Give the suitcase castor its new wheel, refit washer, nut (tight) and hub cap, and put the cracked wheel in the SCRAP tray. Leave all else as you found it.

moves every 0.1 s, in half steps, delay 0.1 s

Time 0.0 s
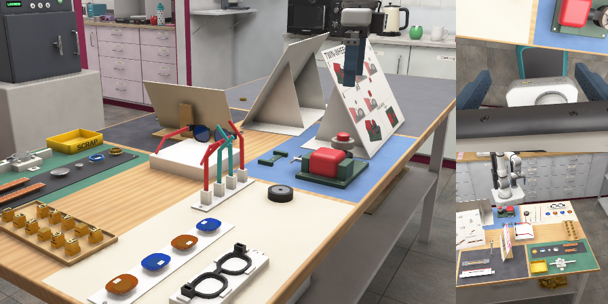C520 R560548472501600500537500593110e651489455

hold
B499500505
B495500516
B489500534
R503498497 B484500554
B481500572
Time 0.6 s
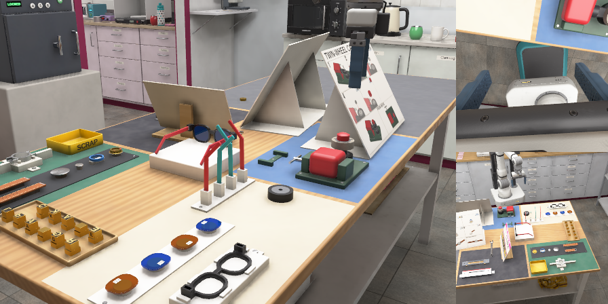C520 R562548468501600500533500594110e653489454

R499500497 B479499586
R501500498 B477499597
B478499602
B478498604
B482499600
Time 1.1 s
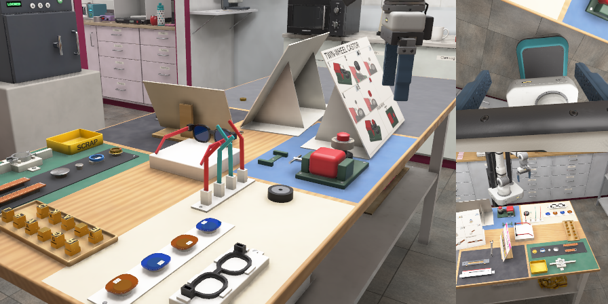C520 R572548443501600500513500599110e663489450

B486499586
B489497565
B494497545
R499500502 B502497531
B511497529
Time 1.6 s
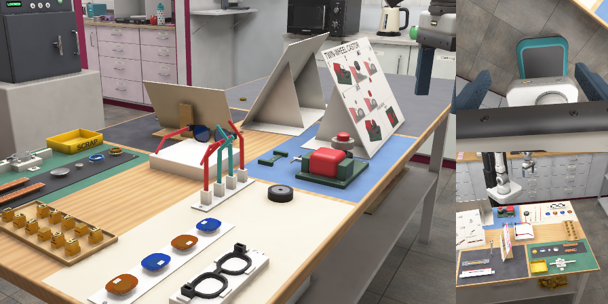C520 R581548424501600500495500600110e670489446

B521497539
B531498554
B539499571
B546500585
B550502597
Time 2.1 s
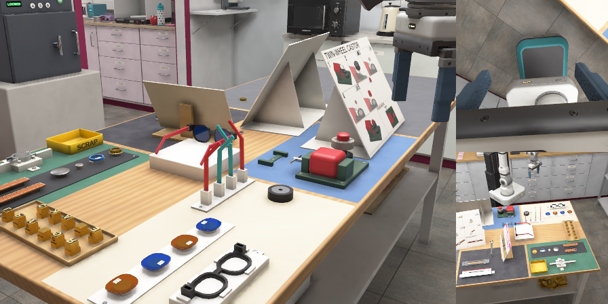C520 R568548414501600500487500599110e658489444

B552504603
R501500498 B551506605
B549508600
B543508589
B533508573
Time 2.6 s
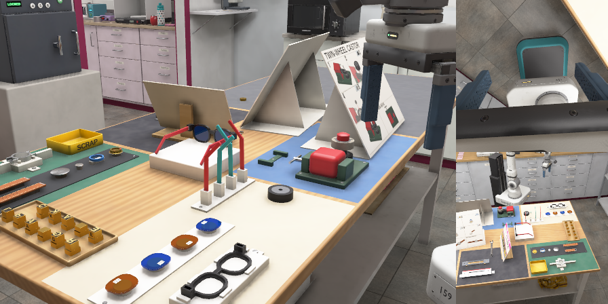C520 R552548385501600501464500593110e633489436

B524511547
R498500499 B512512520
B503513499
R502498507 B501514487
B503514476
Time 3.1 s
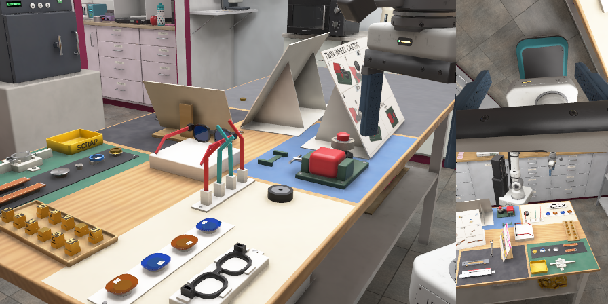C520 R551548373501600500453500588110e623489431

B504514461
B505513446
B506513433
R497500501 B507512420
B509512407
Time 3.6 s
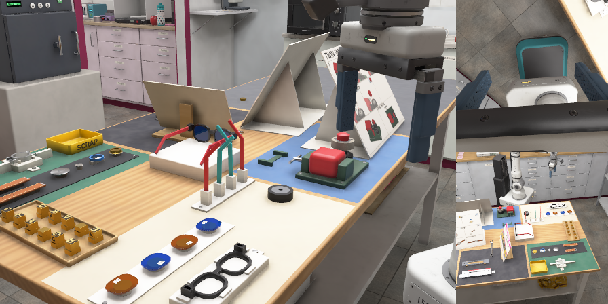C520 R542548379501600500461500592110e620489430

B511511396
R497502501 B512510384
R499500502500502500500 B512510374
B514508369
R497500503 B515507364
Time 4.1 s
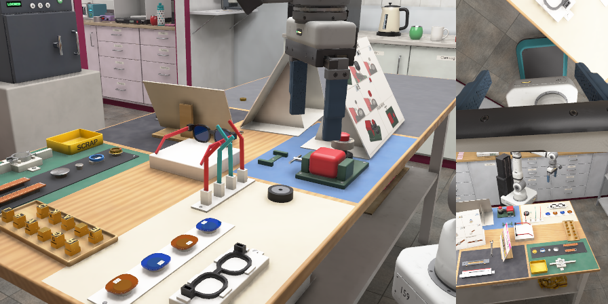C520 R527548399501600500483500599110e614489431

B514508361
B515505361
R498502506 B517502364
B513506369
B513503381
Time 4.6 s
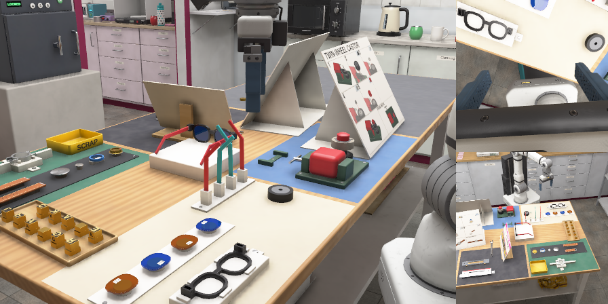C520 R512549435501600499518500598110e605489434

B515497399
B513500402
R506494485 B514498406
B515495417
B511498426
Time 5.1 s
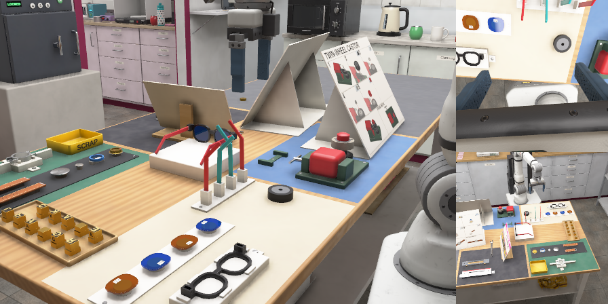C520 R511548463501600499543500590110e601489439

B510497436
R501500503 B508495450
B505496460
R501498492500498500500 B503495472
R500500500
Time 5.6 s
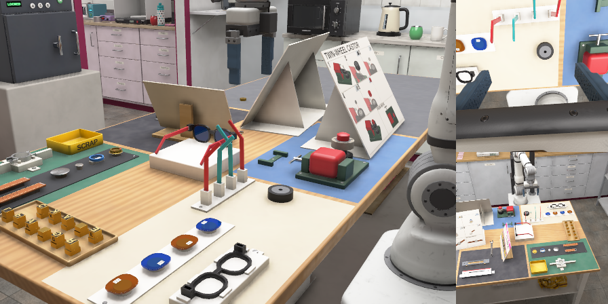C520 R512548476501600500555500583110e597489441

hold
R500500496
hold
hold
hold
R520510514500502500460 B500500500
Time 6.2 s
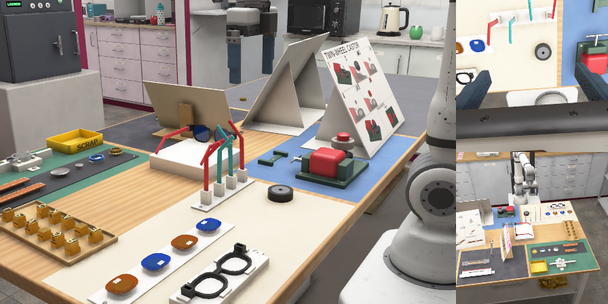C520 R512548478501600499556500583110e597489442

R542524530500506500460
R569536549500508500460
R584544561500510500460
R593550566502512501460
R595552567502512501465
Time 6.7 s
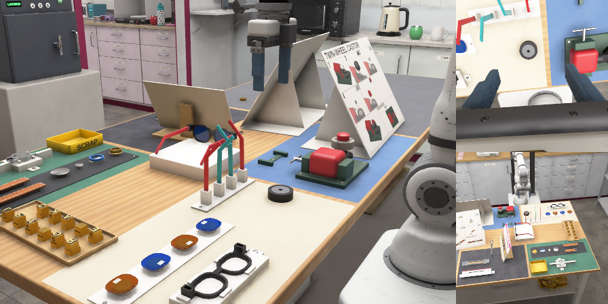C520 R525555487500600499560501580081e602489438

R596550570503512499500
R596552570503512499500
R596552570503512499500
R597552568501512498500
R596550570501510498500
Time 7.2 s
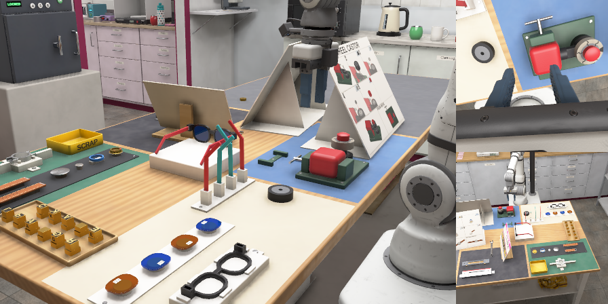C520 R549569505499600499569501573046e602489432

R591548566503510499500
R576540554503510499500
R554530539
R528516521501502496500
R510504508
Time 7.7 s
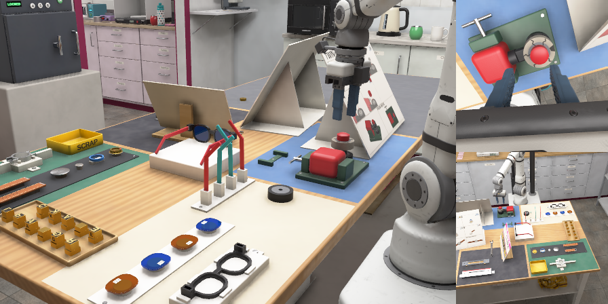C520 R569580520499600499575502567046e597489437

hold
hold
R496516505
R492534510
R495544509
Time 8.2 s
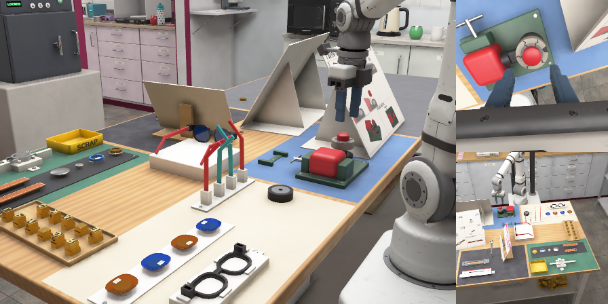C520 R570582521500600500575500566046e596489439

R499542504
R500540500
R499536502
R500524500
hold
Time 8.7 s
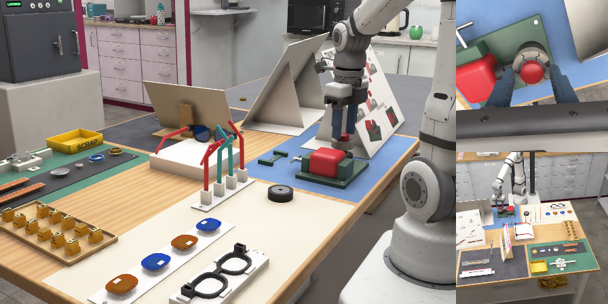C520 R570592522500600500575500566046e594489445

hold
R500498500500500500470
hold
hold
hold
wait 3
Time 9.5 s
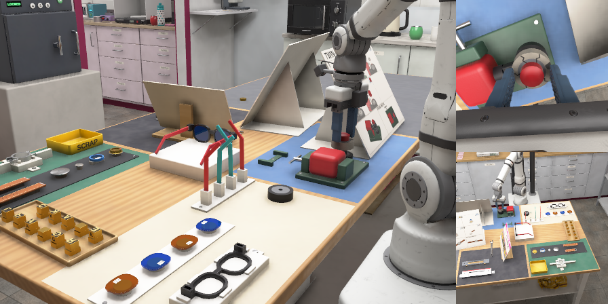C520 R570594522500600500575500566046e594489445

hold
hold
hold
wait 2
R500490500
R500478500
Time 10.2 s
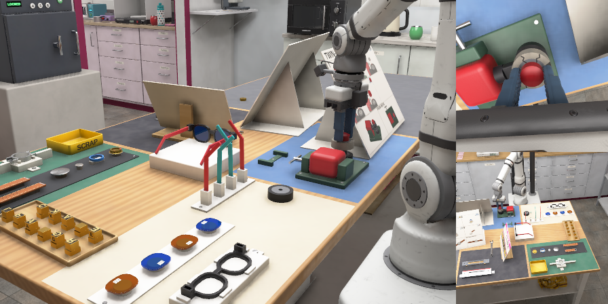C520 R570594522500600500575500566029e594489445

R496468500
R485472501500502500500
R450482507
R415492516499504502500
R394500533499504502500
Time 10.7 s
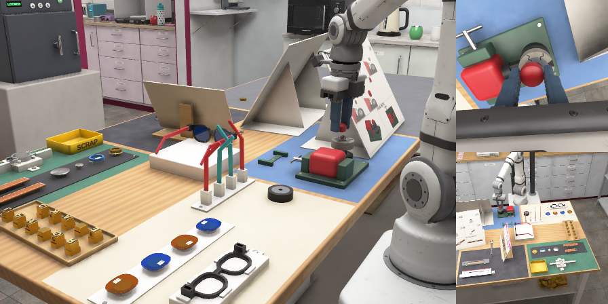C520 R565587522500600500575500566030e594488444

R390504551499504502500
R392516562499504502500
R397532566499506502500
R404554565
R412570559502504501500
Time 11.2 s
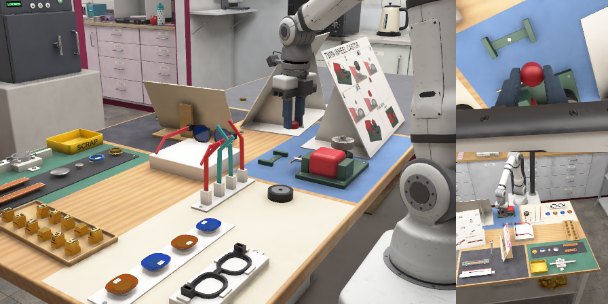C520 R538590535500600499578500562029e582492464

R423578553502504501500
R437576543501504503500
R460562528
R482544513
R497522503
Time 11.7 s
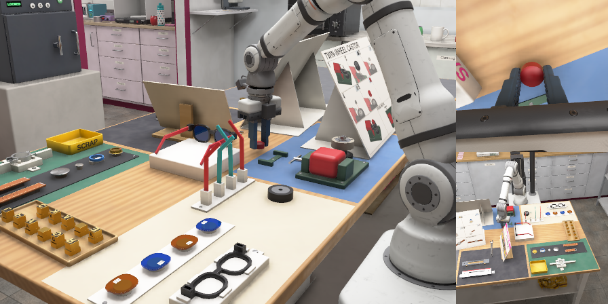C520 R520608547500600499580500560029e566501483

hold
hold
R502504501500500500513
hold
hold
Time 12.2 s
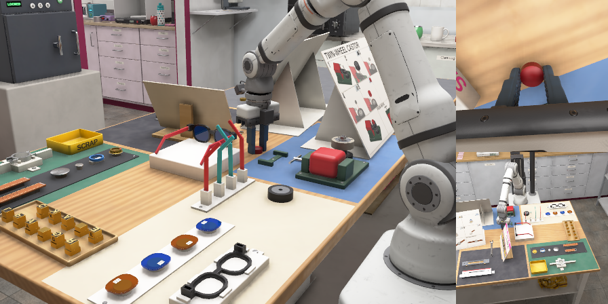C520 R519611547500600500580500560033e565502484

hold
R500486500
R500460500500498500500
R499426502500494500488
R499398508500486500500
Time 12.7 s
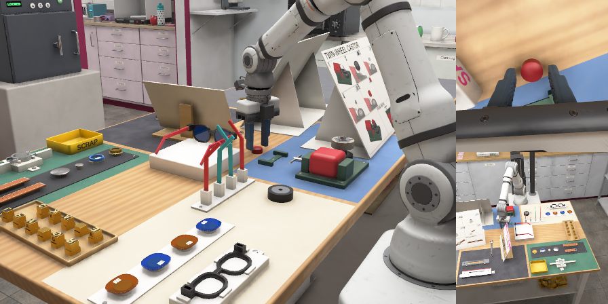C520 R519606547500600500579500561042e566501483

R489398534500480500500
R475424574500478500500
R460460607498478499500
R455486622499480497500
R456502624501480498500
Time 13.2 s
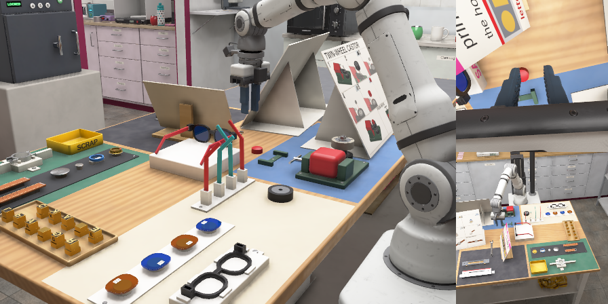C520 R513586564500600499567501574030e565504487

R457512623502480501500
R462518609502482501500
R471518585502488501500
R482514553502492501500
R493508525
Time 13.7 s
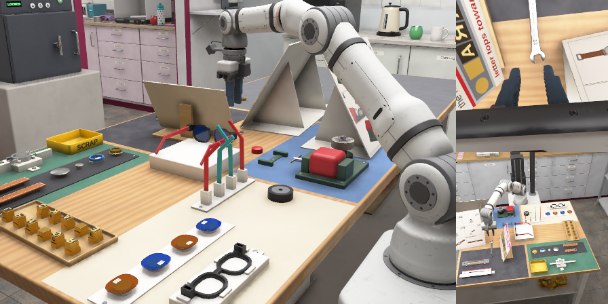C520 R503589590500600500556500583030e553528510

hold
hold
hold
R495518502
R492538505
R486558508
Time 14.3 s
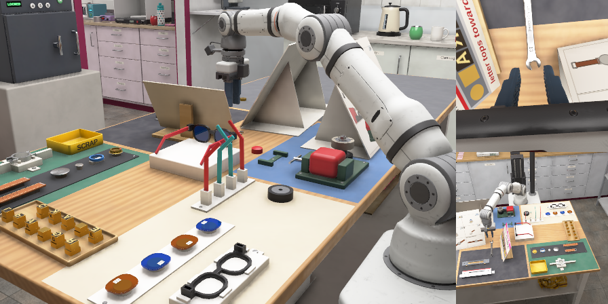C520 R503591592500600500555500583030e552532513

R486564510
R488558508
R491544507
R495524502
R497508501
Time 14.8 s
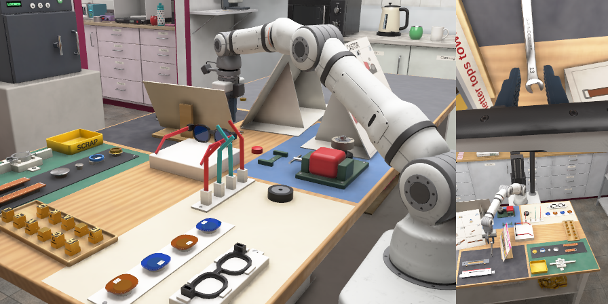C520 R499605594500600500555500583030e549538516

hold
hold
R495518502
R492532505500500500470
R492528505
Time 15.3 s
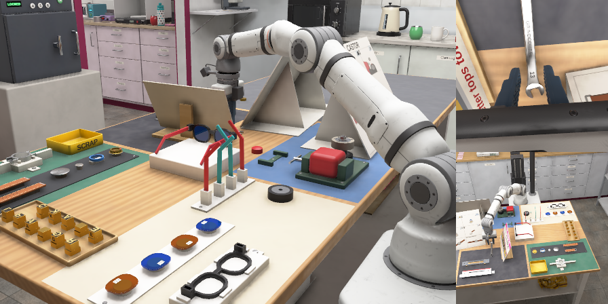C520 R499607595500600500555500583030e549539517

hold
hold
hold
hold
hold
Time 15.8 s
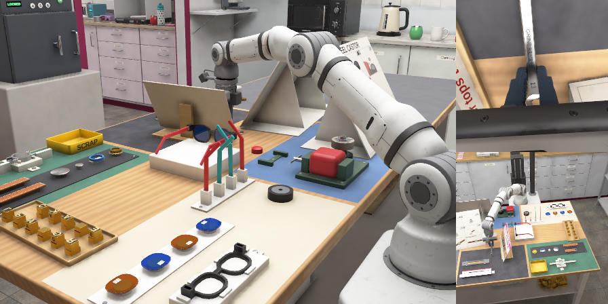C520 R498611595500600500555500583014e548542518

hold
R504478495500504500500
R507456486500512500500
R522446459500536500500
R536452432499558502500
R544452416499572502500
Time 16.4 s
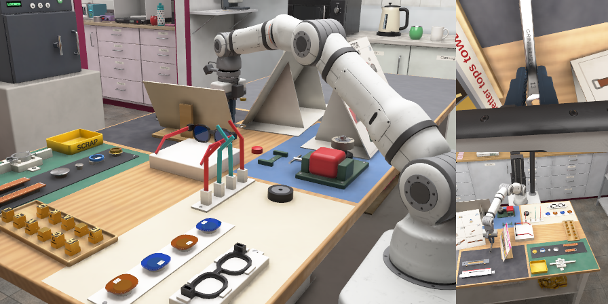C520 R501603590500600500569500572014e550535514

R545452412500576500500
R543458412498578499500
R543462412497578501500
R545468412497578501500
R545476412498578499500
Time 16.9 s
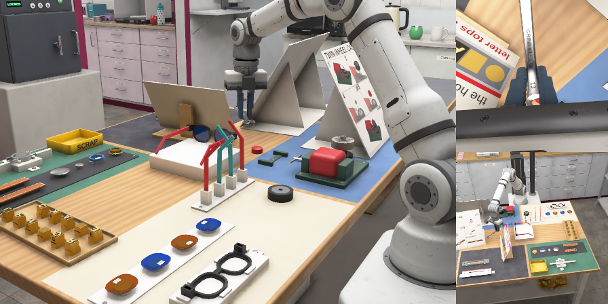C520 R513592567499600500599501512014e561510494

R545486412498578499500
R545492412500578500500
R548496416499578502500
R549498418499578502500
R557500425498578499500
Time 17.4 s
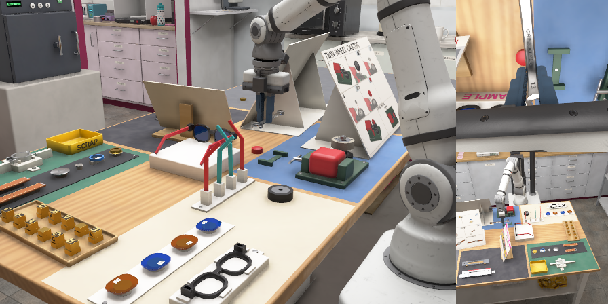C520 R525590544499600501583501444014e573497475

R564498430498578499500
R573498440500578500500
R581498447500578500500
R588498453498578499500
R591498457498578499500
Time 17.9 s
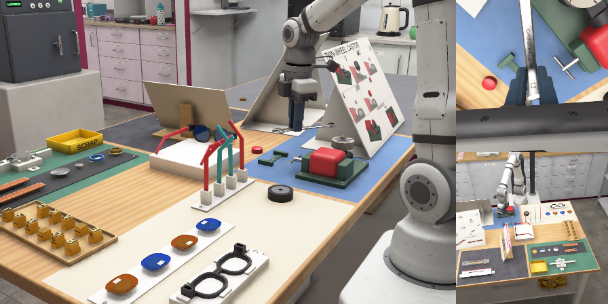C520 R544590528500600501526501404014e585490458

R591498457500576500500
R591500457500576500500
R593500457500578500500
R592498459498578499500
R587498462499572497500
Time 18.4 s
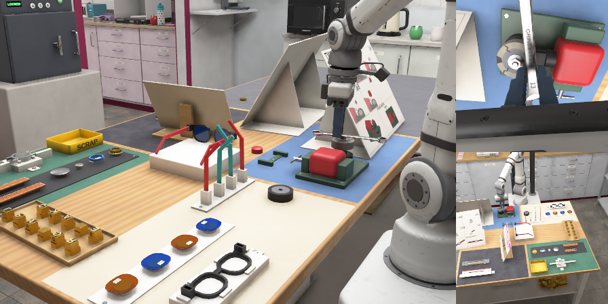C520 R567590517499600500457500410014e596489441

R576500466499564497500
R551510476501544498500
R526518488501522498500
R510516497
R504506501498502499500
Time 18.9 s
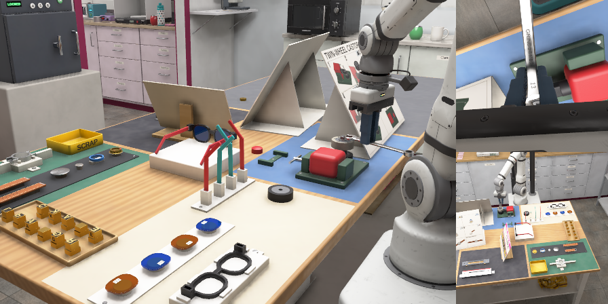C520 R581593510500600500425500434014e597489430

hold
R499498502500500500500
hold
hold
R499500502
R497500503500498500500
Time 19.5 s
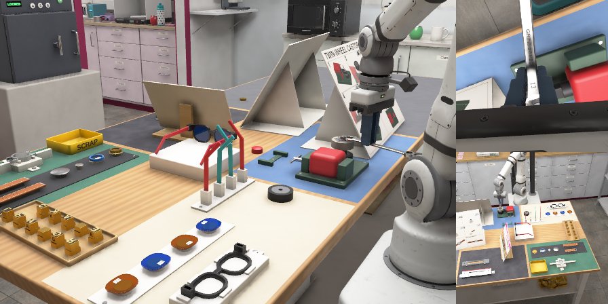C520 R581593511500600500425500434014e597489431

R494500504
R494500504
R491500507
R485500512
R482500513
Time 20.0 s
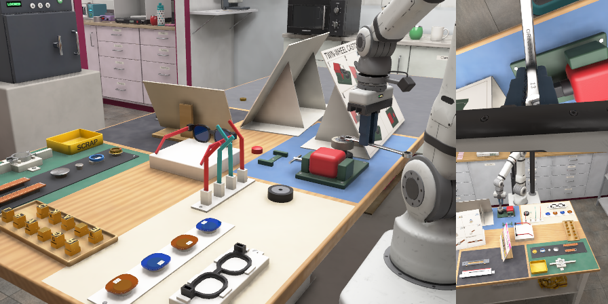C520 R580593511501600500425501434014e597489432

R486500508
R494500504
hold
hold
R504500506500482500500
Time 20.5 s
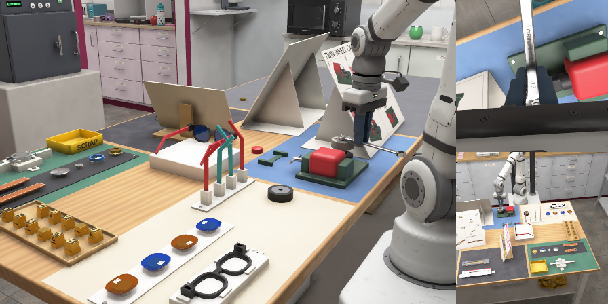C520 R578593513500600500425500434014e597489435

R508500512500464500500
R512500515500454500500
R512498519501450498500
R511498521501450498500
R509498521503450499500
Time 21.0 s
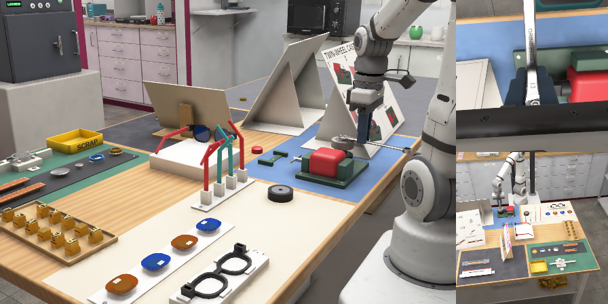C520 R580593516500600499450499413014e596489437

R507500522503452499500
R506498519502456501500
R502498511500472500500
R500498504500488500500
R500500500
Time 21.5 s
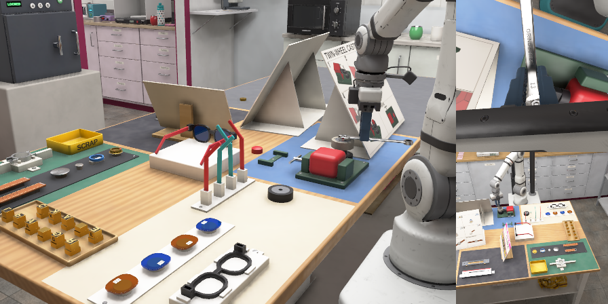C520 R582593520500600500482500402014e595489440

R500500500500500500500
hold
hold
R501500496500506500500
R507498494500512500500
R512496496500510500500
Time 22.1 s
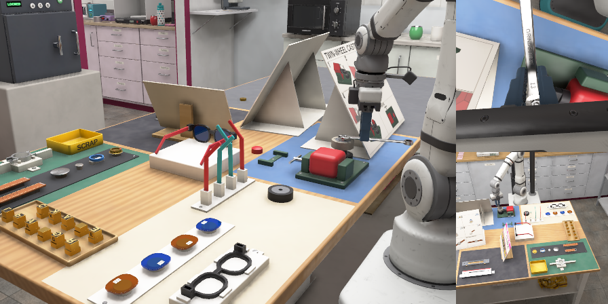C520 R582593520500600500479500402014e595489440

R516492497
R515486499
R509478499500498500500
R484472503500490500500
R456470509501478498500
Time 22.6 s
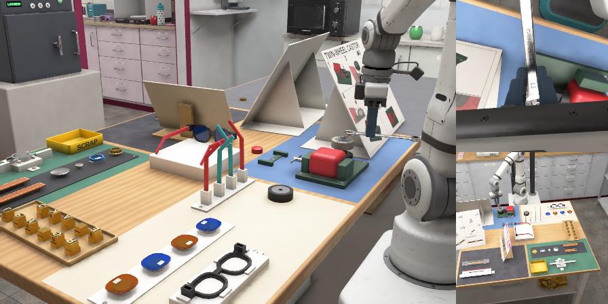C520 R585590519500600500477500403014e596489438

R424466515501466498500
R401464514498456499500
R387470516497452501500
R382480518499450502500
R380490519499450502500
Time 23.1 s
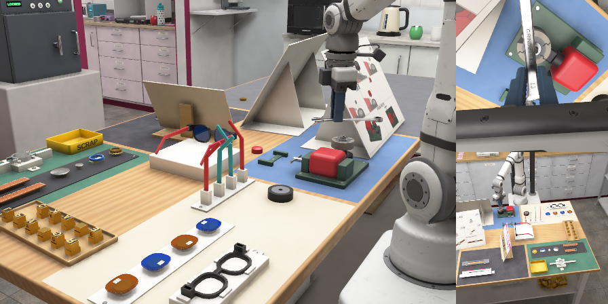C520 R562582523501600500512500401014e595488442

R378498519499448502500
R378510519499446502500
R386526520499442502500
R412558514499440502500
R441590510501440503500
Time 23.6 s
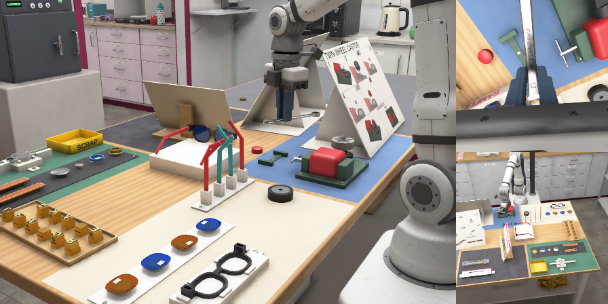C520 R532584528501600500558499418014e584490458

R473602505502448501500
R490596503500458500500
R500572500500476500500
R502546501502490501500
R503522499
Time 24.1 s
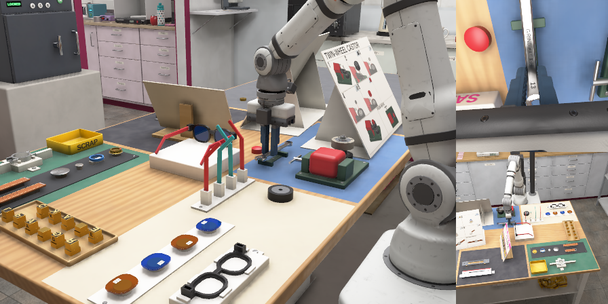C520 R526607529500600500583499444014e574494469

hold
hold
R500502500498500499511
hold
hold
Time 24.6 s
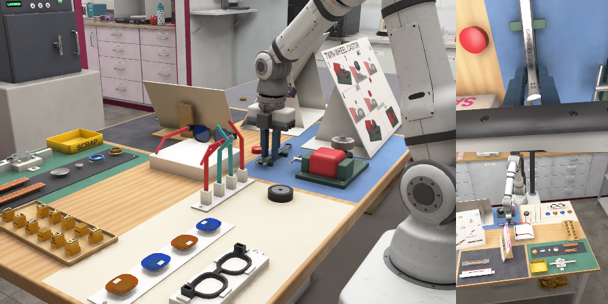C520 R526608528500600500583500445022e573495470

hold
R502496501
R506476500500504500500
R516450497502512501500
R543426493501534503500
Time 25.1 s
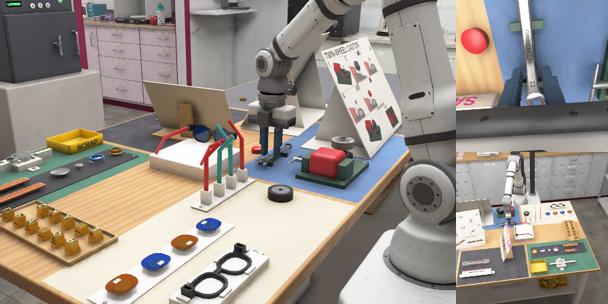C520 R527605529500600500582500443025e574494469

R575418487499558502500
R602432482498572499500
R616456479498574499500
R625480480500574500500
R625494480500570500500
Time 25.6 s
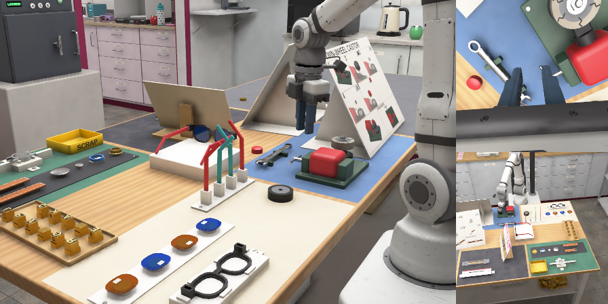C520 R550589525499600500540501409025e589489454

R602500482499556497500
R573502488499540497500
R540502496499522497500
hold
hold
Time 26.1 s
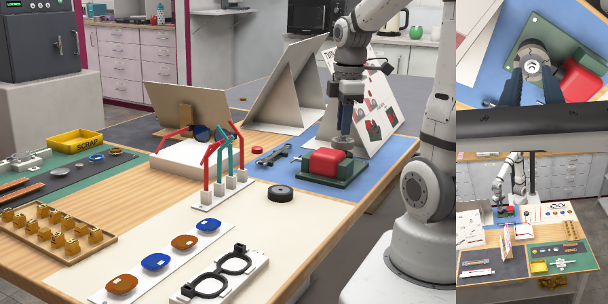C520 R570589522499600500503500400025e595488443

hold
R501516498
R501528498500500500482
R500524500
hold
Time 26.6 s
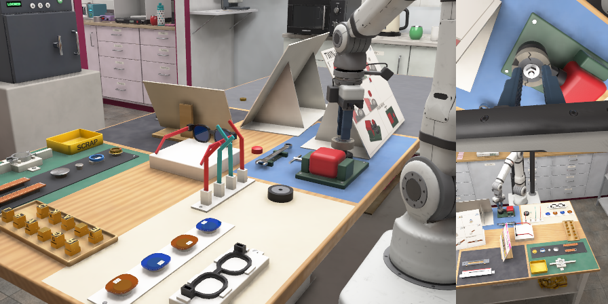C520 R570593522500600500504500400021e594489444

hold
hold
hold
R501500498500492500500
R501500498500454500500
R501500498501414498500
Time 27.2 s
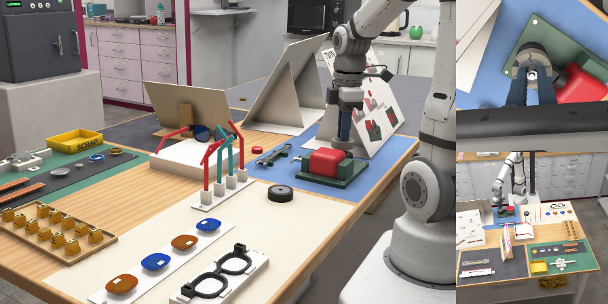C520 R569593522500600500505500400012e594489445

R501500498501392498500
R501500498501386498500
R501500498498386499500
R501498498498386499500
R501498498501386498500
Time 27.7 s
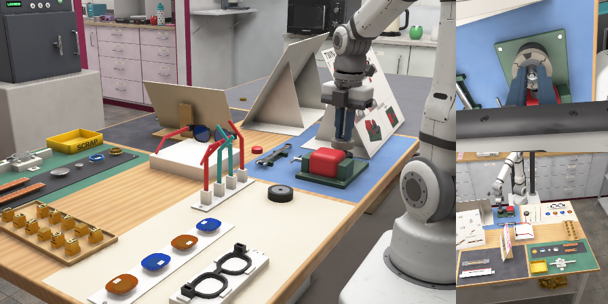C520 R570593522500600500582500443012e594489445

R500498500501386498500
R500498500499386497500
R500498500499386497500
R500498500500386500500
R500500500500386500500
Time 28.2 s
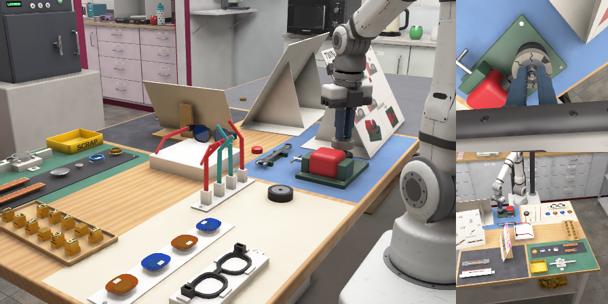C520 R570593522500600500591500541012e594489445

R501500498501388498500
R501500498501386498500
R501500498501386498500
R501500498500386500500
R501498498501386498500
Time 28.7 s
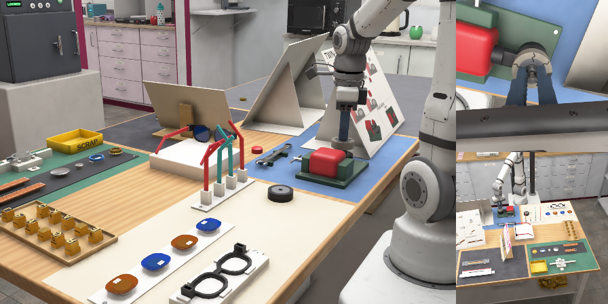C520 R570593522500600500512500599012e594489445

R501498498501386498500
R501498498501386498500
R501498498498388499500
R501498498499388497500
R501498498501394498500
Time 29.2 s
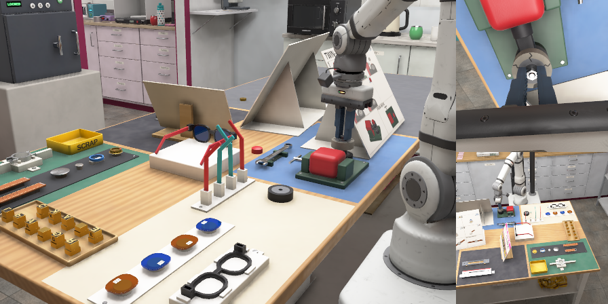C520 R570593522500600500422500562012e594489445

R501498498500432500500
R501500498500472500500
hold
hold
R501500498498502499510
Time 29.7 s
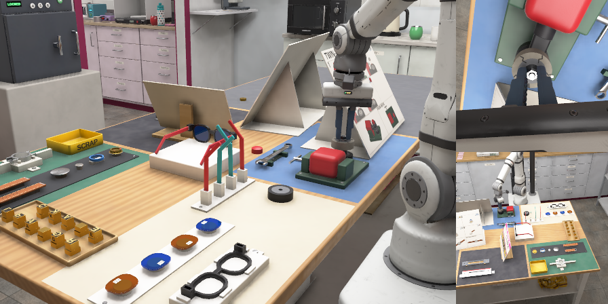C520 R570593522500600501401500515012e594489445

R501500498498502499509
hold
hold
R500498500500508500500
R500498500502548501500
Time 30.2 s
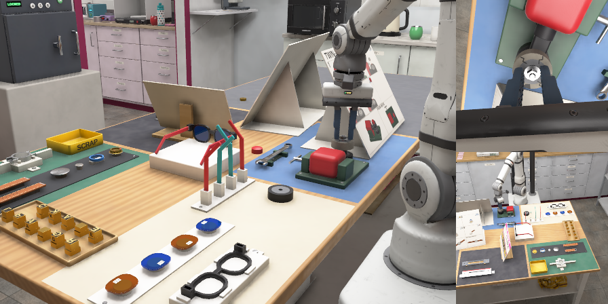C520 R570593522500600500401500516021e594489445

R500500500502592501500
R500500500499616502500
R499500502499620502500
R500500500499622502500
R500500500500622500500
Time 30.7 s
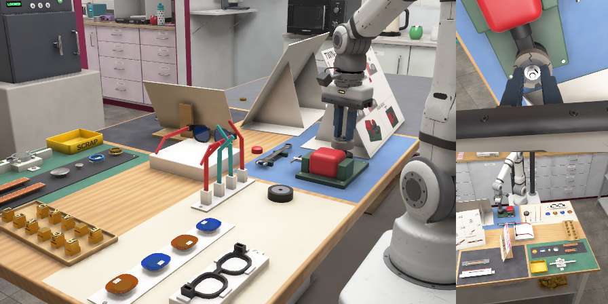C520 R570593522500600500440500580021e594489445

R500500500500620500500
R500500500499620502500
R500500500499620502500
R500500500499622502500
R500500500500622500500
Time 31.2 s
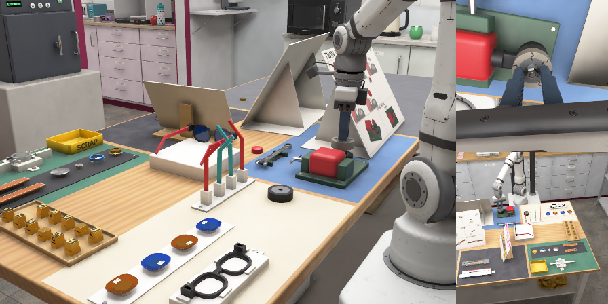C520 R570593522500600500543500590021e594489445

R500498500500620500500
R500498500499620502500
R500500500499620502500
R500500500499622502500
R500500500500622500500
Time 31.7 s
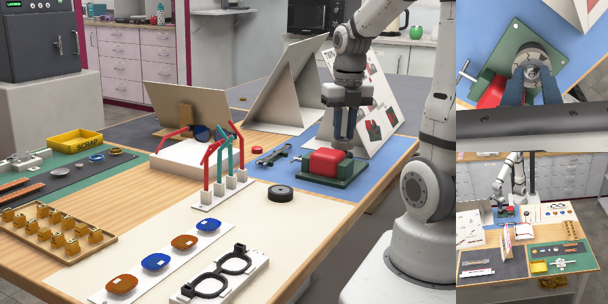C520 R570593522500600500600500504021e594489445

R500500500500620500500
R500500500499620502500
R500500500501620503500
R500500500500622500500
R498500499500620500500
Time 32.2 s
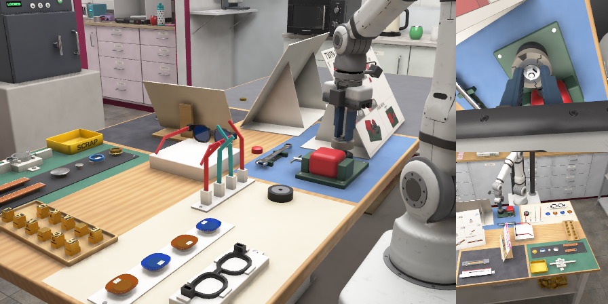C520 R570593522500600500549500413021e594489445

R500500500499620502500
R500498500501620503500
R500498500500614500485
R500500500500572500500
R500500500500528500500
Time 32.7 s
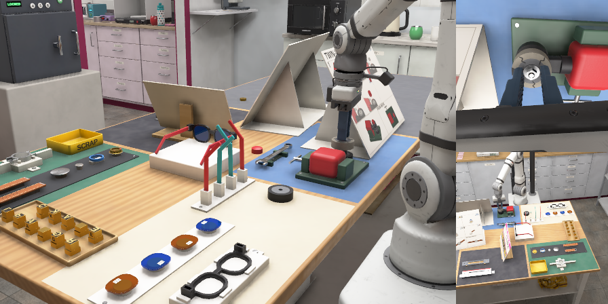C520 R570593522500600500447500415021e594489445

hold
hold
hold
R500500500500492500500
R500500500500452500500
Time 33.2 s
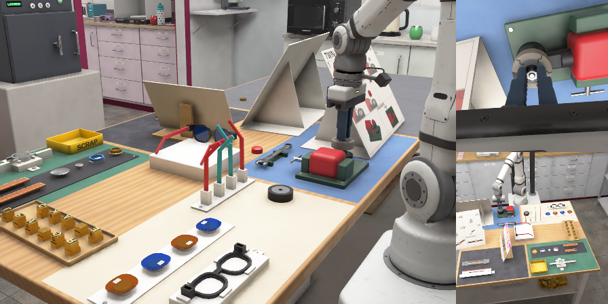C520 R570593522500600500437500422012e594489445

R500500500500408500500
R498500499500384500500
R498500499501380498500
R498500499501380498500
R498500499500378500500
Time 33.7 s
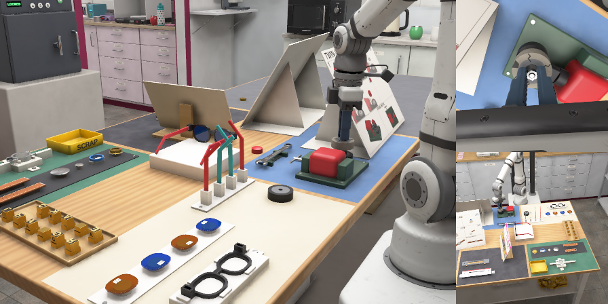C520 R570593522500600500508500400012e594489445

R499500497498378499500
R499500497499380497500
R499500497501380498500
R499500497500380500500
R499500497498378499500
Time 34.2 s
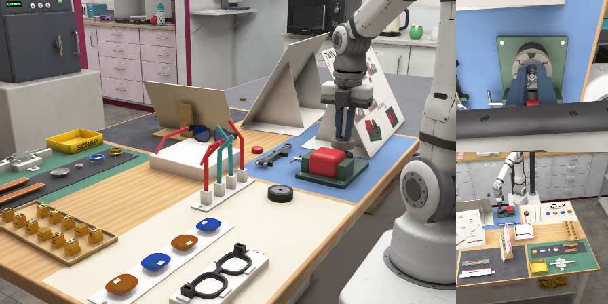C520 R570593522500600501592500461012e594489445

R499500497499378497500
R501500498501380498500
R501500498500380500500
R501500498499380497500
R501500498499380497500
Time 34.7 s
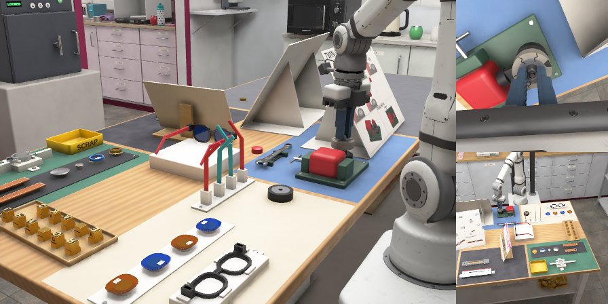C520 R569593522499600500577500564012e594489445

R501500498501378498500
R501500498501378498500
R501500498501380498500
R501500498499380497500
R501500498501378498500
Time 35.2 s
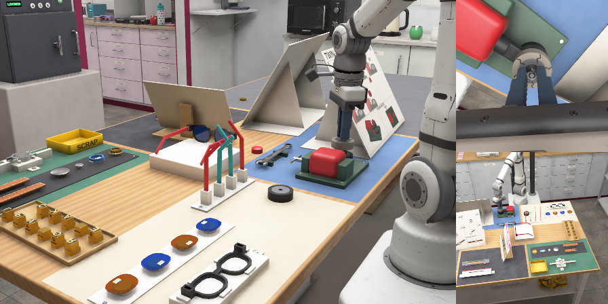C520 R569593522500600500479500598012e594489445

R501500498501378498500
R500500500500380500500
R500500500498388499500
R500500500501428498500
R500500500501472498500
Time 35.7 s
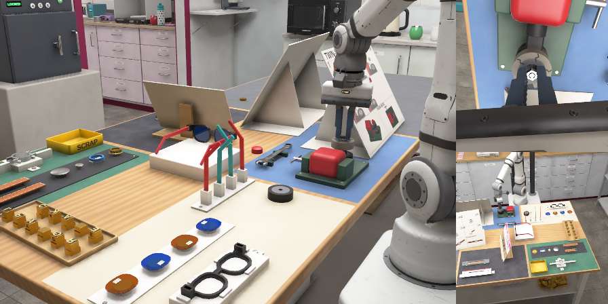C520 R570593522500600500404500528012e594489445

R500500500500494500500
hold
hold
R500500500500502500510
R500500500500502500509
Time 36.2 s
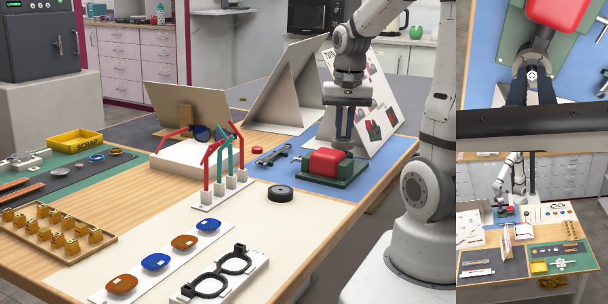C520 R570593522500600500401500515012e594489445

R500500500500500500500
hold
R500500500500508500500
R500500500500548500500
R500500500500592500500
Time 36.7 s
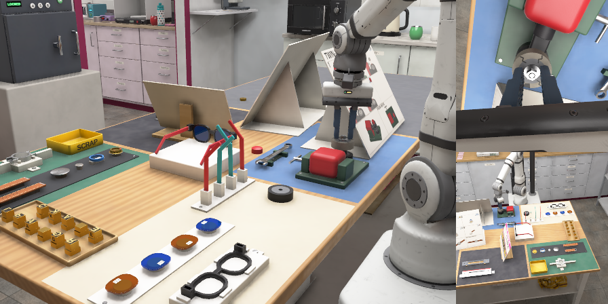C520 R570593522500600500402500518021e594489445

R500500500500616500500
R500498500499620502500
R500498500499620502500
R500500500500622500500
R500500500500622500500
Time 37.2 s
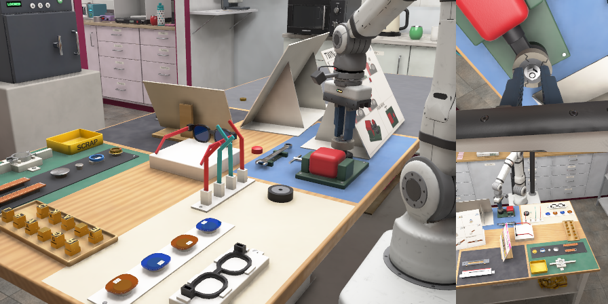C520 R570593522500600500458500591021e594489445

R500500500500620500500
R500500500499620502500
R500500500499620502500
R500500500500622500500
R500500500500622500500
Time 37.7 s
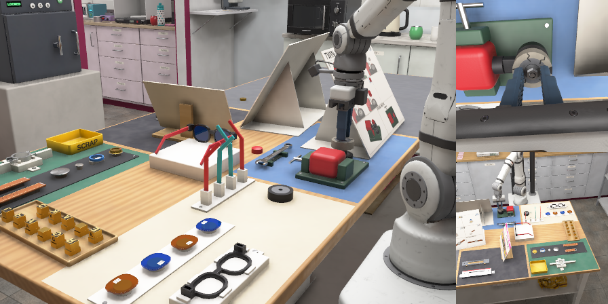C520 R569593522500600500561501579021e594489445

R500500500499620502500
R500500500499620502500
R500498500500620500500
R500500500500622500500
R500500500502622501500
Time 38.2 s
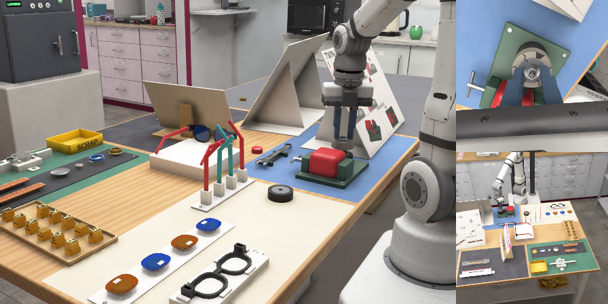C520 R569593522500600500598500482021e594489445

R500500500501620503500
R500498500499620502500
R500500500499620502500
R500500500500620500500
R500500500500622500500
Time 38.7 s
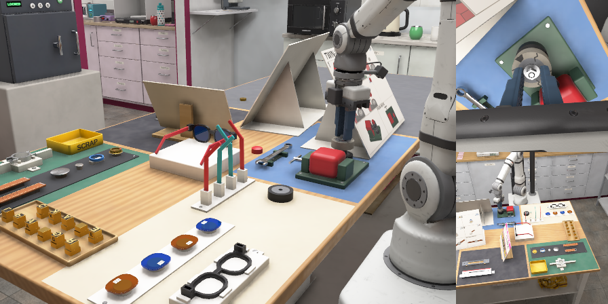C520 R570593522500600500529500404021e594489445

R500500500499622502500
R500500500499612502485
R500500500500572500500
hold
R500500500
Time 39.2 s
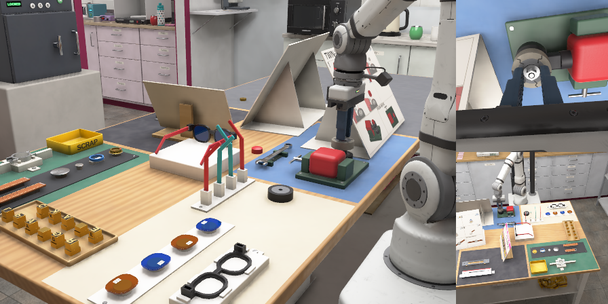C520 R570593522500600500439500421021e594489445

R500498500500500500500
hold
R500500500
hold
R500500500500492500500
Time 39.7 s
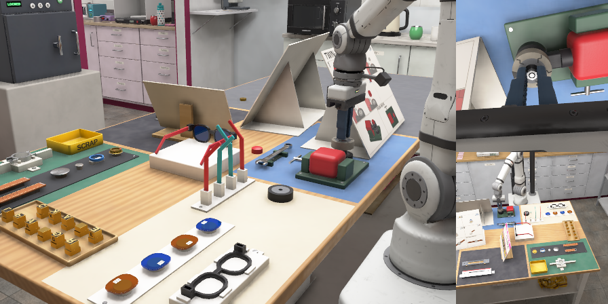C520 R570593522500600500437500422013e594489445

R500500500500452500500
R500500500500408500500
R500500500501384498500
R500500500501380498500
R498500499500380500500
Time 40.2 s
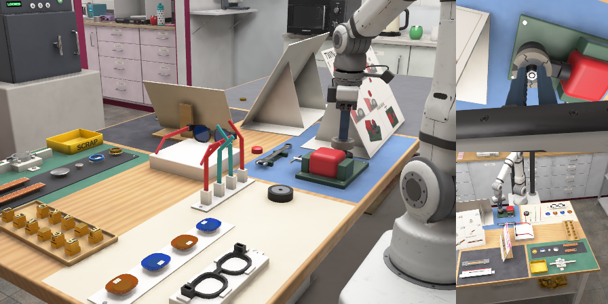C520 R570593522500600500487500401012e594489445

R498500499500380500500
R499500497501378498500
R499500497501378498500
R499500497498380499500
R499500497498380499500
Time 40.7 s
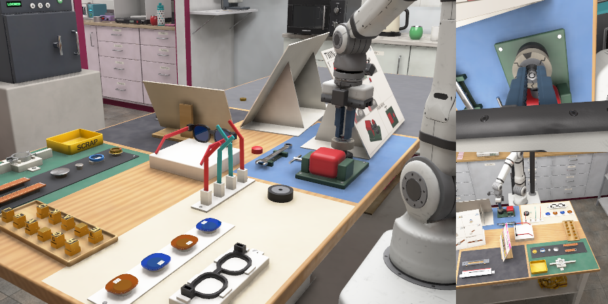C520 R570593522500600501582500443012e594489444

R499500497499380497500
R501500498501378498500
R501500498500378500500
R501500498498380499500
R501500498499380497500
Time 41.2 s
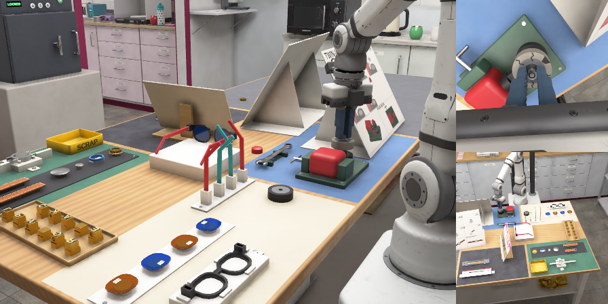C520 R569593522499600500589501546012e594489445

R501500498501380498500
R501500498501380498500
R501500498501378498500
R501500498501378498500
R501500498501380498500
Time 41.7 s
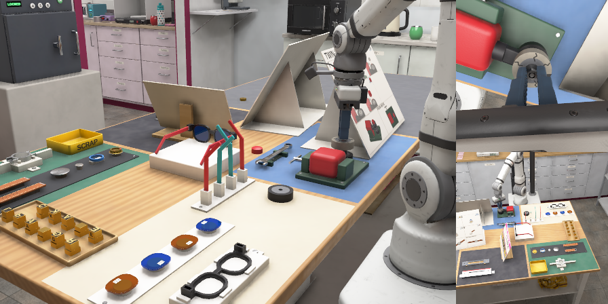C520 R569593522500600500500500600012e594489445

R501500498501380498500
R501500498501378498500
R501500498501378498500
R500500500499388497500
R500500500498428499500
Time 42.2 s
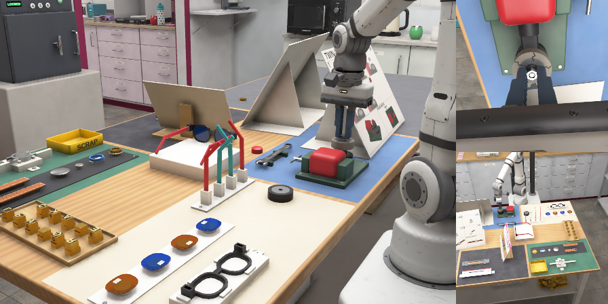C520 R570593522500600500411500546012e594489444

R500500500500472500500
hold
hold
R500500500500500500510
R500500500500500500509
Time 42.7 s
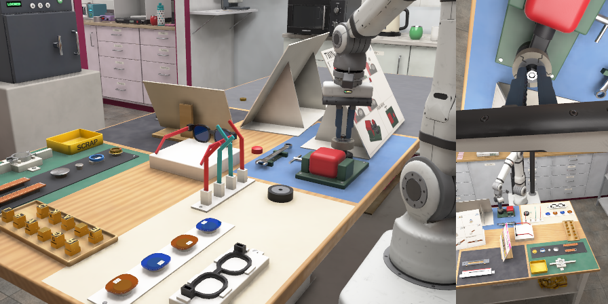C520 R570593522500600500401500516012e594489445

hold
hold
R500500500500526500500
R500500500500572500500
R500500500500606500500
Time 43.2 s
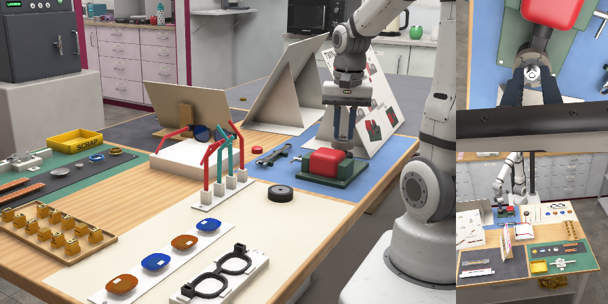C520 R570593522500600500404500529021e594489445

R500500500499618502500
R500498500499622502500
R500498500500622500500
R500500500500620500500
R500500500500620500500
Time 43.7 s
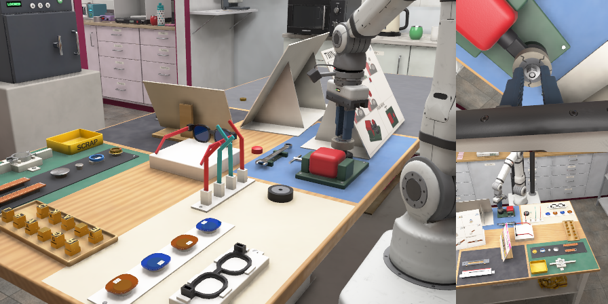C520 R569592522500600500479500598021e594489445

R500500500499622502500
R500500500499622502500
R501500498500620500500
R500500500500620500500
R500500500500620500500
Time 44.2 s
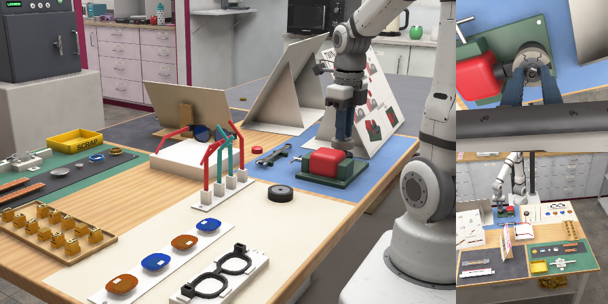C520 R570593522500600500577500564021e594489445

R500500500499622502500
R500500500501622503500
R500500500502620501500
R500498500500620500500
R500500500499620502500
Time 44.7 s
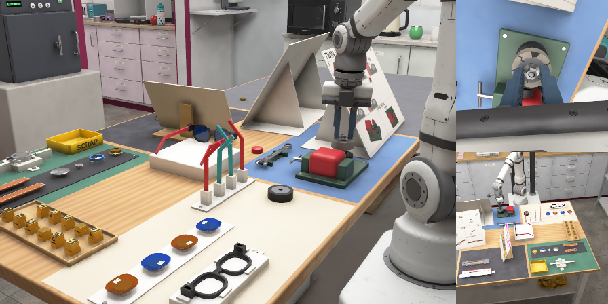C520 R570593522500600500592500461021e594489444

R500500500499620502500
R500500500499622502500
R499500502500622500500
R500500500500620500500
R500500500502620501500
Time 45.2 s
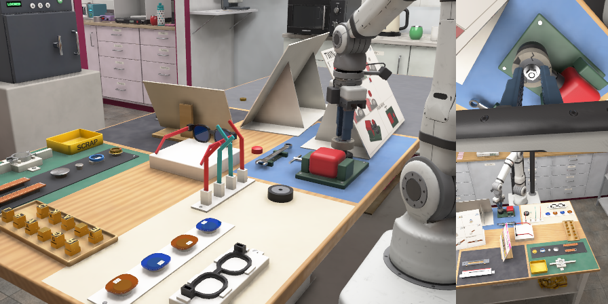C520 R570593522500600500507500400021e594489445

R500498500501620503500
R500498500499594502485
R500500500500548500500
R500500500500514500500
hold
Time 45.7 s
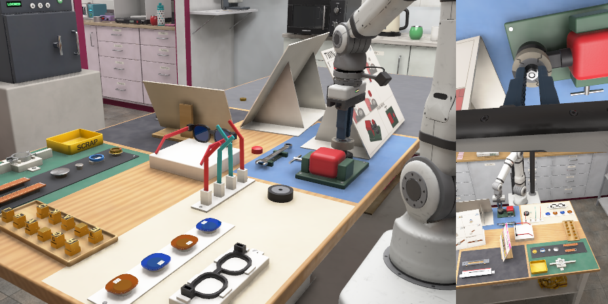C520 R570593522500600500437500422013e594489445

hold
hold
R500500500500474500500
R500500500501428498500
R500500500501394498500
R500500500500380500500
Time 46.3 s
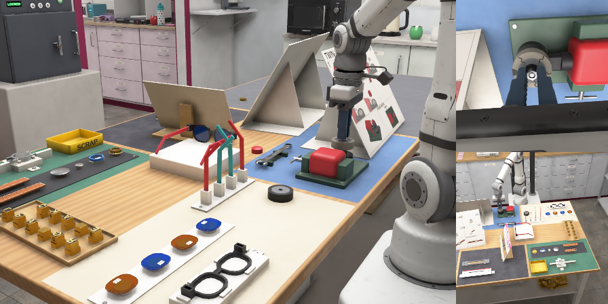C520 R570593522500600500456500410012e594489445

R500500500500378500500
R500500500501380498500
R501500498501380498500
R501500498501380498500
R501500498499378497500
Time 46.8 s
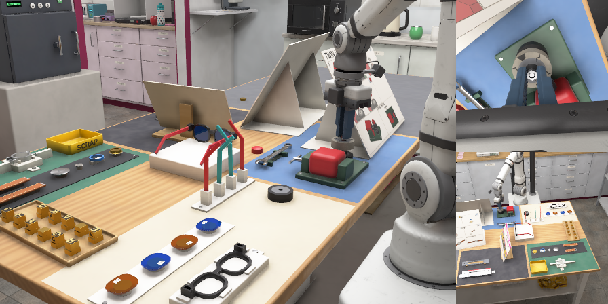C520 R570593522500600500559501419012e594489444

R501498498499378497500
R501498498498380499500
R501498498500380500500
R501500498501380498500
R501500498501378498500
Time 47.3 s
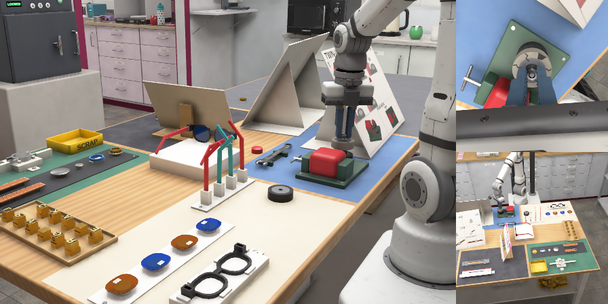C520 R570593522499600500599501515012e594489445

R501500498501378498500
R501500498501380498500
R501500498501380498500
R501500498499378497500
R501500498499378497500
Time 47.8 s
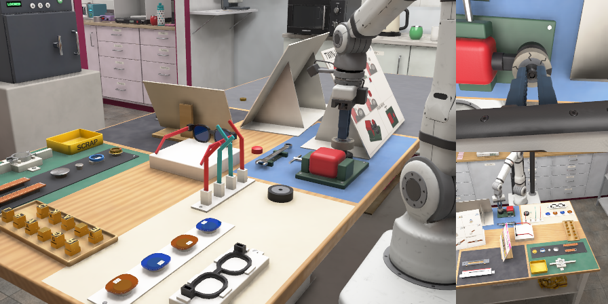C520 R569592522500600500533500595012e594489444

R501500498501380498500
R501500498501380498500
R501500498501380498500
R501500498501378498500
R501498498500378500500
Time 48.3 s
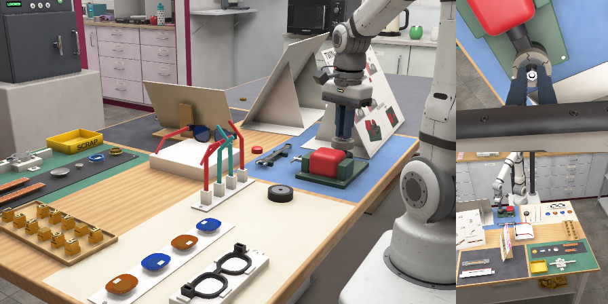C520 R570592522500600500431500573012e594489445

R501500498498406499500
R500500500500452500500
hold
hold
hold
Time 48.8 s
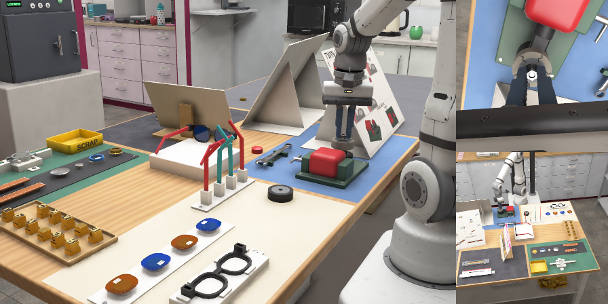C520 R570592522500600500401500516012e594489444

R500500500501500498510
R500500500501500498509
hold
hold
hold
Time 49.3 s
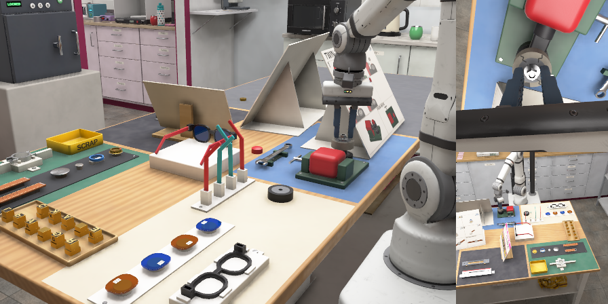C520 R570592522500600500401500516021e594489444

hold
R500498500499526502500
R500498500499572502500
R500500500500608500500
R500500500500620500500
R500500500499620502500
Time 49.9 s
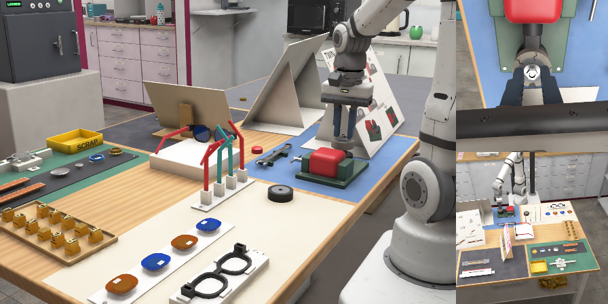C520 R570592522500600500417500556021e594489445

R501500498499620502500
R500500500500620500500
R500500500500622500500
R500500500499622502500
R500500500499620502500
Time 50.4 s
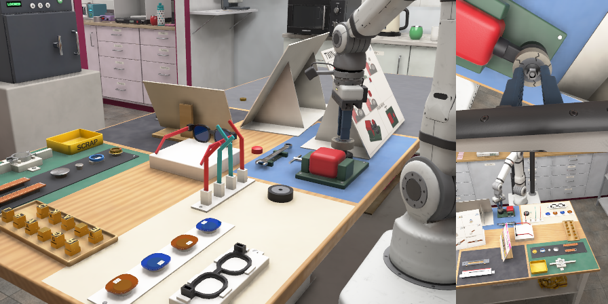C520 R570592522500600500512500599021e594489445

R500500500500620500500
R500500500500620500500
R500498500499622502500
R500498500499622502500
R500500500499620502500
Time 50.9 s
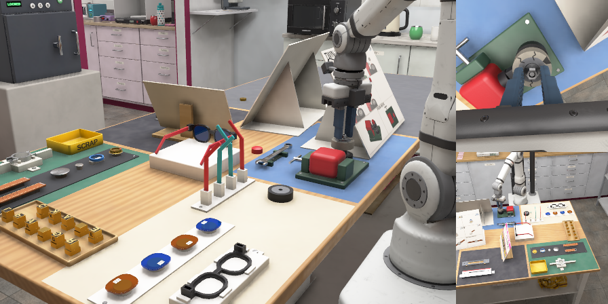C520 R570592522500600500594500535021e594489445

R500500500500620500500
R500500500500620500500
R500500500500620500500
R500500500501622503500
R500500500501622503500
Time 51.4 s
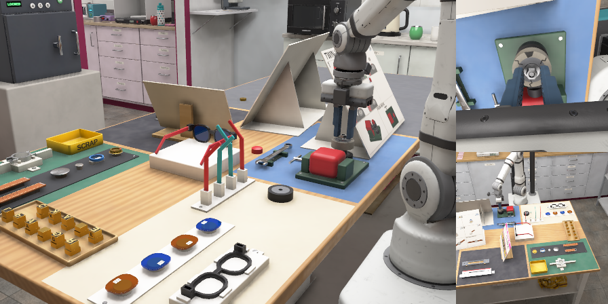C520 R570592522500600500575500434021e594489445

R500500500499620502500
R500500500500620500500
R500500500500620500500
R500498500500622500500
R500500500499596502485
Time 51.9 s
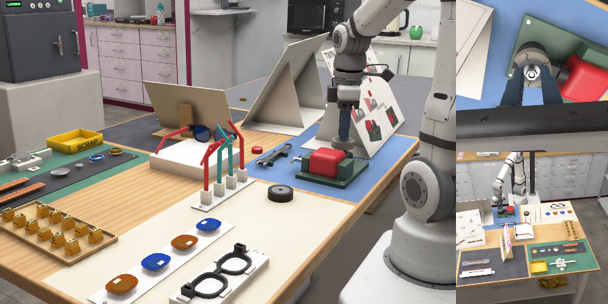C520 R570592522500600500476500403021e594489444

R500500500500548500500
hold
hold
hold
hold
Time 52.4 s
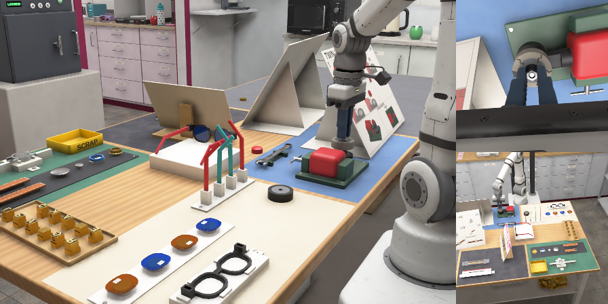C520 R570592522501600500437500422013e594489445

R498500499500476500500
R498500499500432500500
R498498499500400500500
R498498499500388500500
R498498499500386500500
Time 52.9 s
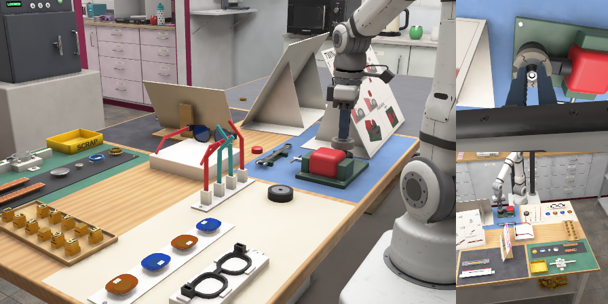C520 R570592522500600500473500404012e594489444

R498498499500386500500
R498498499500386500500
R499498497498386499500
R499498497499386497500
R499498497501386498500
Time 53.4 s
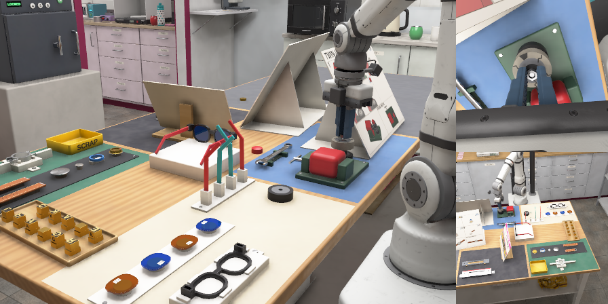C520 R570592522500600500568500426012e594489444

R499498497500386500500
R499498497498386499500
R499496497499386497500
R499496497501386498500
R501496498500386500500
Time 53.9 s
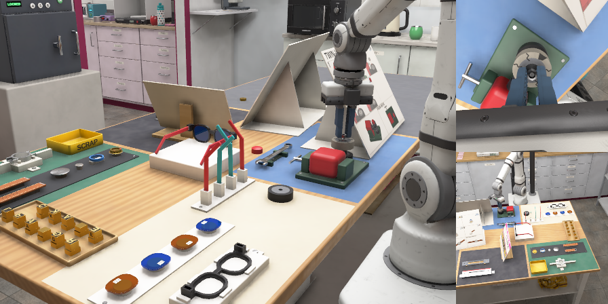C520 R569592522500600500598500519012e594489444

R501496498498386499500
R501496498499384497500
R501496498501384498500
R501496498501386498500
R501496498501388498500
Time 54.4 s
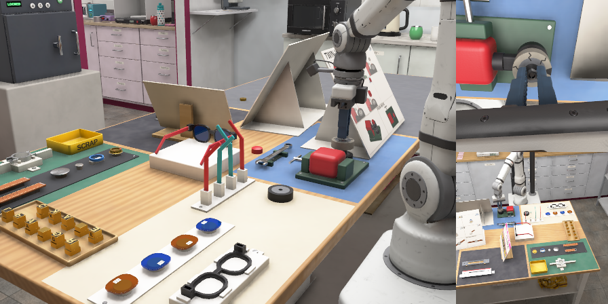C520 R569592522500600500534500594012e594489445

R501494498501388498500
R501494498501388498500
R501494498501412498500
R501494498500454500500
R500500500
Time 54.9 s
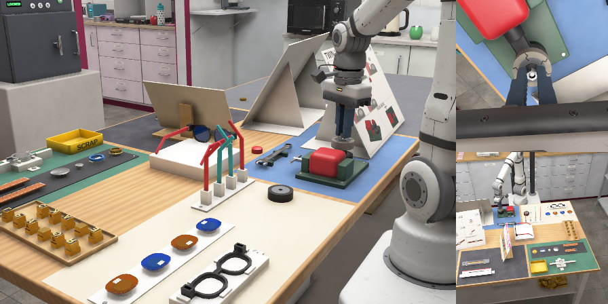C520 R569591522500600500443500582012e595488444

hold
hold
R497486501500504500500
R487474506500512500500
R462478516500530500500
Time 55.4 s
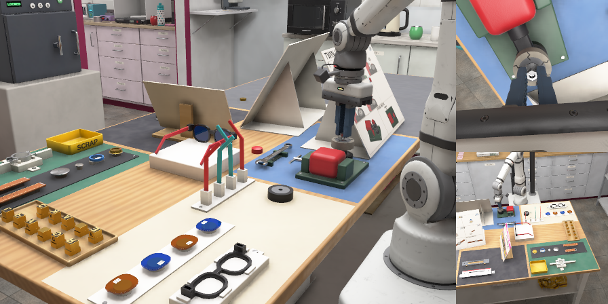C520 R569591522500600500439500579012e595488444

R436496528500550500500
R426516532499564502500
R429532529499570502500
R445554522499572502500
R457574518499572502500
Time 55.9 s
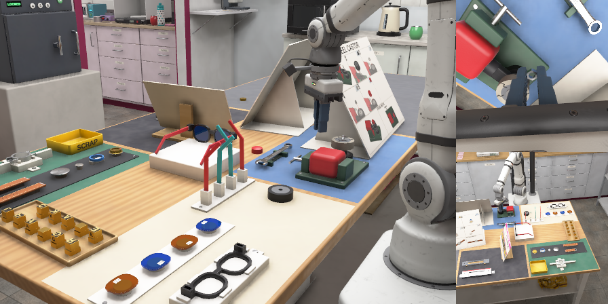C520 R555591528500600500479500598012e590489454

R467578513501564503500
R475572510502554501500
R485554505500532500500
R495538502500514500500
R500518500
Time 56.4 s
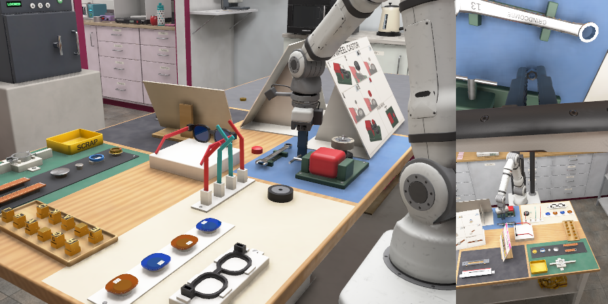C520 R547609531500600500530500595012e582493468

hold
hold
R502502501500500500512
hold
hold
hold
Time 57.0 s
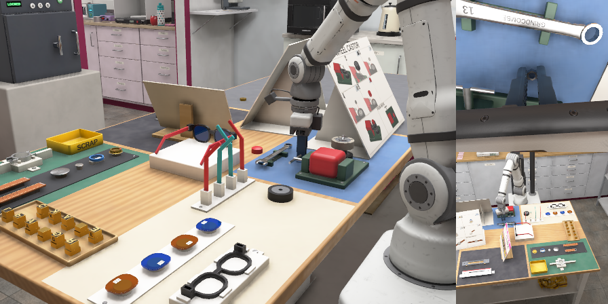C520 R547611531500600500532500595012e581493469

hold
hold
R499498497
R501478496500506500500
R503452497500516500540
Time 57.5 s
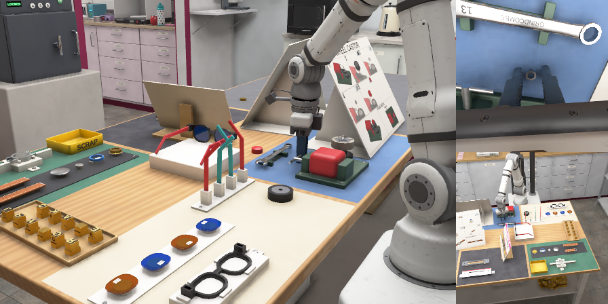C520 R547611531500600500531500595024e581493469

R510422495499538502540
R518410492499560502540
R535418485500574500540
R553440479500578500500
R571466471500576500500
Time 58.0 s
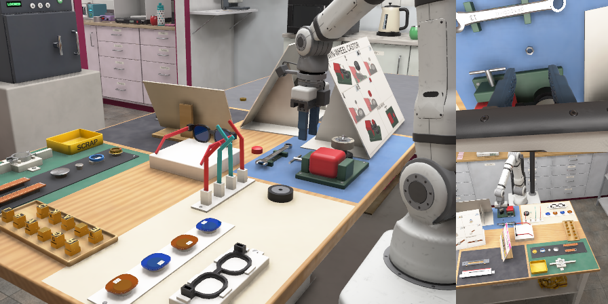C520 R551593529500600500566500575046e588490457

R582486464498572499500
R573498469498558499500
R555500478500542500500
R528500489500522500500
R510500495
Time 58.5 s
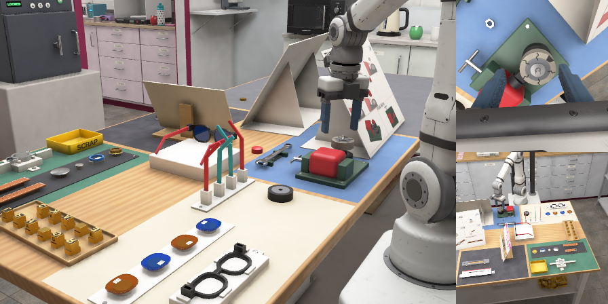C520 R568589522499600500596500527068e595488443

hold
hold
R500518500
R499536502
R499542502
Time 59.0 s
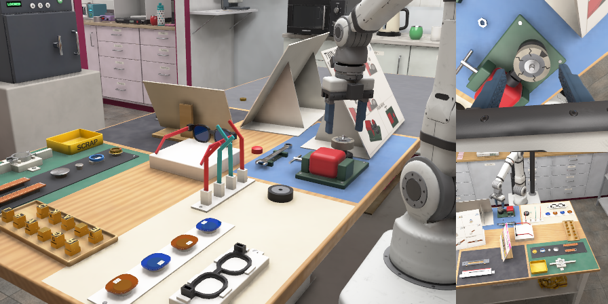C520 R570590522500600500597500524068e595488443

R500536500
R501522498
hold
hold
R500498500500502500474
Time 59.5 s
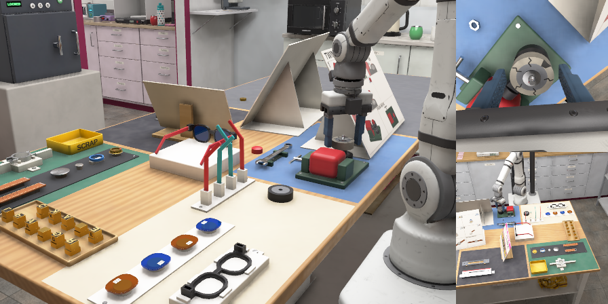C520 R570597522500600500597500524068e594489447

hold
R499500502500500500500
hold
R500500500
hold
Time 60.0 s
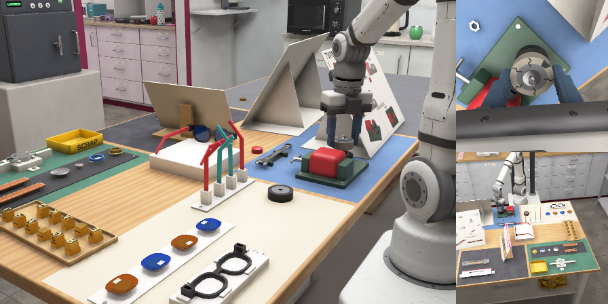C520 R570597522500600500597500524052e593489447

hold
hold
R500480500
R498460499
R496446500
R485446505
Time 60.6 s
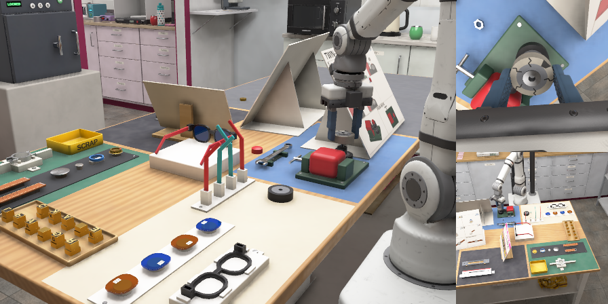C520 R569592522500600500597500524052e594489445

R450464520500498500500
R414484536500496500500
R395498553498494499500
R396500562499494502500
R406502576501496503500
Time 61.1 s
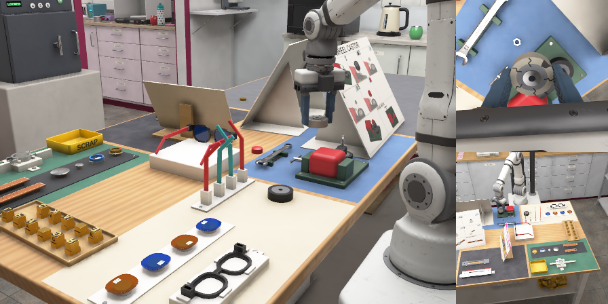C520 R552586530501600499596499527052e590489452

R417502591501496503500
R428508601500496500500
R437518602500494500500
R447546591
R457572576501496503500
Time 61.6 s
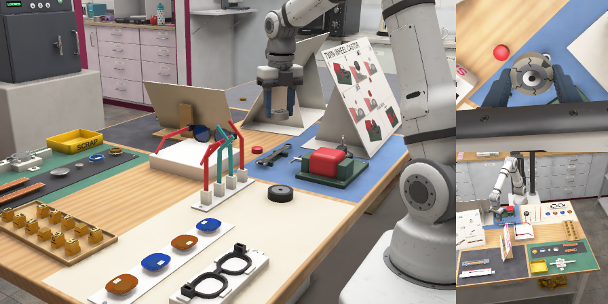C520 R532588554501600499595500531052e576496476

R472590552
R484590532
R494572515
R500548506
R502522501
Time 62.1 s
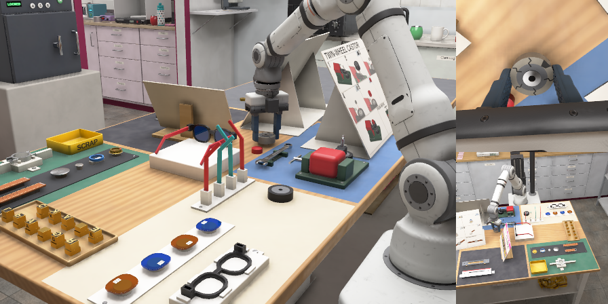C520 R526609564500600499595500532052e567506492

hold
hold
R500502500500500500514
hold
hold
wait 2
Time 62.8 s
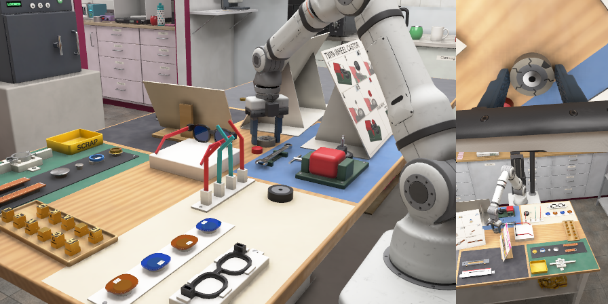C520 R526610564500600500595500532063e567507493

hold
R501486498
R501464498
R500438489500496500504
R500414472500490500500
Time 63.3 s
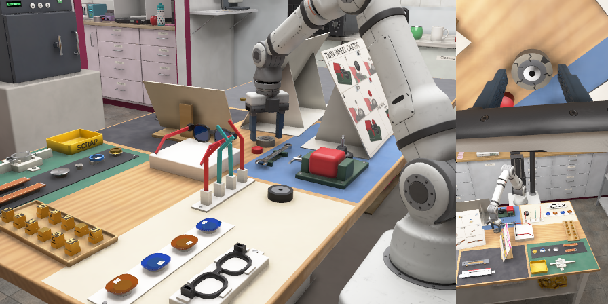C520 R526606563500600500595500532066e567506492

R501402451500484500500
R502404430500480500500
R503424412500480500500
R501450394500480500500
R501474381498480499500
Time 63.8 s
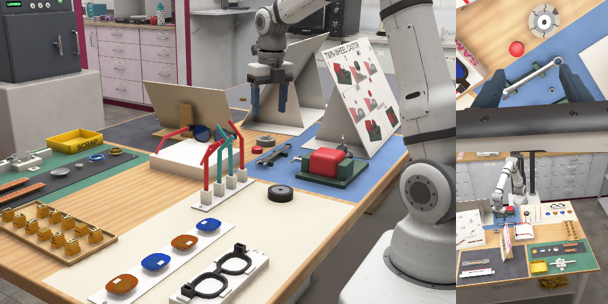C520 R527584547499600500589500546070e574496475

R501490377498480499500
R502496375498480499500
R502500375500480500500
R502502375500482500500
R502502375498482499500
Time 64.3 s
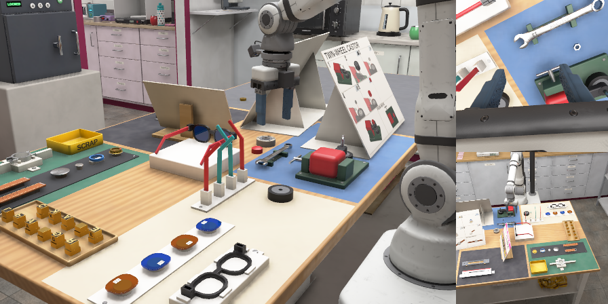C520 R527582515500600501579500562070e585490453

R501512377498480499500
R501530381498480499500
R501554394497480501500
R501576411497480501500
R499582434498482499500
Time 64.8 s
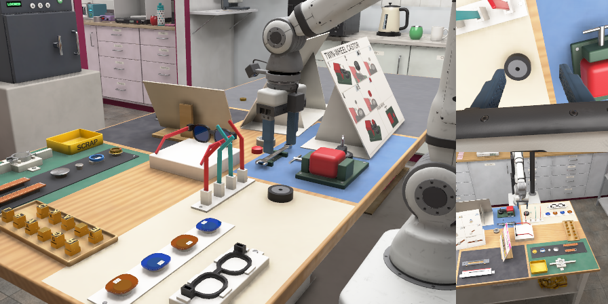C520 R528589485500600500567500575070e598489441

R500570455498486499500
R500546477
R502520490499496502500
R499504497
hold
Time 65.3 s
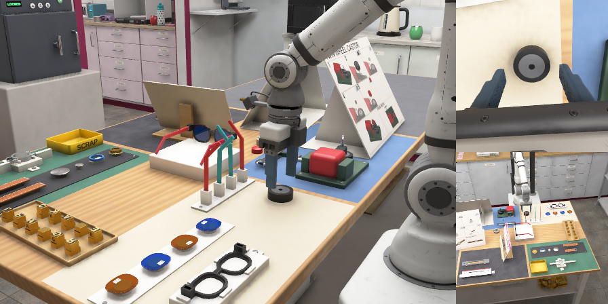C520 R528602477500600500560500580070e595488442

hold
R500500500
R500504500
R500518500
R500534500
R500538500
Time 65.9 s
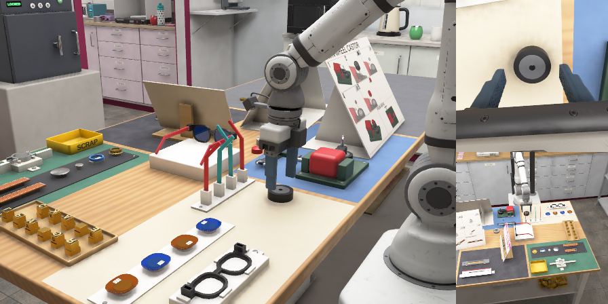C520 R528603476500600500560500580070e594488443

R499534502
R500520500
R500508500
hold
R500500500500500500472
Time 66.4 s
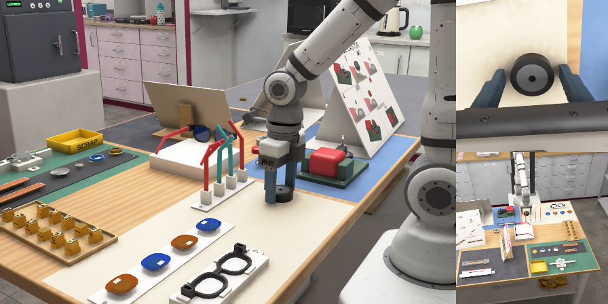C520 R528610477500600500560500580070e589489446

hold
hold
hold
hold
hold
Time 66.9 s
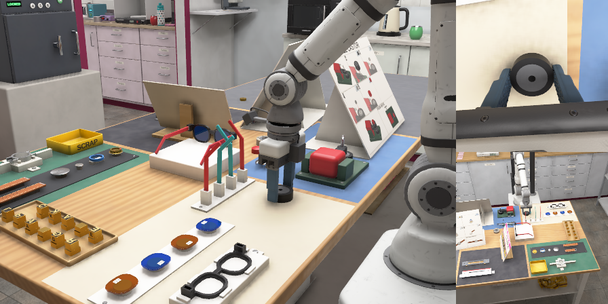C520 R528610477500600500560500580052e589489446

hold
hold
R500476500
R503452503500502500500
R521432523500512500500
R542426543500524500500
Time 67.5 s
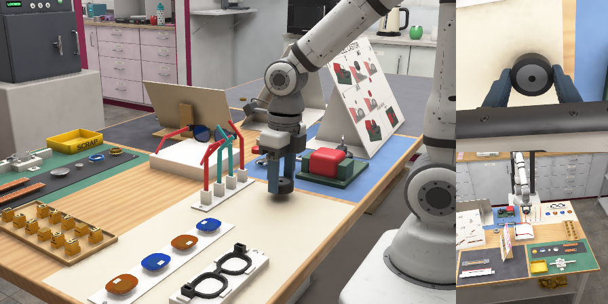C520 R529604477500600500561500579052e593489444

R558424562500534500500
R567432572501538498500
R576450583501540498500
R583468588501540498500
R587486592501538498500
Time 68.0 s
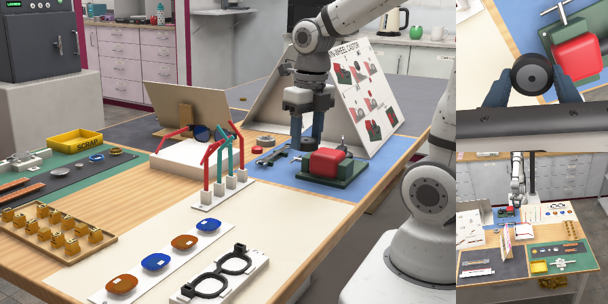C520 R545588495499600499582501557052e603489435

R587496594501538496500
R585502593501538496500
R581502587501536498500
R565510567501528498500
R543516544501518498500
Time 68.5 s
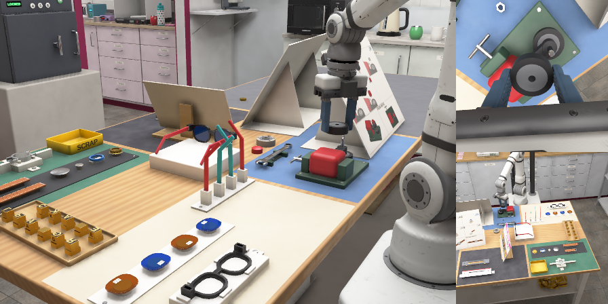C520 R566586518499600499596501527052e597489438

R520512520
hold
hold
R500500500
hold
R499506502
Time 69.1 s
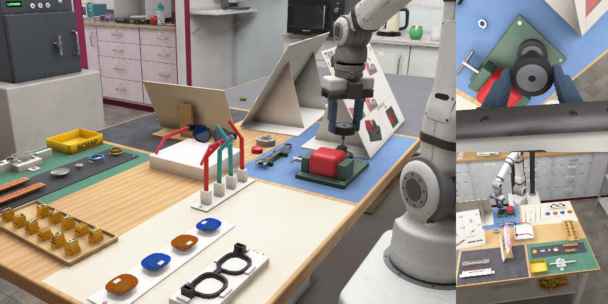C520 R570589522500600500598500522052e595488443

R499510502
R500512500
R500512500
R500520500
R500528500
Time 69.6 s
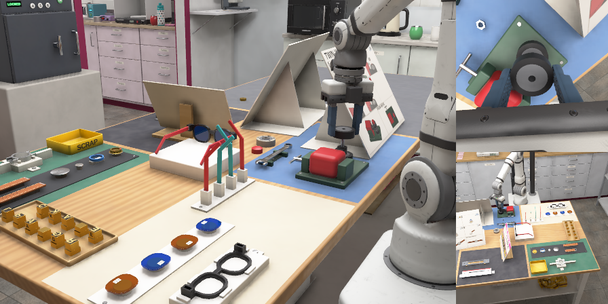C520 R569591522500600500598500522052e595489444

R500532500
R500530500
R500520500
hold
hold
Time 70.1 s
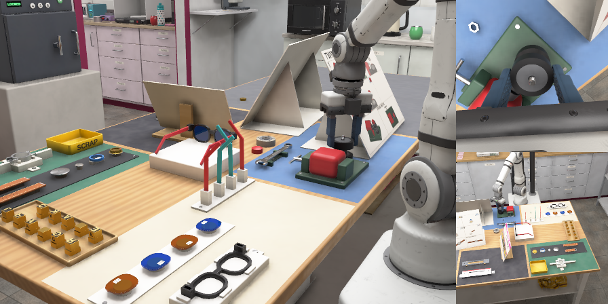C520 R569598522500600500598500522052e593489448

R500502500500502500514
hold
hold
hold
hold
hold
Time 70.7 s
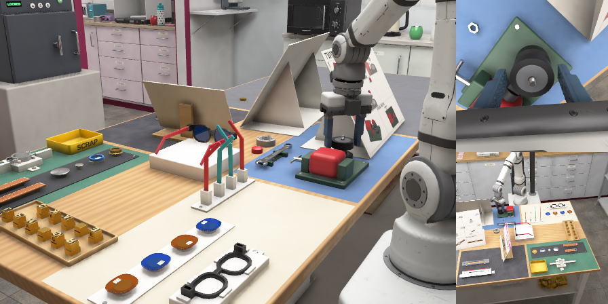C520 R569598522500600500598500521066e593489448

R500486500
R500464500
R483444506500498500464
R452436521500496500500
R419444534500496500500
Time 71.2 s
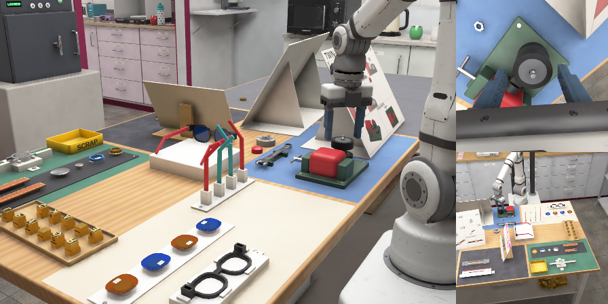C520 R568592522500600500598500521066e594489445

R397462543500494500500
R394480557500494500500
R403492577500494500500
R416508595499494502500
R430528602499492502500
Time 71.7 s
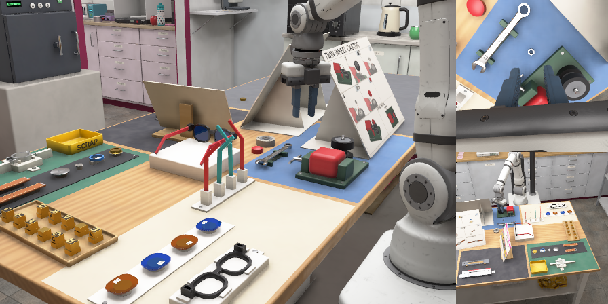C520 R544582535501600500597499526030e586490459

R439548601
R446566593502494501500
R456570578
R468560558502496501500
R482538538
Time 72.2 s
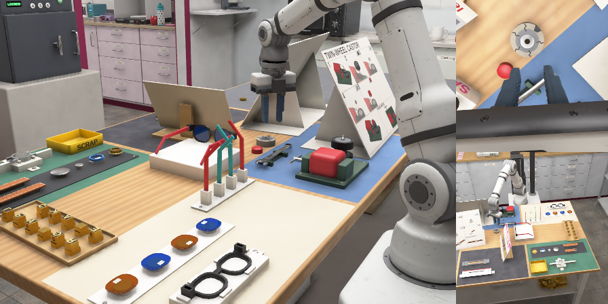C520 R528595559500600500595500531030e571501485

hold
R500504504
hold
hold
R500518500
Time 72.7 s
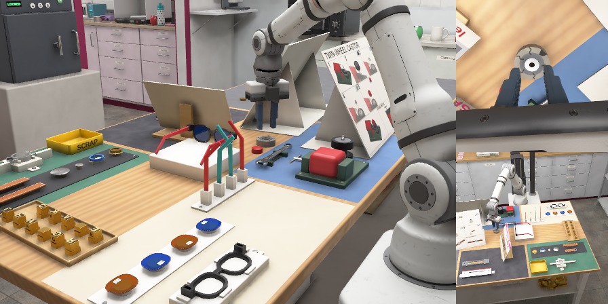C520 R526599564500600500595500532030e568504490

R501534498
R501540498
R501530498
R500516500
hold
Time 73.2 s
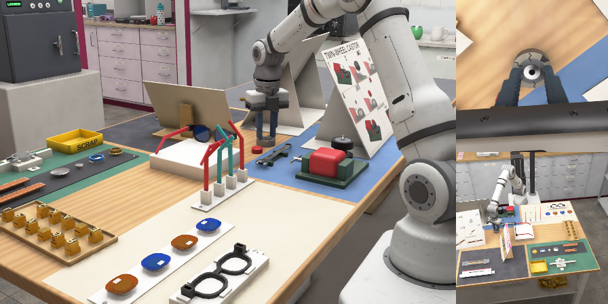C520 R526606564500600500595500532030e567506492

R500504500500500500483
hold
hold
hold
hold
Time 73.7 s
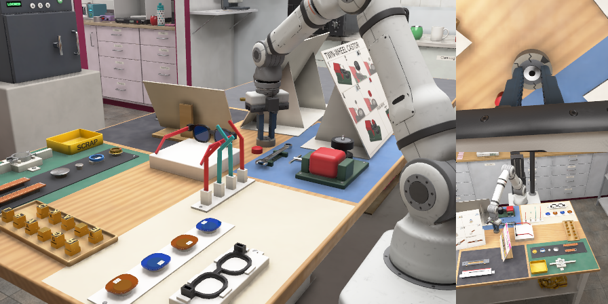C520 R526607564500600500595500532022e567506492

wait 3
R505484493500498500500
R511462483500496500500
R527442457500492500500
R543438435498488499500
R554440418498484499500
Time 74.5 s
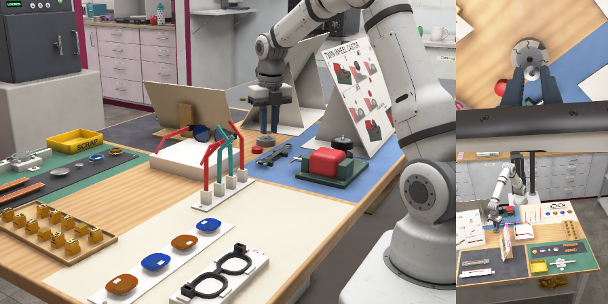C520 R529600560500600500594500535021e571502486

R556448412498482499500
R558464406500482500500
R563478404498482499500
R573490407498482499500
R581496419499482497500
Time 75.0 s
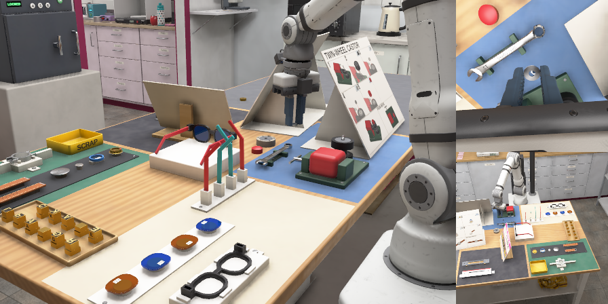C520 R544589537499600500587500549021e584491463

R594500441499482497500
R600502460498482499500
R581506477498488499500
R554510486501492498500
R525508495
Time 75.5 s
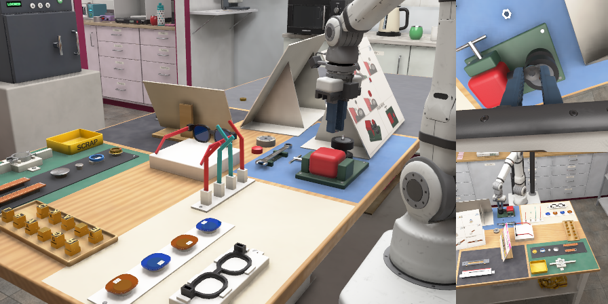C520 R566589523499600500579501561021e594489445

hold
R502500501
hold
hold
R500502500
R500506500
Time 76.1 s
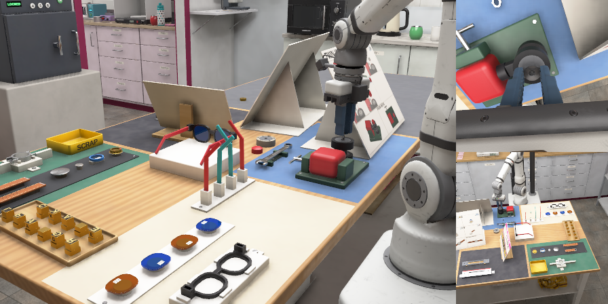C520 R569590522500600500578500563021e595488443

R502510501
R502512501
R500514500
R500514500
R500510500
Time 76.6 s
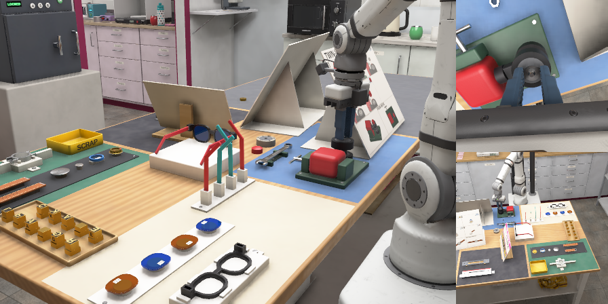C520 R570593522500600500578500563021e594489445

R500504500
hold
hold
R500500500500500500510
hold
hold
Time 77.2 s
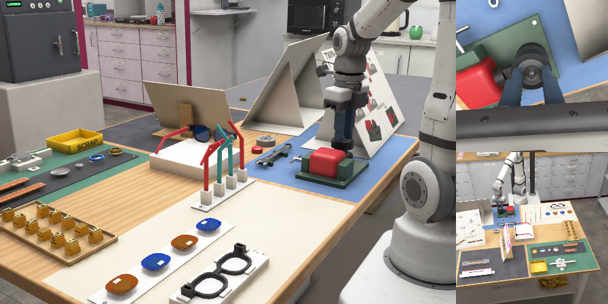C520 R570594522500600500578500563028e594489445

hold
R495488502500498500500
R488464504500494500500
R460456517500480500494
R420470532500462500500
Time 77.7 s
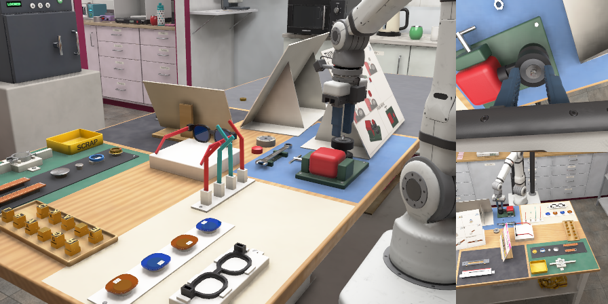C520 R568589523500600500576500565031e594489444

R399514542498446499500
R409560539500438500500
R439584526500444500500
R467580513500458500500
R488556504501476503500
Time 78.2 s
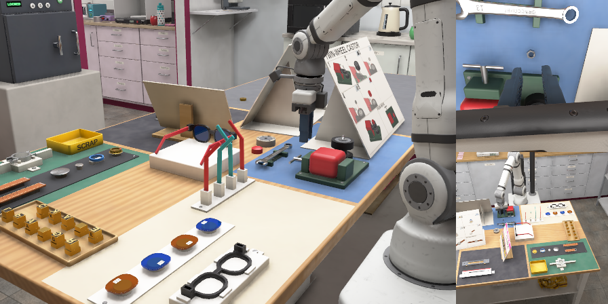C520 R548599531501600499538500592025e586491461

R497526501501490503500
hold
hold
hold
R500514500
R500530500500502500500
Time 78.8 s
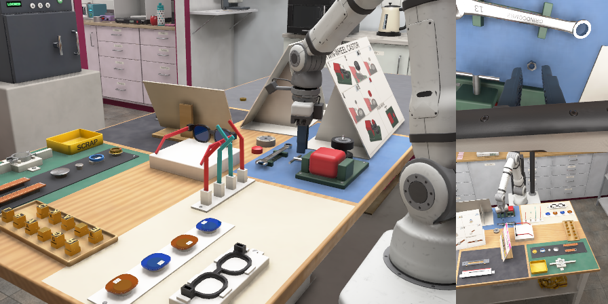C520 R547604531500600500531500595025e583492465

R500534500
R501528498
R501516498
hold
hold
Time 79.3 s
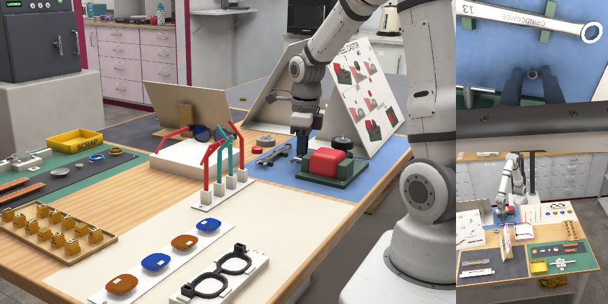C520 R547611531500600500532500595025e581493469

R500500500500500500475
hold
hold
hold
hold
hold
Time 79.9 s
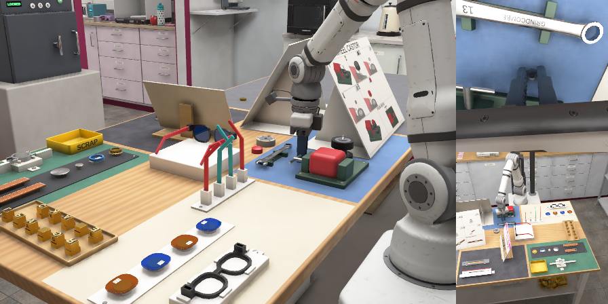C520 R547611531500600500532500595013e581493469

hold
hold
R503476499500492500500
R507454498500478500500
R515436493500454500500
R523434489501432498500
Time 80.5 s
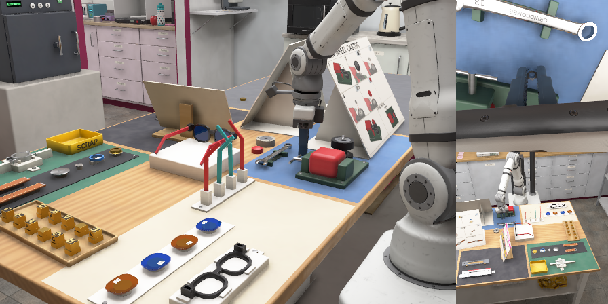C520 R548605531500600500522500598012e583492466

R528432489501420498500
R533438487501418498500
R542452484500418500500
R553468479500418500500
R560482475501418498500
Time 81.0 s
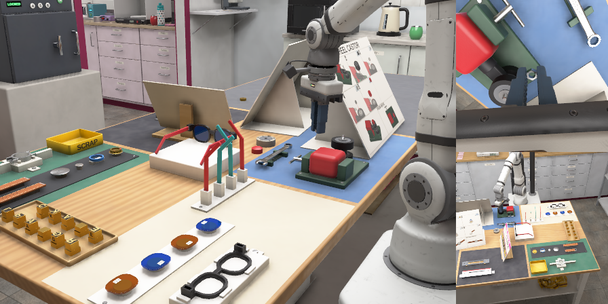C520 R557590527499600500452500588012e590489453

R563496474499422497500
R553506479499438497500
R535510485501458498500
R518508492501478498500
R505502498500492500500
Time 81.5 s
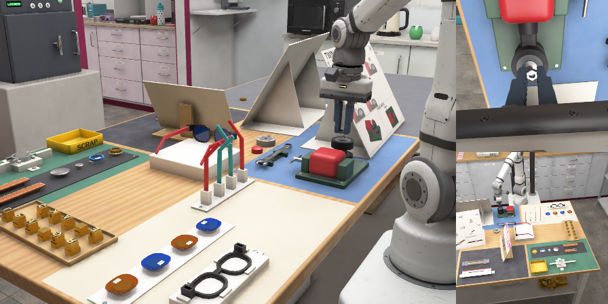C520 R569590522500600500413500550012e595489444

hold
R500500500
hold
R500504500
R500506500
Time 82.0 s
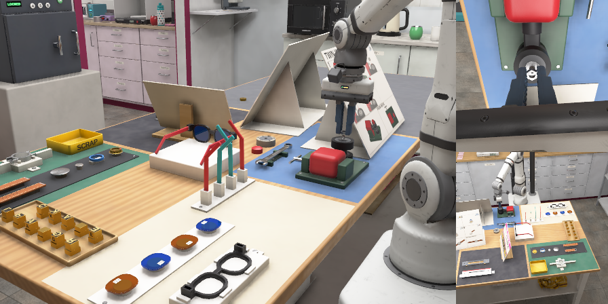C520 R570590522500600500413500549012e595488443

R500508500
R500508500
R500508500
R500508500
hold
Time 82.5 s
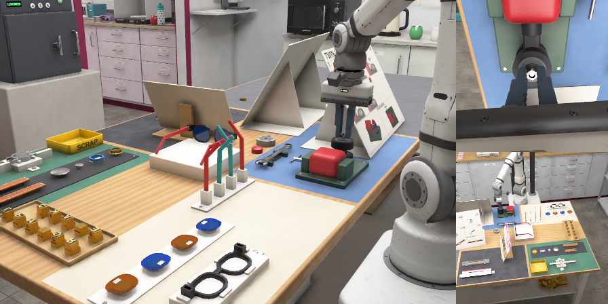C520 R570592522500600500413500549012e594489445

hold
R500506500500546500500
R500506500500594500500
R500506500500616500500
R500506500500618500500
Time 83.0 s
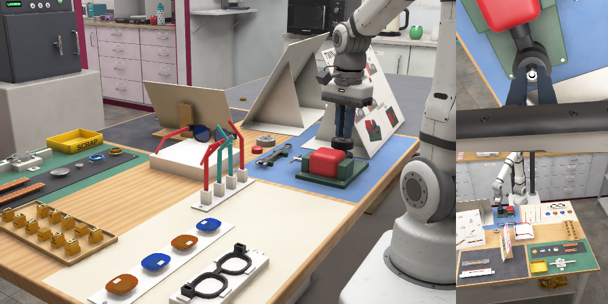C520 R570592522500600500440500580012e594488445

R500506500499618502500
R500506500499618502500
R500506500499620502500
R500506500500620500500
R500506500499618502500
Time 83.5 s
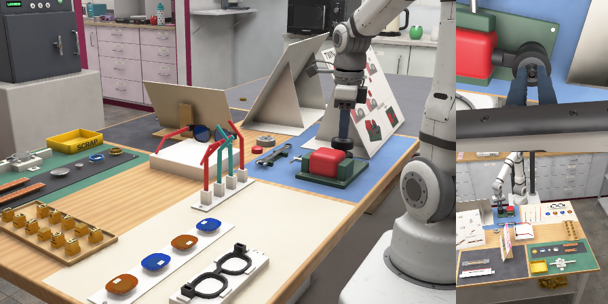C520 R570592522500600500541500591012e594489445

R500506500499618502500
R500506500499620502500
R500506500499620502500
R500506500499618502500
R500506500499618502500
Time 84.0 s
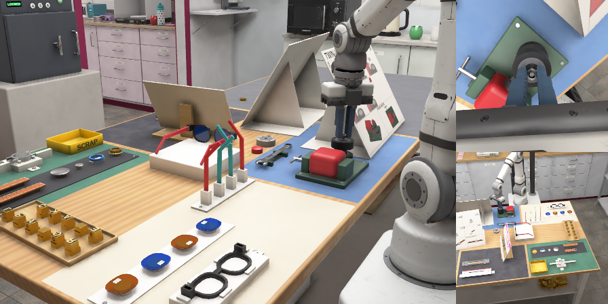C520 R570592522500600500600500509012e594489445

R500506500500618500500
R500506500500618500500
R500506500499618502500
R500506500499620502500
R500506500499620502500
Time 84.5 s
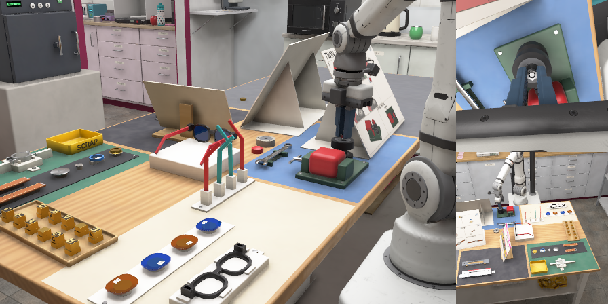C520 R570592522500600500557500418012e594489445

R500504500500618500500
R500504500502618501500
R500504500501620503500
R500504500499620502500
R500504500499610502500
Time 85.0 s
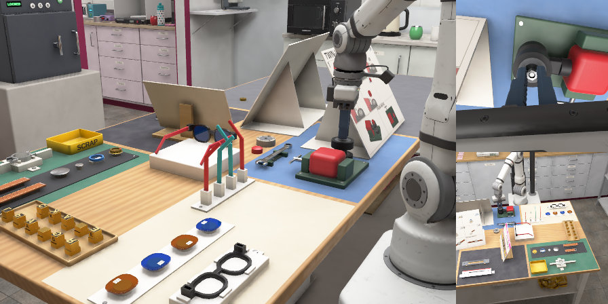C520 R570592522500600500455500411012e594489444

R500504500500570500500
R500504500500530500500
hold
hold
R500504500500500500510
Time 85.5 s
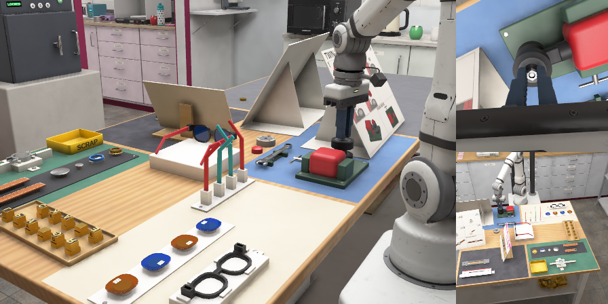C520 R570592522500600500422500437012e594489445

R500504500500500500509
hold
R500504500
R500500500500492500500
R500500500500452500500
R500500500500408500500
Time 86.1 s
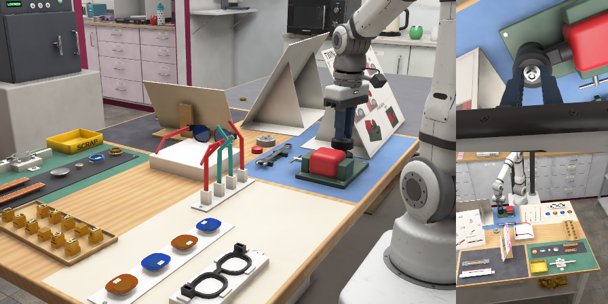C520 R570593522500600500424500436021e594489445

R500498500501384498500
R500498500501378498500
R500498500500378500500
R500500500500380500500
R500500500500380500500
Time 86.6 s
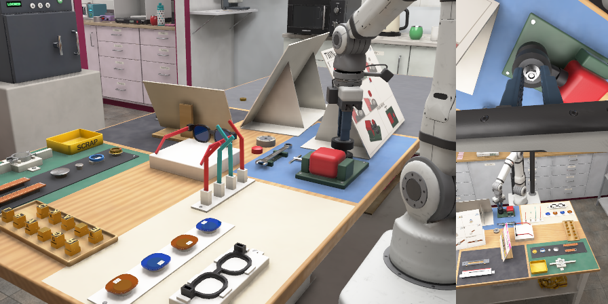C520 R570593522500600500510500401021e594489445

R500500500501380498500
R500500500501378498500
R500498500501378498500
R500498500498380499500
R500500500498380499500
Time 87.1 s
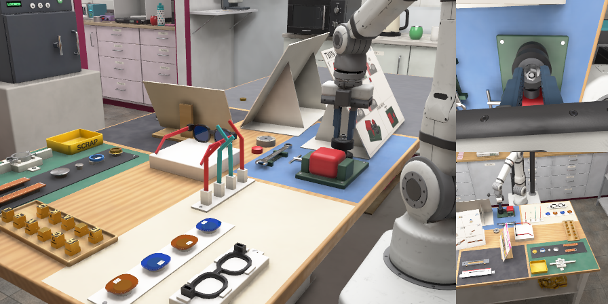C520 R570593522500600501593500463021e594489444

R500500500501380498500
R500500500501378498500
R500498500501378498500
R499500502500380500500
R500498500500380500500
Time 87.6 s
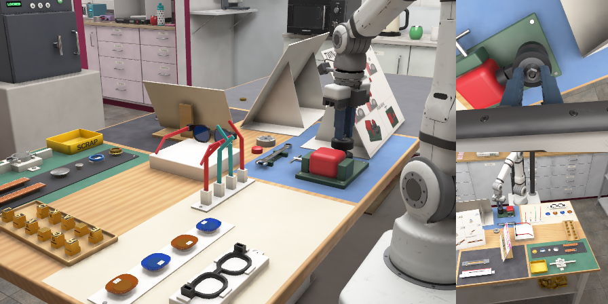C520 R570593522500600500576500565021e594489445

R500500500501380498500
R500500500501380498500
R500500500501378498500
R502498501501378498500
R500498500501380498500
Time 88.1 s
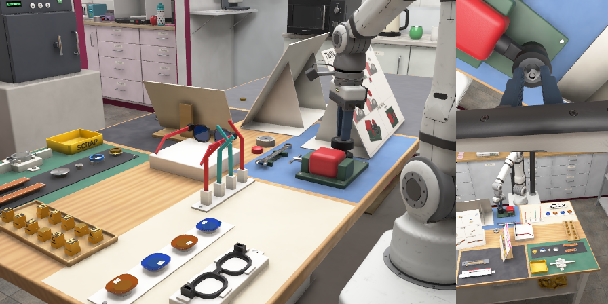C520 R569593522500600500477500597021e594489445

R500498500500380500500
R500500500500388500485
R500500500500428500500
R500500500500472500500
R500500500
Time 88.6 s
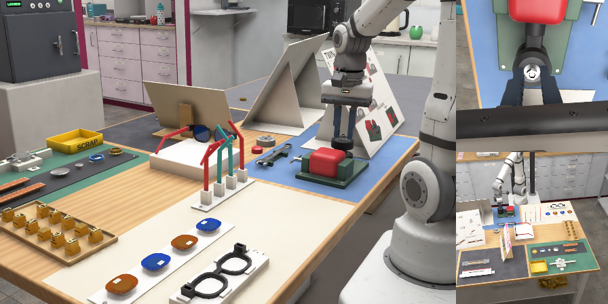C520 R570592522500600500407500538016e594489445

R500500500500500500500
hold
R500500500500508500500
R500500500500548500500
R500500500500592500500
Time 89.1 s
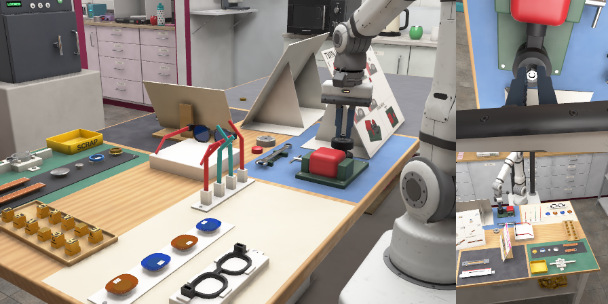C520 R570592522500600500409500541012e594489445

R500500500500616500500
R500500500499620502500
R500500500499620502500
R500500500499622502500
R500500500500622500500
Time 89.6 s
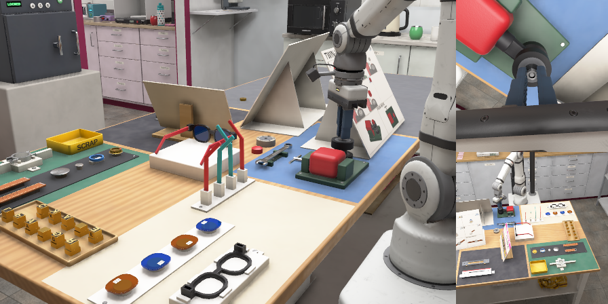C520 R569592522500600500489500599012e594489445

R500500500499620502500
R500500500499620502500
R500500500499622502500
R500500500500622500500
R500500500499620502500
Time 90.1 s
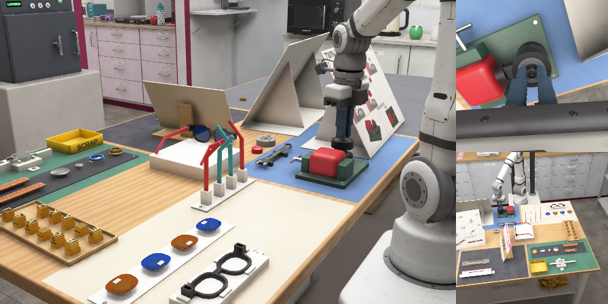C520 R570592522500600500583500555012e594489445

R500500500499620502500
R500500500499622502500
R500500500500622500500
R500500500502620501500
R500500500502620501500
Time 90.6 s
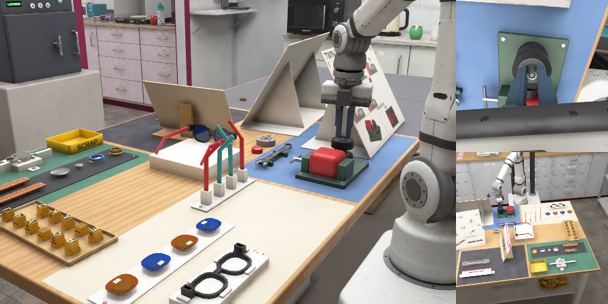C520 R570593522500600500588500452012e594489445

R500500500501620503500
R500500500499622502500
R500500500499622502500
R500500500500620500500
R500500500502620501500
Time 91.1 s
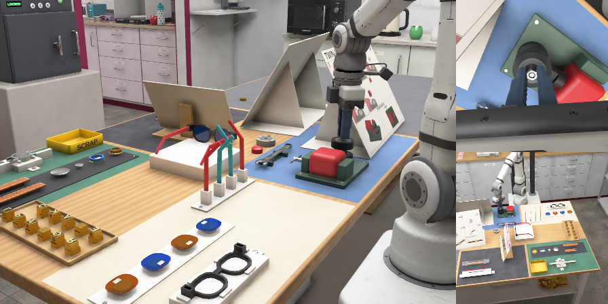C520 R570593522500600500498500400012e594489445

R500500500502620501500
R500500500501614503500
R500500500499572502500
R500500500500528500500
hold
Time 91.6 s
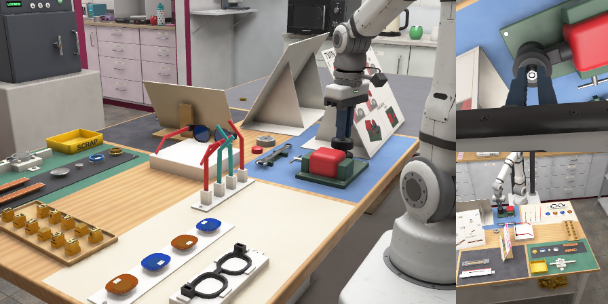C520 R570593522500600500423500437012e594489445

hold
R500500500500500500510
R500500500500500500509
hold
hold
R500500500500492500500
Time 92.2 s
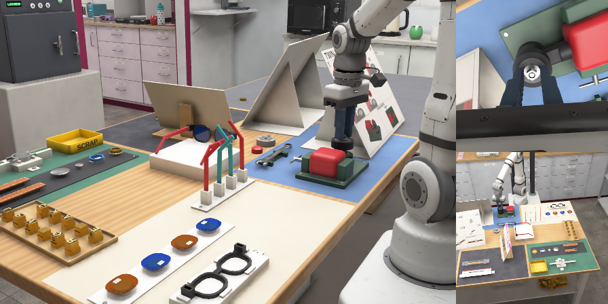C520 R570593522500600500422500437021e594489445

R500500500500452500500
R500500500500408500500
R500500500500384500500
R500500500500380500500
R500498500501380498500
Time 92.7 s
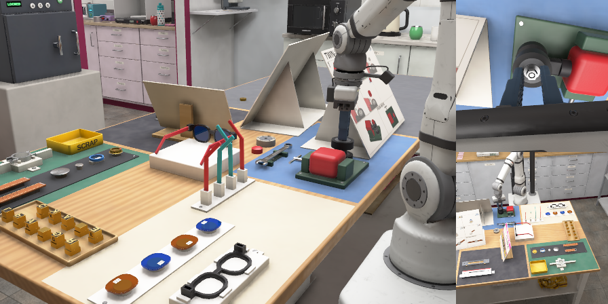C520 R570593522500600500477500403021e594489445

R500498500501380498500
R500500500500378500500
R500500500500378500500
R500500500501380498500
R500500500501380498500
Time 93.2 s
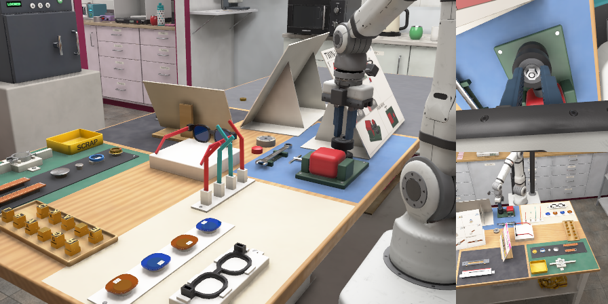C520 R570593522500600500576501435021e594489445

R500500500499378497500
R500500500498378499500
R500500500500380500500
R500500500500380500500
R500500500501380498500
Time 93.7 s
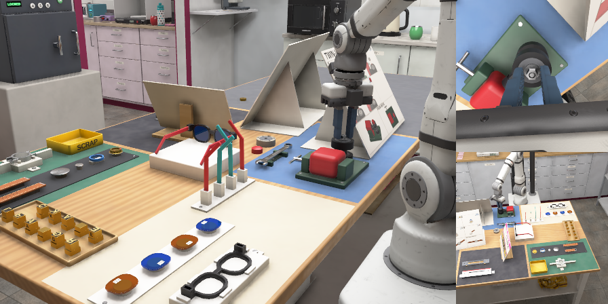C520 R570593522499600500593501537021e594489445

R500500500501380498500
R500500500501378498500
R500498500501378498500
R500498500500380500500
R500500500500380500500
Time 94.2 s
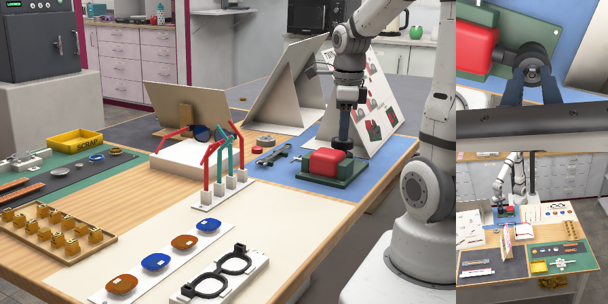C520 R569593522500600500510500599021e594489445

R500500500501380498500
R500500500501378498500
R500500500501378498500
R502500501500388500485
R500500500500428500500
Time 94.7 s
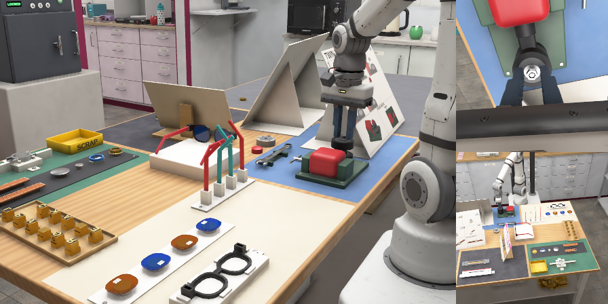C520 R570593522500600500417500555021e594489445

R500500500500472500500
hold
R500500500500508500500
R500500500500548500500
R500500500500594500500
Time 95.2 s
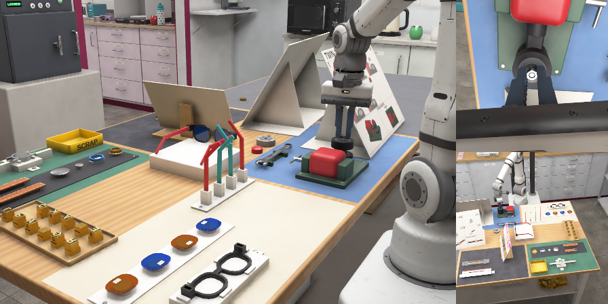C520 R570593522500600500409500541012e594489445

R500500500499616502500
R500500500499620502500
R500500500500620500500
R500500500500620500500
R500500500499622502500
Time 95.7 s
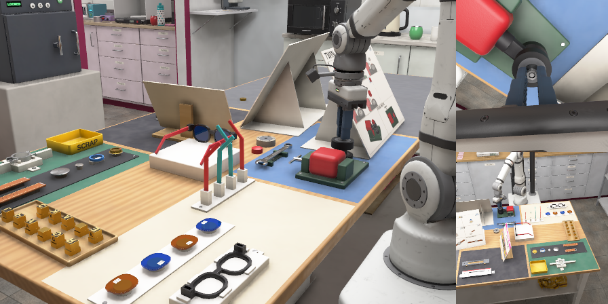C520 R570593522501600500489500599012e594489445

R500500500499622502500
R500500500500620500500
R500500500500620500500
R500500500501622503500
R500500500501622503500
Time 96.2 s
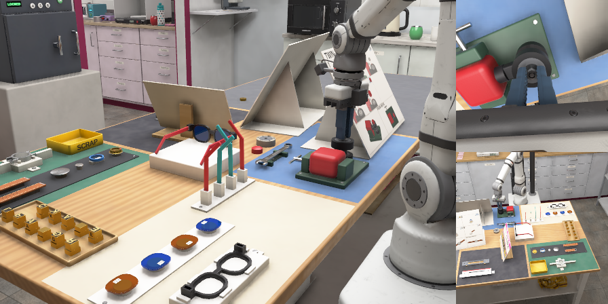C520 R570593522500600500583500556012e594489445

R500500500499620502500
R500500500499620502500
R500500500500620500500
R500500500500620500500
R500500500499622502500
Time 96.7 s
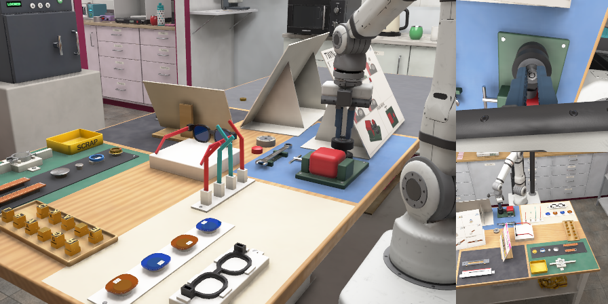C520 R570593522500600500588500452012e594489445

R500500500501622503500
R500500500502620501500
R500500500500620500500
R500500500499622502500
R500500500501622503500
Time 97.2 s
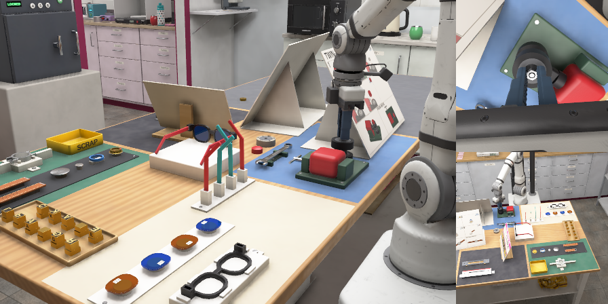C520 R570593522500600500498500400012e594489445

R500500500502620501500
R500500500500612500500
R500500500500572500500
R500500500500528500500
hold
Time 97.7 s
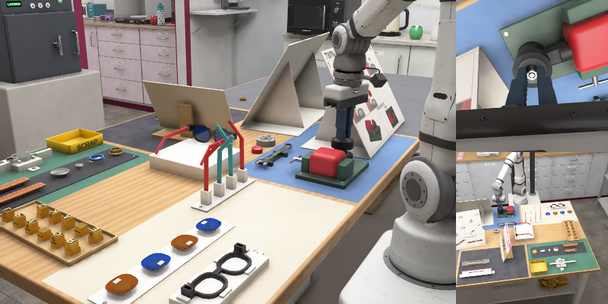C520 R570593522500600500423500437012e594489445

hold
R500500500500500500510
R500500500500500500509
hold
hold
R500500500500492500500
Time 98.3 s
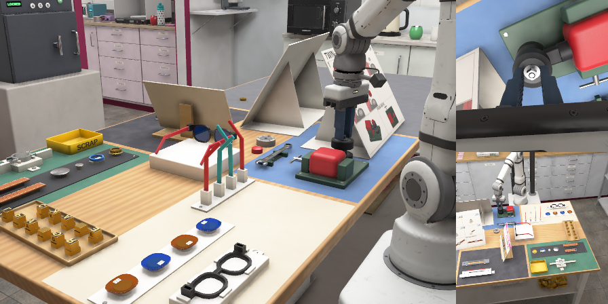C520 R570593522500600500422500437021e594489445

R500500500500452500500
R500500500500408500500
R500498500500384500500
R500498500500380500500
R500500500500380500500
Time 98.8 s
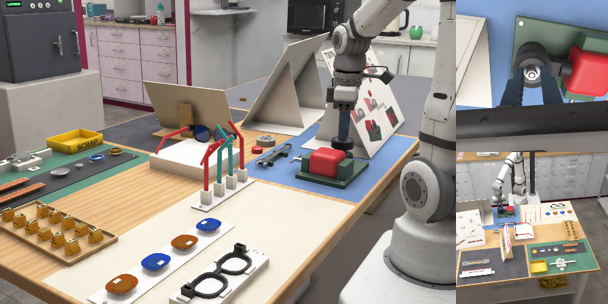C520 R570593522500600500477500403021e594489445

R500500500501380498500
R500500500501378498500
R500500500500378500500
R500500500500380500500
R500500500501380498500
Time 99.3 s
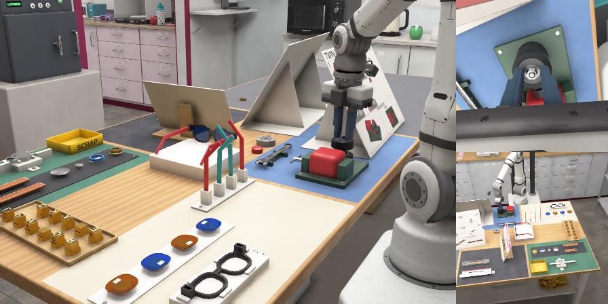C520 R570593522500600500576500435021e594489445

R500500500501378498500
R500500500499378497500
R500500500499380497500
R500500500500380500500
R500500500500380500500
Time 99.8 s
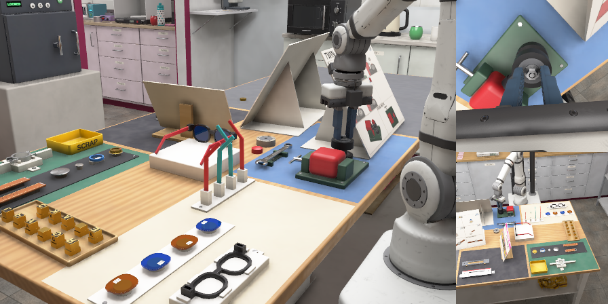C520 R569593522500600500593500537021e594489445

R500498500501380498500
R500498500501378498500
R500500500500378500500
R502500501500380500500
R500500500501380498500
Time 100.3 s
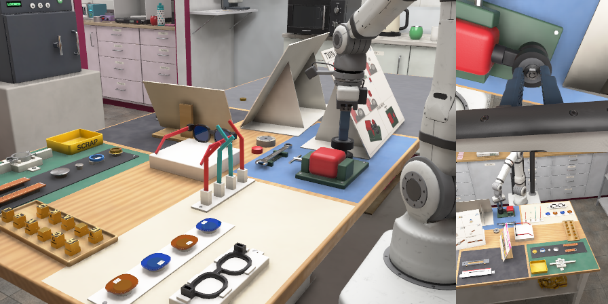C520 R569593522500600500510500600021e594489445

R500500500501380498500
R500500500501380498500
R500500500501380498500
R500498500500386500485
R500500500500426500500
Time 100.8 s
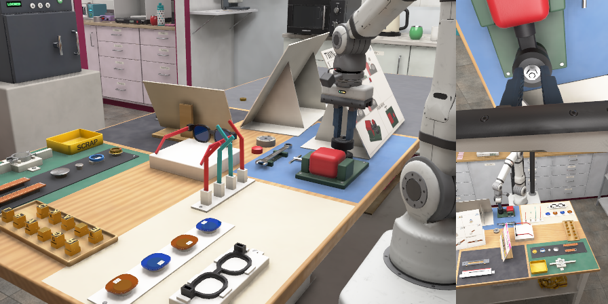C520 R570593522500600500417500556021e594489445

hold
hold
R500500500500508500500
R500500500500548500500
R500500500500592500500
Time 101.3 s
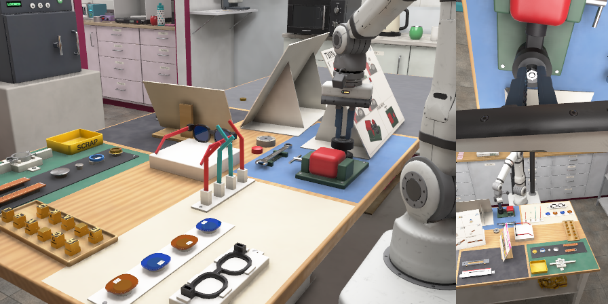C520 R570593522500600500409500541012e594489445

R500500500499616502500
R500500500499620502500
R500500500499622502500
R500500500500622500500
R500500500500620500500
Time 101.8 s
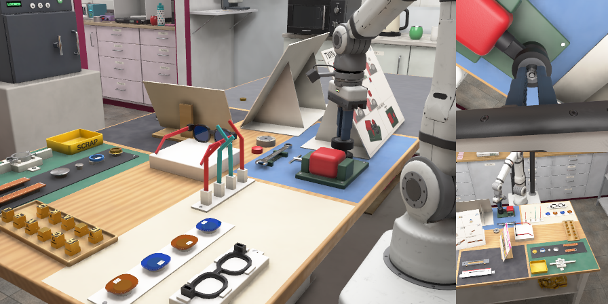C520 R570593522500600500490500599012e594489445

R500500500499620502500
R500500500501620503500
R500500500502622501500
R500500500500622500500
R500500500499620502500
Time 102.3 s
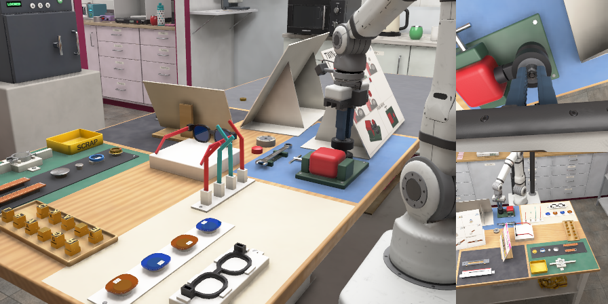C520 R570593522500600500583500555012e594489445

R500500500499620502500
R500500500501620503500
R500500500499622502500
R500500500499622502500
R500500500500620500500
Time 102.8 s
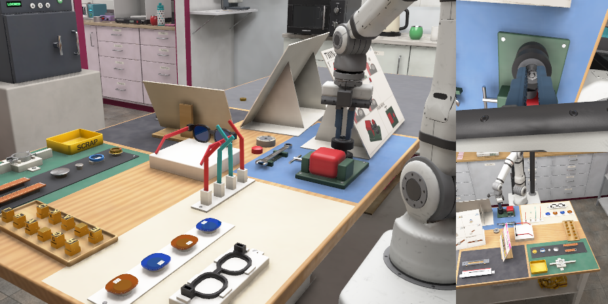C520 R570593522500600500587500452012e594489445

R500500500502620501500
R500500500501620503500
R500500500499622502500
R500500500499622502500
R500500500500620500500
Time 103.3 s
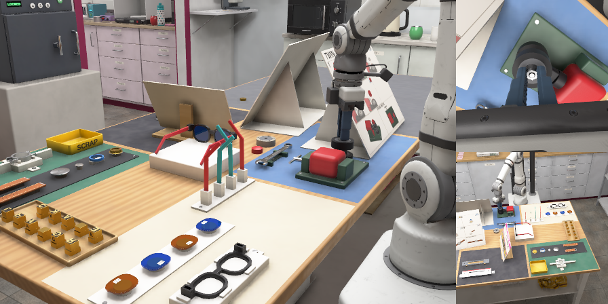C520 R569593522500600500497500400012e594489445

R500500500500620500500
R500500500499612502500
R500500500502572501500
R500500500500528500500
R500500500500506500500
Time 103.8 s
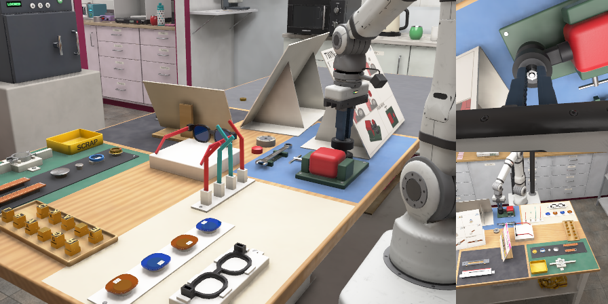C520 R569593522500600500423501437012e594489445

hold
hold
R500500500500498500510
R500500500500498500509
R500500500500500500500
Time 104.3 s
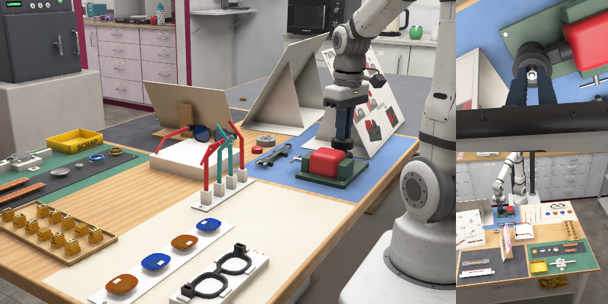C520 R569593522500600500422500437012e594489445

hold
R500500500500492500500
R500500500500454500500
R500500500500412500500
R500500500500388500500
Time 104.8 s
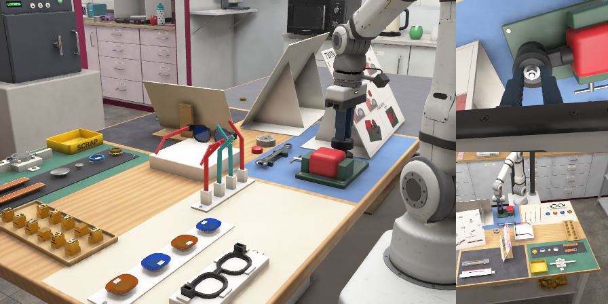C520 R569593522500600500438500422021e594489445

R500498500501384498500
R500498500501384498500
R501500498500384500500
R500500500498384499500
R500500500501384498500
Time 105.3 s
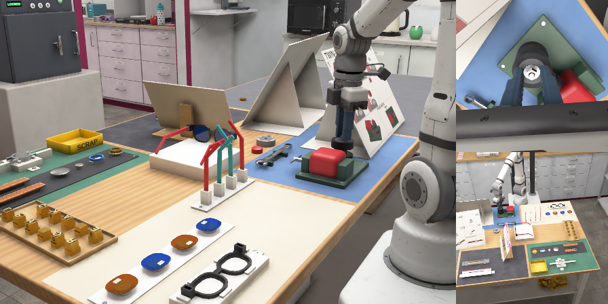C520 R570593522500600500536500407021e594489445

R500500500501384498500
R500500500500384500500
R500500500498384499500
R500500500501384498500
R500500500501384498500
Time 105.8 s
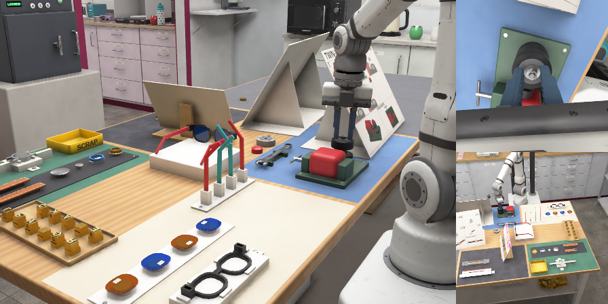C520 R569593522500600500599500485021e594489445

R500500500501384498500
R500500500500386500500
R500498500500386500500
R502498501501384498500
R500500500501384498500
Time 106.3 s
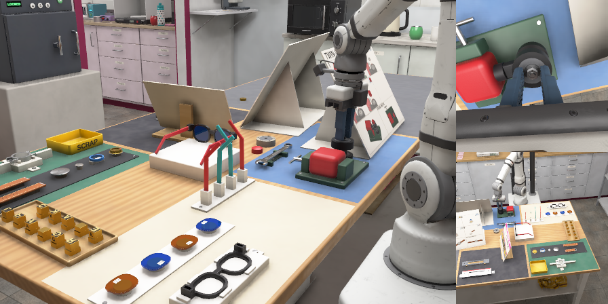C520 R570593522499600500563500578021e594489445

R500500500501384498500
R500500500501392498485
R500500500500430500500
R500500500500472500500
hold
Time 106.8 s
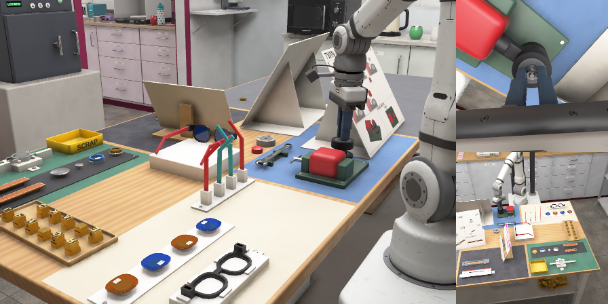C520 R570593522500600500485500599013e594489445

R500500500500508500500
R500500500500548500500
R500500500500588500500
R500500500500610500500
R500500500499614502500
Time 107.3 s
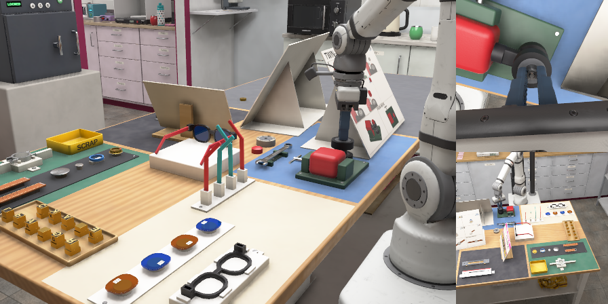C520 R570593522500600500526500597012e594489445

R500500500499616502500
R500500500499616502500
R500500500499614502500
R500500500499614502500
R500500500500614500500
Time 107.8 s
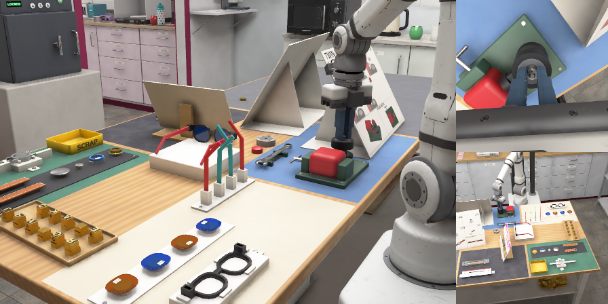C520 R570593522500600500596500527012e594489445

R500500500500616500500
R500500500501616503500
R500500500501616503500
R500500500499614502500
R500500500499614502500
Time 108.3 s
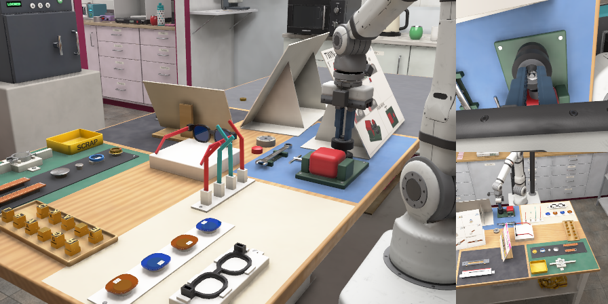C520 R570593522500600500572500430012e594489445

R500500500502614501500
R500500500502616501500
R500500500499616502500
R500500500499614502500
R500500500500614500500
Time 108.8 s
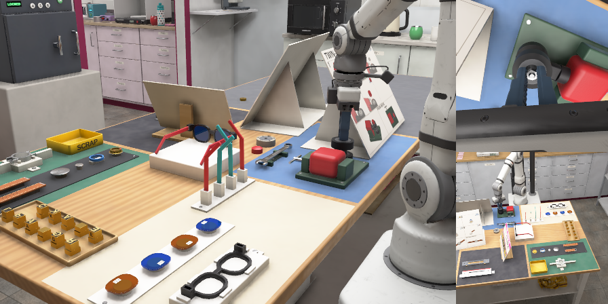C520 R570593522500600500476500403012e594489445

R500500500500608500500
R500500500500570500500
hold
R500500500502506501500
hold
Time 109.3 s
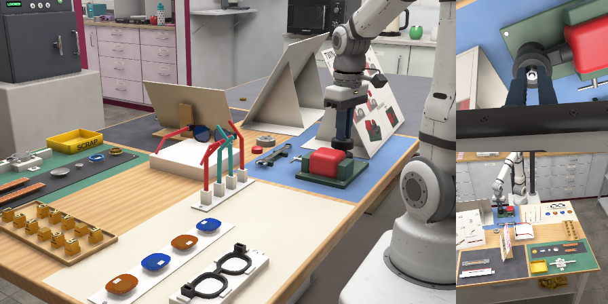C520 R570593522500600500425500434013e594489445

hold
R500500500498502499512
hold
hold
hold
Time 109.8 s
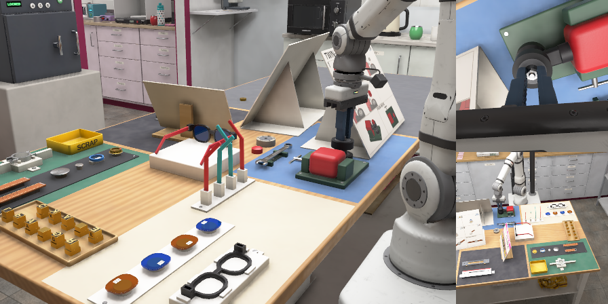C520 R570593522500600500424500434017e594489445

hold
hold
R500496500502498501500
R496480500500494500500
R487466500500488500505
R465472502500464500500
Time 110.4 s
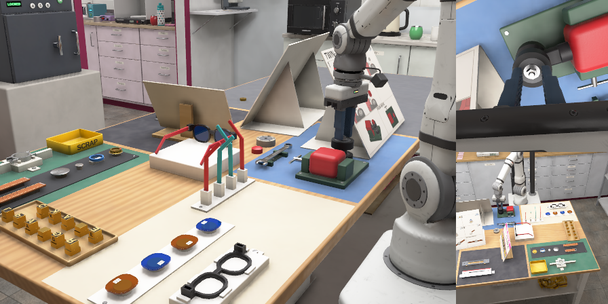C520 R569592522500600500425500433025e594489444

R444490503500440500500
R432500505500426500500
R428500503500422500500
R428498503500422500500
R428502505500422500500
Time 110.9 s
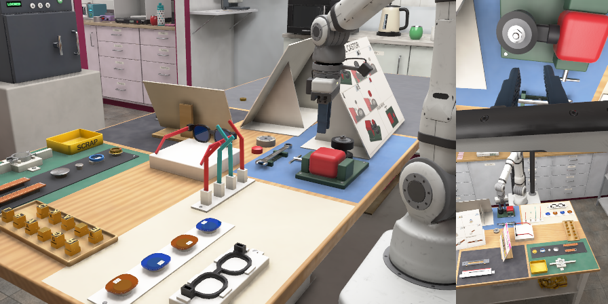C520 R556588523500600500468500405030e592489448

R430504506500422500500
R430508504500424500500
R433516503500424500500
R435522504499422502500
R439528503499422502500
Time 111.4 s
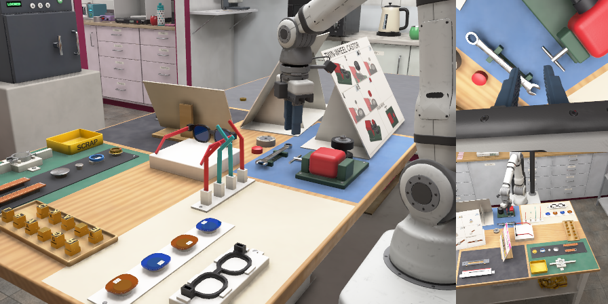C520 R537590524501600500537500407030e585490456

R444534503500428500500
R454530502500442500500
R467522503500458500500
R483510500499476502500
hold
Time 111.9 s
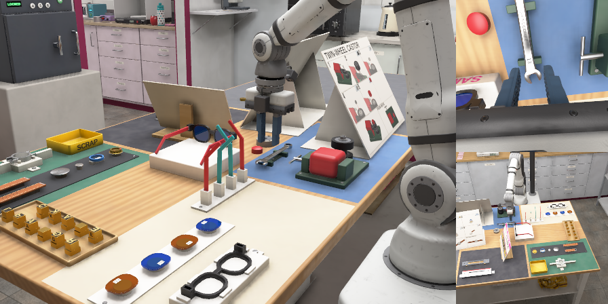C520 R524597524500600500582500442030e577492464

hold
hold
R512508515
R522518527
R519530524
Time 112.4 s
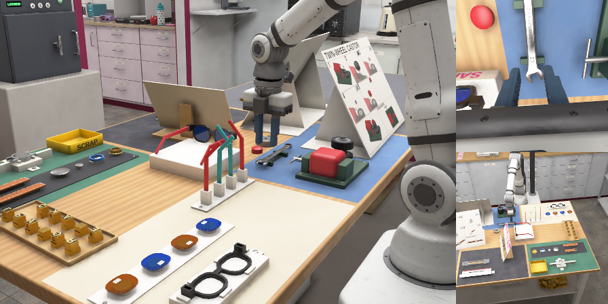C520 R524598525500600500584500446030e577493464

R509540510
R501542503
R500538500
R500522500
hold
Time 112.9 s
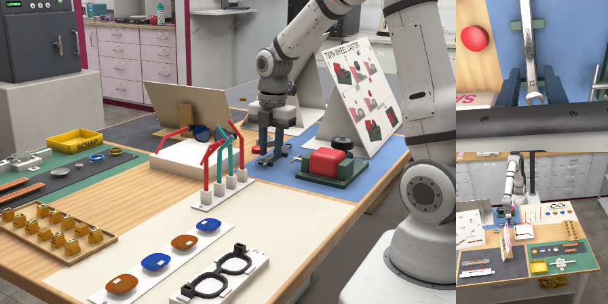C520 R527608528500600500584500446030e574495470

hold
R500500500500500500470
hold
hold
hold
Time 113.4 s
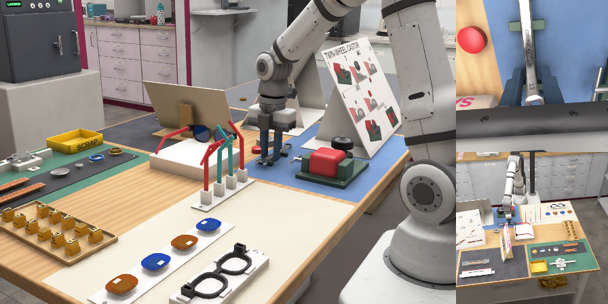C520 R527609528500600500584500446019e573495470

hold
hold
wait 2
R503474499500502500500
R508444496500504500500
R524412487502510501500
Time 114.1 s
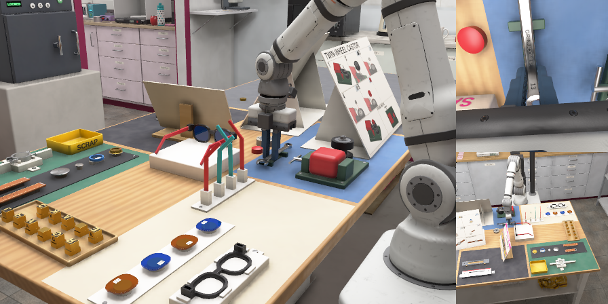C520 R527607528500600500584500445014e574494469

R540394479500518500500
R553386473500524500500
R562392470499530497500
R582422464499538497500
R602454465498548499500
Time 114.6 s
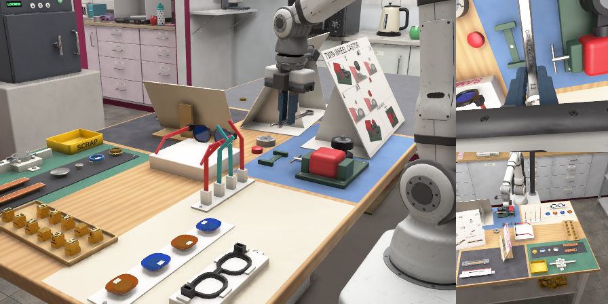C520 R537581523499600500573501432014e588489452

R620482482500554500500
R626502504501556498500
R623528518499556497500
R618548522499552497500
R607562522501546498500
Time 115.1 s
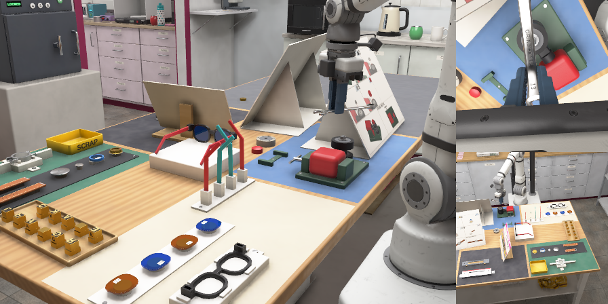C520 R567577520499600500534500406014e597489438

R591566519501540498500
R560560511501526498500
R530546507501514498500
R509526503
hold
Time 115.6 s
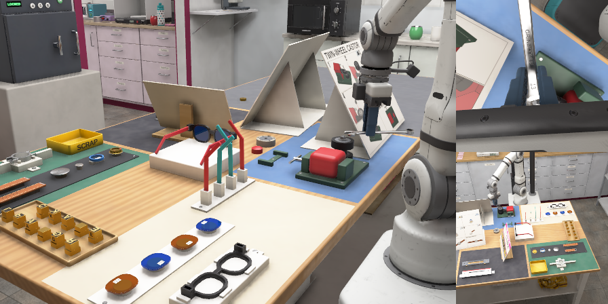C520 R585592524500600500506500400014e595488443

hold
hold
R498500499
R496500499500498500500
R494500498
R492500497
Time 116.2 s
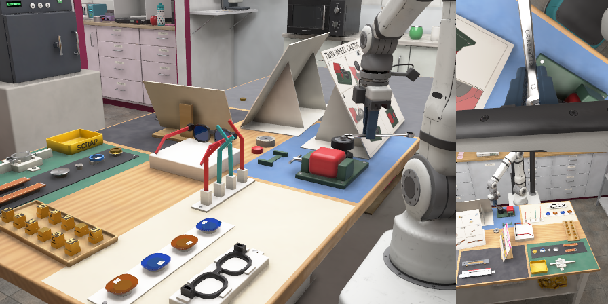C520 R585593524500600500506500400014e595489444

R488500498
R483500494
R483500494
R489500496
R492500497
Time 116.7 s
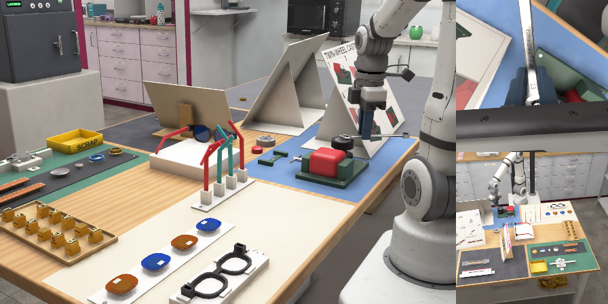C520 R582593524500600501506501400014e595488444

hold
hold
R500500494500516500500
R499500485500534500500
R498500482500542500500
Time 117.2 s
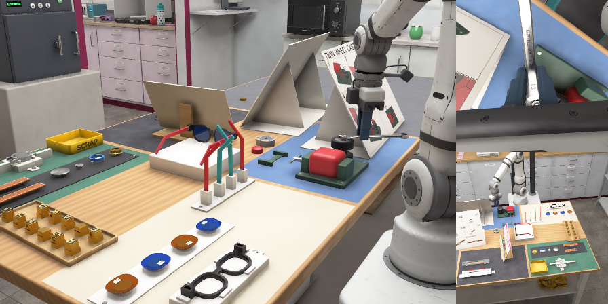C520 R582594523500600500502500400014e595488443

R497500480499544502500
R495500479499546502500
R495500479499544502500
R494500483497536501500
R494500487497526501500
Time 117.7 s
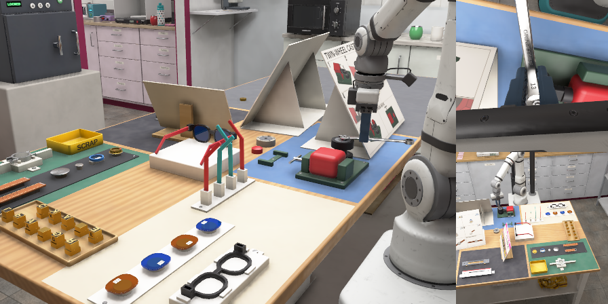C520 R581594519501600501466501406014e596489439

R495500490497520501500
R494500487499518502500
R494500487497514503500
hold
hold
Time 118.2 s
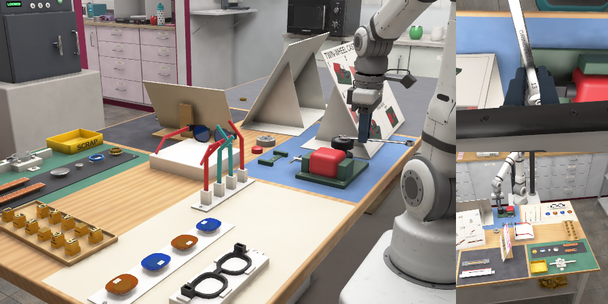C520 R581593518501600502452502412016e596489437

R496500492497492501500
R499500497497480501500
R501500503496472500500
R502500505497474501500
R502502505500482500500
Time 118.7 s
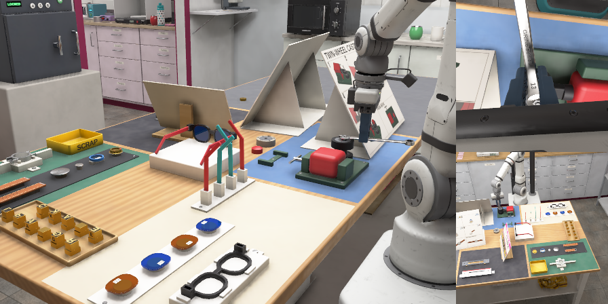C520 R581593518500600501464501407014e596489439

R506500502500492500500
R511498500
R515496499
R511498500
hold
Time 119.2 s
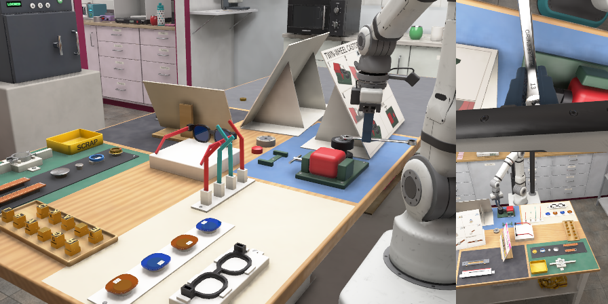C520 R583593519500600500471500404014e595489439

hold
R500498500
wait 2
R504486500
R504474500500498500500
R487464501500488500500
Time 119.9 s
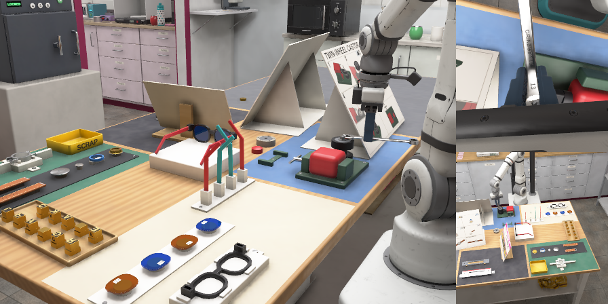C520 R584593519500600500471500404014e596489439

R458462504500476500500
R423464508500458500500
R395470508500442500500
R379482509500432500500
R375492509500430500500
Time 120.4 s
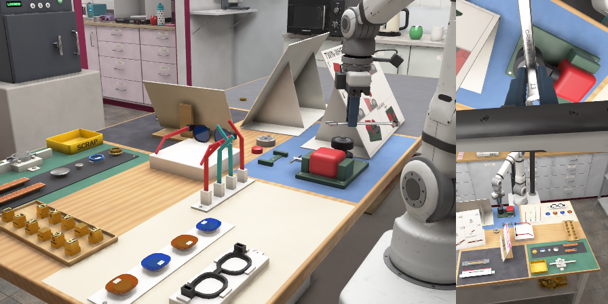C520 R570583520500600500499500400014e596489439

R372498510499430502500
R374500513499428502500
R380502526499424502500
R389502540500422500500
R404502563500422500500
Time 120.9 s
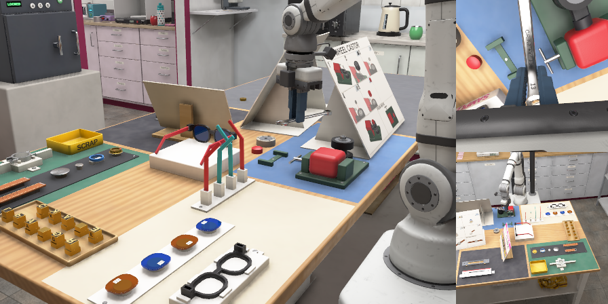C520 R538582524500600500560500420014e588489453

R419500581500420500500
R435500600499420502500
R448502611500420500500
R454502617502422501500
R456502618502422501500
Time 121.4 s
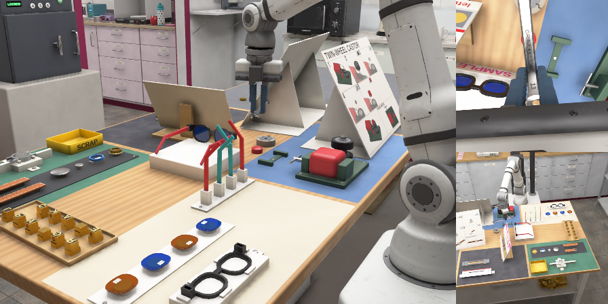C520 R518582545500600499598500480014e571497475

R454502617502420501500
R456506618502420501500
R456518614502424501500
R458536608501428498500
R465566594501438498500
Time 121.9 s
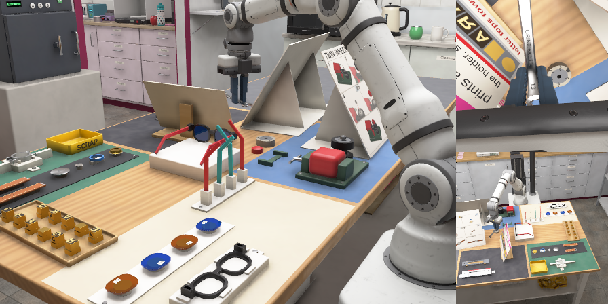C520 R506584575500600499587501549014e558515499

R472590577502448501500
R478596558502460501500
R484590543502472501500
R491572524502484501500
R497546509
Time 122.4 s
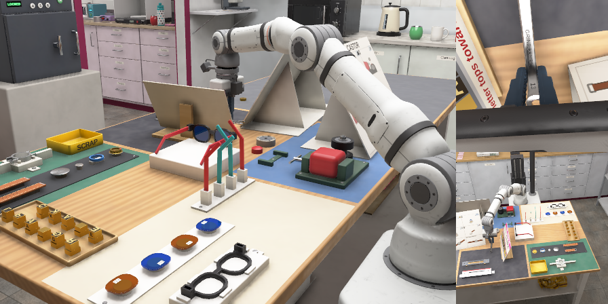C520 R498605594501600499559500581014e548539516

R499520502
hold
hold
R502500501500500500511
hold
hold
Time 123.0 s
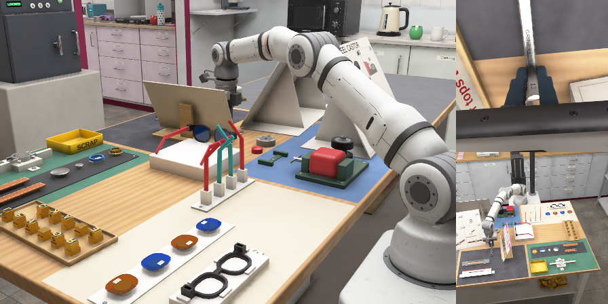C520 R498611595500600500556500583014e548542518

hold
hold
hold
R499496497
R501474498
R502446494500500500519
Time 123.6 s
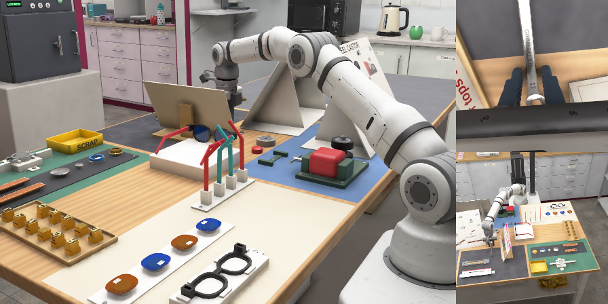C520 R498611595500600500556500583025e548542518

R509414486500504500500
R519396473500506500500
R537406446500512500500
R553432419500518500500
R561464399500524500500
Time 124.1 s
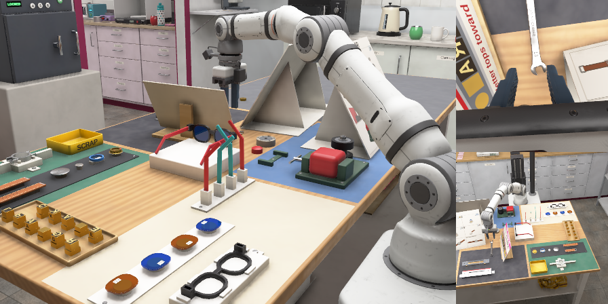C520 R502591589500600500560500580042e552529511

R560486390500526500500
R550500382498526499500
R540506380498524499500
R528534391498520499500
R520562411498518499500
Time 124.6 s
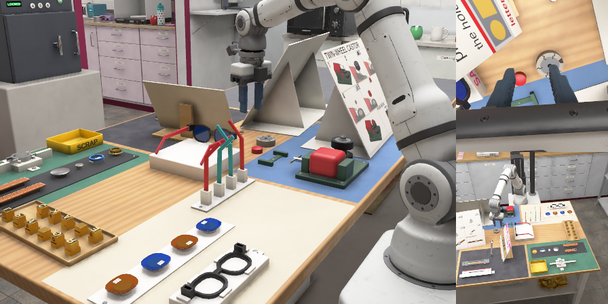C520 R516587561500600500576500565044e566503486

R510572444498512499500
R506562472
R503536491
hold
hold
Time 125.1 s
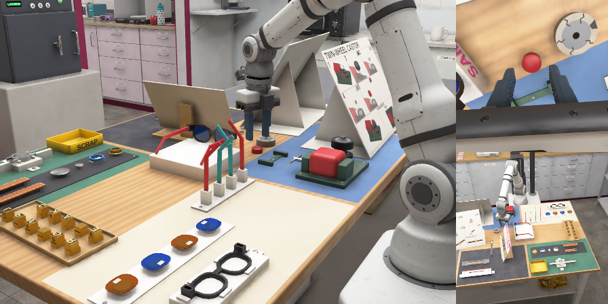C520 R519602547500600500582500557044e568500481

R500500500
R500504500
R500520500
R499536502
R497544501
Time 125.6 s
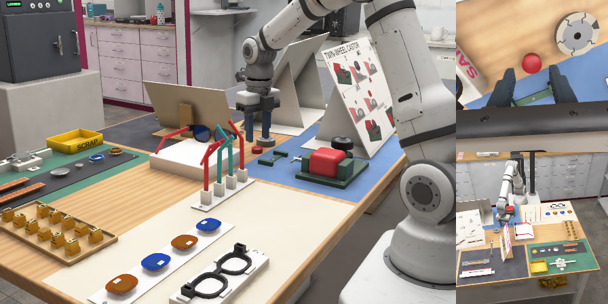C520 R519603547500600500582500558044e567500481

R500538500
R501522498
hold
hold
R500500500500502500475
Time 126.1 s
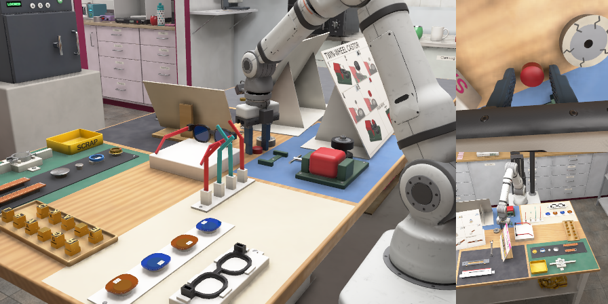C520 R519611547500600500582500558044e565502484

R500500500
hold
hold
hold
hold
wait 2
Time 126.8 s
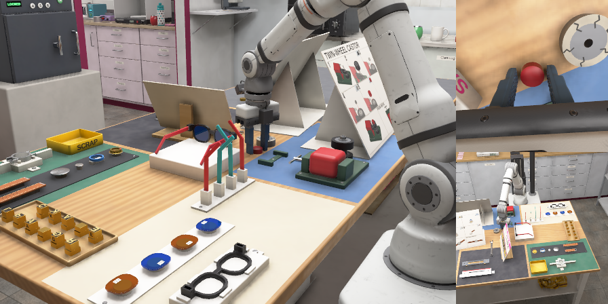C520 R519611547500600500582500557033e565502484

hold
hold
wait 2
R508474496
R518448487
R543426471
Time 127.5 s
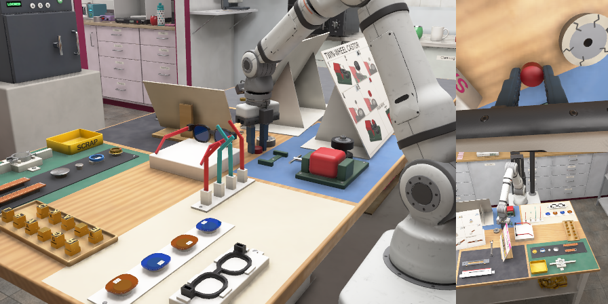C520 R519609547500600500582500557029e566502483

R568420455
R585422442500502500500
R595434435
R602458431498502499500
R610480434498502499500
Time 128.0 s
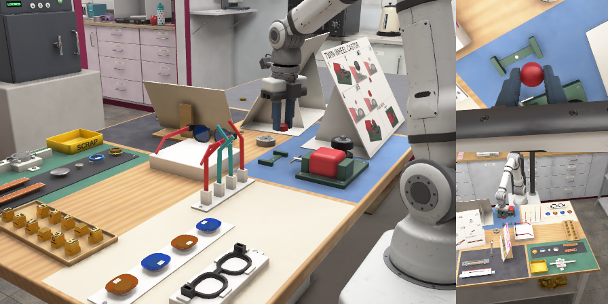C520 R537590535499600500583500556029e582492464

R619496444
R620500459499502497500
R597506474
R565510486501502498500
R534510495
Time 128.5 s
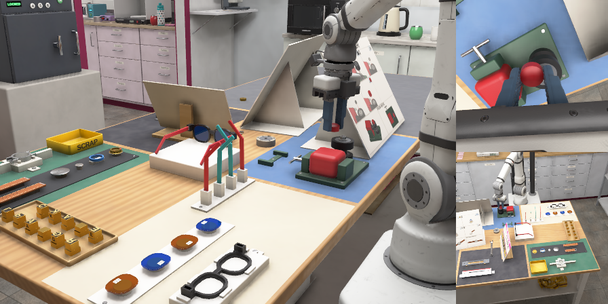C520 R565588522499600500584501555029e594489444

hold
hold
hold
R500504500
R500508500
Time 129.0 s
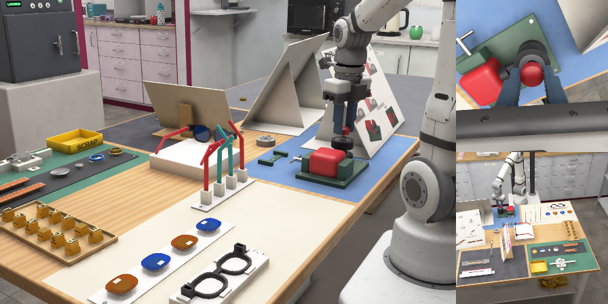C520 R569589522500600500584500555029e595488443

R499512502
R500514500
R500516500
R500516500
R500514500
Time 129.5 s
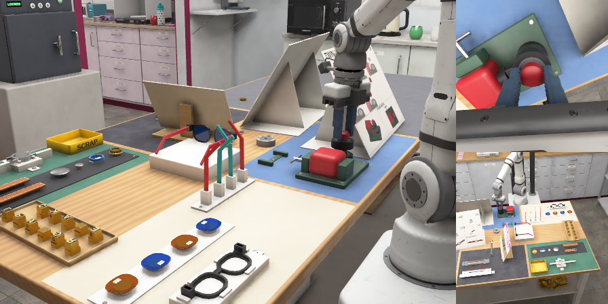C520 R569593522500600500584500555029e594489445

R500512500
hold
hold
R500504500
R500498500
R500496500
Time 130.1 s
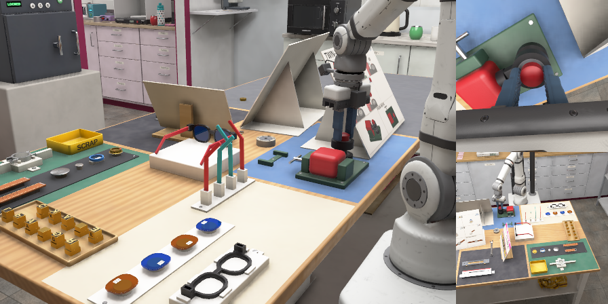C520 R570593522500600500584500555029e594489445

hold
hold
R500496500500500500514
hold
hold
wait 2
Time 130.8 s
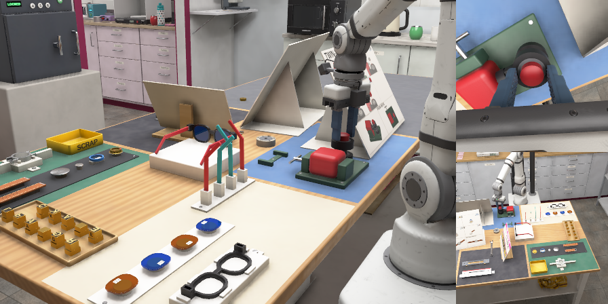C520 R570593522500600500584500555043e594488445

hold
R497488501
R497468503502502501500
R477464515512502509525
R444480535531504520500
R416494554543506527500
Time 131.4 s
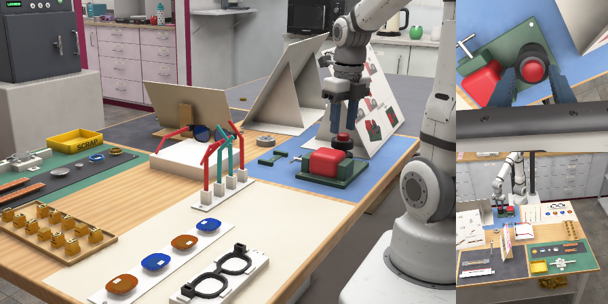C520 R568588523498600504584500554045e595488442

R405498561549506529500
R408498570542506526500
R416500578526504516500
R423510587514502509500
R427526588
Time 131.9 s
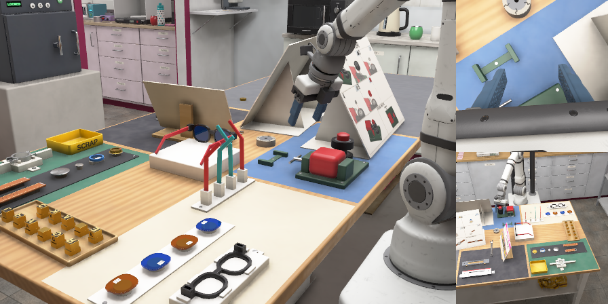C520 R546587540479590537587500549068e594489445

R435542585
R439556578
R450556565
R463546548
R478528530
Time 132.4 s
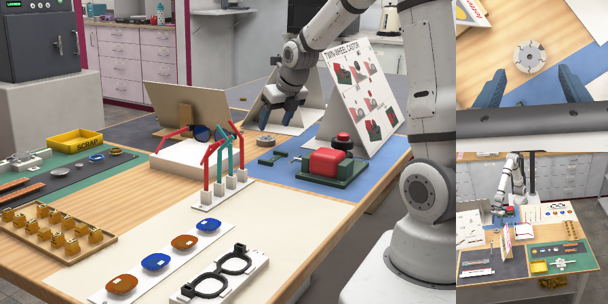C520 R529598560478589539587500549068e580493470

R489512513
hold
hold
hold
R502518501
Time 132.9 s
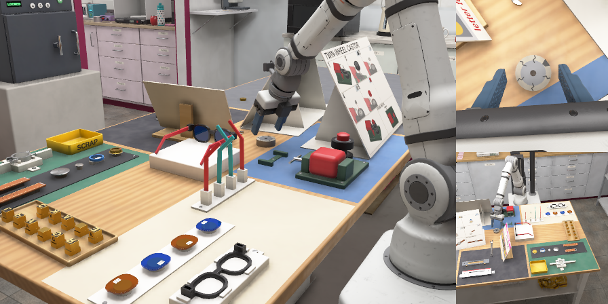C520 R526601564477589539587500549068e577496475

R502534501
R501540503
R500534500
R501520498
hold
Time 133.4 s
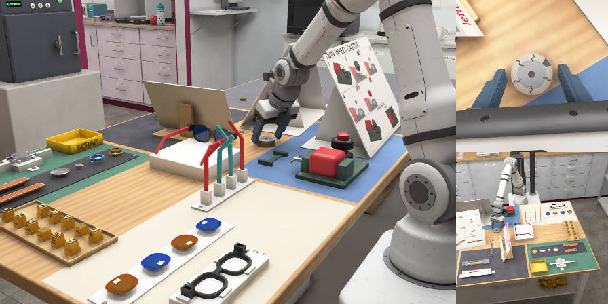C520 R526609564477589540587500549068e575497479

R500500500
R500500500500500500474
hold
hold
hold
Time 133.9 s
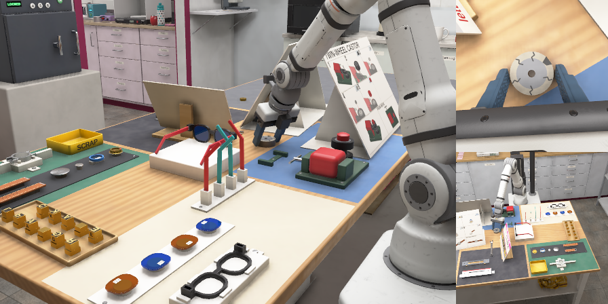C520 R526610564477589539587500549056e575498479

hold
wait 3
R500496500
R500490500e500492500
R500480500e499480502
R500470500e499470502
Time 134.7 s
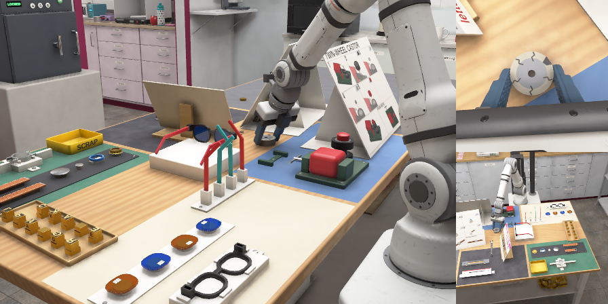C520 R526608564477589539587500549053e575497479

R500462500e500462500
R500452500e501458498
R500444500e504454495
R500450500e501456496
R500456500e500458500
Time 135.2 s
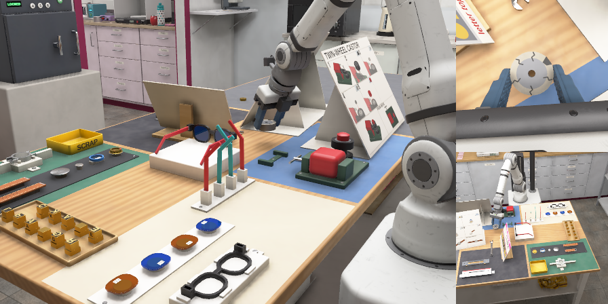C520 R526596564477589540587500549053e575487478

R500460500e499458502
R500456500e500456500
R503456499e500456500
R500454500e501456498
R500458500e500458500
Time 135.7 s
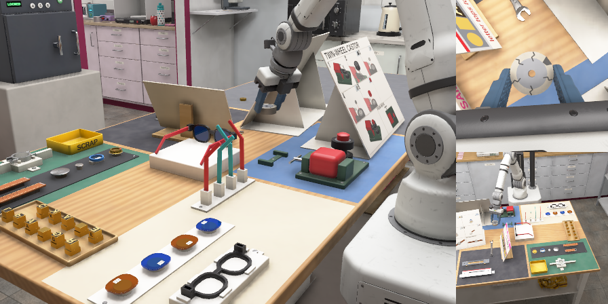C520 R526585564477589539587500549053e575476478

R500460500e499458502
R500458500e500456500
R500454500e500456500
R500456500e500456500
R500458500e500456500
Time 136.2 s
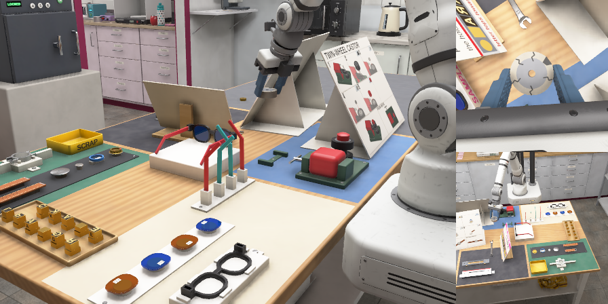C520 R526574564477589539587500549053e575464478

R500458500e500458500
R501458498e500458500
R501456498e500456500
R500454500e500454500
R500454500e500456500
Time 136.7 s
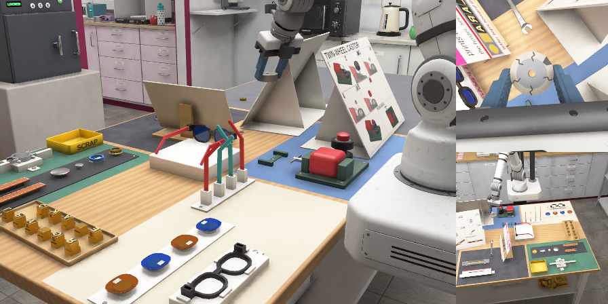C520 R526563564477589539587500549053e575453478

R500458500e500458500
R500458500e500458500
R500462500e499460504
R500472500e497464508
R502484501e498476506
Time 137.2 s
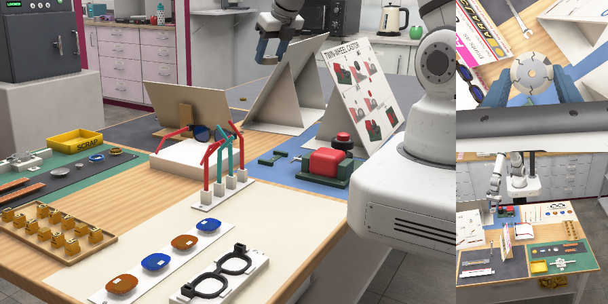C520 R526552564477589539587500549053e575442478

hold
hold
hold
B504500500
B513500500
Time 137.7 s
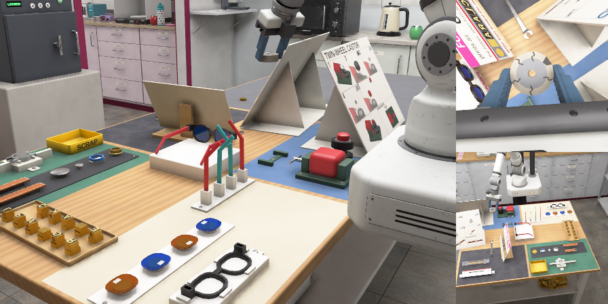C520 R526551564477589539587500549053e575439479

B523500500
R495502502 B532500500
B536500500
B535500500
B529500500
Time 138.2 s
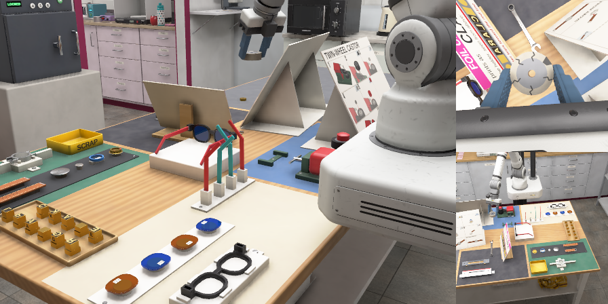C520 R514551572477589539587500549053e564439486

B519500500
hold
hold
hold
hold
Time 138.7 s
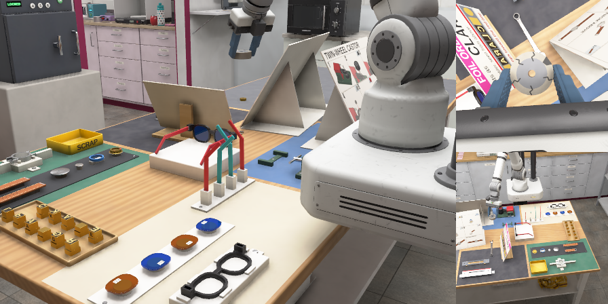C520 R509551576477589540587500549053e557439491

hold
hold
R474498495500498500500
R441500491500494500500
R405500486500490500500
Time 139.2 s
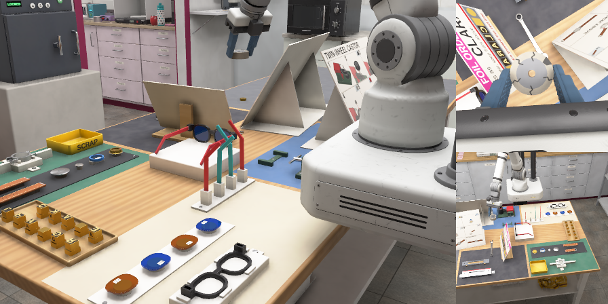C520 R505551575477589539587500550053e556439491

R385500483500486500500
R374500479500486500500
R371500480499486502500
R369498479499486502500
R371498480499486502500
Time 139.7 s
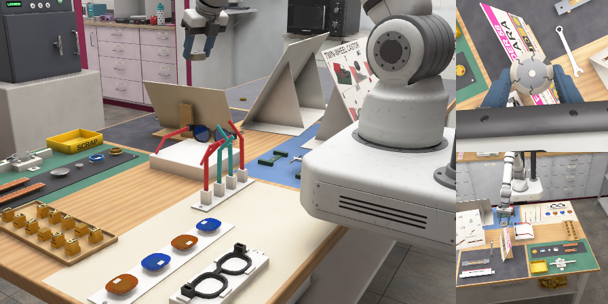C520 R475551571473589536580500560053e544444493

R371498480502486501500
R371500480501484503500
R373506481499484502500
R375518481499484502500
R381538482500486500500
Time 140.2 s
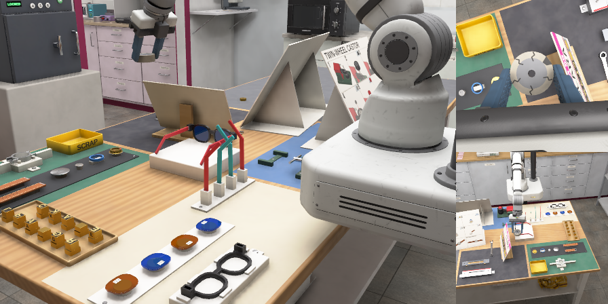C520 R441552565468589532571500570053e527454496

R389560482502484501500
R403580485501484503500
R415594488499486502500
R423602489499486502500
R425604489502486501500
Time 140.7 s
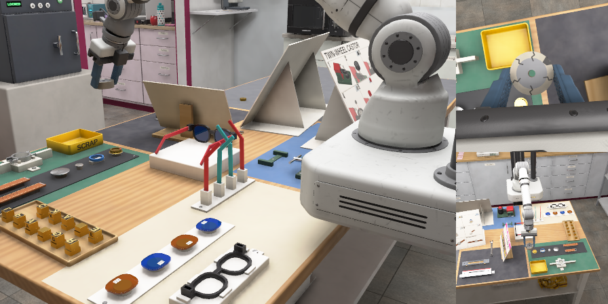C520 R415571561465589527562500579053e508475500

R425604489502486501500
R429600491499486502500
R443584494499488502500
R459560495501492503500
R480528497
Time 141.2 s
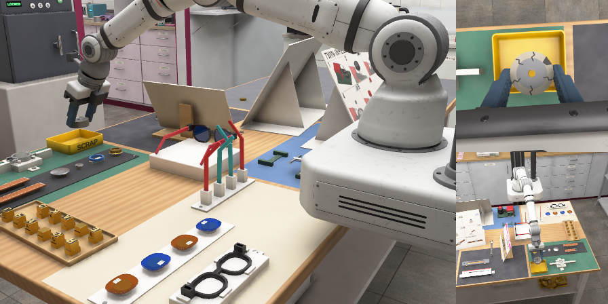C520 R397595558461589523552500585053e494503503

R494508500
R501498503500500500500
hold
hold
R495514507
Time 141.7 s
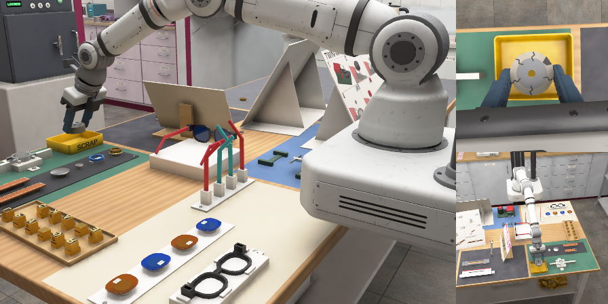C520 R395598558461589523551500586053e493508503

R491528512
R492538510
R497536503
R500534500
R501532498
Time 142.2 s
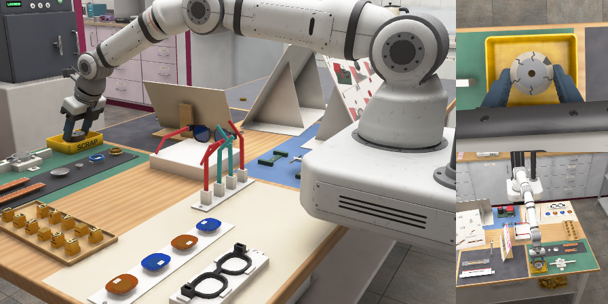C520 R394605560461589523551500586053e492516504

R500520500
hold
hold
R500504500500500500510
hold
hold
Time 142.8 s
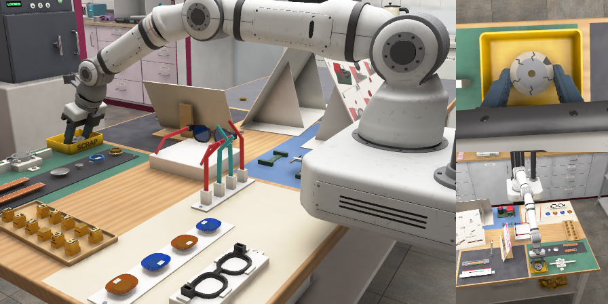C520 R394609560461589523551500586053e491520504

R500502500
hold
hold
R500484500
R500456500
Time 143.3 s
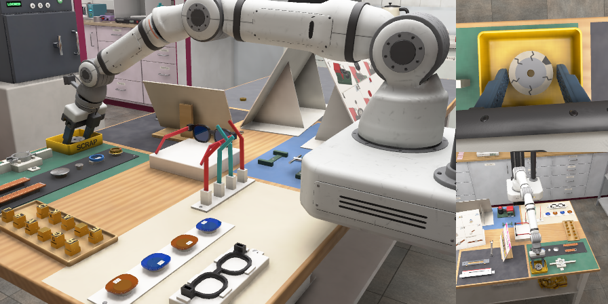C520 R394609560461589523551500586063e491520504

R500420500
R501392498
R501390498
R501410498
R502444501
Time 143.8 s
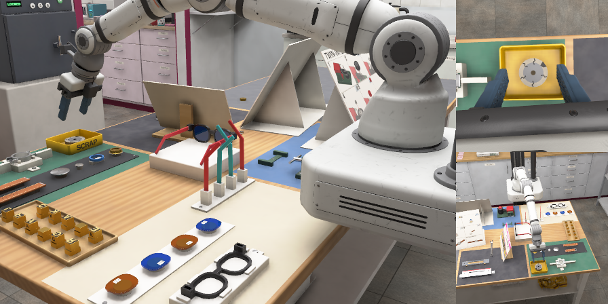C520 R394587559460589523551500586063e493506503

R499474502
hold
R500500500
hold
hold
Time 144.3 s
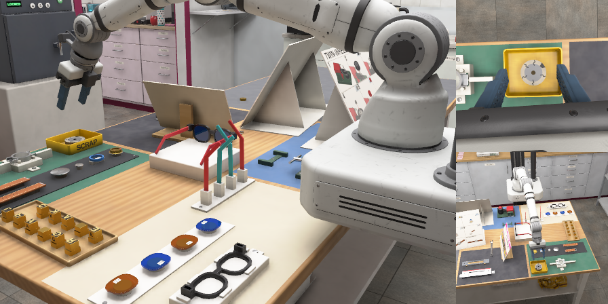C520 R394582560461589523551500586063e494502503

hold
hold
hold
hold
hold
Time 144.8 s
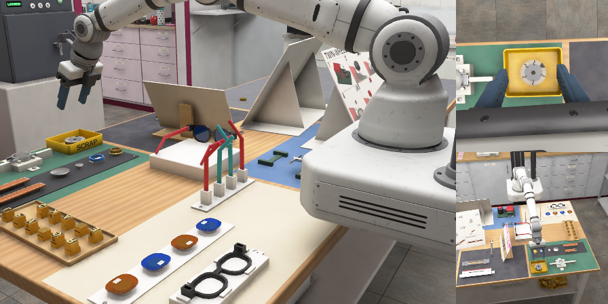C520 R394582560461589523551500586063e494502503

hold
hold
hold
hold
hold
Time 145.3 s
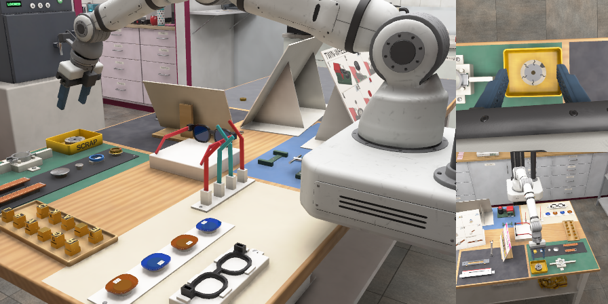C520 R394582560461589523551500586063e494502503

done
